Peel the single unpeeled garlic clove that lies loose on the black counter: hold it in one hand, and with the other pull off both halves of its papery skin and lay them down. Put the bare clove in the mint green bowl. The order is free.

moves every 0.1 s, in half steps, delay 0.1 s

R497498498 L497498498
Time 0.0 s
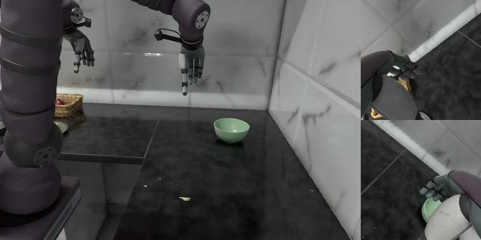C523 R502562458500600500507500600114t515476637i521609641m504609641r487610636l472611618e440488369 L404557504500600500493500400114t515524637i521391641m504391641r487390636l472389618e366497392

Rm500498500
Ri498500500m500476498r500488501l500497502
Ri496500500m501443479r501451491l498472508
Ri495500500m502434452r502429464l501433494
Ri496500500m502455446r504441438l505425460
Rm502483463r502472451l507455439
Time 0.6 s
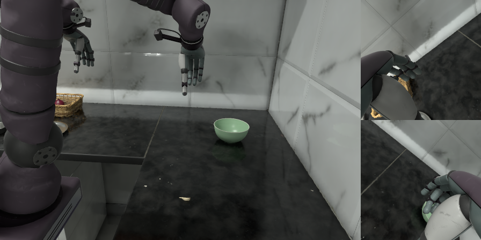C523 R502562458500600500507500600097t515476637i518609641m505565629r488575633l471592625e440488369 L404557504500600500493500400114t515524637i521391641m504391641r487390636l472389618e366497392

Rl504488456
Rm500499495r501499492l502502481
Rr500500494l501501494
Rm500500499 Lm500502500
Li498500500m500520499r500512501l500503502
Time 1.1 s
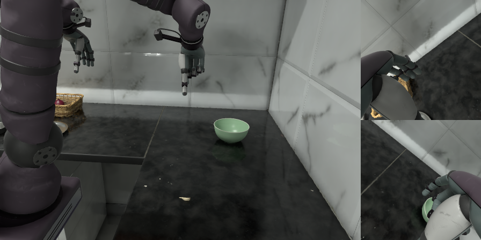C523 R502562458500600500507500600082t515475637i515609641m506535580r491531572l478531564e440488369 L404557504500600500493500400114t515524637i521391641m504391641r487390636l472389618e366497392

Li496500500m500553482r501549491l498528508
Li495500500m502565459r502571464l501567494
Li496500500m503549444r504559438l505575460
Lr502528451l507545439
Lr501506472l504512456
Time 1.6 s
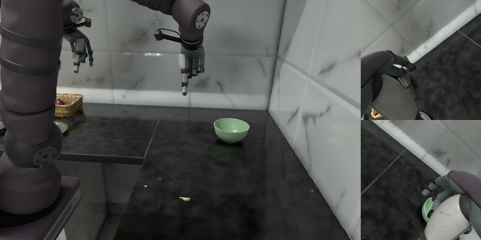C523 R502562458500600500507500600082t515475637i515609641m507535580r491532570l478531563e440488369 L404557504500600500493500400084t515525637i516391641m506460600r490463600l473457611e366497392

Lm500501495r500500491l502498481
Rt500501500i500499500 Lt500499500i500501500m500500498l501499494
R499510484500502500500t500511502i500488500 L503520507499504492500t500489502i500512500
R498530464500504500500t500513502 L509552518494510477500t500487502i500512500
R496548446500506500500t500515502i500488500 L515584530491514464500t500485502i500512500
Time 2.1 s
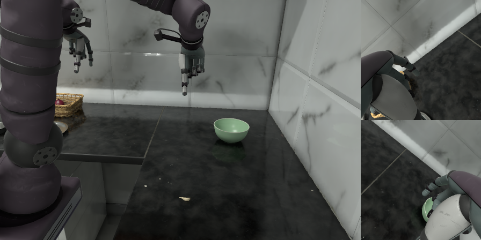C523 R502562458500600500507500600078t515477638i515606641m507535580r491532570l478531563e440488369 L404558504501600500492500400078t515523638i515394641m507465580r491468571l478469563e365497393

R496558436500508500500i500488500 L519600535489518456500i500512500
R496562432500508500500i500488499 L521606539489520453500i500512500
R496562432500508500500i500488494 L524608539490520452500i500512500
R496562432501508498500t500504497i500488486 L523608540490518452500t500496498i500512500
R496562432500508500500t500508496i500488484 L521604539492518453500t500491499i500512500e420528639
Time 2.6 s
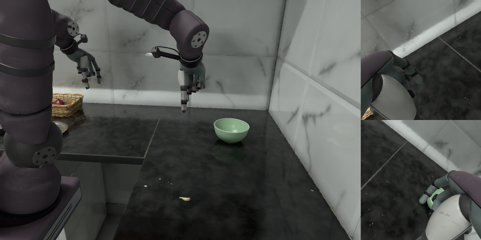C523 R502573446500600500512500599052t515493640i515584639m507535580r491532570l478531563e437488364 L410577510526596490480495402052t515507640i515415641m507465580r491468571l478469563e356495410

R496562432500508500500t500512490i500489489 L521602539492518453500t500489500i500512500e422544643
R498560433500508500500t500511485i500489495 L523602538492518453500t500489500i500512500e424562647
R498560433500508500500t499511486i500491499 L524604539489518453500t500490500i500512500e418584653
R496560432500508500500t499512491i500495500 L523606540490518452500t500492500i500512500e411608655
R496562432498508499500t500511496i500497500 L520590538491516457500t500493500i500505500e416610634
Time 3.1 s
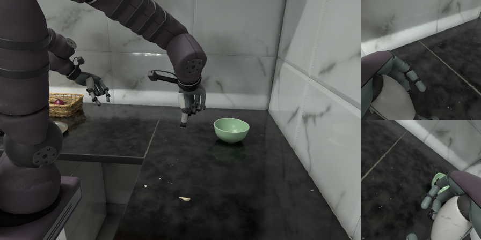C523 R502586433500600500518500598026t515509625i515565622m507535580r491532570l478531563e435488360 L416598517551583478466496406027t515492640i515434641m507465580r491468571l478469563e342504438

R495562431498506499500t501503499i501495499m500500499r500501499l500500499 L512556525495510469500t500493500i500506500e440580590
R498562430498508499500t500498500i500499500m499500500l499500500 L505524513498504482500t500492500e465544546
R498564430500508500500t500501500m500500501 Lt500489500
R498564430500508500500t500503500m500500501r500500501l500500501 Lt500497500r500500499
R496564432500508500500 L498498499t500493499i501508497m500500499r500500498l500500499
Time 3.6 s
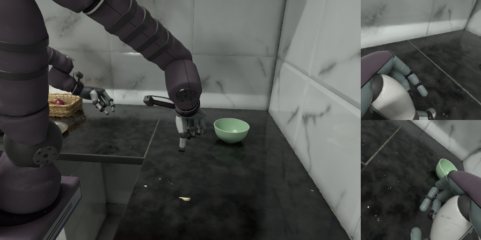C523 R501599419500600500523500597017t515516621i516562622m506535580r491533570l477531562e436489358 L420609522564571471459500409010t515480640i515444641m507465580r491468571l478469563e332518455

R498562430500508500500t500502500i500498499 Lt500496500i500500499m499500500r500500499l499500500
R496564429500508500500t500502500i500501500 Lt500495500i500499500
R496564429500508500500i500501500 Lt500496499i500502500
R498564430500508500500i500501500 Lt500489497i501511496m501500496r500499497l500499497
R497554442e531512495 Lt499500500i499498501m501500500r500500501l501500500
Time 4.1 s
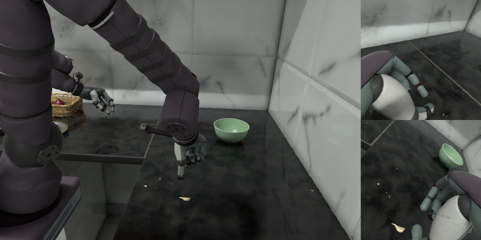C523 R501612406500600500528500596013t515521621i516563622m506535580r491532571l478531563e441491355 L420609522564571471459500409002t515472639i516446640m506465580r491468570l477469563e331518455

R496534461498504499500e520508499 Li499494502m500500501
R498516479e508504503 Lt500505502
Re502500501
hold
hold
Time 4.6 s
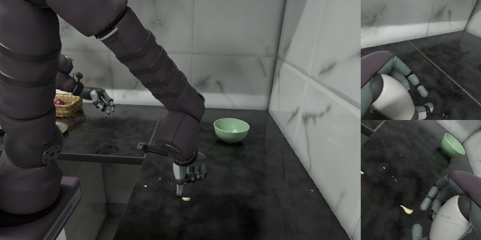C523 R501619398500600500531500595013t515522621i516563622m506535580r491532571l478531563e444492355 L420609522564571471459500409002t515472640i515444641m506465580r491468570l478469562e331519455

hold
hold
R497496498
L495496497
R497496498
hold
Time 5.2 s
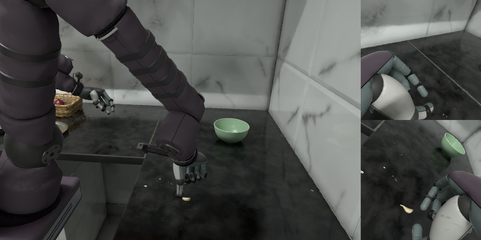C523 R501619398500600499531500595013t515522621i516563622m506535580r491532571l478531563e444492355 L420609522564571471459500409002t515472640i515444641m506465580r491468570l478469562e331519455

hold
R500514514500490500500
R501532530502478501500e559512541
R504542539502472501500e573516556
R508538537501474498500e567518551
R507532532501476498500e555522519
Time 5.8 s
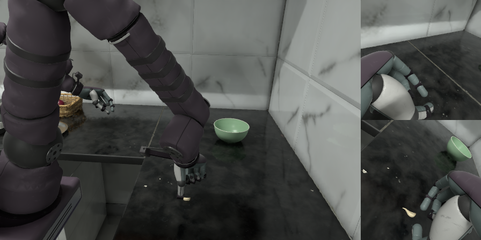C523 R501623402499600500523500597013t515522621i516563622m506535580r491532571l478531563e451494359 L419609522564571471459500409002t515472640i515444641m506465580r491468570l478469562e331518455

R504524522501482498500
R501514513
hold
hold
hold
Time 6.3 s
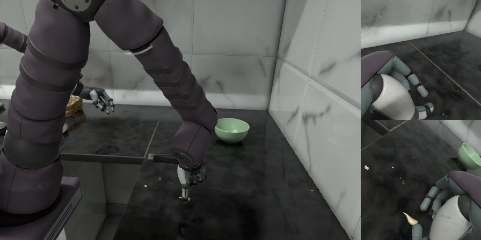C523 R503628407500600500512500599013t515522621i516563622m506535580r491532571l478531563e459497361 L420609522564571471459500409002t515472640i515444641m506465580r491468570l478469562e331518455

hold
R498508499
R498518499
R500528500
R500530500
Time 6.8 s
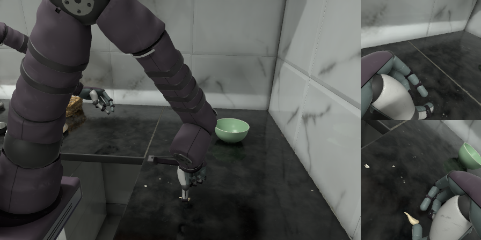C523 R502629407500600500511500599013t515522621i516563622m506535580r491532571l478531563e460498359 L419609522564571471459500409002t515472640i515444641m506465580r491468570l478469562e331518455

R500528500
R498522499
R498520499
R497516498
hold
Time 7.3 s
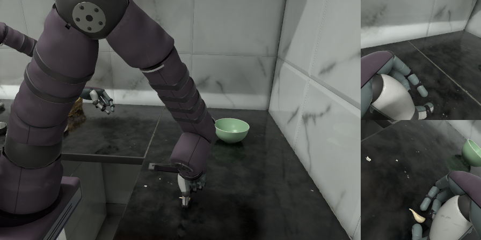C523 R503635407500600500511500599013t515522621i516563622m506535580r491532571l478531563e465502354 L419609522564571471459500409002t515472640i515444641m506465580r491468570l478469562e331518455

R498504499
hold
R498500499
Ri500500501
hold
R498502499
R498506499t501500501
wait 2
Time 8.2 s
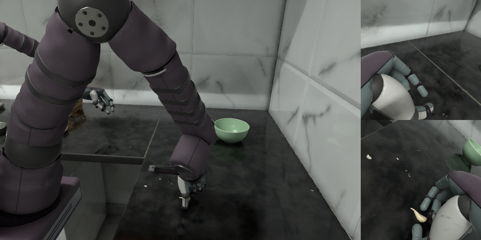C523 R503637407500600500511500599012t515521621i516562622m506535580r491532571l478531563e466504353 L419609522564571471459500409002t515472640i515444641m506465580r491468570l478469562e331518455

R497506498i499500502
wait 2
R498502499i499501502
R500498500
hold
Rt501505500i500496501
R500500500i501495500
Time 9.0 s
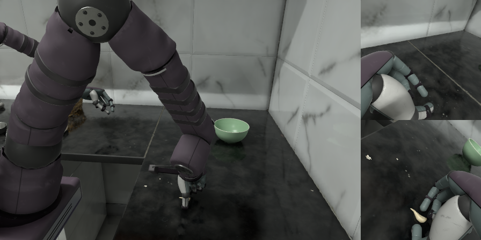C523 R503636407500600500511500599012t516521622i516562623m506535580r491532571l478531563e466504353 L419609522564571471459500409002t515472640i515444641m506465580r491468570l478469562e331518455

hold
Rt500502500i501495500
Ri500495500
Rt500502500i500495500
Rt500503500i500495500
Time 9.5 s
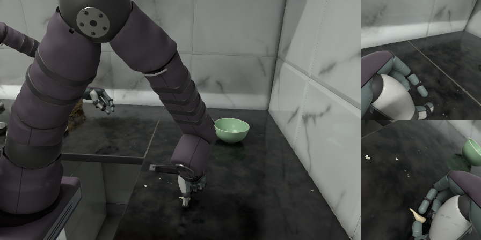C523 R503636408500600500511500599004t516526622i517555623m506535580r491532571l478531563e466504353 L419609522564571471459500409002t515472640i515444641m506465580r491468570l478469562e331518455

Rt500504500i500495500
Rt500504500
R498500496t500500499i500499499r500500499
Rt500502499i501497498m500500498r500500497l500501498
Ri501496498m500500496r500500496l500500497
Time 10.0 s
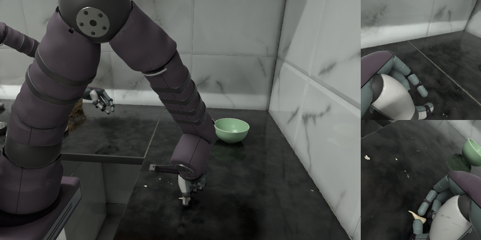C523 R503636408500600500511500599000t517529622i517552623m507535580r491532570l478531563e466504353 L419609522564571471459500409002t515472640i515444641m506465580r491468570l478469562e331518455

Rt500503499m500500496r500500496l500500497
Rt500503499i500496499m500500496r500501496l500500497
Ri500495498m500500496r500501496l500501497
Rm500500496r500501497l500501497
Rm500500496r500501497l500501497
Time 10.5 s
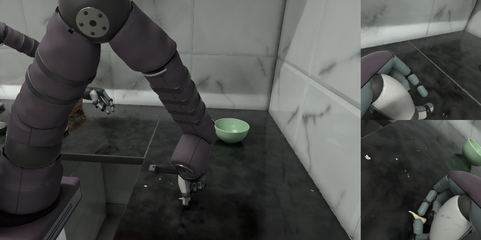C523 R503636408500600500511500599000t517530621i517552623m507535574r491533564l478532558e466504353 L419609522564571471459500409002t515472640i515444641m506465580r491468570l478469562e331518455

hold
Ri501496498m500501497r500501497l500501498
hold
Rm500502498r500501499l500501498
hold
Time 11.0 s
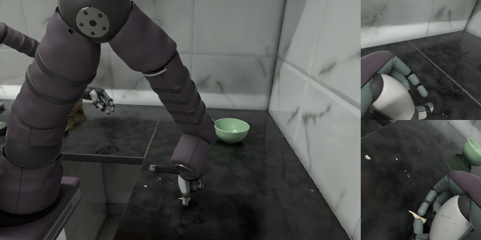C523 R503636408500600500511500599000t517530621i517552623m507536569r491535560l478534555e466504353 L419609522564571471459500409002t515472640i515444641m506465580r491468570l478469562e331518455

hold
R498496499
R498490499
R498486499
R497482498
Rt500500501i500497498m500499502r500499501l500500501
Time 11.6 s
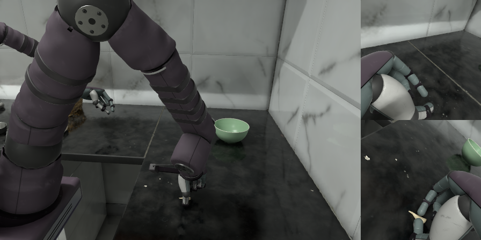C523 R503636408500600500512500599000t517530621i517552623m507537568r491535560l478534553e466503354 L420609522564571471459500409002t515472640i515444641m506465580r491468570l478469562e331518455

Rm500499503r500499502l500500502
Rm500499503l500499502
R498496499t500501499m500500502r500499502l500499502
hold
hold
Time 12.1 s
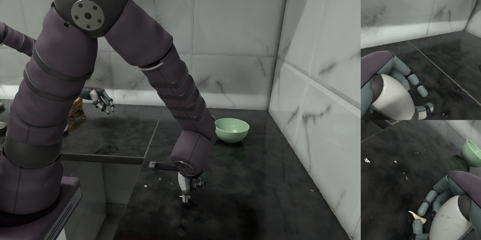C523 R503634407500600500511500599000t517529622i517551623m507536571r491534562l478533556e464502355 L420609522564571471459500409002t515472640i515444641m506465580r491468570l478469562e331518455

R495490518
R491482540
R487478567503506509500
R485480585506512519500
R485484599509516528500e534512536 L505500496
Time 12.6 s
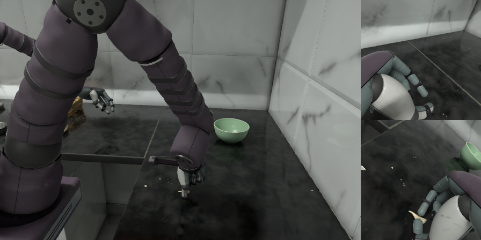C523 R502632413499600500512500599000t517530621i517551623m507536571r491534562l478533556e464501358 L419609522564571471459500409002t515472640i515444641m506465580r491468570l478469562e331518455

R482488609512518532500e543522533 L516500491
R482492617513518534500 L532504486500502500500
R481494618513518534500 L550506481500504500500
R481494618512518532500 L566510475
R481494618512518532500 L578512472500504500500
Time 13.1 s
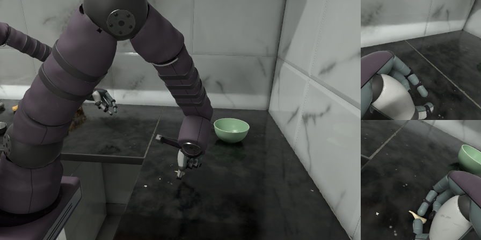C523 R498630435478597509524496597000t517530621i517552623m507536571r491534562l478533556e472505364 L424610520564571470458500409002t515472640i515444641m506465580r491468570l478469562e334519455

R481494618512518532500 L586514467500506500500
R481494618513518534500 L588512469
R481494618513518534500t500503499i501495498r500501499 L589512467500506500500
R478494619512520532500m500500499l500501499e547550548 L591512468
R478494619512520532500m500501498r500501498l500501498e544552553 L589514467501506498500
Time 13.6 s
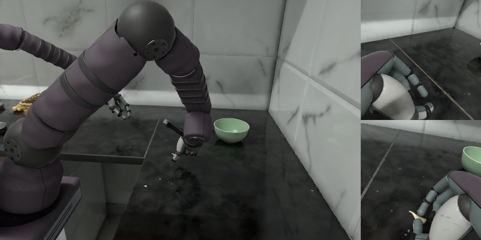C523 R494629459458588520537496593000t517530621i517551623m507536571r491534562l478533556e483514370 L441613515563571468455500411002t515472640i515444641m506465580r491468570l478469562e344522455

R478494619512520532500 L589514467501506498500
R480498613512518532500t500504499i501495497m500501498r500501498 L589514467
R481502608512518532500 L591512468500504500500
R481508601508514523500 L591514468500504500500
R480510591 L589514467500506500500
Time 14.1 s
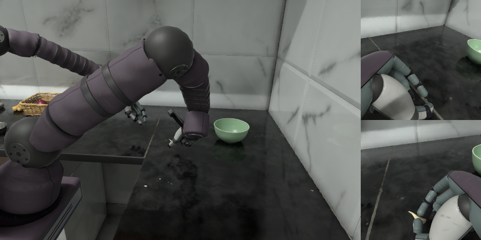C523 R490628484442575533549499587000t517530621i517551623m507537568r491535560l478534554e491525380 L459616508562571466452500412002t515472640i515444641m506465580r491468570l478469562e357528452

R485508563 L589514467501506498500
L585512469
Rt500502500 L560508476501502498500
R499498502t499501500i500496498m500499501r500499501 L535502485
Rm500499502r500499502l500500501
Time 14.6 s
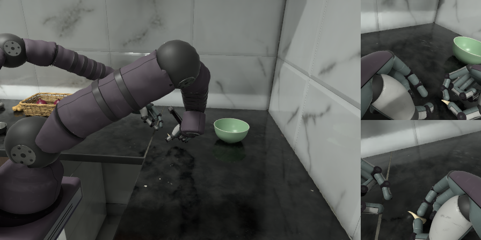C523 R487630496440571536552500585000t517530621i517551623m507537568r491536559l478534554e494530387 L476619502561571463448500414002t515472640i515444641m506465580r491468570l478469562e370535448

Ri501496498m500499503r500499503l500499502 L502498497500500500500
hold
hold
R497498498
L501504496501502496500
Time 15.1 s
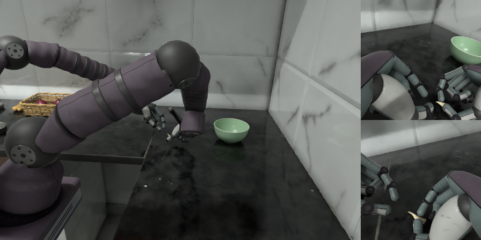C523 R487630496440571537552500585000t517530622i517551623m507536571r491534562l478533556e494531387 L478619502560571463448500414002t515472640i515444641m506465580r491468570l478469562e372536447

R497498498 L507512493502504487500
L511520491503506478500
L514524490505508472500
L513518492504506473500
hold
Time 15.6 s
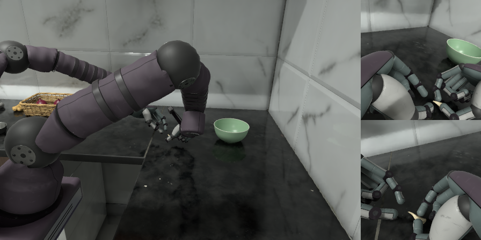C523 R487630496440571537552500585000t517530622i517551623m507536571r491534562l478533556e495531387 L480622501565566462446506416002t515472640i515444641m506465580r491468570l478469562e367542454

hold
hold
hold
hold
L503504495502504497500e507512500
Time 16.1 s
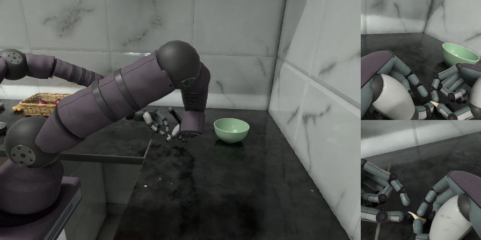C523 R487630496440571537552500585000t517530622i517551623m507536571r491534562l478533556e495531387 L482623500570561462445511417002t515472640i515444641m506465580r491468570l478469562e362547460

L509508491503506495500
L512514489504508491500
L514512490504508491500
L509510491503506492500
hold
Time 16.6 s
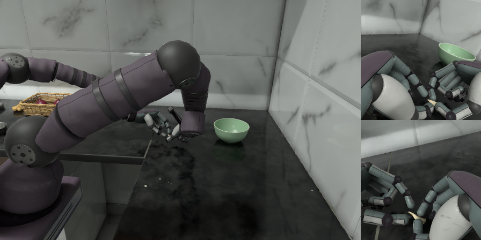C523 R487630496440571537552500585000t517530622i517551623m507536571r491534562l478533556e495531387 L484625499570559460443514419002t515472640i515444641m506465580r491468570l478469562e362551461

L501500496
hold
hold
Lt500493500i500505500
hold
Lt500494500i500505500
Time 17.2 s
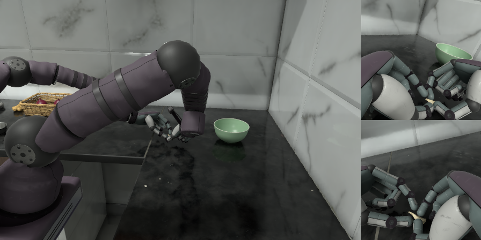C523 R487630496440571537552500585000t517530622i517551623m507536571r491534562l478533556e495531387 L484626498571558460442516420002t515472640i515445641m506465580r491468570l478469562e362553461

Lt500494500i500506500
Lt500499500i500506500
Lt500498499i500503499
Lt501495498i501505497m500500498r500500498l500500499
Rt501503499i501496497 Lt501492497i501506496m500500496r500500496l500500497
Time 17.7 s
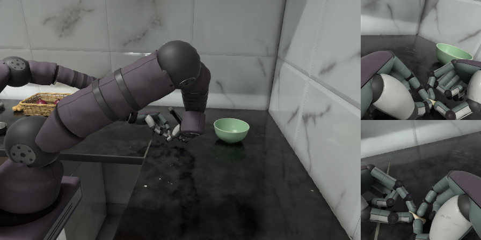C523 R487630496440571537552500585000t517530622i517551623m507536571r491534562l478533556e495531387 L484625499571558460442516420000t515466640i515451642m506465580r491468570l478469562e362553461

Rt501502499 Lt501490497i501507497
Rt501502500 Lm500500496r500500496l500500497
Rm500500501 Lt501496499i501504499m500500496r500499496l500499497
Rt500502500 Lt501499500i500502499m500500496l500499497
Lm500500496r500499497
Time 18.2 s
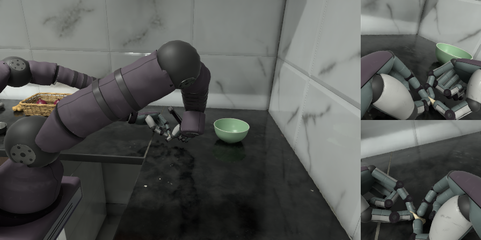C523 R487629496440571537552500585000t517530622i518551623m507536571r491534562l478533556e495531387 L484626498571558460442516420000t514461639i515453640m507465574r491467565l478468558e362553461

L496498499t501500500i500501499m500500498r500500499
L492498501t501504500i500497500m500500503r500501503l500500502
L483490507t501509501i500492501m500500507r500501507l500501505
L469478513t501510501i500491501r500501507l500501506
L459468520500498503500m500501504
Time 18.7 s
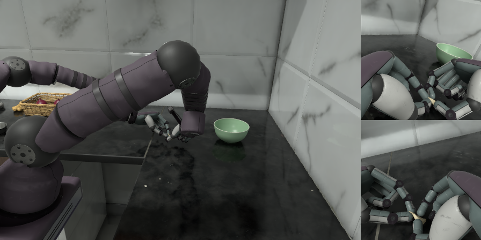C523 R487630496440571537552500585000t517529622i518551623m507536572r491534562l478533556e495531387 L484626499571558460442516420000t515463639i516452639m507465573r491467564l478468558e362553462

L451462524499496509500t500503500m500500502
R497498498497500493500 L450460526497494515500
R496498499488500482500 L451458524495492518500m500500501
R492498501482500470500 L451458524496492519500
R491496503477500462500 L450458526496492519500
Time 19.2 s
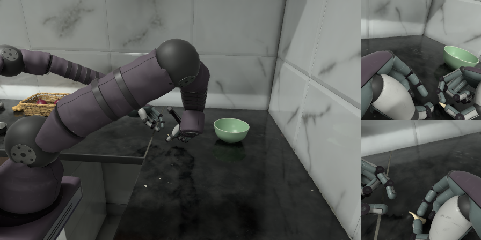C523 R487630496442573535552500585000t517529622i518551623m507536572r491534562l478533556e494529389 L475619503568562461443511418002t515472640i516444640m507465579r491468570l478469563e359543460

R493498500477500462500 L453460526496492519500
R494494501482500466500 L458464522497492518500
R496490502489500478500t500503499 L463468518497494515500
R496490502495500487500t500504499m500500499r500500499l500501499 L471474514499494512500
Rt501503499i500497499 L482482509
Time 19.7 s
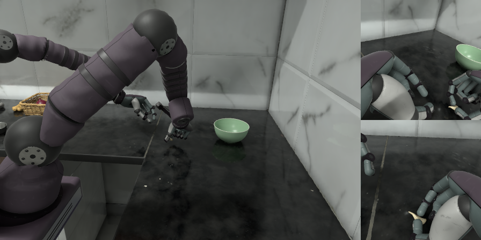C523 R487631496460588524552500585000t517529622i518551623m507536572r491534562l478533556e481515400 L466613509562569463447502415002t515472640i516444640m507465580r491468570l478469563e361531453

Rr500499500 L491490503499498504500
Ri500497498m500500501l500499501
Rr500500501
hold
hold
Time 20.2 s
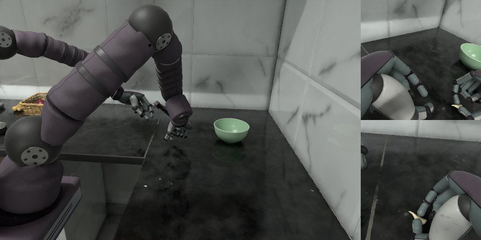C523 R487630497462589523552500585000t518530622i517551623m507536571r491534562l478534556e480514402 L464611510561571463448500414002t515472640i516444640m507465580r491468570l478469563e362529450

hold
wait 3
R501502484507498500500t499501500i500498499
R508502471516498499500t500501500i500499500
R515502461523500499500t500498500i500502500e566550402
R519498455530500499500t500495501i500504500e570566378
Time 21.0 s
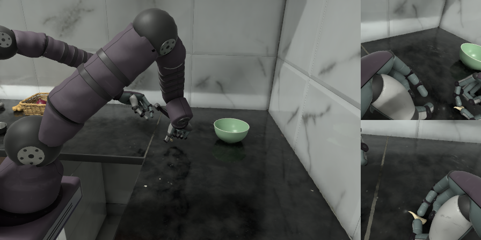C523 R487631494462589527551496586000t517529622i517551623m507536572r491534563l478533556e482516398 L464611510560571463448500414002t515472640i516444640m507465580r491468570l478469563e362529450

R520496450536500498500t499491501i499511499m500500502r500499502l500500501e572586358
R519492455533500498500t499493499i499511499m500499504r500499504l500499504
R516490470524502497500t499497499i499507500m500499506r500499505l500499505
Rt499500499r500499504l500499504
Rm500500503r500499503
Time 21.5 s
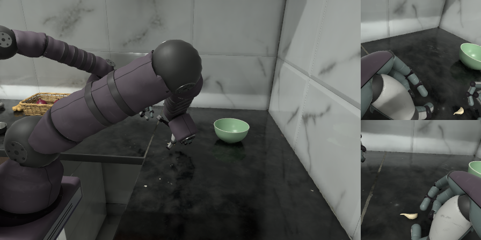C523 R491630487464583543551479583013t516521622i516563623m507535577r491533567l478532561e494529374 L464611510560571463448500414002t515472640i516444640m507465580r491468570l478469563e362529450

R498498496502500501500m500500502l500500501
Rr500500501l500500501
hold
Rr500500501
hold
Re507514493
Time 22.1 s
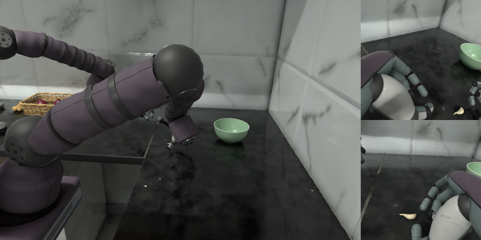C523 R492630487463582544551478583013t516521622i516563623m507535580r491532570l478532563e495531372 L464611510560571463448500414002t515472640i516444640m507465580r491468570l478469563e362529450

hold
Re510522490
hold
hold
Re506514495
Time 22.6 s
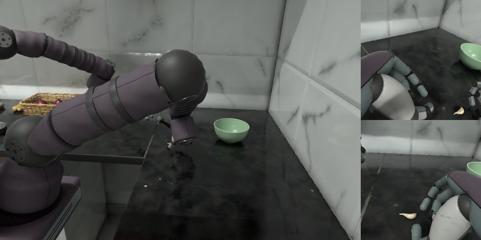C523 R492630487464582544551479583013t516521622i516563623m507535580r491532570l478532563e496533370 L464611510560571463448500414002t515472640i516444640m507465580r491468570l478469563e362529451

hold
hold
hold
hold
hold
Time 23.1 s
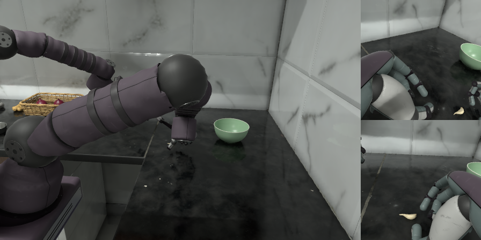C523 R492630487463582544551478583013t516521622i516563623m507535580r491532570l478532563e497535369 L464611510560571463448500414002t515472640i516444640m507465580r491468570l478469563e362529450

hold
R500496497
R504492498501500498500
R513482495501502496500
R523470492502502494500
R534456487501504491500
R543442484502504487500
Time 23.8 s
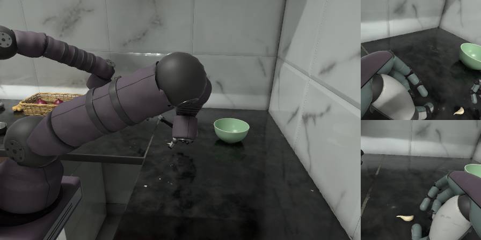C523 R493628487465582544551477583013t516521622i516563623m507535580r491532570l478532563e496533369 L464611510560571463448500414002t515472640i516444640m507465580r491468570l478469563e362529450

R550428481501506484500
R555416477501506481500
R555406477500506478500
R552400478497504476500
R546396479497502473500
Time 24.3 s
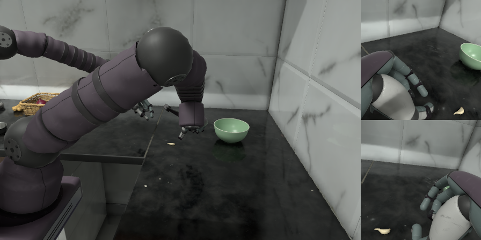C523 R504615483476585546552471581013t516521622i516563623m507535580r491532570l478532563e488521365 L464611510560571463448500414002t515472640i516444640m507465580r491468570l478469563e362529451

R537394482495500472500e416410515
R526398487492500473500
R513404495491498472500
R500416503489494473500
R488432511486492475500e404430567
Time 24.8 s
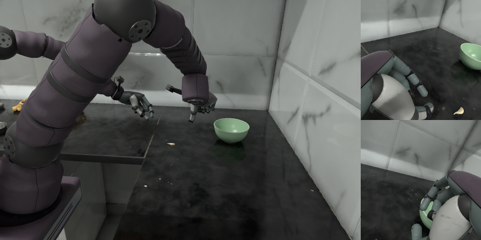C523 R513595480493590543546465581013t516521622i516563623m507535580r491532570l478532563e472504368 L464611510560571463448500414002t515472640i516444640m507465580r491468570l478469563e362529450

R479450520483490476500e404438585
R468472529480488479500e406448600
R460494533478488482500e414464606
R455518537478486487500e424480613
R451538539475484490500e433492617
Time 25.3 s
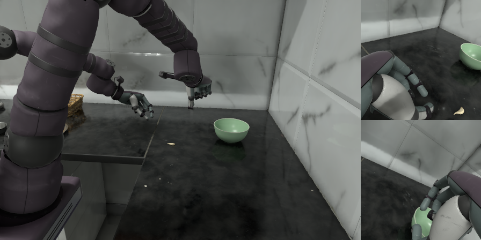C523 R511586483505594533536467587013t516521622i516563623m507535580r491532570l478532563e453492384 L464611510560571463448500414002t515472640i516444640m507465580r491468570l478469563e362529450

R450558536476484493500e444504619
R450576533475486497500e455516620
R451588529477486498500e466526615
R454594524479488502500e474532607
R456596518479488505500e483538598
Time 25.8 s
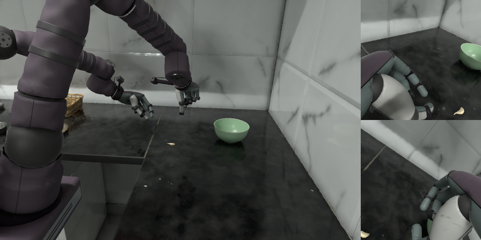C523 R502596490507598518526481595013t516521622i516563623m507535580r491532570l478532563e442492407 L464611510560571463448500414002t515472640i516444640m507465580r491468570l478469563e362529450

R460592511483490507500e490540588
R463586508485492507500
R466578503488494506500
R473566501489494505500
R480550498491496506500
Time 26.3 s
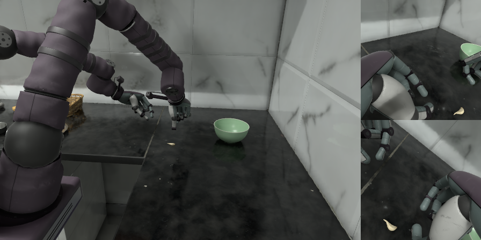C523 R494615493503600505519495598013t516521622i516563623m507535580r491532570l478532563e440500423 L464611510560571463448500414002t515472640i516444640m507465580r491468570l478469563e362529450

R485532497
R490516498
R494506498
hold
hold
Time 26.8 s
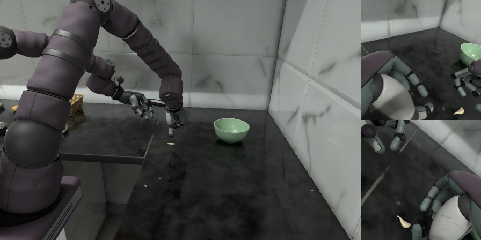C523 R490623493500600500517500599013t516521622i516563623m507535580r491532570l478532563e441503428 L464611510560571463448500414002t515472640i516444640m507465580r491468570l478469563e362529450

hold
R497516498
R498536496e512520521
R498552496500502500500e519528528
R498554496
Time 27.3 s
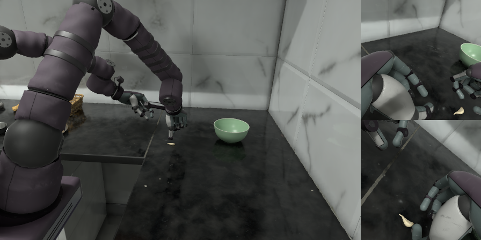C523 R490627492500600500517500599013t516521622i516563623m507535580r491532570l478532563e442504429 L464611510560571463448500414002t515472640i516444640m507465580r491468570l478469563e362529450

R497544498
R497532498
R498522499
R498516499
R498510499
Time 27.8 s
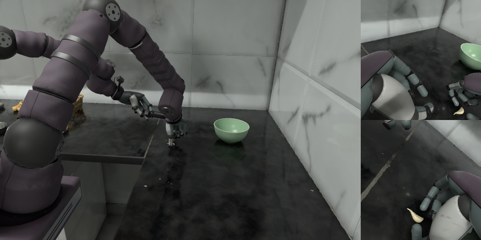C523 R490635492500600500518500598013t516521622i516563623m507535580r491532570l478532563e445508433 L464611510560571463448500414002t515472640i516444640m507465580r491468570l478469563e362529450

hold
hold
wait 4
Rt500505500i500495500
hold
Ri500495500
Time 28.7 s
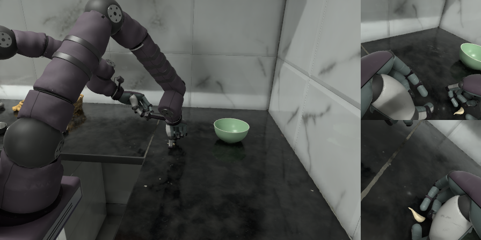C523 R490636492500600500518500598011t516522622i516562623m507535580r491532570l478532563e446509433 L464611510560571463448500414002t515472640i516444640m507465580r491468570l478469563e362529450

R497498498i501495500
hold
Rt501502500i501495500
Rt501503500i500495500
Rt501503500i500495500
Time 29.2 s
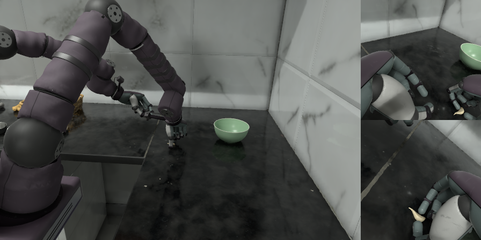C523 R490636492500600500518500598003t516527622i517554623m507535580r491532570l478532563e446509433 L464611510560571463448500414002t515472640i516444640m507465580r491468570l478469563e362529450

Rt500499500i500499500
Rt500501499i501498498m500500499r500500498l500500499
Rt500503498i501497497m500500496r500500496l500500497
Rt500504498i500496498
Rt500503499i500496499m500500496r500500496l500500497
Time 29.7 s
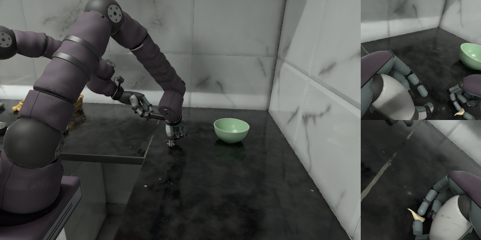C523 R490636492500600500518500598000t517528621i517552622m507535578r491532568l478532561e446509433 L464611510560571463448500414002t515472640i516444640m507465580r491468570l478469563e362529450

Rm500500496r500501496l500501497
Rm500500496l500501497
Rm500500496r500501497l500501497
Rm500501497r500501497l500501497
hold
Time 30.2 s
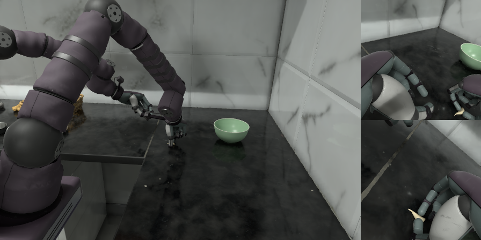C523 R490636492500600500518500598000t517530621i517552623m507535571r491533563l478533556e446509433 L464611510560571463448500414002t515472640i516444640m507465580r491468570l478469563e362529450

Ri501496498m500501498r500502498l500501498
hold
hold
R498496499
R498492499
R498486499
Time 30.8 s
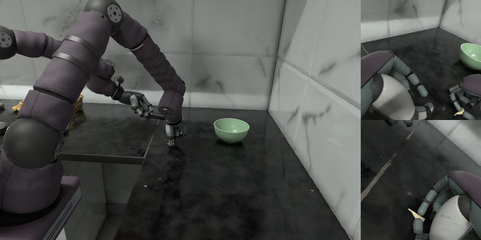C523 R490636492500600500518500598000t517530621i517552623m507536568r491535560l478534554e446509433 L464611510560571463448500414002t515472640i516444640m507465580r491468570l478469563e362529450

R498484499
hold
hold
hold
R498496499
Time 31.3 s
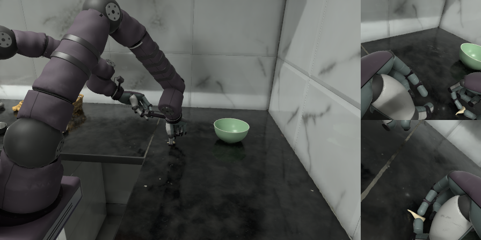C523 R490634492500600500518500598000t517530621i517552623m507536568r491535560l478534553e445508432 L464611510560571463448500414002t515472640i516444640m507465580r491468570l478469563e362529450

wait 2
R497492500503506509500t499500501i501495497m500501499
R497486505508510520500
R495484507511514530500
R497482508512514532500
R495482507513516534500
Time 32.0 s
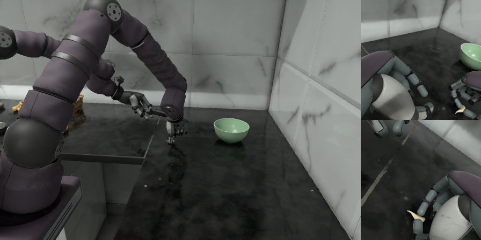C523 R490633493492600503522499598000t517529622i517552623m507537567r491535560l478534553e447508432 L464611510560571463448500414002t515472640i516444640m507465580r491468570l478469563e362529450

R497482508513516534500 L500498497
R497482508513516534500 L510504490501500498500
R497484508513516534500 L523512484
R498490503513516534500 L533518477501498496500
R500496500513516534500 L537522475
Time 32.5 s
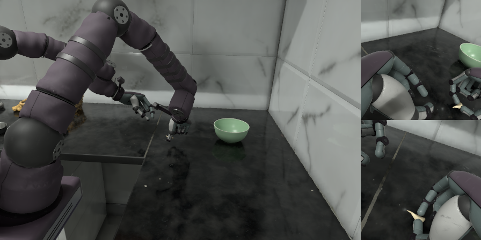C523 R488630496470594514533497594000t516529622i517552623m507537567r491535560l478534553e452510430 L466611509561571463448500414002t515472640i516444640m507465580r491468570l478469563e363530450

R503500495513516534500 L538522473501498496500
R503502495513516534500 L539522476501498496500
R505502493513516534500 L539522476
R503502495513516534500e531530507 L539520476499498494500
R502504494513514534500 L537520475
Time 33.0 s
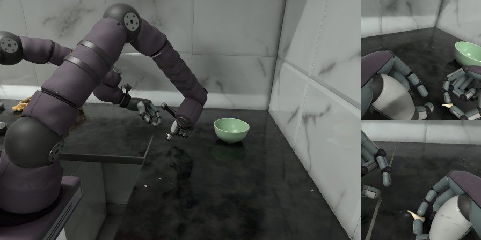C523 R488629496452584526544497590000t516529622i517552623m507537567r491535560l478534553e459514430 L474616505563569464449501414002t515472640i516444640m507465580r491468570l478469563e367534450

R502504494513514531500 L536520476501498496500
R501502496508510523500 L525514481500498497500
hold
hold
R498498499502502501500
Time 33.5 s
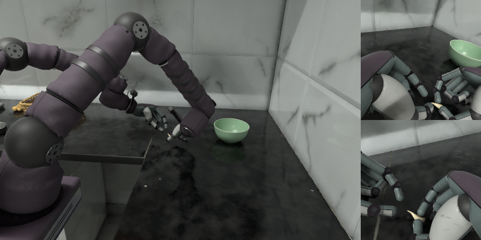C523 R488630496440571536551500586000t516529622i517552623m507537567r491535560l478534553e464518431 L480620501565567465450502413002t515472640i516444640m507465580r491468570l478469563e370538450

hold
R500498497
hold
L501504498498502496500
L504514498494506488500
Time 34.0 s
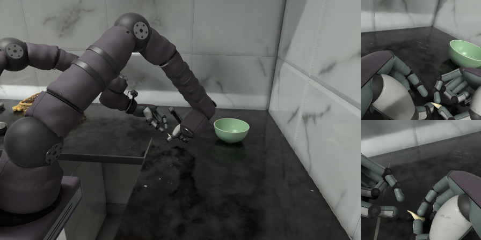C523 R488630496439571537552500585000t516529622i517552623m507537567r491535560l478534553e464519431 L481620501565567465451502413002t515472640i516444640m507465580r491468570l478469563e370538450

L508524499489508480500
L510528500487510476500
L511524498488508479500
L513520492
L511512491
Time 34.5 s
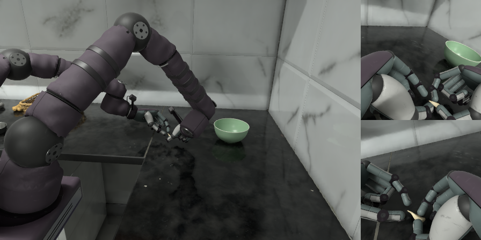C523 R488630496440571537552500585000t516529622i517552623m507537567r491535560l478534553e464519431 L483624500570558457446502416002t515472640i516444640m507465580r491468570l478469563e366548457

L509506491
hold
L500500497
hold
hold
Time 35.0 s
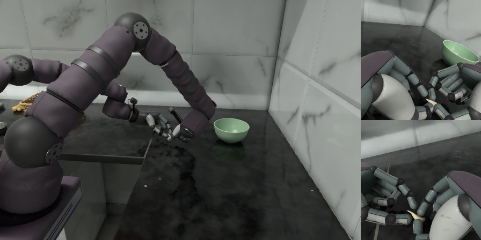C523 R488630496440571537552500585000t516529622i517552623m507537567r491535560l478534553e464519431 L485626499571555456446502416002t515472640i516444640m507465580r491468570l478469563e367551458

L498496496
L499494494
hold
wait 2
Lt500495500i500504500
hold
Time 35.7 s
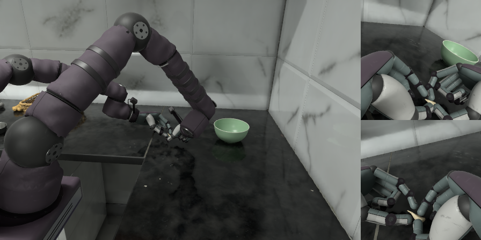C523 R488630496440571537552500585000t516529622i517552623m507537567r491535560l478534553e464519431 L485625499571555456446502416002t515472640i516444640m507465580r491468570l478469563e367551458

Lt500495500i500504500
Lt500495500i500505500
Lt499500500
Lt500501500i500505500
Lt500497499i500502499
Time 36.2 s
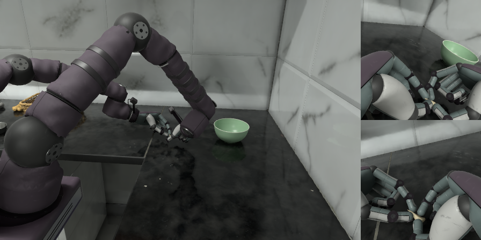C523 R488630496440571537552500585000t516529622i517552623m507537567r491535560l478534553e464519431 L485625499571555456446502416000t515467640i516450641m507465580r491468570l478469563e367551458

Lt501491498i500504498m500500498r500499498l500499498
Lt501488497i501507496m500500496r500500496l500500497
Lr500500496l500500497
Li501508496m500500496r500499496l500500497
Lm500500496r500499496l500499497
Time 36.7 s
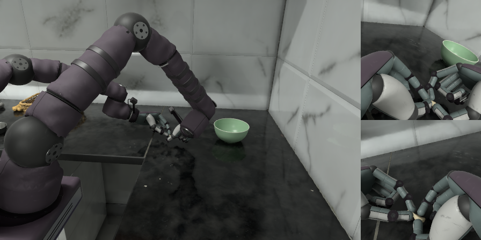C523 R488630496440571537552500585000t516529622i517552623m507537567r491535560l478534553e465519431 L485625499571555456446502416000t515465640i515452640m507465577r491468566l478468560e367551458

Lm500500496l500499497
Li501507497m500500496r500499497l500499497
Lt501490497m500500496r500499497l500499497
Lt501492497i501505498m500500496r500499497l500499497
Lm500500496r500499497l499499498
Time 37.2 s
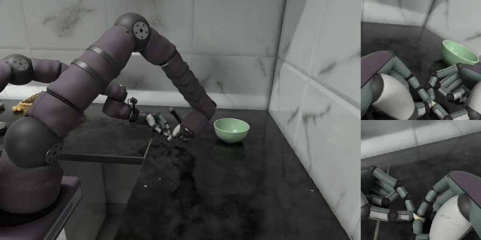C523 R488630496439571537552500585000t516529622i517552623m507537567r491535560l478534553e465519431 L485625499571555456446502416000t515465640i515452640m507465571r491466561l478467555e367551458

Lt500492498m500499497r500498498l499499498
Li501506498l499499499
hold
Lm500499499l500499500
hold
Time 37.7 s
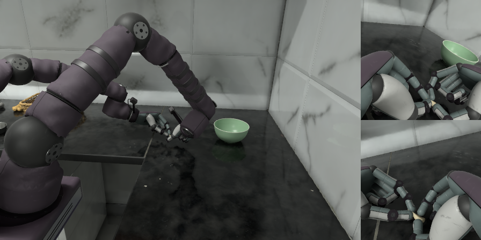C523 R488630496440571537552500585000t516529622i517552623m507537567r491535560l478534553e465519431 L485625499571555456446502416000t515464639i515451640m507464566r491464558l477465552e367551458

hold
Lt501491497i502509496
Lt502492497i502508496
Lt502491497i501509496l500500499
hold
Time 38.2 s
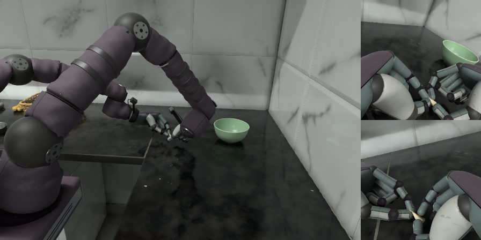C523 R488630496439571537552500585000t516529622i517551623m507537567r491535560l478534553e464519430 L485625499571555456446502416000t514462639i516454640m507463565r491464558l477465552e367551458

Lr500500499
hold
hold
Lt502493498i501508497m499500501r500500501l500500501
Rt500502499 Lt502500499i501501498m499501506r500502506l500502505
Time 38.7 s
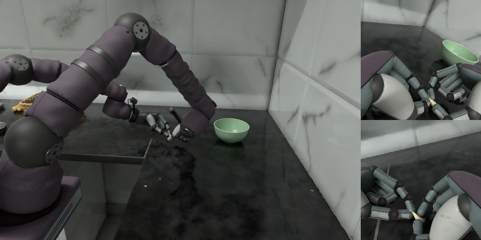C523 R488630496439571537552500585000t516529622i517551623m507537567r491535560l478534553e465519431 L485625499571555456446502416000t513462639i515453640m507463565r491464557l477465552e367551458

Lt502507500i500494500m499502512r501504508l501503508
Lt502509501i500492501m500500508r500502507l500501507
Lt501508501m500500504r500501507l500501506
Lm500500503r500501505l500501504
Li500499500m500500503
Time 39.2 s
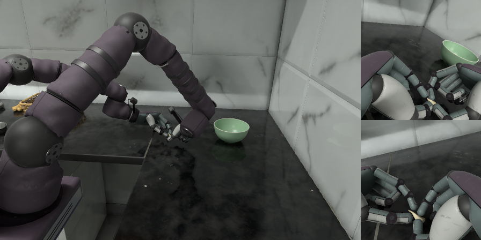C523 R488630496439571537552500585000t516529622i517551623m507537567r491535560l478534553e464519431 L485625499571555456446502416001t515471640i515445641m507464575r491467566l477467560e367551458

Lm500500503
L498496496503498507500m500500502
L501492491508492520500m500500502
L506488487514488532500
L508484486517484539500
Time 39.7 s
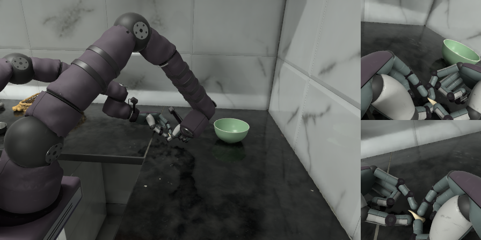C523 R488630496440571537552500585000t516529622i517551623m507537567r491535560l478534553e464519431 L485625499569558457447501415003t515472639i515444641m507465579r491468570l478468563e368549456

L507480490516484533500
L503482495511488522500
L501486498t501500500
hold
Lt502500500
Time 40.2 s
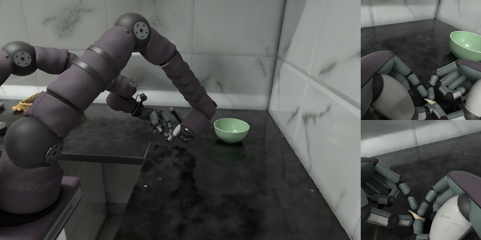C523 R488630496439571537552500585000t516530621i517552623m507537567r491535560l478534553e464519431 L486624498560573468454499411003t514473639i515443641m507465580r491468570l478468563e381539440

hold
Rt501502500i501495497
Rt501504499i501493496r500500499l499501499
Rm500500499 L498498499t501499500
Rt501506498i501492495r500501498
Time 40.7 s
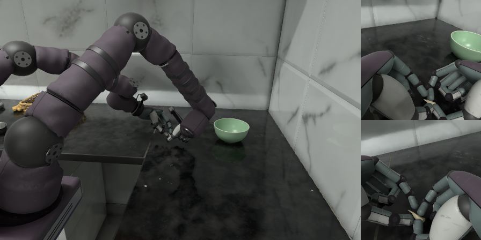C523 R488630496439571537552500585000t516530622i517551623m507537567r491535559l478534553e464519431 L486624498559574469455499411004t515473640i515443641m507465580r491468570l478468563e382538439

Rm500501499
hold
hold
hold
Lt500495500i500506500
L497498498
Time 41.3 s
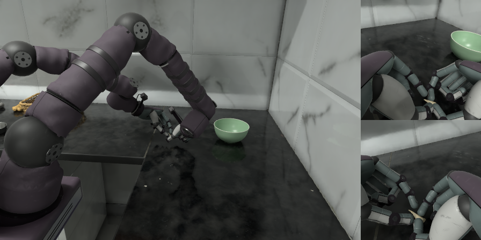C523 R488630496439571537552500585000t517530621i517551623m507538566r491536557l477535553e465519431 L486624498559574468454499411003t515472640i515443641m507465580r491468570l478468563e382539439

Lt500495500i500506500
Lt500495500i500506500
Lt500495500i500506500
Lt500495500i500502499
Lt500497499i500505498
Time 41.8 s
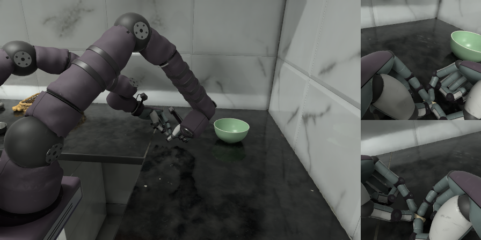C523 R488630496439571537552500585000t517531621i517551623m507538566r491536557l477535553e464519431 L486624498559574469455499411000t515466640i515452642m507465580r491468570l478468563e382538439

Lt501491496i502512494m500500497r500499498l500500498
Lt501492497i502511496m500500496r500500496l500500497
Li501507497m500500496r500500496
Ri502491495m500500499l500501499 Li501507497m500500496r500500496l500499497
Rt500505499i501494497 Lt501491498i502509496m500500496r500499496l500499497
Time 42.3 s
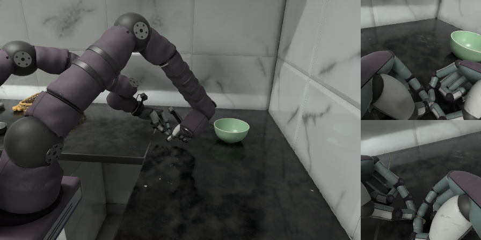C523 R488630496439571537552500585000t517531621i518548621m507538566r491536557l477535553e464519431 L486624498559574469455499411000t515464639i516455640m507464576r491468566l478468560e382539439

L498498499t501489497i502511495m500500496l500499497
Rt500506498i501495498 Lt501488496i502512494m500500496r500499497l500499497
Rt500508497i501495498 Lt501486495i502514493m500500496r500499497l500499497
Rt500505498i501497499m500499501r500500501l500499501 Lt501485495i503515493m500500496l500499497
Lt501488496i502512494m500499496r500499497l500499497
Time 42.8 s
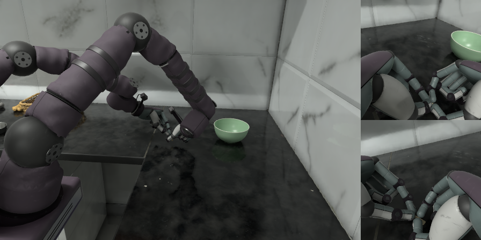C523 R488630496440571537552500585000t517531622i518547621m507538565r491536557l477536552e464519431 L486624498559574469455499411000t515464639i515455640m507464570r491466561l478466555e382539439

Rt500506497i501496498m500499502r500499502 L496494499t500497499i500503498m500499497r500499497
L492490501t500498499i500502499m500499499r500498499
Rt500508497i500495498r500499500 L485484504m500501502r500500502l500500502
Rm500501499r500501499 L484480506t500498499m500501504r500501504l500501503
L485482504r500501504l500501503
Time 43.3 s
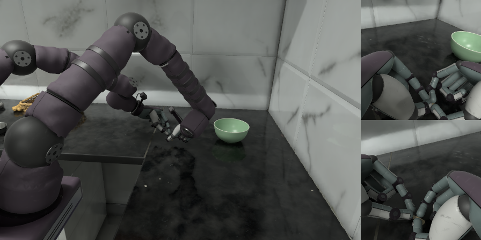C523 R488630496439571537552500585000t517531622i519547621m507537567r491536559l477535553e464519431 L485623498559574469455499411000t515465639i515454641m507463567r491465558l478465553e381538440

L489488502m500500503l500501502
hold
hold
Lr500501501
hold
L496494499
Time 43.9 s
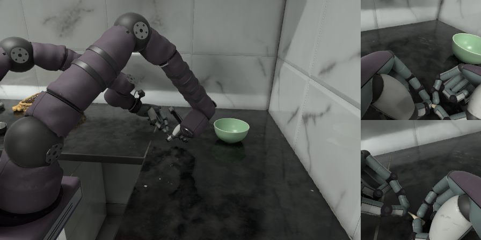C523 R488630496440571537552500585000t517531623i518547621m507538566r491537558l477535553e464519431 L483621499559574469455499411000t515466639i516454641m507464572r491466563l478467556e380536440

Rt500507496i501496499m500500499r500500499l500501499 L487484505t500500499i500499499m499500502r500500502l500501502
Rt500506496i501497499 L475472512t500505500i499493500m499500503r500501505l500501504
Rt499505497i500498500 L463470518501502498500t500508500i499489500r500501506l500501506
R497496498498500499500m500500501r500499501l500499501 L456476521500504497500m500500503r500501505
R496498499491498489500 L454484524499506494500m500500503
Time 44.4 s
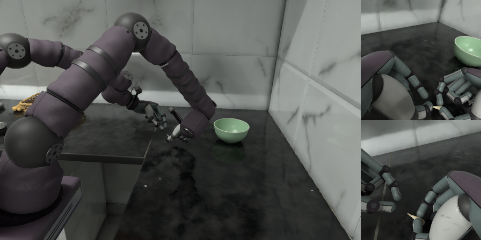C523 R488630496439571537552500585000t517530622i518549623m507538565r491537557l477536552e464519431 L480618502559574469454499411002t515471639i515446641m506464574r491468569l478468561e378534441

R494498501483498479500t501505497m500499502 L451490524499508494500t500501500
R492500504476498471500t501505498 L453490526499508494500t500499500m500500502
R491500503474498467500 L453488526499508494500m500500502
R493500503472498466500i501496498 L453490526
R493500503472498466500r500500501 L454490524500506497500m500501502
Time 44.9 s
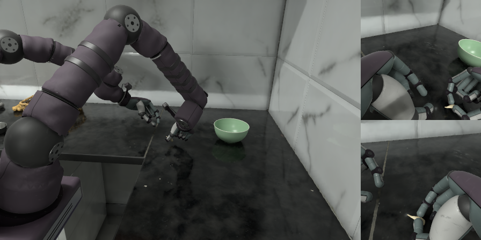C523 R487631496449581528551503586000t516531622i517549623m507537567r491536559l477535553e459514431 L472616506560572465450500413005t515473639i515442641m507464578r491468570l478468563e368532448

R492500504472498466500 L467492516500504497500
R492500504474498464500
R492502504474498464500
R492502504475498466500
R493500503481498475500
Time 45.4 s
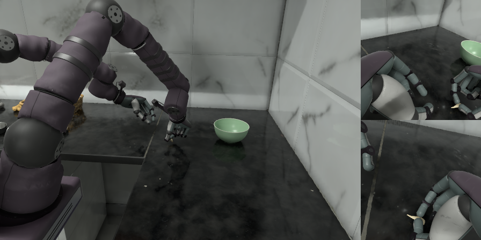C523 R488632496469594511551507585000t517531622i518549623m507537567r491536559l477535553e447510434 L466615510560571464448500414004t515473639i515442641m507465580r491468570l478468563e363532452

L497498498
hold
hold
hold
Rt501504498
R497500498
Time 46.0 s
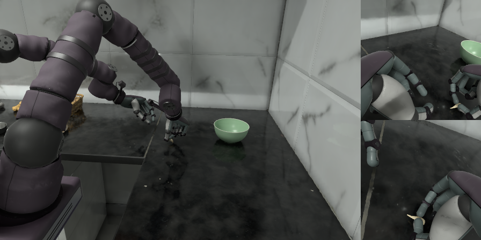C523 R488632496479598503552509585000t517531622i518549623m507537567r491536559l477535553e439509437 L466615510560571464448500414004t515473639i515442641m507465580r491468570l478468563e363532452

R498504499
R498508499
R498510499
R498508499
R500504503
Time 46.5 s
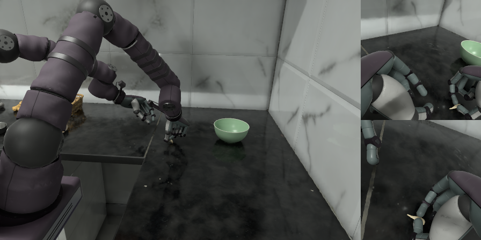C523 R488634497479598502552509585000t517531622i518549623m507537567r491536559l477535553e440510437 L466615510561571464448500414004t515473639i515442641m507465580r491468570l478468563e363532452

R501500506t500502499i500498499
R504498508t499500500i500500501e491512516
R503498509t500498500i500502500e491512516
R505498511t500495500i500505500
R505498511t499490500i499511499m500499503r500499503l500499502
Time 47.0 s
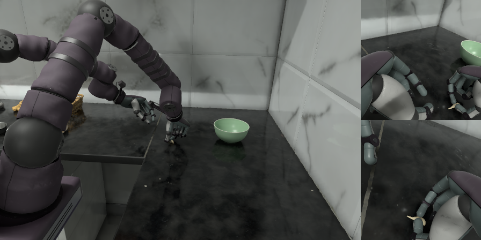C523 R488634498479598502551509585000t517530622i518549624m507537567r491536559l477535553e439511439 L466615510561571464448500414004t515473639i515442641m507465580r491468570l478468563e363532452

R506498509t499495500m500499507r500498506l501498505
R505494506t499496500i498508500m499499507r500498507l501497507
R502486501i499504500m499500507r500498506l501498506
R497480498500500493500m500500506r500499504l500499504
R491478496498500482500m500500504r500499503l500500503
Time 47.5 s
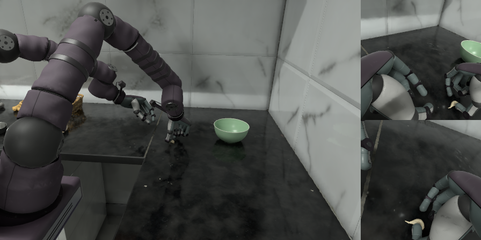C523 R490634500479598502552509585012t516522622i516562623m506535575r491533567l478532560e439513440 L466615510560571464448500414004t515473639i515442641m507465580r491468570l478468563e363532452

R489478495498498472500m500500502
R488478496497498466500
R491480496496498471500m500500501
R492486497497500481500
R495492497498500489500
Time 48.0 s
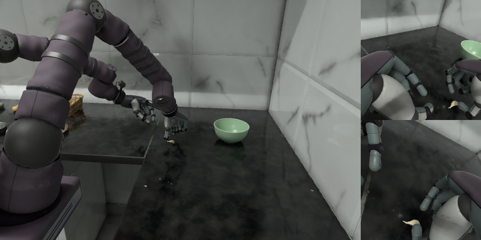C523 R489630499495600501552502586013t516521622i516563623m507535579r491532570l478532563e432508438 L466615510561571464448500414004t515473639i515442641m507465580r491468570l478468563e363532452

hold
hold
hold
R502512494500504500500
R506524492500506500500
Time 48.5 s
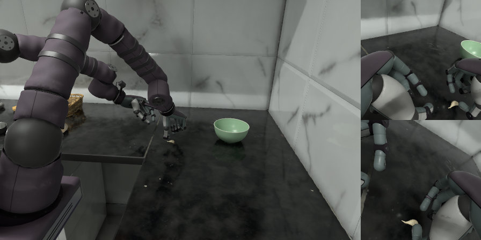C523 R489630499500600500552500586013t516521622i516563623m507535580r491532570l478532563e430508438 L466615510560571464448500414004t515473639i515442641m507465580r491468570l478468563e363532452

R509530491500506500500
R505526493
R501520496
R498516499
R498512499
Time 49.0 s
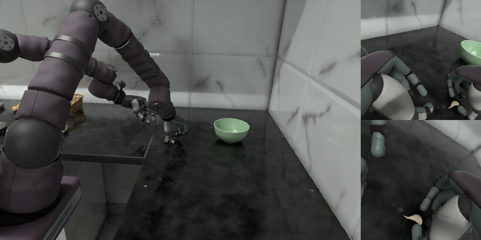C523 R490635498500600500554500584013t516521622i516563623m507535580r491532570l478532563e435509438 L466615510561571464448500414004t515473639i515442641m507465580r491468570l478468563e363532452

R498506499
hold
hold
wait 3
R500500497t501505500i500496500
hold
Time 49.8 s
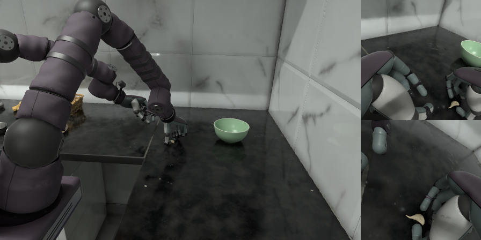C523 R490636498500600500554500584012t516521622i516562622m507535580r491532570l478532563e438510438 L466615510561571464448500414004t515473639i515442641m507465580r491468570l478468563e363532452

Ri501495500
Ri500496500
Rt500501500i500496500
Rt500502500i500496500
Rt500503500i500496500
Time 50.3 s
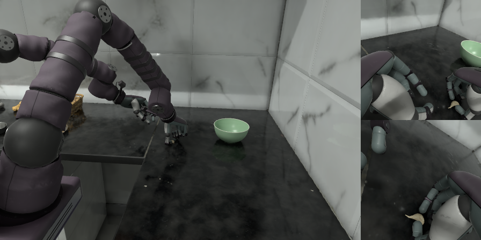C523 R490636498500600500554500584004t516527621i516557622m507535580r491532570l478532563e438510438 L466615510561571464448500414004t515473639i515442641m507465580r491468570l478468563e363532452

Rt500503500i500496500
Rt500503500i500496500
Rt500501500i500496500
Rt500500499i500499499
Rt500502499i500497498m500500496r500501497l500500497
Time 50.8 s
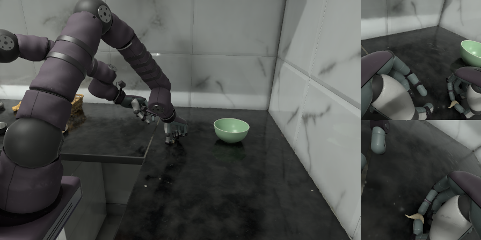C523 R490636498500600500554500584000t516529622i517553623m507535580r491532570l478532563e438510438 L466615510561571464448500414004t515473639i515442641m507465580r491468570l478468563e363532452

Rr500500496
Rt500503499m500500496r500500496l500500497
Ri500497499m500500496r500501496l500501497
Rm500500496r500501496l500501497
Rt501503500m500500496l500501497
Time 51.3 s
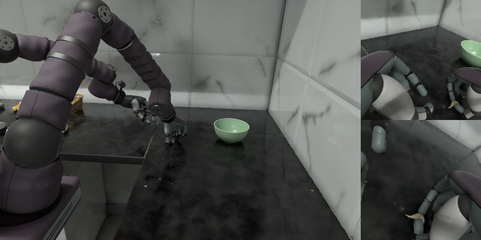C523 R490637498500600500554500584000t516530621i517553622m507535574r491533564l478533558e438510438 L466615510560571464448500414004t515473639i515442641m507465580r491468570l478468563e363532452

Rm500500496r500501497l500501497
hold
Rm500501498r500501498l500501498
hold
hold
R497490498 L471496504498500499500
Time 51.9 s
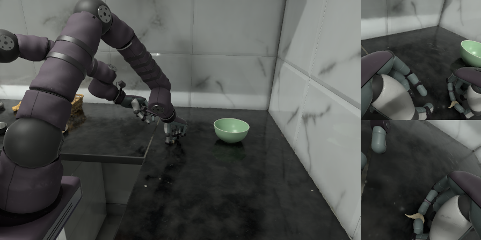C523 R490636498500600500554500584000t516530621i517553622m507536569r491535560l478534554e438510438 L466615510561571464448500414004t515473639i515442641m507465580r491468570l478468563e363532452

R497480498 L443494509e462484513
R493472500 L419492514497500498500e443480519
R487468501502500501500 L411490516497500498500e436480521
R477474501508500513500 L411490516495500497500e434484522
R467478502514498525500 L411490516e436484519
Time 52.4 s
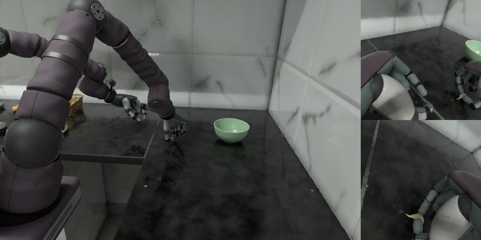C523 R489633498499600500554500584000t517530622i517552622m507536569r491535560l478534554e434509438 L454614512561570463448499414004t515473639i515442641m507465580r491468570l478468563e355529454

R458484505520498534500 L418492513495500497500e440488516
R449488506524496539500e569490458 L426492512e448490512
R443490509525496542500e562498467 L440494509e462494510
R442490510525496542500 L458496507e474496506
R442492510525496542500 L478500500e489500505
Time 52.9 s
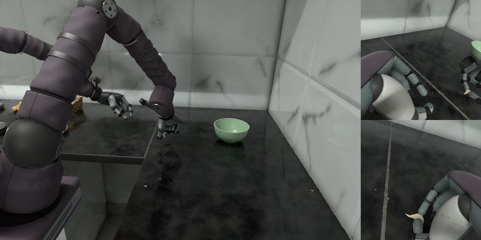C523 R479631500476596513552501585000t517530622i517552622m507536569r491535560l478534554e444506430 L440613515563568461449498414004t515473639i515442641m507465580r491468570l478468563e343526457

R442494510526496540500 L496504495e499504504
R442496510526496540500 L511508488e508508503
R440496509526496543500 L521516483e514514505
R440498509526496543500 L529520479e518516505
R441500508524498539500 L532524478e523520506
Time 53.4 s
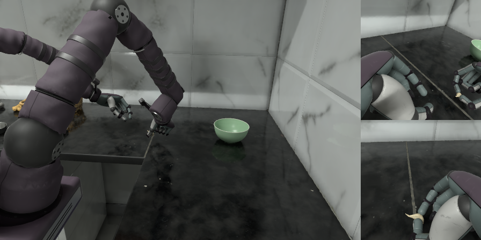C523 R466629504451582528550501587000t517530622i517552622m507536569r491535560l478534554e452508428 L440614514562568461448498414004t515473639i515442641m507465580r491468570l478468563e342526458

R440502509518498530500t500504498i500497500m500501499r500501499 L531524480e520520507
R442504510 L527522479e520520507
R455504508t500503498i500498500 L523520482e515518506
Rt500502499i500499500m500500502r500499501l500500501 L519520484e514516505
Rm500499503r500499503 L512514489e509514504
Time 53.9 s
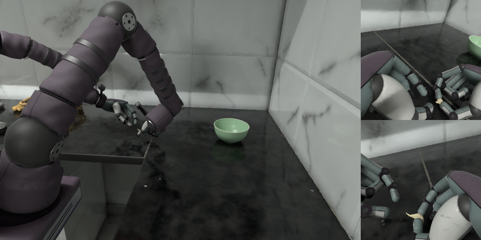C523 R455629506438571534549500587000t517530621i517552622m507537568r491535559l478534554e455512431 L446619510562568461448498414004t515473639i515442641m507465580r491468570l478468563e346529459

Rm500499503l500499502 Le505510503
Rm500499502
hold
hold
L503500495497496505500
Rm500500501r500499501l500500501 L507504493492490511500
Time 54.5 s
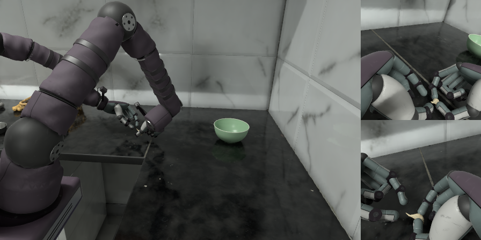C523 R455630506438571534549500587000t517530621i517552623m507535571r491535562l478533556e455512431 L448621509562568461448498414004t515473639i515442641m507465580r491468570l478468563e346531459

L511506491489486516500
L512506489487486518500
L512508489491490513500
L512512489
L509510491
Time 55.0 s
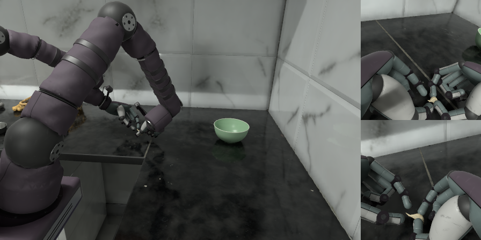C523 R455630506438570534549500587000t517530621i517552623m507535572r491534563l478533557e455512431 L450623508559570460455488411004t515473639i515442641m507465580r491468570l478468563e356528453

hold
hold
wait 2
L498498499
Lt500497500i500504500
hold
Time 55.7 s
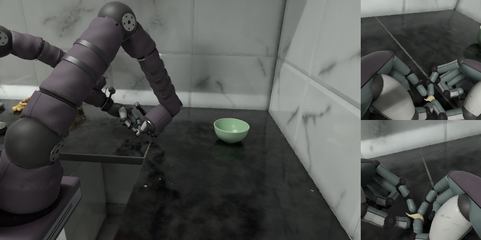C523 R455630506438571534549500587000t517530621i517552623m507535572r491534563l478533557e455512431 L451624507558571461456486411004t515472639i515442641m507465580r491468570l478468563e358528452

Lt500497501i500504500
Lt500497501i500504500
Lt500497500i500504500
Lt500495500i500504500
Lt500495500i500504500
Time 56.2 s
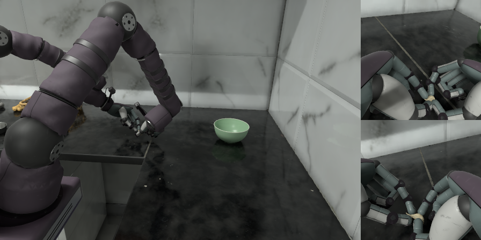C523 R455630506438571534549500587000t517530621i517552623m507535572r491534563l478533557e455512431 L451624507558571461456486411000t515468640i515448641m507465580r491468570l478468563e358528452

Lt500500499i500501500
Lt500497498i501505497m500500499r500500499l500500499
Lt501494497i502509495m500500496r500500496l500500497
Lt501492498
Li501507497m500500496r500500496l500500497
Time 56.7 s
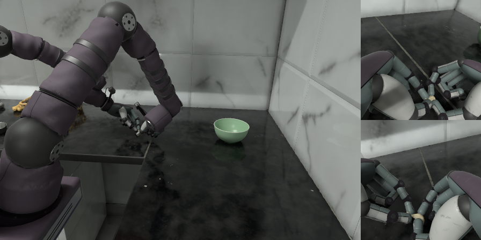C523 R455630506438571534549500587000t517530621i517552623m507535572r491534563l478533557e455512431 L451624507558571461456487411000t515465639i516452640m507465577r491468568l478468561e358528452

Lm500500496r500499496l500499497
Lm500500496l500499497
Lm500500496r500499497l500499497
Lm500500496r500499497l500499497
hold
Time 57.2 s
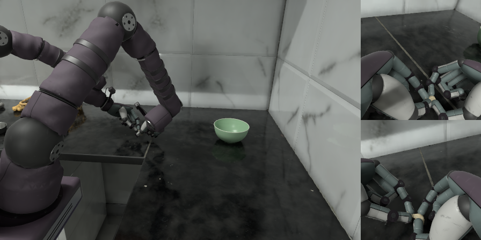C523 R455630506438571534549500587000t517530621i517552623m507535572r491534563l478533557e455512431 L451624507558571461456487411000t515465639i516452640m507465571r491467562l478467556e358528452

Lm500499496r500499497l500499497
hold
Rt500501500i501498499 Lt501489496i501512495m500499498r500498498l499499498
Lt501485495i502516493m500499499
hold
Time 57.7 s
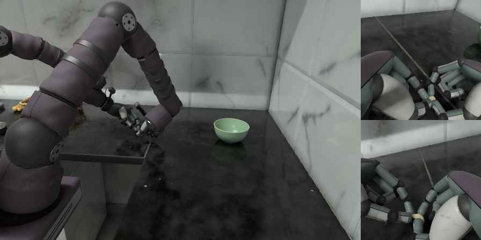C523 R455630506438570534549500587000t517530621i517552623m507535572r491534563l478533557e455512431 L451624507558571461456487411000t516464638i515452640m507464567r491464558l477465552e358528452

Lt501485495
Rt500502499 Lt501488496i503513494r499500499l500499500
Rt501503499i500498499 Lt500492498i502510496m500499499
Lt500494498i501508496
Lt500496499i500506497
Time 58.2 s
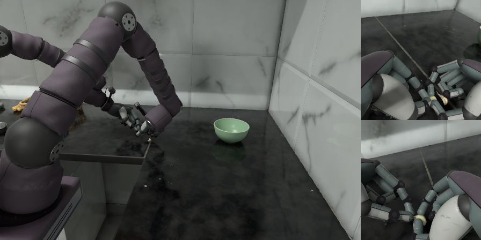C523 R455630506438571534549500587000t517530622i518551622m507535572r491534563l478533557e455512431 L451624507558571461456486411000t516462638i516453640m507462565r490464557l477464552e358528452

L496496499t500497499i501505498m500501502r501500501l500501501
Ri500499500 L489486505t500495499i501507498m500501503r501501503l501501502
L478474511t500494498i501508497m500501504l501501502
L460452523t500493498i501509496r500501502
L447436531t500491497i502511495l500501501
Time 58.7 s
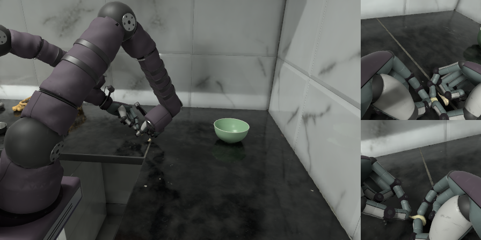C523 R455630506438571534549500587000t517530622i517551622m507535572r491534563l478533557e455512431 L450622508558571461456487411000t516463639i515453640m507464568r491465560l478465554e358527452

L454444527t500494498i501508496m499499499r500499499l500500499
Lt500499500i501503499m499500499r500499499
L488486504500500500500i501502499m500500501r500500501l500500501
Lm500501503r500501502l500501502
Lt500498499r500502503l500501502
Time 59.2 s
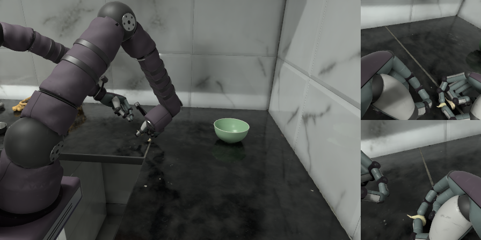C523 R455630506438571534549500587000t517530622i517551622m507535572r491534563l478533557e455512431 L443614512559571461457487411000t515464639i516452640m507463569r491465560l478466554e353523451

Lm500501502l500501501
Lt499500500i499500500m500500501
Lt499511503i498484504m500500502r500500501l500500501
Lt499531505i498460505m500500503r500501502l500500502
Lt500546501i497446500m500502505r500501505l500501504
Lt501545496i500460497m500500507r500501506l500502505
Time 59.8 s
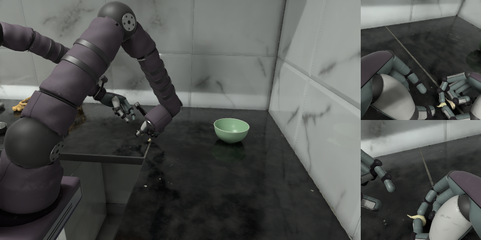C523 R455630506438571534549500587000t517530622i517551622m507535572r491534563l478533557e455512431 L443614512559571461457487411025t514485644i513424646m507465573r491467564l478467557e353522451

Li502477496m500500506r500501505l500501505
Lt500516496i502490498
Li502496499l500500501
hold
hold
L502504497489490505500t500497501i499503500
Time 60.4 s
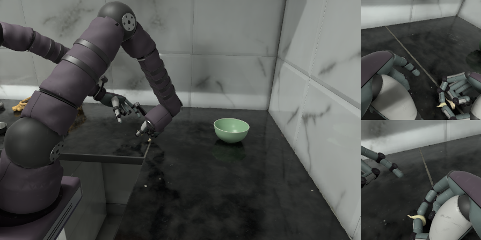C523 R455630506438571534549500587000t517530622i517551622m507535572r491534563l478533557e455512431 L443614512559571461457487411081t515524637i515391641m507465580r491468570l478468563e353522451

L503508495479482512500t500489503i499512500
L507512493471474517500t500486502i500511500
L508512496467470519500t500485501i500511500
L508514496467468519500t500489500i500511500
L508514496467468519500t500491499i500511500
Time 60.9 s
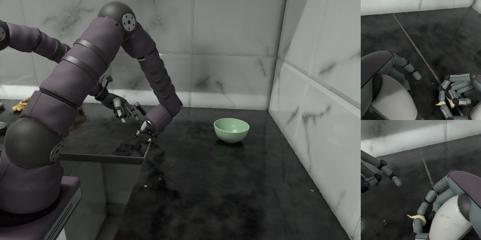C523 R455630506438571534549500587000t517530622i517551622m507535572r491534563l478533557e455512431 L444616512558570458469472409061t515510640i515403641m507465580r491468570l478468562e362523446

L508514496467470519500t500491493i500511495
L507514493467470519500t500488485i500511488
L507516493466470520500t500489484i500512483
L507516493466470520500t500490489i500511487
L506516495466470520500t500488495i500511494
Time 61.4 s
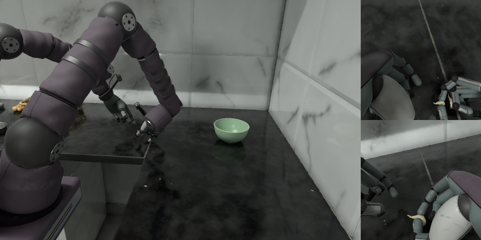C523 R455630506438571534549500587000t517530622i517551622m507535572r491534563l478533557e455512431 L446619511558567455490451414035t515494629i515421632m507465580r491468570l478468562e373528441

L507516493469470517500t501489499i501511499
L515522486476478513500t501489499i501512500
L521526480t501493500i501507500
L520522482i501505500
Lt500497500i500503500
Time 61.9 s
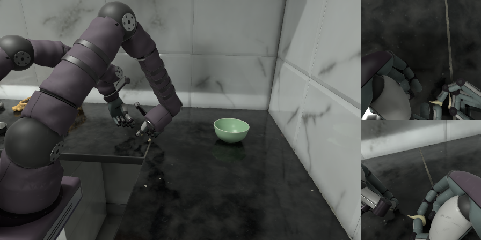C523 R455630506438571534549500587000t517530622i517551622m507535572r491534563l478533557e455512431 L449624509559565452514433427008t516476622i516440623m507465580r491468570l478468562e380535439

Lt499505500i500502500
Lt500502499i501505498m500500498r500500499l500500499
Li500501499m499500500r500499500l500500501
Lt500496499i500503498m499500499r500499499l500500499
Lt501496501i500499501m500500501r500500501l500500501
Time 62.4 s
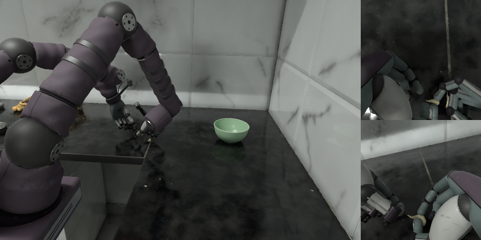C523 R455630506438571534549500587000t517530622i517551622m507535572r491534563l478533557e455512431 L450625508559565452514433427006t516476621i517445622m507465579r491468569l478468562e381537439

L501502496t500499500i500502500m500499500r500501500l500500499
L506506492t501498500i500499501m500500501r500501501l500500501
L509510487t500499500
L512512486
L508510489
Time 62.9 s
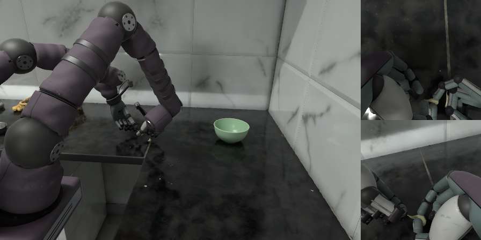C523 R455630506438571534549500587000t517530622i517551622m507535572r491534563l478533557e455512431 L451627507559565452514433427003t517472621i517444623m507465580r491468570l478468563e382537439

L506506492
L501502496
hold
hold
hold
Lt500495500i500505500
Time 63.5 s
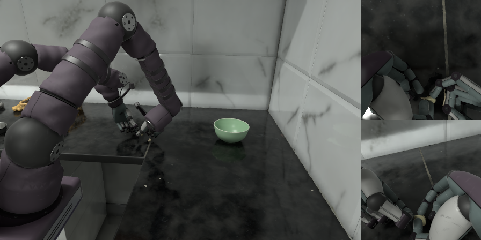C523 R455630506438571534549500587000t517530622i517551622m507535572r491534563l478533557e455512431 L453628506559565452514433427003t517472622i517444623m507465580r491468570l478468563e382538438

hold
Li500505500
Li501505500
Li501505500
Lt501499500i501505500
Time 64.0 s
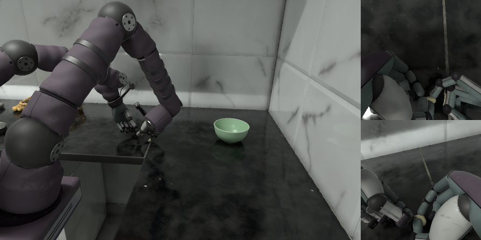C523 R455630506438571534549500587000t517530622i517551622m507535572r491534563l478533557e455512431 L453628506559565452514433427000t517467622i517450623m507465580r491468570l478468563e382538438

Lt501498500
Lt501497500
Lt500500499i500502498
Lt500498498i501505497m500500498r500499498l500500498
Lt500495497i501507496m500500496r500500496l500500497
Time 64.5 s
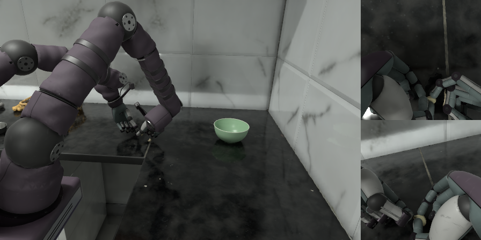C523 R455630506438571534549500587000t517531622i517551622m507535572r491534563l478533557e455512431 L453628506559565452514433427000t517466622i518453623m507465580r491468570l478468563e382538438

Lm500500496r500500496
Lt501493497i501507496m500500496r500500496l500499497
Lt501493498m500500496r500499496l500499497
Lt501494498i501506497m500500496l500499497
Lt500497499i500504498m500500496r500499497l500499497
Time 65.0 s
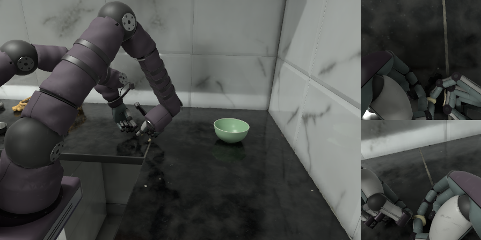C523 R455630506438571534549500587000t517530622i517551622m507535572r491534563l478533557e455512431 L453628506559565452514433427000t517466621i518454623m507465573r491467564l478467558e382538438

Lm500500496r500499497l500499497
Lm500499497l500499497
Lm500498498r500498498
hold
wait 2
Ll500499500
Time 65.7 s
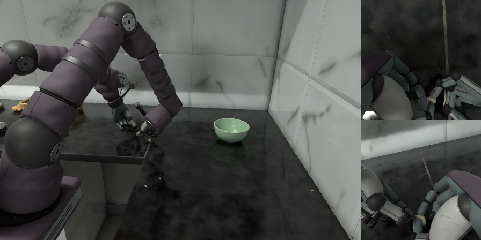C523 R455630506438571534549500587000t517530622i517551622m507535572r491534563l478533557e455512431 L453628506559565452514433427000t517466621i518454623m507463568r491465559l478466554e382538438

R500500497 Li501504497
R500502497 Lt500496499m500500499r500500499l499499499
R501504496 Li501505497
R502504497 Lr500499499
Lm500499499l500500499
hold
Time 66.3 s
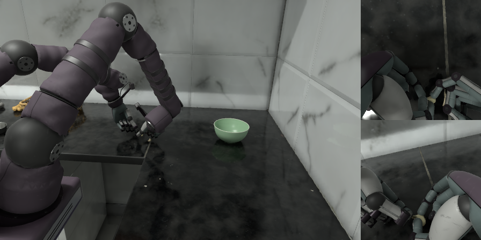C523 R455630506438570534549500587000t518530622i517551622m507535572r491534563l478533557e455513431 L453628506559565452514433427000t517466621i518454623m507463567r491464558l477465553e382538438

Li501506496r500500499
Lm500500499
Lt500495498i501506496
hold
Lt500498499i500503499
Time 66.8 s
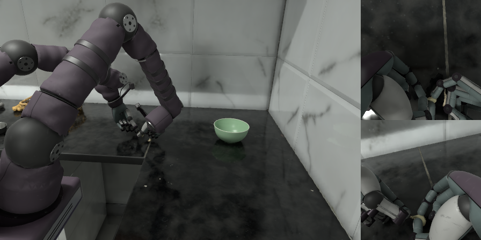C523 R455631506438571534549500587000t517531622i517551622m507535572r491534563l478533557e455513432 L453628506559565452514433427000t517466622i518455623m507462566r491464557l477465552e382538438

Lt501500500i500500501m500500501
Lt500502500i500497500
Lt499505501i499495500
Ri500499500 Lt499509502i499489500m500500502r500501503l500501503
Lt499508501m500501507r500503507l501502505
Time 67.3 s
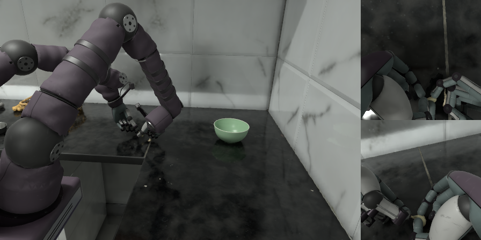C523 R455631506438571534549500587000t517531621i517551622m507535572r491534563l478533557e455513432 L453628506559565452514433427000t516469622i517451623m507463566r491464557l477465552e382538438

Rt500503499 Lt500501499i499495500r500503509l501502505
Ri500498500 Lm499500507r500502508l500501506
L498500496m499501506r500501505l500501505
L501504496m500502505r500501503l500501504
L502504494m500501504
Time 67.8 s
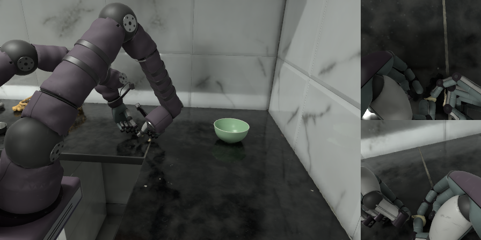C523 R455631506438571534549500587000t517532621i517551623m507535572r491534563l478533557e455513432 L453628506559565452514433427003t516472622i516443623m506464576r491468569l478468561e382538438

Lr500500501
Ll500500501
Lt501496500i501506499
Lm500500501
hold
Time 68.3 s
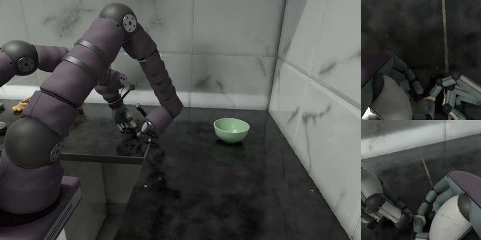C523 R455631506438571534549500587000t517532621i517551623m507535572r491534563l478533557e455513432 L453629505559565452514433427000t517470622i517446623m507465579r491468570l478468563e383538438

Lt500498500i500505500
Li500505500
L498498499
Lt500502500i500501500
Lt500500499i501502498m500499499r500500499l500500499
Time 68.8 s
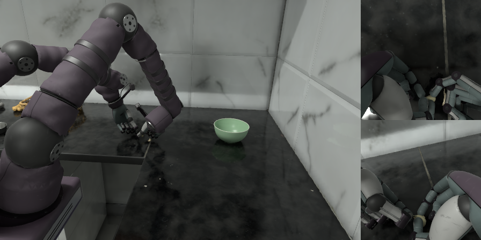C523 R455631506438571534549500587000t517532621i517551623m507535572r491534563l478533557e455513432 L453629505559565452514433427000t517467622i517452623m507466579r491468570l478468563e383538438

Lt500496498i501505497m500500497r500499497l500500497
Ri501497498 Lt501490496i502509494m500500496r500500496
Li501508496m500500496r500500496l500500497
Lm500500496r500499496l500499497
Lm500500496r500499496l500499497
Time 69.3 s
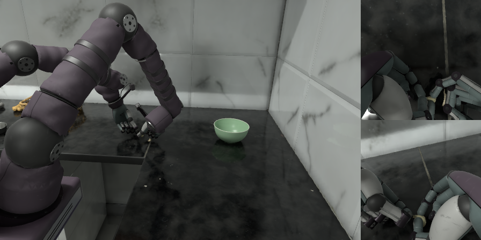C523 R455631506438571534549500587000t517532621i518551622m507535572r491534563l478533557e455513432 L453629505559565452514433427000t517466621i518455621m507465575r491468565l478468559e383538438

Lt501492497i502508496m500500496r500499497l500499497
Lm500500496r500499497l500499497
R497498498 Lm500500496r500499497l500499497
Lt501493497i497507495m500499497r500499497l500499497
Lt501496499i497505497m500500499r500500499l500500499
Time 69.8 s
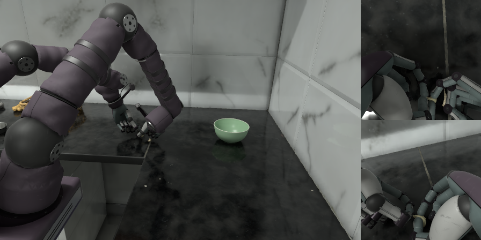C523 R455631506438571534549500587000t517532621i518551622m507535572r491534563l478533557e456513432 L453629505559565452514433427000t517466621i523455622m507465568r491466560l478466554e383538438

Lt501500500i501500500m500500502r500501502l500501502
Lt501503500i503498500
Lt500505500i502496500
Lt500509501i501489501m500500503r500500503l500500502
Li498490501m500500506r500501505l500501504
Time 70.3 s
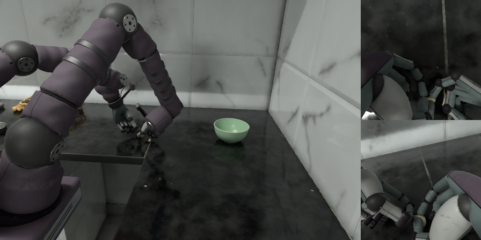C523 R455631506438570534549500587000t517532621i518551622m507535572r491534563l478533557e456513432 L453629505559565452514433427000t517470621i523452622m507465570r491466561l478467556e383538438

Lt500502500i496493500m500500508r500501506l500501505
Li495498500m500500506r500501505l500501505
L489490505i496500500m500500504r500500504
L475476514t500499500
R496498499497500493500 L459462527r500500501
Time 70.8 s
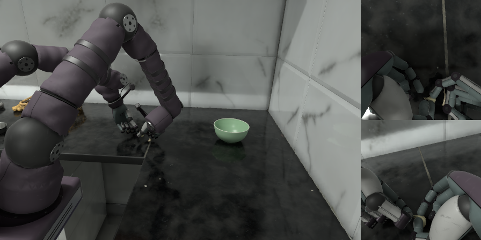C523 R455631506438571534549500587000t517532621i518551622m507535572r491534563l478533557e455513432 L453629505559565452514433427004t517473622i517443623m507465579r491468569l478468562e383538438

R492496501489500480500 L446458535
R487496505483500469500 L439458538
R484496506479500461500 L435462540
R484496506477500460500 L433462541
R485498507478500458500 L433462541e471490521
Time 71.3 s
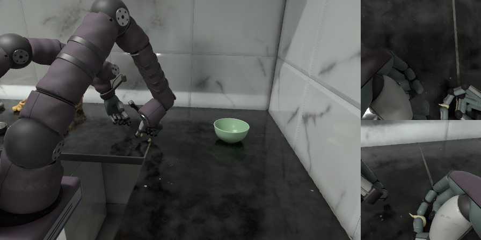C523 R454631506450582527549500587000t517532621i518551622m507535572r491534563l478533557e451509430 L442621513559565452514433427004t516473622i517443623m507465579r491468570l478468562e377534442

R485498507478500458500 L444468534
R483498507478500458500 L463478521
R481498506476500457500
R483498507476500457500
R481500506476500457500
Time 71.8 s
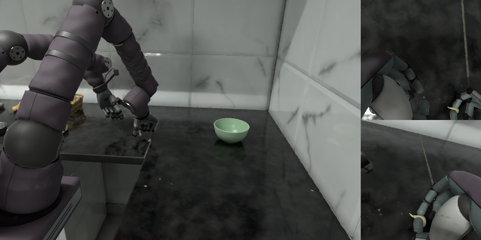C523 R453632507476596513549500587000t517532621i518551622m507535572r491534563l478533557e441504429 L434617518559565452514433427004t516473622i517443623m507465579r491468570l478468562e373532444

R483502507478500458500
R485506504481500465500
R489512502487500476500
R493514500
hold
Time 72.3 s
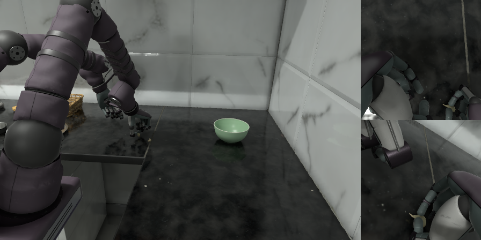C523 R452634508499600500549500587000t517532621i518551622m507535572r491534563l478533557e432504432 L434617519559565452514433427004t516473622i517443623m507465579r491468570l478468562e373532444

hold
hold
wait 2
R500504497
R500508497t500502500i500498500
Rt500501500i500499500
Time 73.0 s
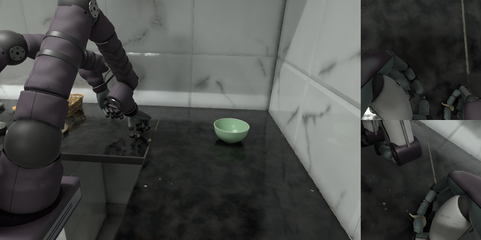C523 R451635508500600500549500587000t517532621i518551622m507535572r491534563l478533557e430505434 L434617518559565452514433427004t516473622i517443623m507465579r491468570l478468562e373532444

Rt500499500i500501500
R497500498t500496500i500503499
Rt500494500i500505499
Rt499489501i499511500m500500504r500499503l500499503
Rt499493501m500500506r500499505l500499504
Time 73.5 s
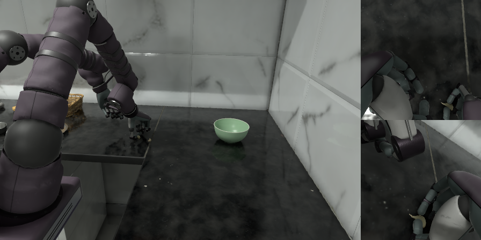C523 R452636508500600500549500587001t517528622i518554622m507535572r491534563l478533557e428506435 L434617518559565452514433427004t516473622i517443623m507465579r491468570l478468562e373532444

Rt499496500i498506501m500500506r500499505l500499504
Rr500500504l500499503
Ri499500500m500500502
hold
hold
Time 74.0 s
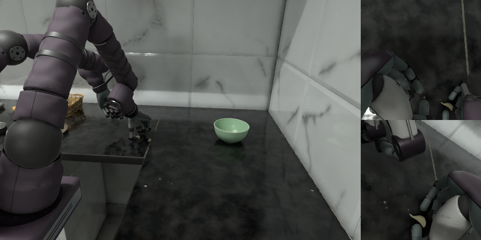C523 R452636508500600500549500587013t516521622i516563623m507535579r491533569l478531562e428506435 L434617518559565452514433427004t516473622i517443623m507465579r491468570l478468562e373532444

R501498496500514500500
R502498494500526500500
R506496492500538500500
R506496492500538500500
R505498493500530500500
R501502496
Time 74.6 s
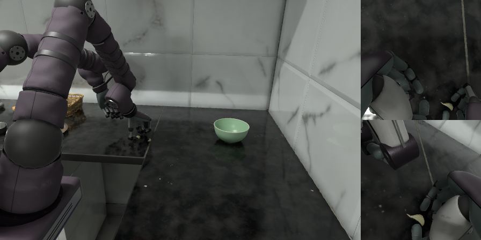C523 R452636507499600500563501578013t516521622i516563623m507535579r491533570l478531562e427506436 L434617518559565452514433427004t516473622i517443623m507465579r491468570l478468562e373532444

hold
hold
hold
Rt501505499i501495500
hold
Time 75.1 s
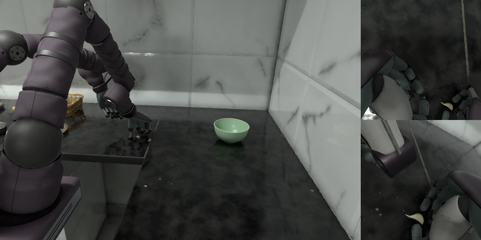C523 R453636507499600500568501573013t516521622i516562623m507535579r491533570l478531562e426506436 L434617518559565452514433427004t516473622i517443623m507465579r491468570l478468562e373532444

Ri501495500
Rt500502500i500495500
Ri500495500
Rt500502500i500495500
Rt500503500i500495500
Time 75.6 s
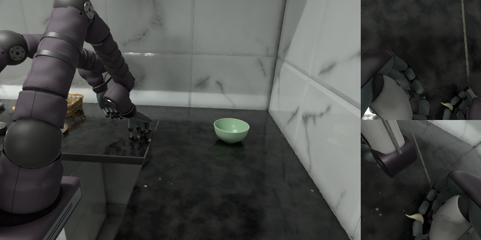C523 R453636507499600500568501573003t516527621i517554623m507535579r491533570l478531562e426506436 L434617518559565452514433427004t516473622i517443623m507465579r491468570l478468562e373532444

Rt500504500i500495500
Rt500504500i500495500
Rt500499500i500499500
Rt500502499i500497498m500500498r500500499l500501499
Rt500503498i501497497m500500496r500500496l500500497
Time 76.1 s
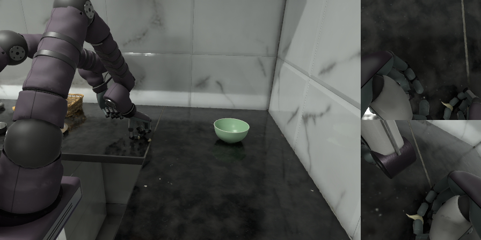C523 R453636507499600500568501573000t516529622i517551623m507535579r491533570l478531562e426506436 L434617518559565452514433427004t516473622i517443623m507465579r491468570l478468562e373532444

Rt501504498i501496498l500500497
Rm500500496r500500496l500500497
Rt500503499m500500496r500501497l500501497
Rm500500496r500501497l500501497
Rm500500496r500501497l500501497
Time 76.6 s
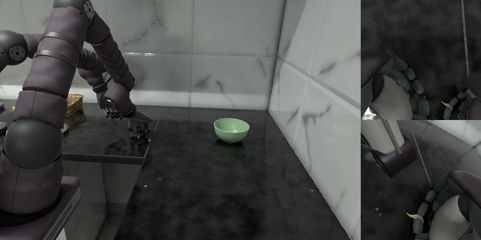C523 R453636507499600500568501573000t517530621i517551623m507535573r491533564l478532557e426506436 L434617518559565452514433427004t516473622i517443623m507465579r491468570l478468562e373532444

Rm500500496r500501497l500501497
hold
Rm500502498r500501498l499501498
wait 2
R497492498
R497482498
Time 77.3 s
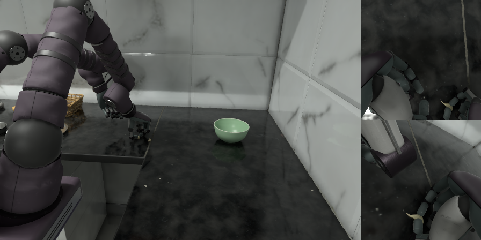C523 R453636507499600500568501573000t517530622i517551623m507537568r491535560l477534553e426506436 L434617518559565452514433427004t516473622i517443623m507465579r491468570l478468562e373532444

R498476499
R500474497502500501500
R500478497509496511500 L501498496
R501482496518492523500 L503500495
R505488493524488532500 L510500490502500501500
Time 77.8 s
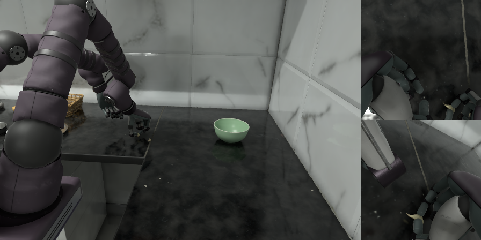C523 R453633507498600501568501574000t517530622i517551623m507537568r491535559l477534553e429504433 L434617518559565452514433427004t516473622i517443623m507465579r491468570l478468562e373532444

R505492493526486536500 L515500486504500501500
R503494492527486538500e490506510 L518502481508502503500
R502492494527486538500e506512512 L522502479508502503500
R503492495529486539500e532516513 L526502477508502503500
R505494493529488539500 L527502475507500505500
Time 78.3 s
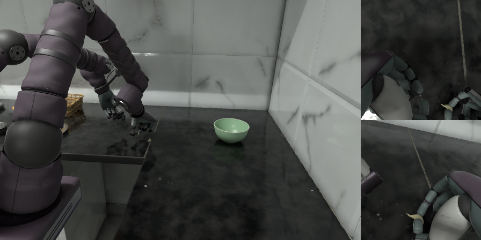C523 R452631507477596515561502579000t517530622i517551623m507537568r491535559l477534553e429503432 L437617516558566453514435426004t516473622i517443623m507465579r491468570l478468562e375531442

R503496495529488539500 L527504475507502505500
R503496495529488539500 L526508477507502505500
R502496497529486539500 L525512478
R502496497528486537500 L522516479
R502498497521490527500 L521520480
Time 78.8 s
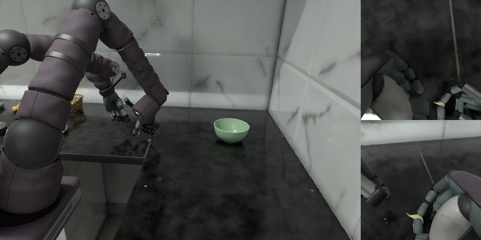C523 R452630507449580530553502585000t517530622i517551623m507537568r491535559l477534553e439508435 L443619512556570456515439422004t516473622i517443623m507465579r491468570l478468562e379531437

L519522479
L513516485
hold
hold
hold
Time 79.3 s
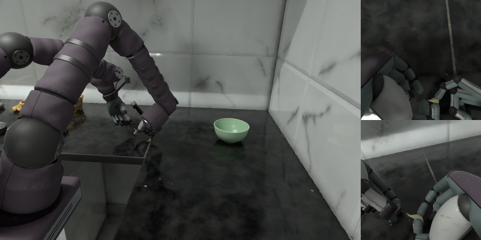C523 R452629507438571534549500587000t517530622i517551623m507537568r491535559l477534553e445513438 L446623509556571456515439422004t516473622i517443623m507465579r491468570l478468562e381533436

hold
Rt500504498i501495497l500501500 L501502496495496507500
Rt500506497i501493496m500500499r500501499 L503504495490494515500
Rl500501499 L508508496483492520500
Rt500507497i501492496r500501499 L508508496483492520500
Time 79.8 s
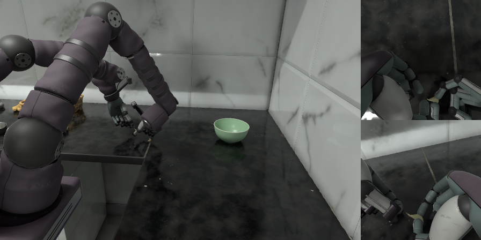C523 R452629507438571534549500587000t517530621i517551623m507537567r491536559l477535553e445513438 L447624508553571455520437424004t516473622i517443623m507465579r491468570l478468562e383534436

Rt500507498m500500499 L506510495487494515500
L506510492
L506508492
L506508492
L503504492
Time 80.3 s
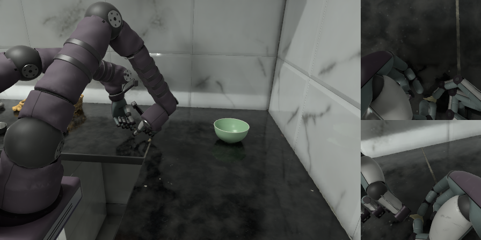C523 R452629507438571534549500587000t517530622i517551623m507537566r491536558l477535552e445513438 L449626507549572451527434430004t516473622i517443623m507465579r491468570l478468562e385541437

hold
hold
hold
L498498499
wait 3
L500498500
hold
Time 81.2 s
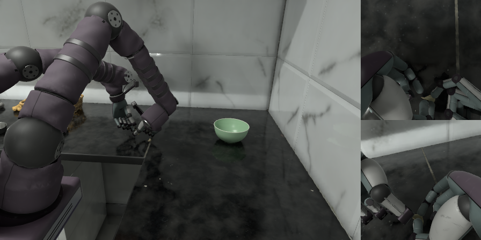C523 R452629507438571534549500587000t517530622i517551623m507537566r491536558l477535552e445513438 L449627507549572451527434430004t516473622i517443623m507465579r491468570l478468562e386542437

hold
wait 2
Lt500495500i500505500
hold
Li500505500
Li501506500
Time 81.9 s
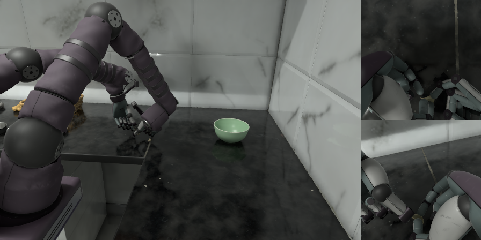C523 R452629507438571534549500587000t517530622i517551623m507537566r491536558l477535552e445513438 L449627507549572451527434430000t517469622i517447623m507465579r491468570l478468562e386542437

Lm499500501
Lt500503500i500501499
Lt500499499i500503498m500500499
Lt501495498i501506497m500500496r500500497l500499497
Lt501492497i502508496r500500496
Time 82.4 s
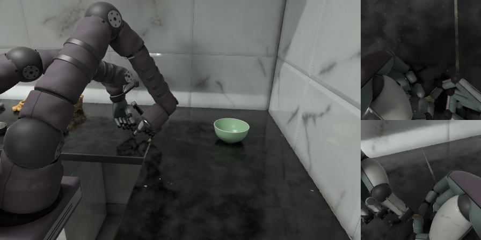C523 R452629507438571534549500587000t517530622i517551623m507537566r491536558l477535552e445513438 L450627507549572451527434430000t516469622i517452623m506465580r491468570l478468562e386542437

Lm500500496l500500497
Lt501493498i501507496m500500496r500499496l500499497
Lm500500496
Lm500500496r500499497l500499497
Lm500500496r500499497l500499497
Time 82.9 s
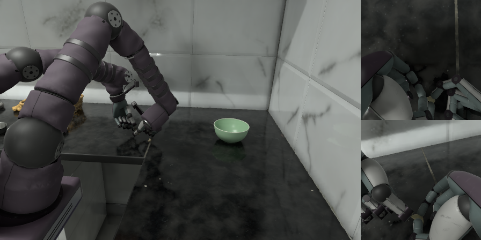C523 R452629507438571534549500587000t517530622i517550623m507537566r491536558l477535552e445513438 L449627507549572451527434430000t517466621i518454622m507465573r491467564l478467557e386542437

Lm500500496r500499497
Lm500499497r500499497l500499497
Rt500508497i502491495r500500499
Rt500509496i502490494 Lm500498498r500499498l499499498
hold
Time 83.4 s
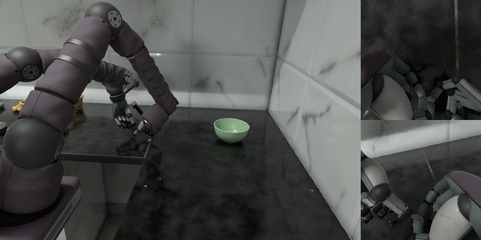C523 R452629507438571534549500587000t517530622i517550623m507537566r491536558l477535552e445513438 L449627507549572451527434430000t517466621i518454623m507464567r491465559l478465553e386542437

hold
L494512508
L490524518
L489526516
Rt501507497i502492496
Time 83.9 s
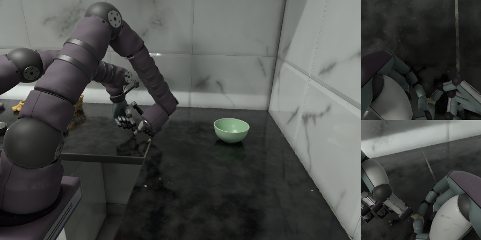C523 R452630507438571534549500587000t516531622i517550623m507537566r491536557l477535552e445513438 L449628508549572451527434430000t517467621i518455622m507463566r491464558l477465552e385544438

Li501505497m500499500r500499499
R501492496502500501500t501508496i502490494m500500501r500500501 Lt501491496
hold
L496500502t501491496
Lt501491497i500507495
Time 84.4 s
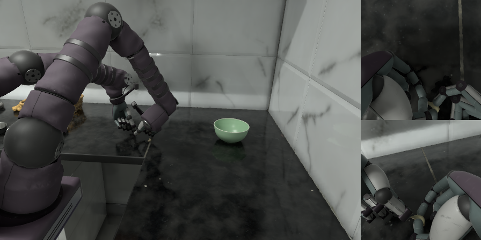C523 R452630508438571534549500587000t516530622i517550623m507537567r491536558l477535552e445513438 L448630509549572451527434430000t517467621i519455623m507462566r491464557l477465552e385545439

Rt502510496m500500499r500500499
Rt501507498i501494497 Lt501493498
hold
R500496497t501506498i501494497 L497496498
R510480492t501502499i501499498m500499502r500499502l500499502 L483478510t501496499i501503497m500501502r500501502l501501502
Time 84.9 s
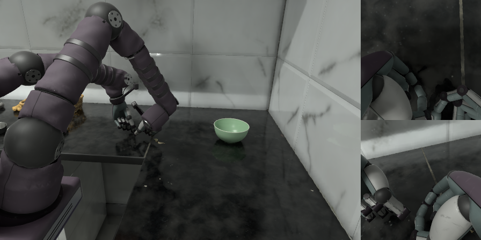C523 R452629507438570535549500587000t516535620i518545621m507537566r491536557l477535552e445513438 L448630510549572451527434430000t516465620i518455623m507462566r491464557l477465552e385546440

R525464486498500499500t500494501i499508501m500497505r500497507l501497506 L468456524t501502500i500495499m500501505r500502506l501503506
R535456481492504490500t499488502i498516502m499499511r500497508l501498506 L458446532509508494500t500507502i499490500m500504510r500505509l501502506
R538458477484510481500i497515502m499499508r500499507l500499506 L458448529518516485500i499490500m500502511r500503509l500501506
R539468476479514473500t499491501m499500508r500499507l500499505 L460462519527524479500t500505501r500501507l500501506
R540476474477516470500t500496500 L464470514530526477500t500502500m500499504r500500504
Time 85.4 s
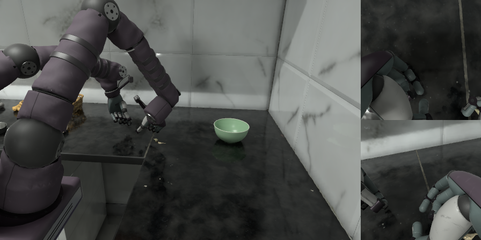C523 R458624505443575533551502586009t516524622i516561623m506535576r491533566l477533560e444508432 L443623515550573453521437425001t517471622i517445622m507466577r491468567l478467559e382541441

R541484473476518468500i500501500m500500503 L467476509530528477500l500501502
R541488473474518467500 L468478507530528477500m500500501
R540488474472518466500e451476483 L468478507532528476500
R539488476472516466500e440482495 L468478507532528476500
R539488476474516467500e422492511 L470478508532528476500
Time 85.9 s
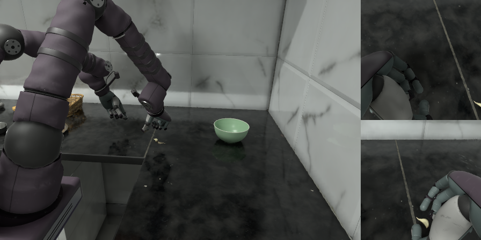C523 R466622499462589525561504579013t516521622i516563623m506535580r491532570l478532562e438500425 L437619517552574457498451413003t517472622i517443623m507465579r491468570l478468563e373528441

R539490476474516467500e399504529 L470480508532530476500
R540490477475518466500 L470480508532530476500
R540490477474518464500 L468480507532530476500e413482541
R540488477474518464500 L468478507530528475500e409490544
R539488479474516467500 L470478508529528476500e405500546
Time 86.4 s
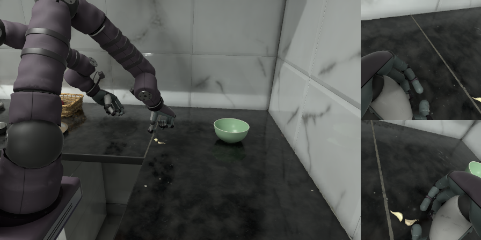C523 R477621493487599509571503570013t516521622i516563623m506535580r491532570l478532562e419501430 L431615519557573462471475408003t517472622i517443623m507465579r491468570l478468563e357521447

R529490483481512475500 L470480508529528476500e401510548
L470478508530528477500e403516545
L477482506523520482500
L487488501514512488500
R500498497
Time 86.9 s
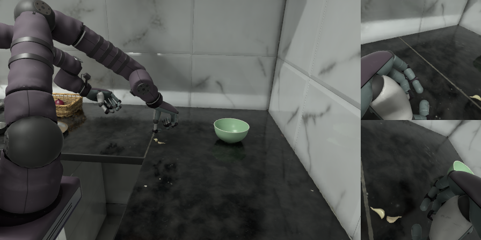C523 R482620491500600500576500565013t516521622i516563623m506535580r491532570l478532562e399511440 L426611521561571465453498412003t517472622i517443623m507465579r491468570l478468563e339522456

hold
hold
hold
R488514511500512500500
R476532524500524500500
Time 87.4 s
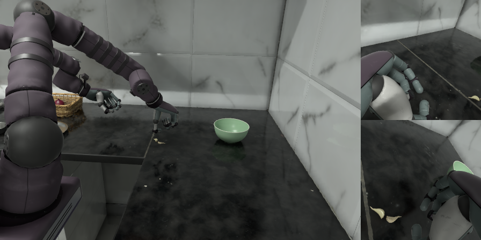C523 R482620491500600500576500565013t516521622i516563623m506535580r491532570l478532562e398512440 L426611521562570465452500412003t517472622i517443623m507465579r491468570l478468563e336522457

R465546536500532500500
R461550541501536498500
R461552541501536498500 L497498498
R464552538501534498500
R473548528500526500500
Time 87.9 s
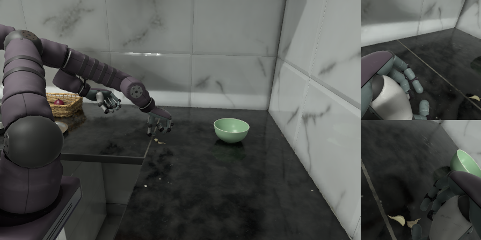C523 R475629498500600500588500547013t516521622i516563623m506535580r491532570l478532562e381532449 L426611521562570465452500412003t517472622i517443623m507465579r491468570l478468563e336523457

R485540514
R495526504
hold
hold
hold
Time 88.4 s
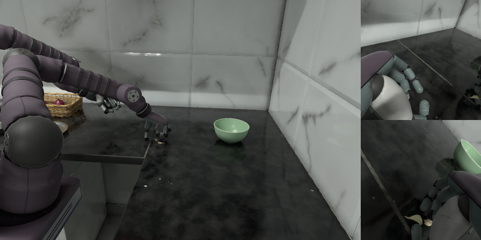C523 R473635501500600500592500539013t516521622i516563623m506535580r491532570l478532562e375546452 L426611521562570465452500412003t517472622i517443623m507465579r491468570l478468563e336522457

R498498499
hold
hold
R500502497
R500504497
R501506496
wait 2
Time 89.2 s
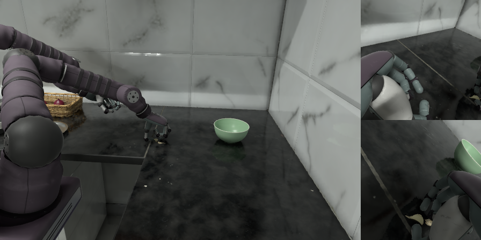C523 R473636501500600500592500539013t516521622i516563623m506535580r491532570l478532562e375546452 L426611521562570465452500412003t517472622i517443623m507465579r491468570l478468563e336522457

hold
Rt500505500i500495500
hold
hold
Ri500495500
Rt500501500
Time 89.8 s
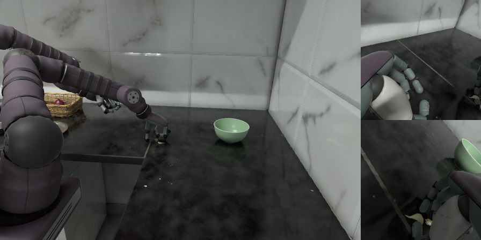C523 R473636501500600500592500539006t516526622i516559623m506535580r491532570l478532562e375546452 L426611521562570465452500412003t517472622i517443623m507465579r491468570l478468563e336522457

Rt501502500i501495500
Rt501503500i501495500
Rt501503500i501495500
Rt500503500i500495500
Rt500499499i500499499
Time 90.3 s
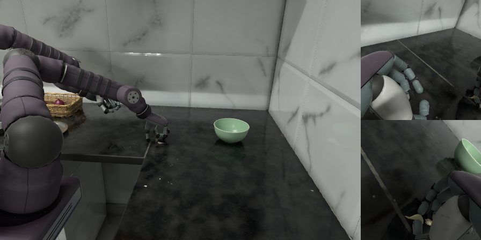C523 R473636501500600500592500539000t517529622i517553623m506534579r491532570l478532562e375546452 L426611521562570465452500412003t517472622i517443623m507465579r491468570l478468563e336522457

Rt500501498i500498498m500501499r500500498l500500499
Rt500503498i501497498m500500496r500500496l500500497
Rt500503499
Ri500496499m500500496r500500496l500501497
Rm500500496r500501496l500501497
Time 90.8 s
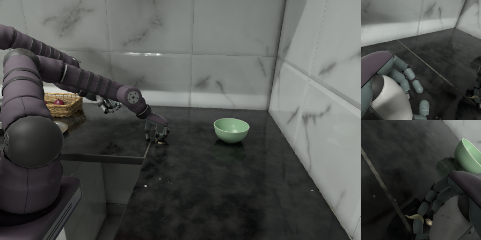C523 R473636501500600500592500539000t517529621i518551622m507535576r491532567l478532560e375546452 L426611521562570465452500412003t517472622i517443623m507465579r491468570l478468563e336522457

Ri500498500m500500496l500501497
Rm500501497r500501498l500501498
Rm500501499r500501499
Ri500498499
hold
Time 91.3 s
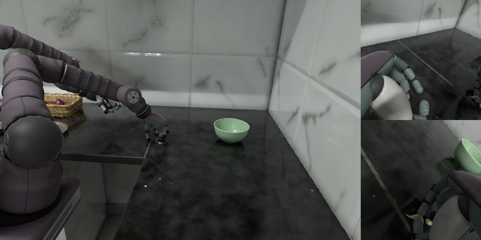C523 R473636501500600500592500539000t517530621i517551623m507536571r491534563l478533556e375546452 L426611521562570465452500412003t517472622i517443623m507465579r491468570l478468563e336522457

hold
hold
hold
R501500498
hold
hold
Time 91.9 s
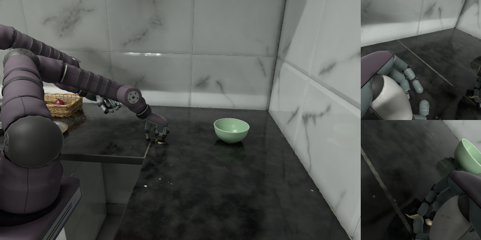C523 R473636501500600500592500539000t517530621i517551622m507536571r491534562l478533556e375546452 L426611521562570465452500412003t517472622i517443623m507465579r491468570l478468563e336522457

hold
R500490497
R500482497 L501498498
R498472499e492498494 L502498497
R496470499502498501500 L505500496499500502500
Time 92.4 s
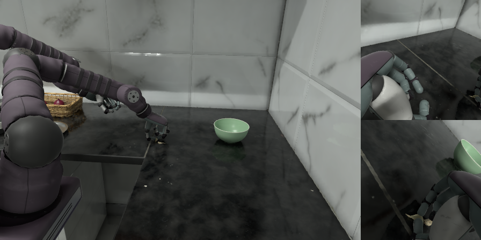C523 R473635501500600500592500539000t517530621i517551622m507536571r491534562l478533556e375545452 L426611522562570465452500412003t517472622i517443623m507465579r491468570l478468563e336522457

R493472500509490509500 L510504492493492507500
R488476499517482514500 L515506489484484513500
R487482498522476520500 L521506483477478516500
R487486498526474523500 L524508483473474518500
R484490499527474524500e674350450 L526510484473472518500
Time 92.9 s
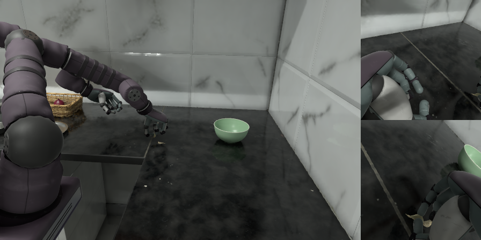C523 R471631501492599508588503548000t517530621i517551622m507536571r491534562l478533556e382532449 L429612520561571464459489409003t517472622i517443623m507465579r491468570l478468563e342521454

R483490500527474524500e696368439 L528510485473472518500
R482488502527472524500i501497499m500500501e693400437 L526510484473472518500
R483486503527472524500m500501500e664436446 L526508484472474519500
R482486505527472524500t500502499i501497498m500500499r500500499l500500499e623468464 L526510484472474519500
R482486505527472524500t500503499i500495498m500501498r500501498l500501499e589492484 L526508484473472521500
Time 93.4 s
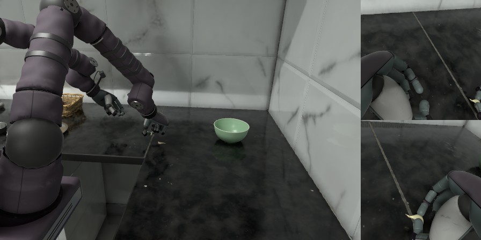C523 R467629502475595521578507563000t517530621i518550623m507536572r491534562l478533556e417507438 L433615517559571462477469408003t517472622i517443623m507465579r491468570l478468563e358520446

R482488505529470525500m500500498l500501498e569508499 L524510483475472519500
R482490505529470525500m500501498r500501498e560518508 L524510483473472518500
R483492503529470525500i501496498 L524512483473474518500
R481494503529472525500 L526510484472474519500
R475498504528472527500 L526512484472474519500
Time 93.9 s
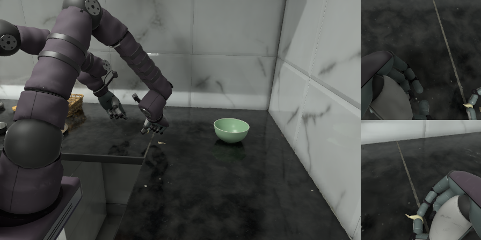C523 R462627504453583531561505579000t517530622i517549622m507537568r491535560l478534554e432507436 L439617514557571459502449414003t517472622i517443623m507465579r491468570l478468563e372525438

R468504507524474524500 L524514483473474518500
R454514510519480518500 L523518482482480512500
R445520513 L523518482
R453518508 L521520480496496502500
L519522484
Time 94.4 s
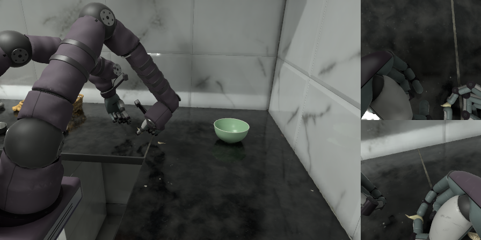C523 R454628507439571534549500587000t517530622i518549622m507537568r491535560l478534554e439513440 L444621510556570457518438424003t517472622i517443623m507465579r491468570l478468563e380531436

R487502501 L514516488
L507510490
L502502494
hold
hold
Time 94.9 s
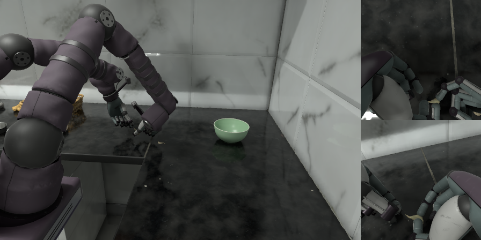C523 R452629507438571534549500587000t517530622i518549622m507537568r491535560l478534554e439514441 L447623509556570456519438424003t517472622i517443623m507465579r491468570l478468563e382533435

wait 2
Rm500499501r500500501 L505500493500494510500
Rm500499502r500499502l500499501 L509504487502490518500
Rm500499503r500499503l500499502 L514512483502490518500
L516516484
Rm500500502l500500502
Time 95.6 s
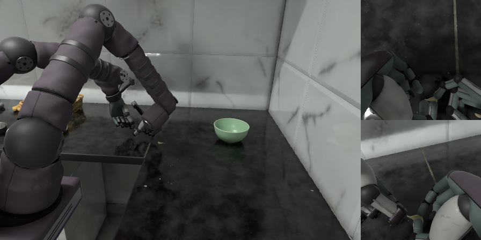C523 R452629507438571534549500587000t517530622i518549622m507536571r491534562l478534555e439514441 L448625507552575459526440425003t517473622i517443623m507465579r491468570l478468563e385535432

hold
hold
hold
L500500497
L501500496t500495500i500505501
hold
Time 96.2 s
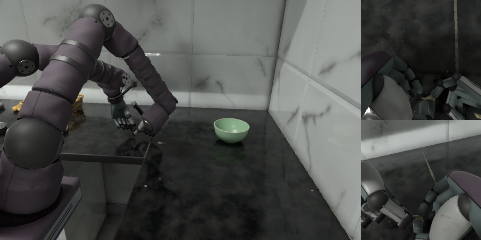C523 R452629507438571534549500587000t517530622i518549622m507536572r491534563l478534557e439514441 L449626506552575460528440425003t517472622i517443623m507465579r491468570l478468563e387537431

Li500505500
Li501506500
L497498498i501506500
Lt501499500
Lt501498500i500503499
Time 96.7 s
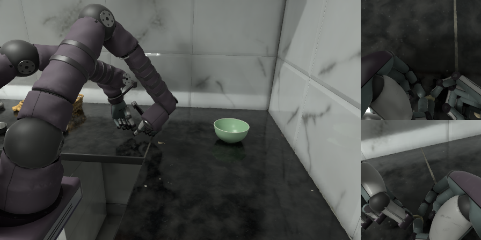C523 R452629507438571534549500587000t517530622i518549622m507536572r491534563l478534557e439514441 L450627506552575460528440425000t517467622i518452624m507465579r491468570l478468563e387537431

Lt501496500i500501499
Lt500500499i500502498
Lt500498498i501505497m500500499r500499498l500500499
Lt500495497i502508495m500500496r500500496l500500497
Lt501493497i502509495r500500496
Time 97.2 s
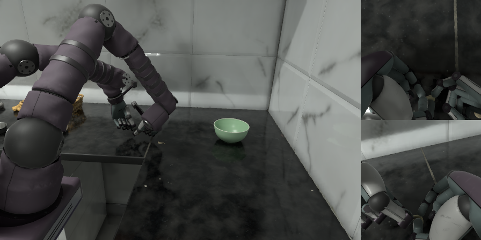C523 R452629507438571534549500587000t517530622i518549622m507536572r491534563l478534557e439514441 L449627506552575460528440425000t517466621i518453623m507465579r491468569l478468562e387537431

Lm500500496r500500496l500499497
Lm500500496r500499496l500499497
Lt500493497m500500496l500499497
L497500500t500490495i501511493m500500496r500499497l500499497
L495506507i502512493m500500496r500499497l500499497
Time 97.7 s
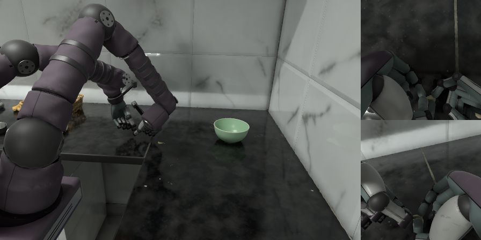C523 R452629507438571534549500587000t517530621i518549622m507536572r491534563l478534557e439514441 L449627506552575460528440425000t517466621i519454623m507465572r491467563l478467557e387537431

L493510510t501489495m500500496r500499497l500499497
Lm500499497r500499497l500499497
hold
R500496497 Lm500498499r500498498l499499499
hold
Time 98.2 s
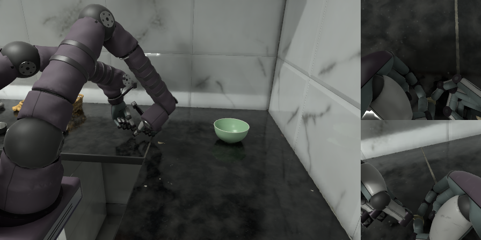C523 R452630508438571534549500587000t516530622i518549623m507536572r491534563l478534557e439514441 L449628507552575459528440425000t517467621i518455623m507464567r491465558l478466553e387538432

hold
Rr500499501
hold
Rm500500499r500500499l500500499
Rm500500498
Rt501503498r500501498l500500498
Rm500501498r500501498l500501498
Ri500497498m500501498
hold
Ri500497499 L493502503
L490500508
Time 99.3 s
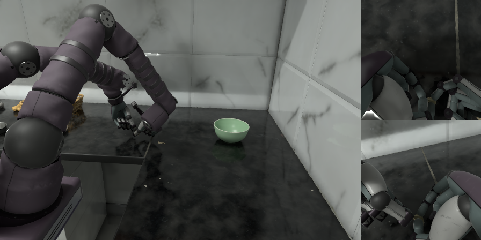C523 R452630508438571534549500587000t516530622i517550623m507537569r491535560l478535554e439514441 L449628507552575459528440425000t517467621i518455623m507463566r491464557l477465552e387538432

Rm500500501 L489500509
Rt501503499
hold
Rr500500501
Ri501496497l500499501
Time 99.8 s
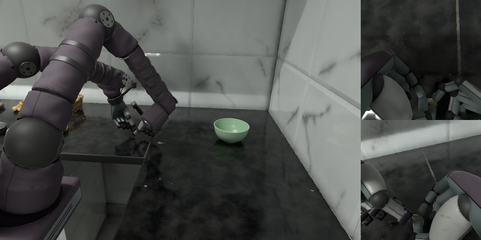C523 R452629508438571534549500587000t517531622i517550624m507537569r491535560l478535554e439514441 L449628508552575459527440425000t517467621i518456623m507463566r491464557l477465552e387539433

hold
L493500503
L490502508
L488506511
L488506511
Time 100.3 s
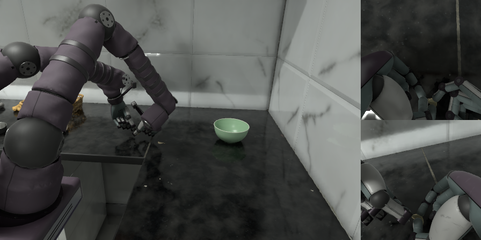C523 R452629508438571534549500587000t517531622i517551624m507537569r491535561l478534555e439514441 L449628508552575459527440425000t517467621i518456623m507463566r491464557l477465552e387539433

hold
Ri501494497
Lt502487495i502509495m500499499
hold
hold
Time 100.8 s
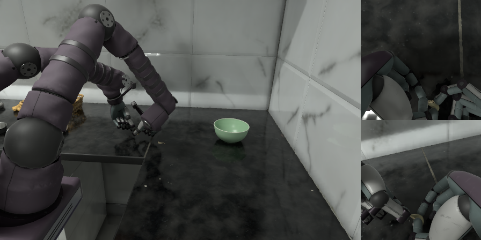C523 R451629508438571534549500587000t518531622i517551625m507537569r491535561l478534555e439514441 L448629510552575459527440425000t517467622i518457622m507463566r491464557l477465552e386539434

L490504508t502486493
L488510511
hold
Rt499503499i501494495
Ri501495497
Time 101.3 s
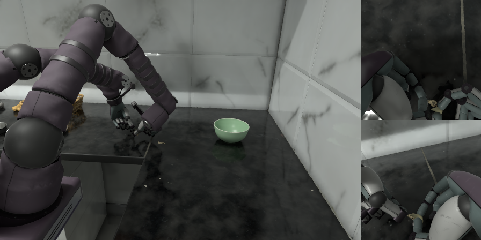C523 R452629508438571534549500587000t518531622i517550624m507537569r491535561l478534555e439514441 L447630511552575459528440425000t516467622i518457623m507462565r491464557l477465552e386540435

Ri501497499m500499501
Rm500499502r500499501l500500501
hold
Rm500500502r500499501 L494498501505506496500
L488500504514516488500
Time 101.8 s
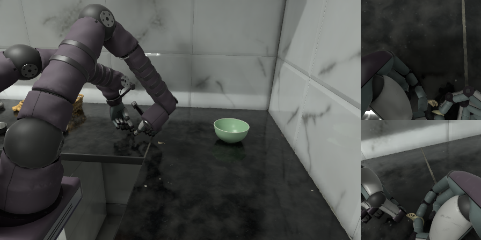C523 R452629507438571534549500587000t517531622i518548623m507536571r491534562l478534556e439514441 L447631511552575460528440425000t516467622i518457623m507462565r491464557l477465552e386541436

L481500506523524482500
L477502508528530478500
L474504509530532477500
L470510511530532477500
L474510509525526481500
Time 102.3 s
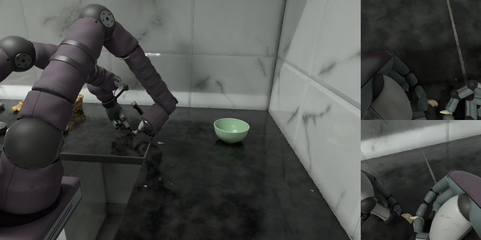C523 R452629507438571534549500587000t517531622i518548623m507536572r491534562l478534556e439514441 L444631513554575461509449414000t516467622i518457623m507462565r491464557l477465552e381534438

L481510506516518487500
Lt502493497i501505497
Lt500501500i500501500
Lt500502500i500498500
Lt499505500i499496500
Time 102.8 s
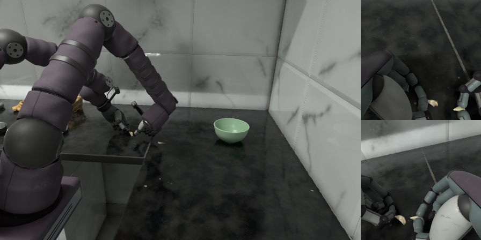C523 R452629507438571534549500587000t517531622i518548623m507536572r491534562l478534556e439514441 L441633514556574463494459409000t517467622i518457623m507462565r491464557l477465552e373531443

Lt499508500i499487499m500501502r500501503l500501502
Lt499509501i499489500m500504505r500503507l501502505
Lt499507500i499493500m500503509r500504508l501502505
Lt500504500m499501511r500502508l501501506
Lt500501499i499498501m499500508r500501505l500501505
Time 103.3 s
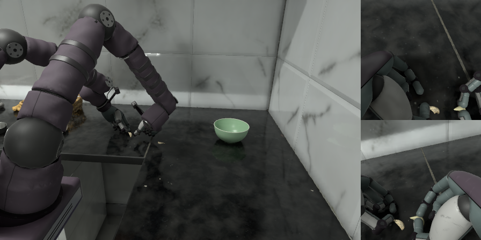C523 R452629507438571534549500587000t517531622i518548623m507536572r491534562l478534556e439514441 L441633514556574463494459409007t516477622i517446622m507466571r491467564l477467557e373531443

Lm500500503r500500504l500501504
Lt500499500m500499502
Lt500498500m500499502
Li499498501
Lt501498500
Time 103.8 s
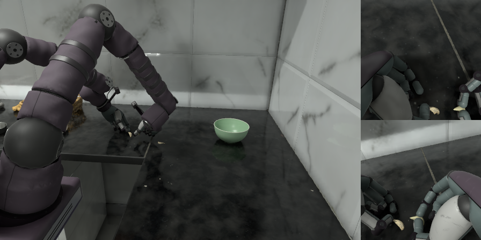C523 R452629507438571534549500587000t517531622i518548623m507536572r491534562l478534556e439514441 L441633514556574463494459409007t516477622i517445622m507465578r491468570l478468562e373531443

hold
hold
Li499498501
R510488500498500496500 L492498501
R537470499495500489500 L483490507
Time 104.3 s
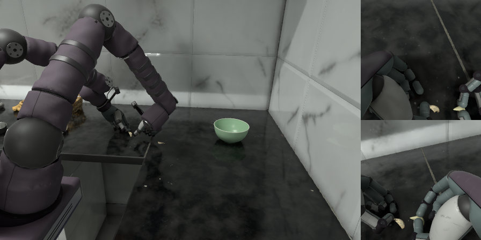C523 R452629507438571534549500587000t516531622i518548623m507536572r491534562l478534556e439514441 L441633514556574463494459409005t516475622i517445623m507465579r491468570l478468562e373531443

R563452500491498484500 L472480512e492492501
R580442500489498480500e492474477 L465470515i500499500e489486502
R588438500489498478500e489476480 L464460516i500501499e484482501
R588438500489500478500e486480485 L464456516500500500500t499500500e479478502
R590438500489500478500t502503499i500498498r500500501l500500501e488488489 L463454515504504498500
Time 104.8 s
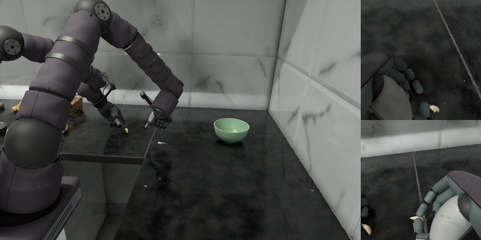C523 R466621507446579529548500588000t516531622i518548623m507536572r491534562l478534556e438510437 L436629517556574463494459409006t516475622i516443623m507465579r491468570l478468562e371529443

R593444499489498478500e491496499 L467452509510512492500i500501500
R600452499487498476500e496508509 L469450505519520487500
R609464501488498475500e502520521 L472452502523526482500
R616476501487500474500 L474452499527528479500
R624486501488500472500 L474452499527530479500
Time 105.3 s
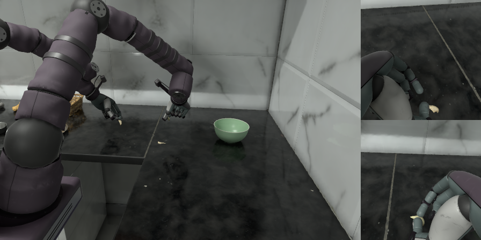C523 R487612507459589522547500588000t518531622i518548623m507536572r491534563l478534557e437509437 L430620519557574464482469407006t516475622i516444623m507465579r491468570l478468562e361522446

R628492502485500472500 L475450497527530479500
R631496501486498471500e533556540 L474450499527528479500
R631498501486498471500e537562541 L473450496524528480500t501500500
R629500500486498471500t499503499e542566537 L472450498525528478500
R630500498486500471500m500500499r500500499l500500499e548570533 L477456498523526482500
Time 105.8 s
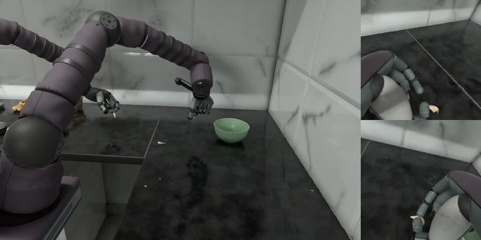C523 R514611507477596512546500589000t518531622i518548623m507536572r491534563l478534557e442518444 L425610519560572465460489409006t516475622i516444623m507465579r491468570l478468562e342518452

R632498499488500472500e554572528 L484470499
R626498500488500472500t500503499i500497498
R619500500488498472500m500500499r500501499l500500499
R605500500488498475500
R586498499
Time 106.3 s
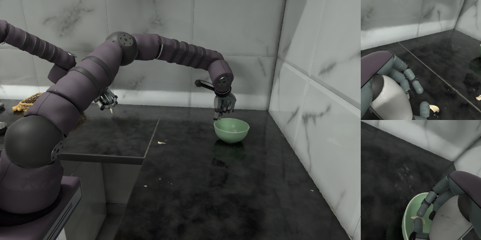C523 R538612507493600503546500589000t517531622i517548623m507536571r491534562l478534556e452532449 L423606519562571466452500412006t517475622i516444623m507465579r491468570l478468562e332518454

R562498499 Lt499500500
R536498498
hold
hold
hold
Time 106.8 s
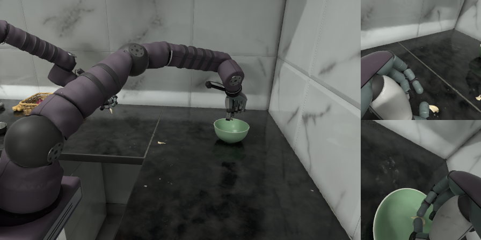C523 R551612507500600500545500589000t517531622i517548623m507536570r491535562l478534555e460539449 L423606519562571466452500412006t516475622i516444623m507465579r491468570l478468562e332518454

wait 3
R497496498
R497494498
Lt501500500
hold
hold
Lt500501500
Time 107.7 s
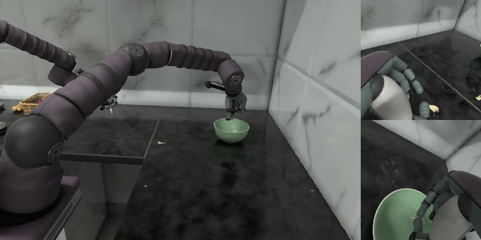C523 R551612507500600500545500589000t517531622i517548623m507536570r491535562l478534555e460539448 L423606519562571466452500413006t516475622i516444623m507465579r491468570l478468562e332518454

R498500499
R502522501
R504550505
R505568503e514548512
R503572502e512546511
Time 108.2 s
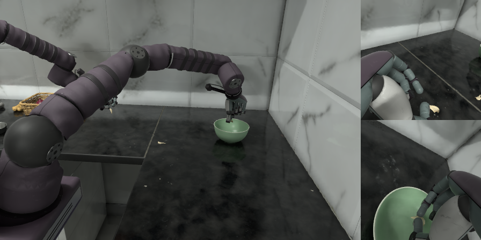C523 R551615507500600500545500589000t517531622i517548623m507536570r491535562l478534555e461541449 L423606519562571466452500412006t516476622i516444623m507465579r491468570l478468562e332518454

R500568500
R498564499 Lt499500500
R497556498
R497546498 Lt499499500
R497528498
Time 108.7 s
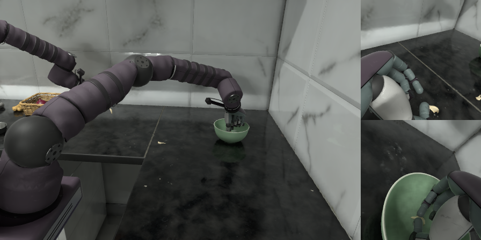C523 R552630508500600500545500589000t517531622i517548623m507536570r491535562l478534555e463548450 L423606519562571466452500412006t516476622i516444623m507465579r491468570l478468562e332518454

R498514499
hold
Lt501500500
hold
hold
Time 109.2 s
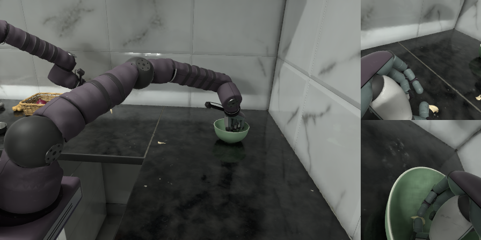C523 R552633508500600500545500589000t517531622i517548623m507536570r491535562l478534555e464550451 L423606519562571466452500412005t516475622i516444623m507465579r491468570l478468562e332518454

Lt500501500
Rt500502499i500498499
Rt500501500i500499500
Rt500498500i500502500
Rt499495501i499504500
Rt499492500i499510499m500500502r500499502l500499501
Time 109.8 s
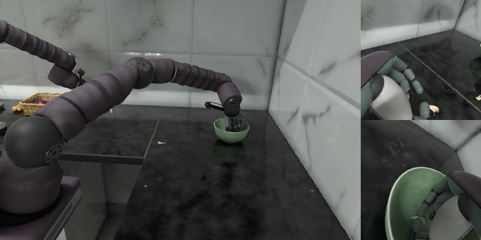C523 R552633508500600500545500589000t517531622i517549623m507536570r491535562l478534555e464550451 L423606519562571466452500412006t516475622i516444623m507465579r491468570l478468562e332518454

Rt499495500i499508500m500500503r500498505l500499504
Rt500499499m500499507r500498506l500499505
Rm499499507r500499505l500499505
R498486496r500499503
R498462496r500500502l500499502
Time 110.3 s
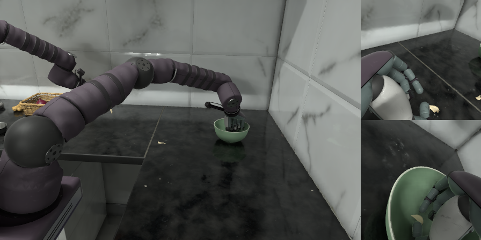C523 R552633508500600500545500589006t516525621i516558623m507535577r491533568l478532560e464550451 L423606519562571466452500412006t516475622i516444623m507465579r491468570l478468562e332518454

R497436498l500500501
R498414499m500501501
R500404497e490468493
R498398499e487470494
R490402493m500500501
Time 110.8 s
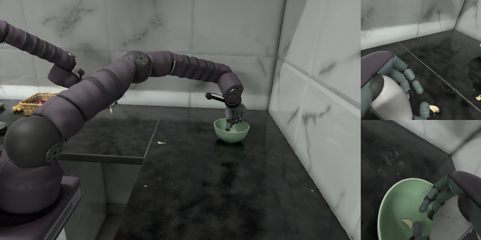C523 R552622508500600500545500589006t516526621i516559623m506535579r491532570l478532562e462544449 L423606519562571466452500413006t516475622i516444623m507465579r491468570l478468562e332518454

R477412481
R462422471
R453430462 Lt500499501
R456442465
R468462475
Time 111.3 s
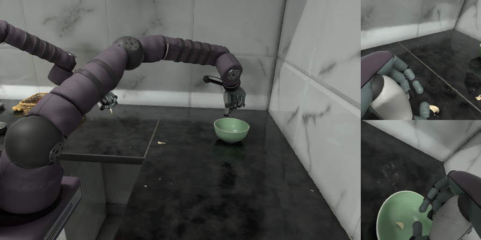C523 R548605505500600500545500589006t516526621i516559623m506535580r491532570l478532562e456533448 L423606519562571466452500413006t516475622i516444623m507465579r491468570l478468562e332518454

hold
L498498499t499500499
hold
hold
Lt500501500
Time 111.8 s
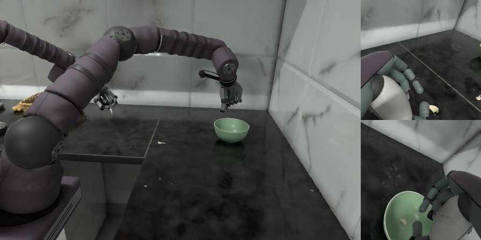C523 R544601502500600500545500589006t516526621i516559623m506535580r491532570l478532562e452528447 L423606519562571466452500413005t515475622i516444623m507465579r491468570l478468562e332518454

hold
L501502498t501501500
L514524498
L531552497
L544572496
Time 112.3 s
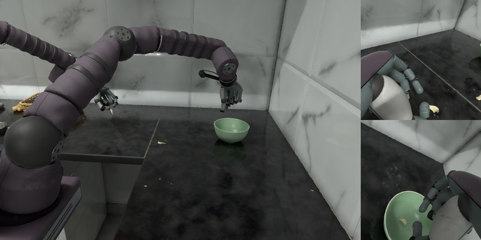C523 R544600502500600500545500589006t516526621i516559623m506535580r491532570l478532562e452528447 L424607519562571466452500413006t516475622i516444623m507465579r491468570l478468562e333519455

L551584497
L554584496
L551582494
L541568494
L527552492
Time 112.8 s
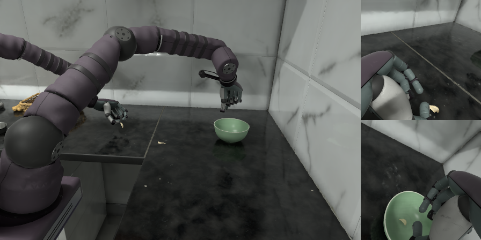C523 R544601502500600500545500589006t516526621i516559623m506535580r491532570l478532562e452528447 L435624519562571465451499413006t516476622i516444623m507465579r491468570l478468562e339530461

L516540491
L511534491
L505528489
L500520486
L492514480
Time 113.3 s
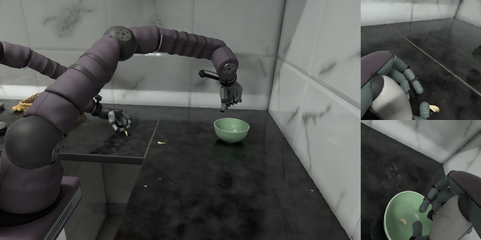C523 R544600502500600500545500589006t516526621i516559623m506535580r491532570l478532562e452528446 L438632517562571465452500413006t516475621i516444623m507465579r491468570l478468562e341537464

L487512474t499500500
L482510470
L483506469t498501501
L486504475l500500501
Lt497503502
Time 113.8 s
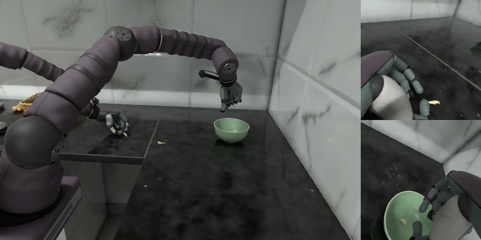C523 R544601502500600500545500589006t516526621i516559623m506535580r491532570l478532562e452528447 L436634513562571466452500412003t518473620i516444623m507465579r491468570l478468562e337537465

Lt497504503
Lt496505503
hold
Lt496506503
Lt496506503
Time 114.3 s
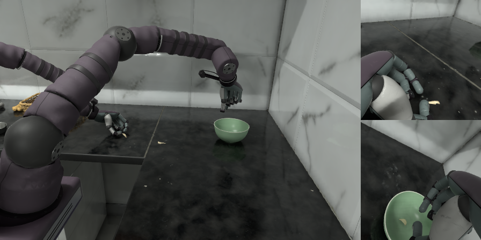C523 R544601502500600500545500589006t516526621i516559623m506535580r491532570l478532562e452528447 L436633512562570466452500412003t517473621i516444623m507465579r491468570l478468563e335537465

L496504495504502508500t496507503
L492504494511502522500
L490504493518502534500t495507503
L489502492522500542500
L485504494524500546500
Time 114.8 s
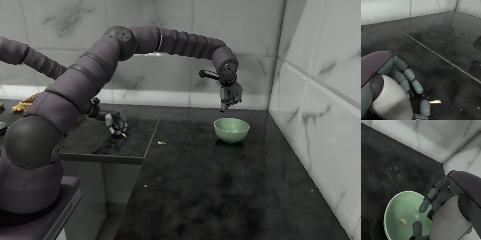C523 R544600502500600500545500589006t516526621i516559623m506535580r491532570l478532562e452528447 L435634512554578469451500413004t519473621i516444623m507465579r491468570l478468563e340532462

L483504496527500548500t492508503
L481506496527500548500t490509503
L481506496529500549500t489509503
L480508498527500548500t490506502
L490494498528502547500t500496499
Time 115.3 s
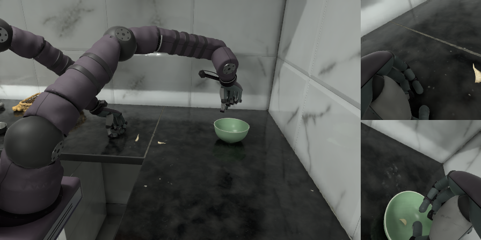C523 R544601502500600500545500589006t516526621i516559623m506535580r491532570l478532562e452528447 L431636512528595484452499412011t512480623i516444623m507465579r491468570l478468563e364523444

L490494498523500540500t502495499
L494492498t504494498
L496490499510500514500t503495499
hold
Lt501498501
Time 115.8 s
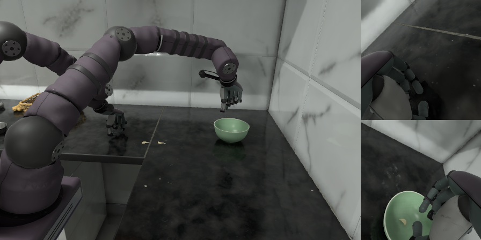C523 R544600502500600500545500589006t516526621i516559623m506535580r491532570l478532562e452528447 L429635513508600495451500413003t515473621i516444623m507465579r491468570l478468563e383525427

hold
R496496495t499494500i499506500 L497494498
R491488489t499486503i499518504 L492466497
R483480479t499487504i499516504 L486436495t499507500i499494500
R478474472t499488504 L477410491t499517501i499482501
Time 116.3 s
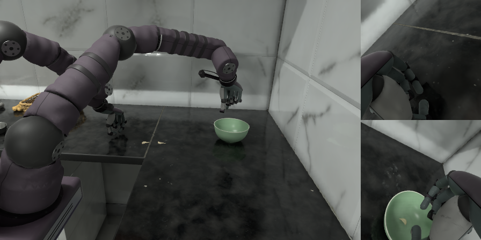C523 R544600501500600500545500589022t516516623i515571625m506535580r491532570l478532562e452527446 L428633513507600496451500413002t516472622i516444623m507465579r491468570l478468563e383525425

R475472470 L469404488t499519504i499481504
R476472468 L464406485t500514504e473448462
R475472470 L464408482e474450460
R474472467e475474490 L459408481
R474472467 L456408479
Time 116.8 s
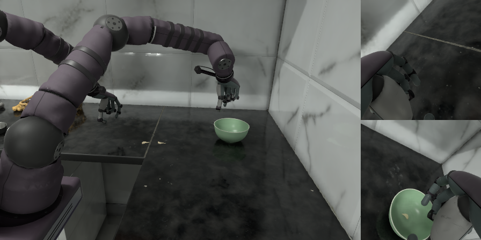C523 R539595496500600500545500589033t515507626i515576627m506535580r491532570l478532562e447520443 L422615510507600496451500413033t515493626i515424627m507465580r491468570l478468563e378514418

R473472469 L450408477
R475470470 L445408474
R476470468 L439406472
R476472468 L439410472
R482480477 L453434480
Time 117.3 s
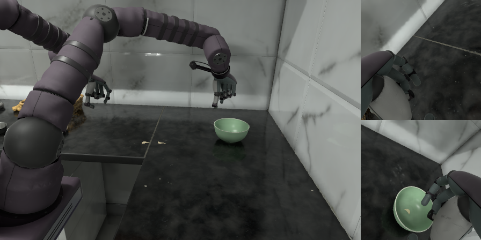C523 R534590490500600500545500589033t515507626i515576627m506535580r491532570l478532562e442514440 L412596506507600497451500413033t515493626i515424627m507465580r491468570l478468563e369503410

R488488486
hold
hold
L497496498
hold
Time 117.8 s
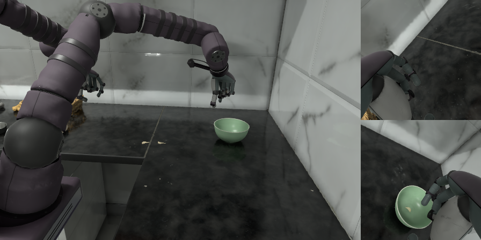C523 R533588488500600500545500589033t515507626i515576627m506535580r491532570l478532562e440512438 L408590504507600496451500413033t515493626i515424627m507465580r491468570l478468563e364498406

hold
hold
hold
hold
hold
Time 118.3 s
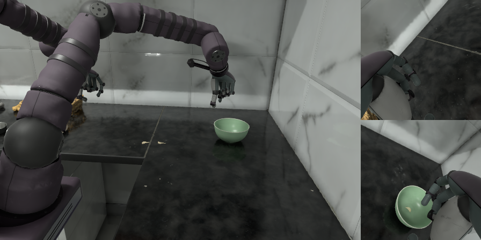C523 R533588488500600500545500589033t515507626i515576627m506535580r491532570l478532562e440512438 L408590504507600496451500413033t515493626i515424627m507465580r491468570l478468563e364498406

hold
hold
hold
hold
hold
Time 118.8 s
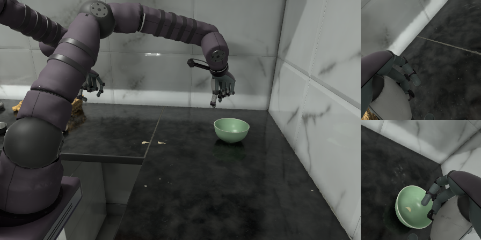C523 R533588488500600500545500589033t515507626i515576627m506535580r491532570l478532562e440512438 L408590504507600496451500413033t515493626i515424627m507465580r491468570l478468563e364498406

done
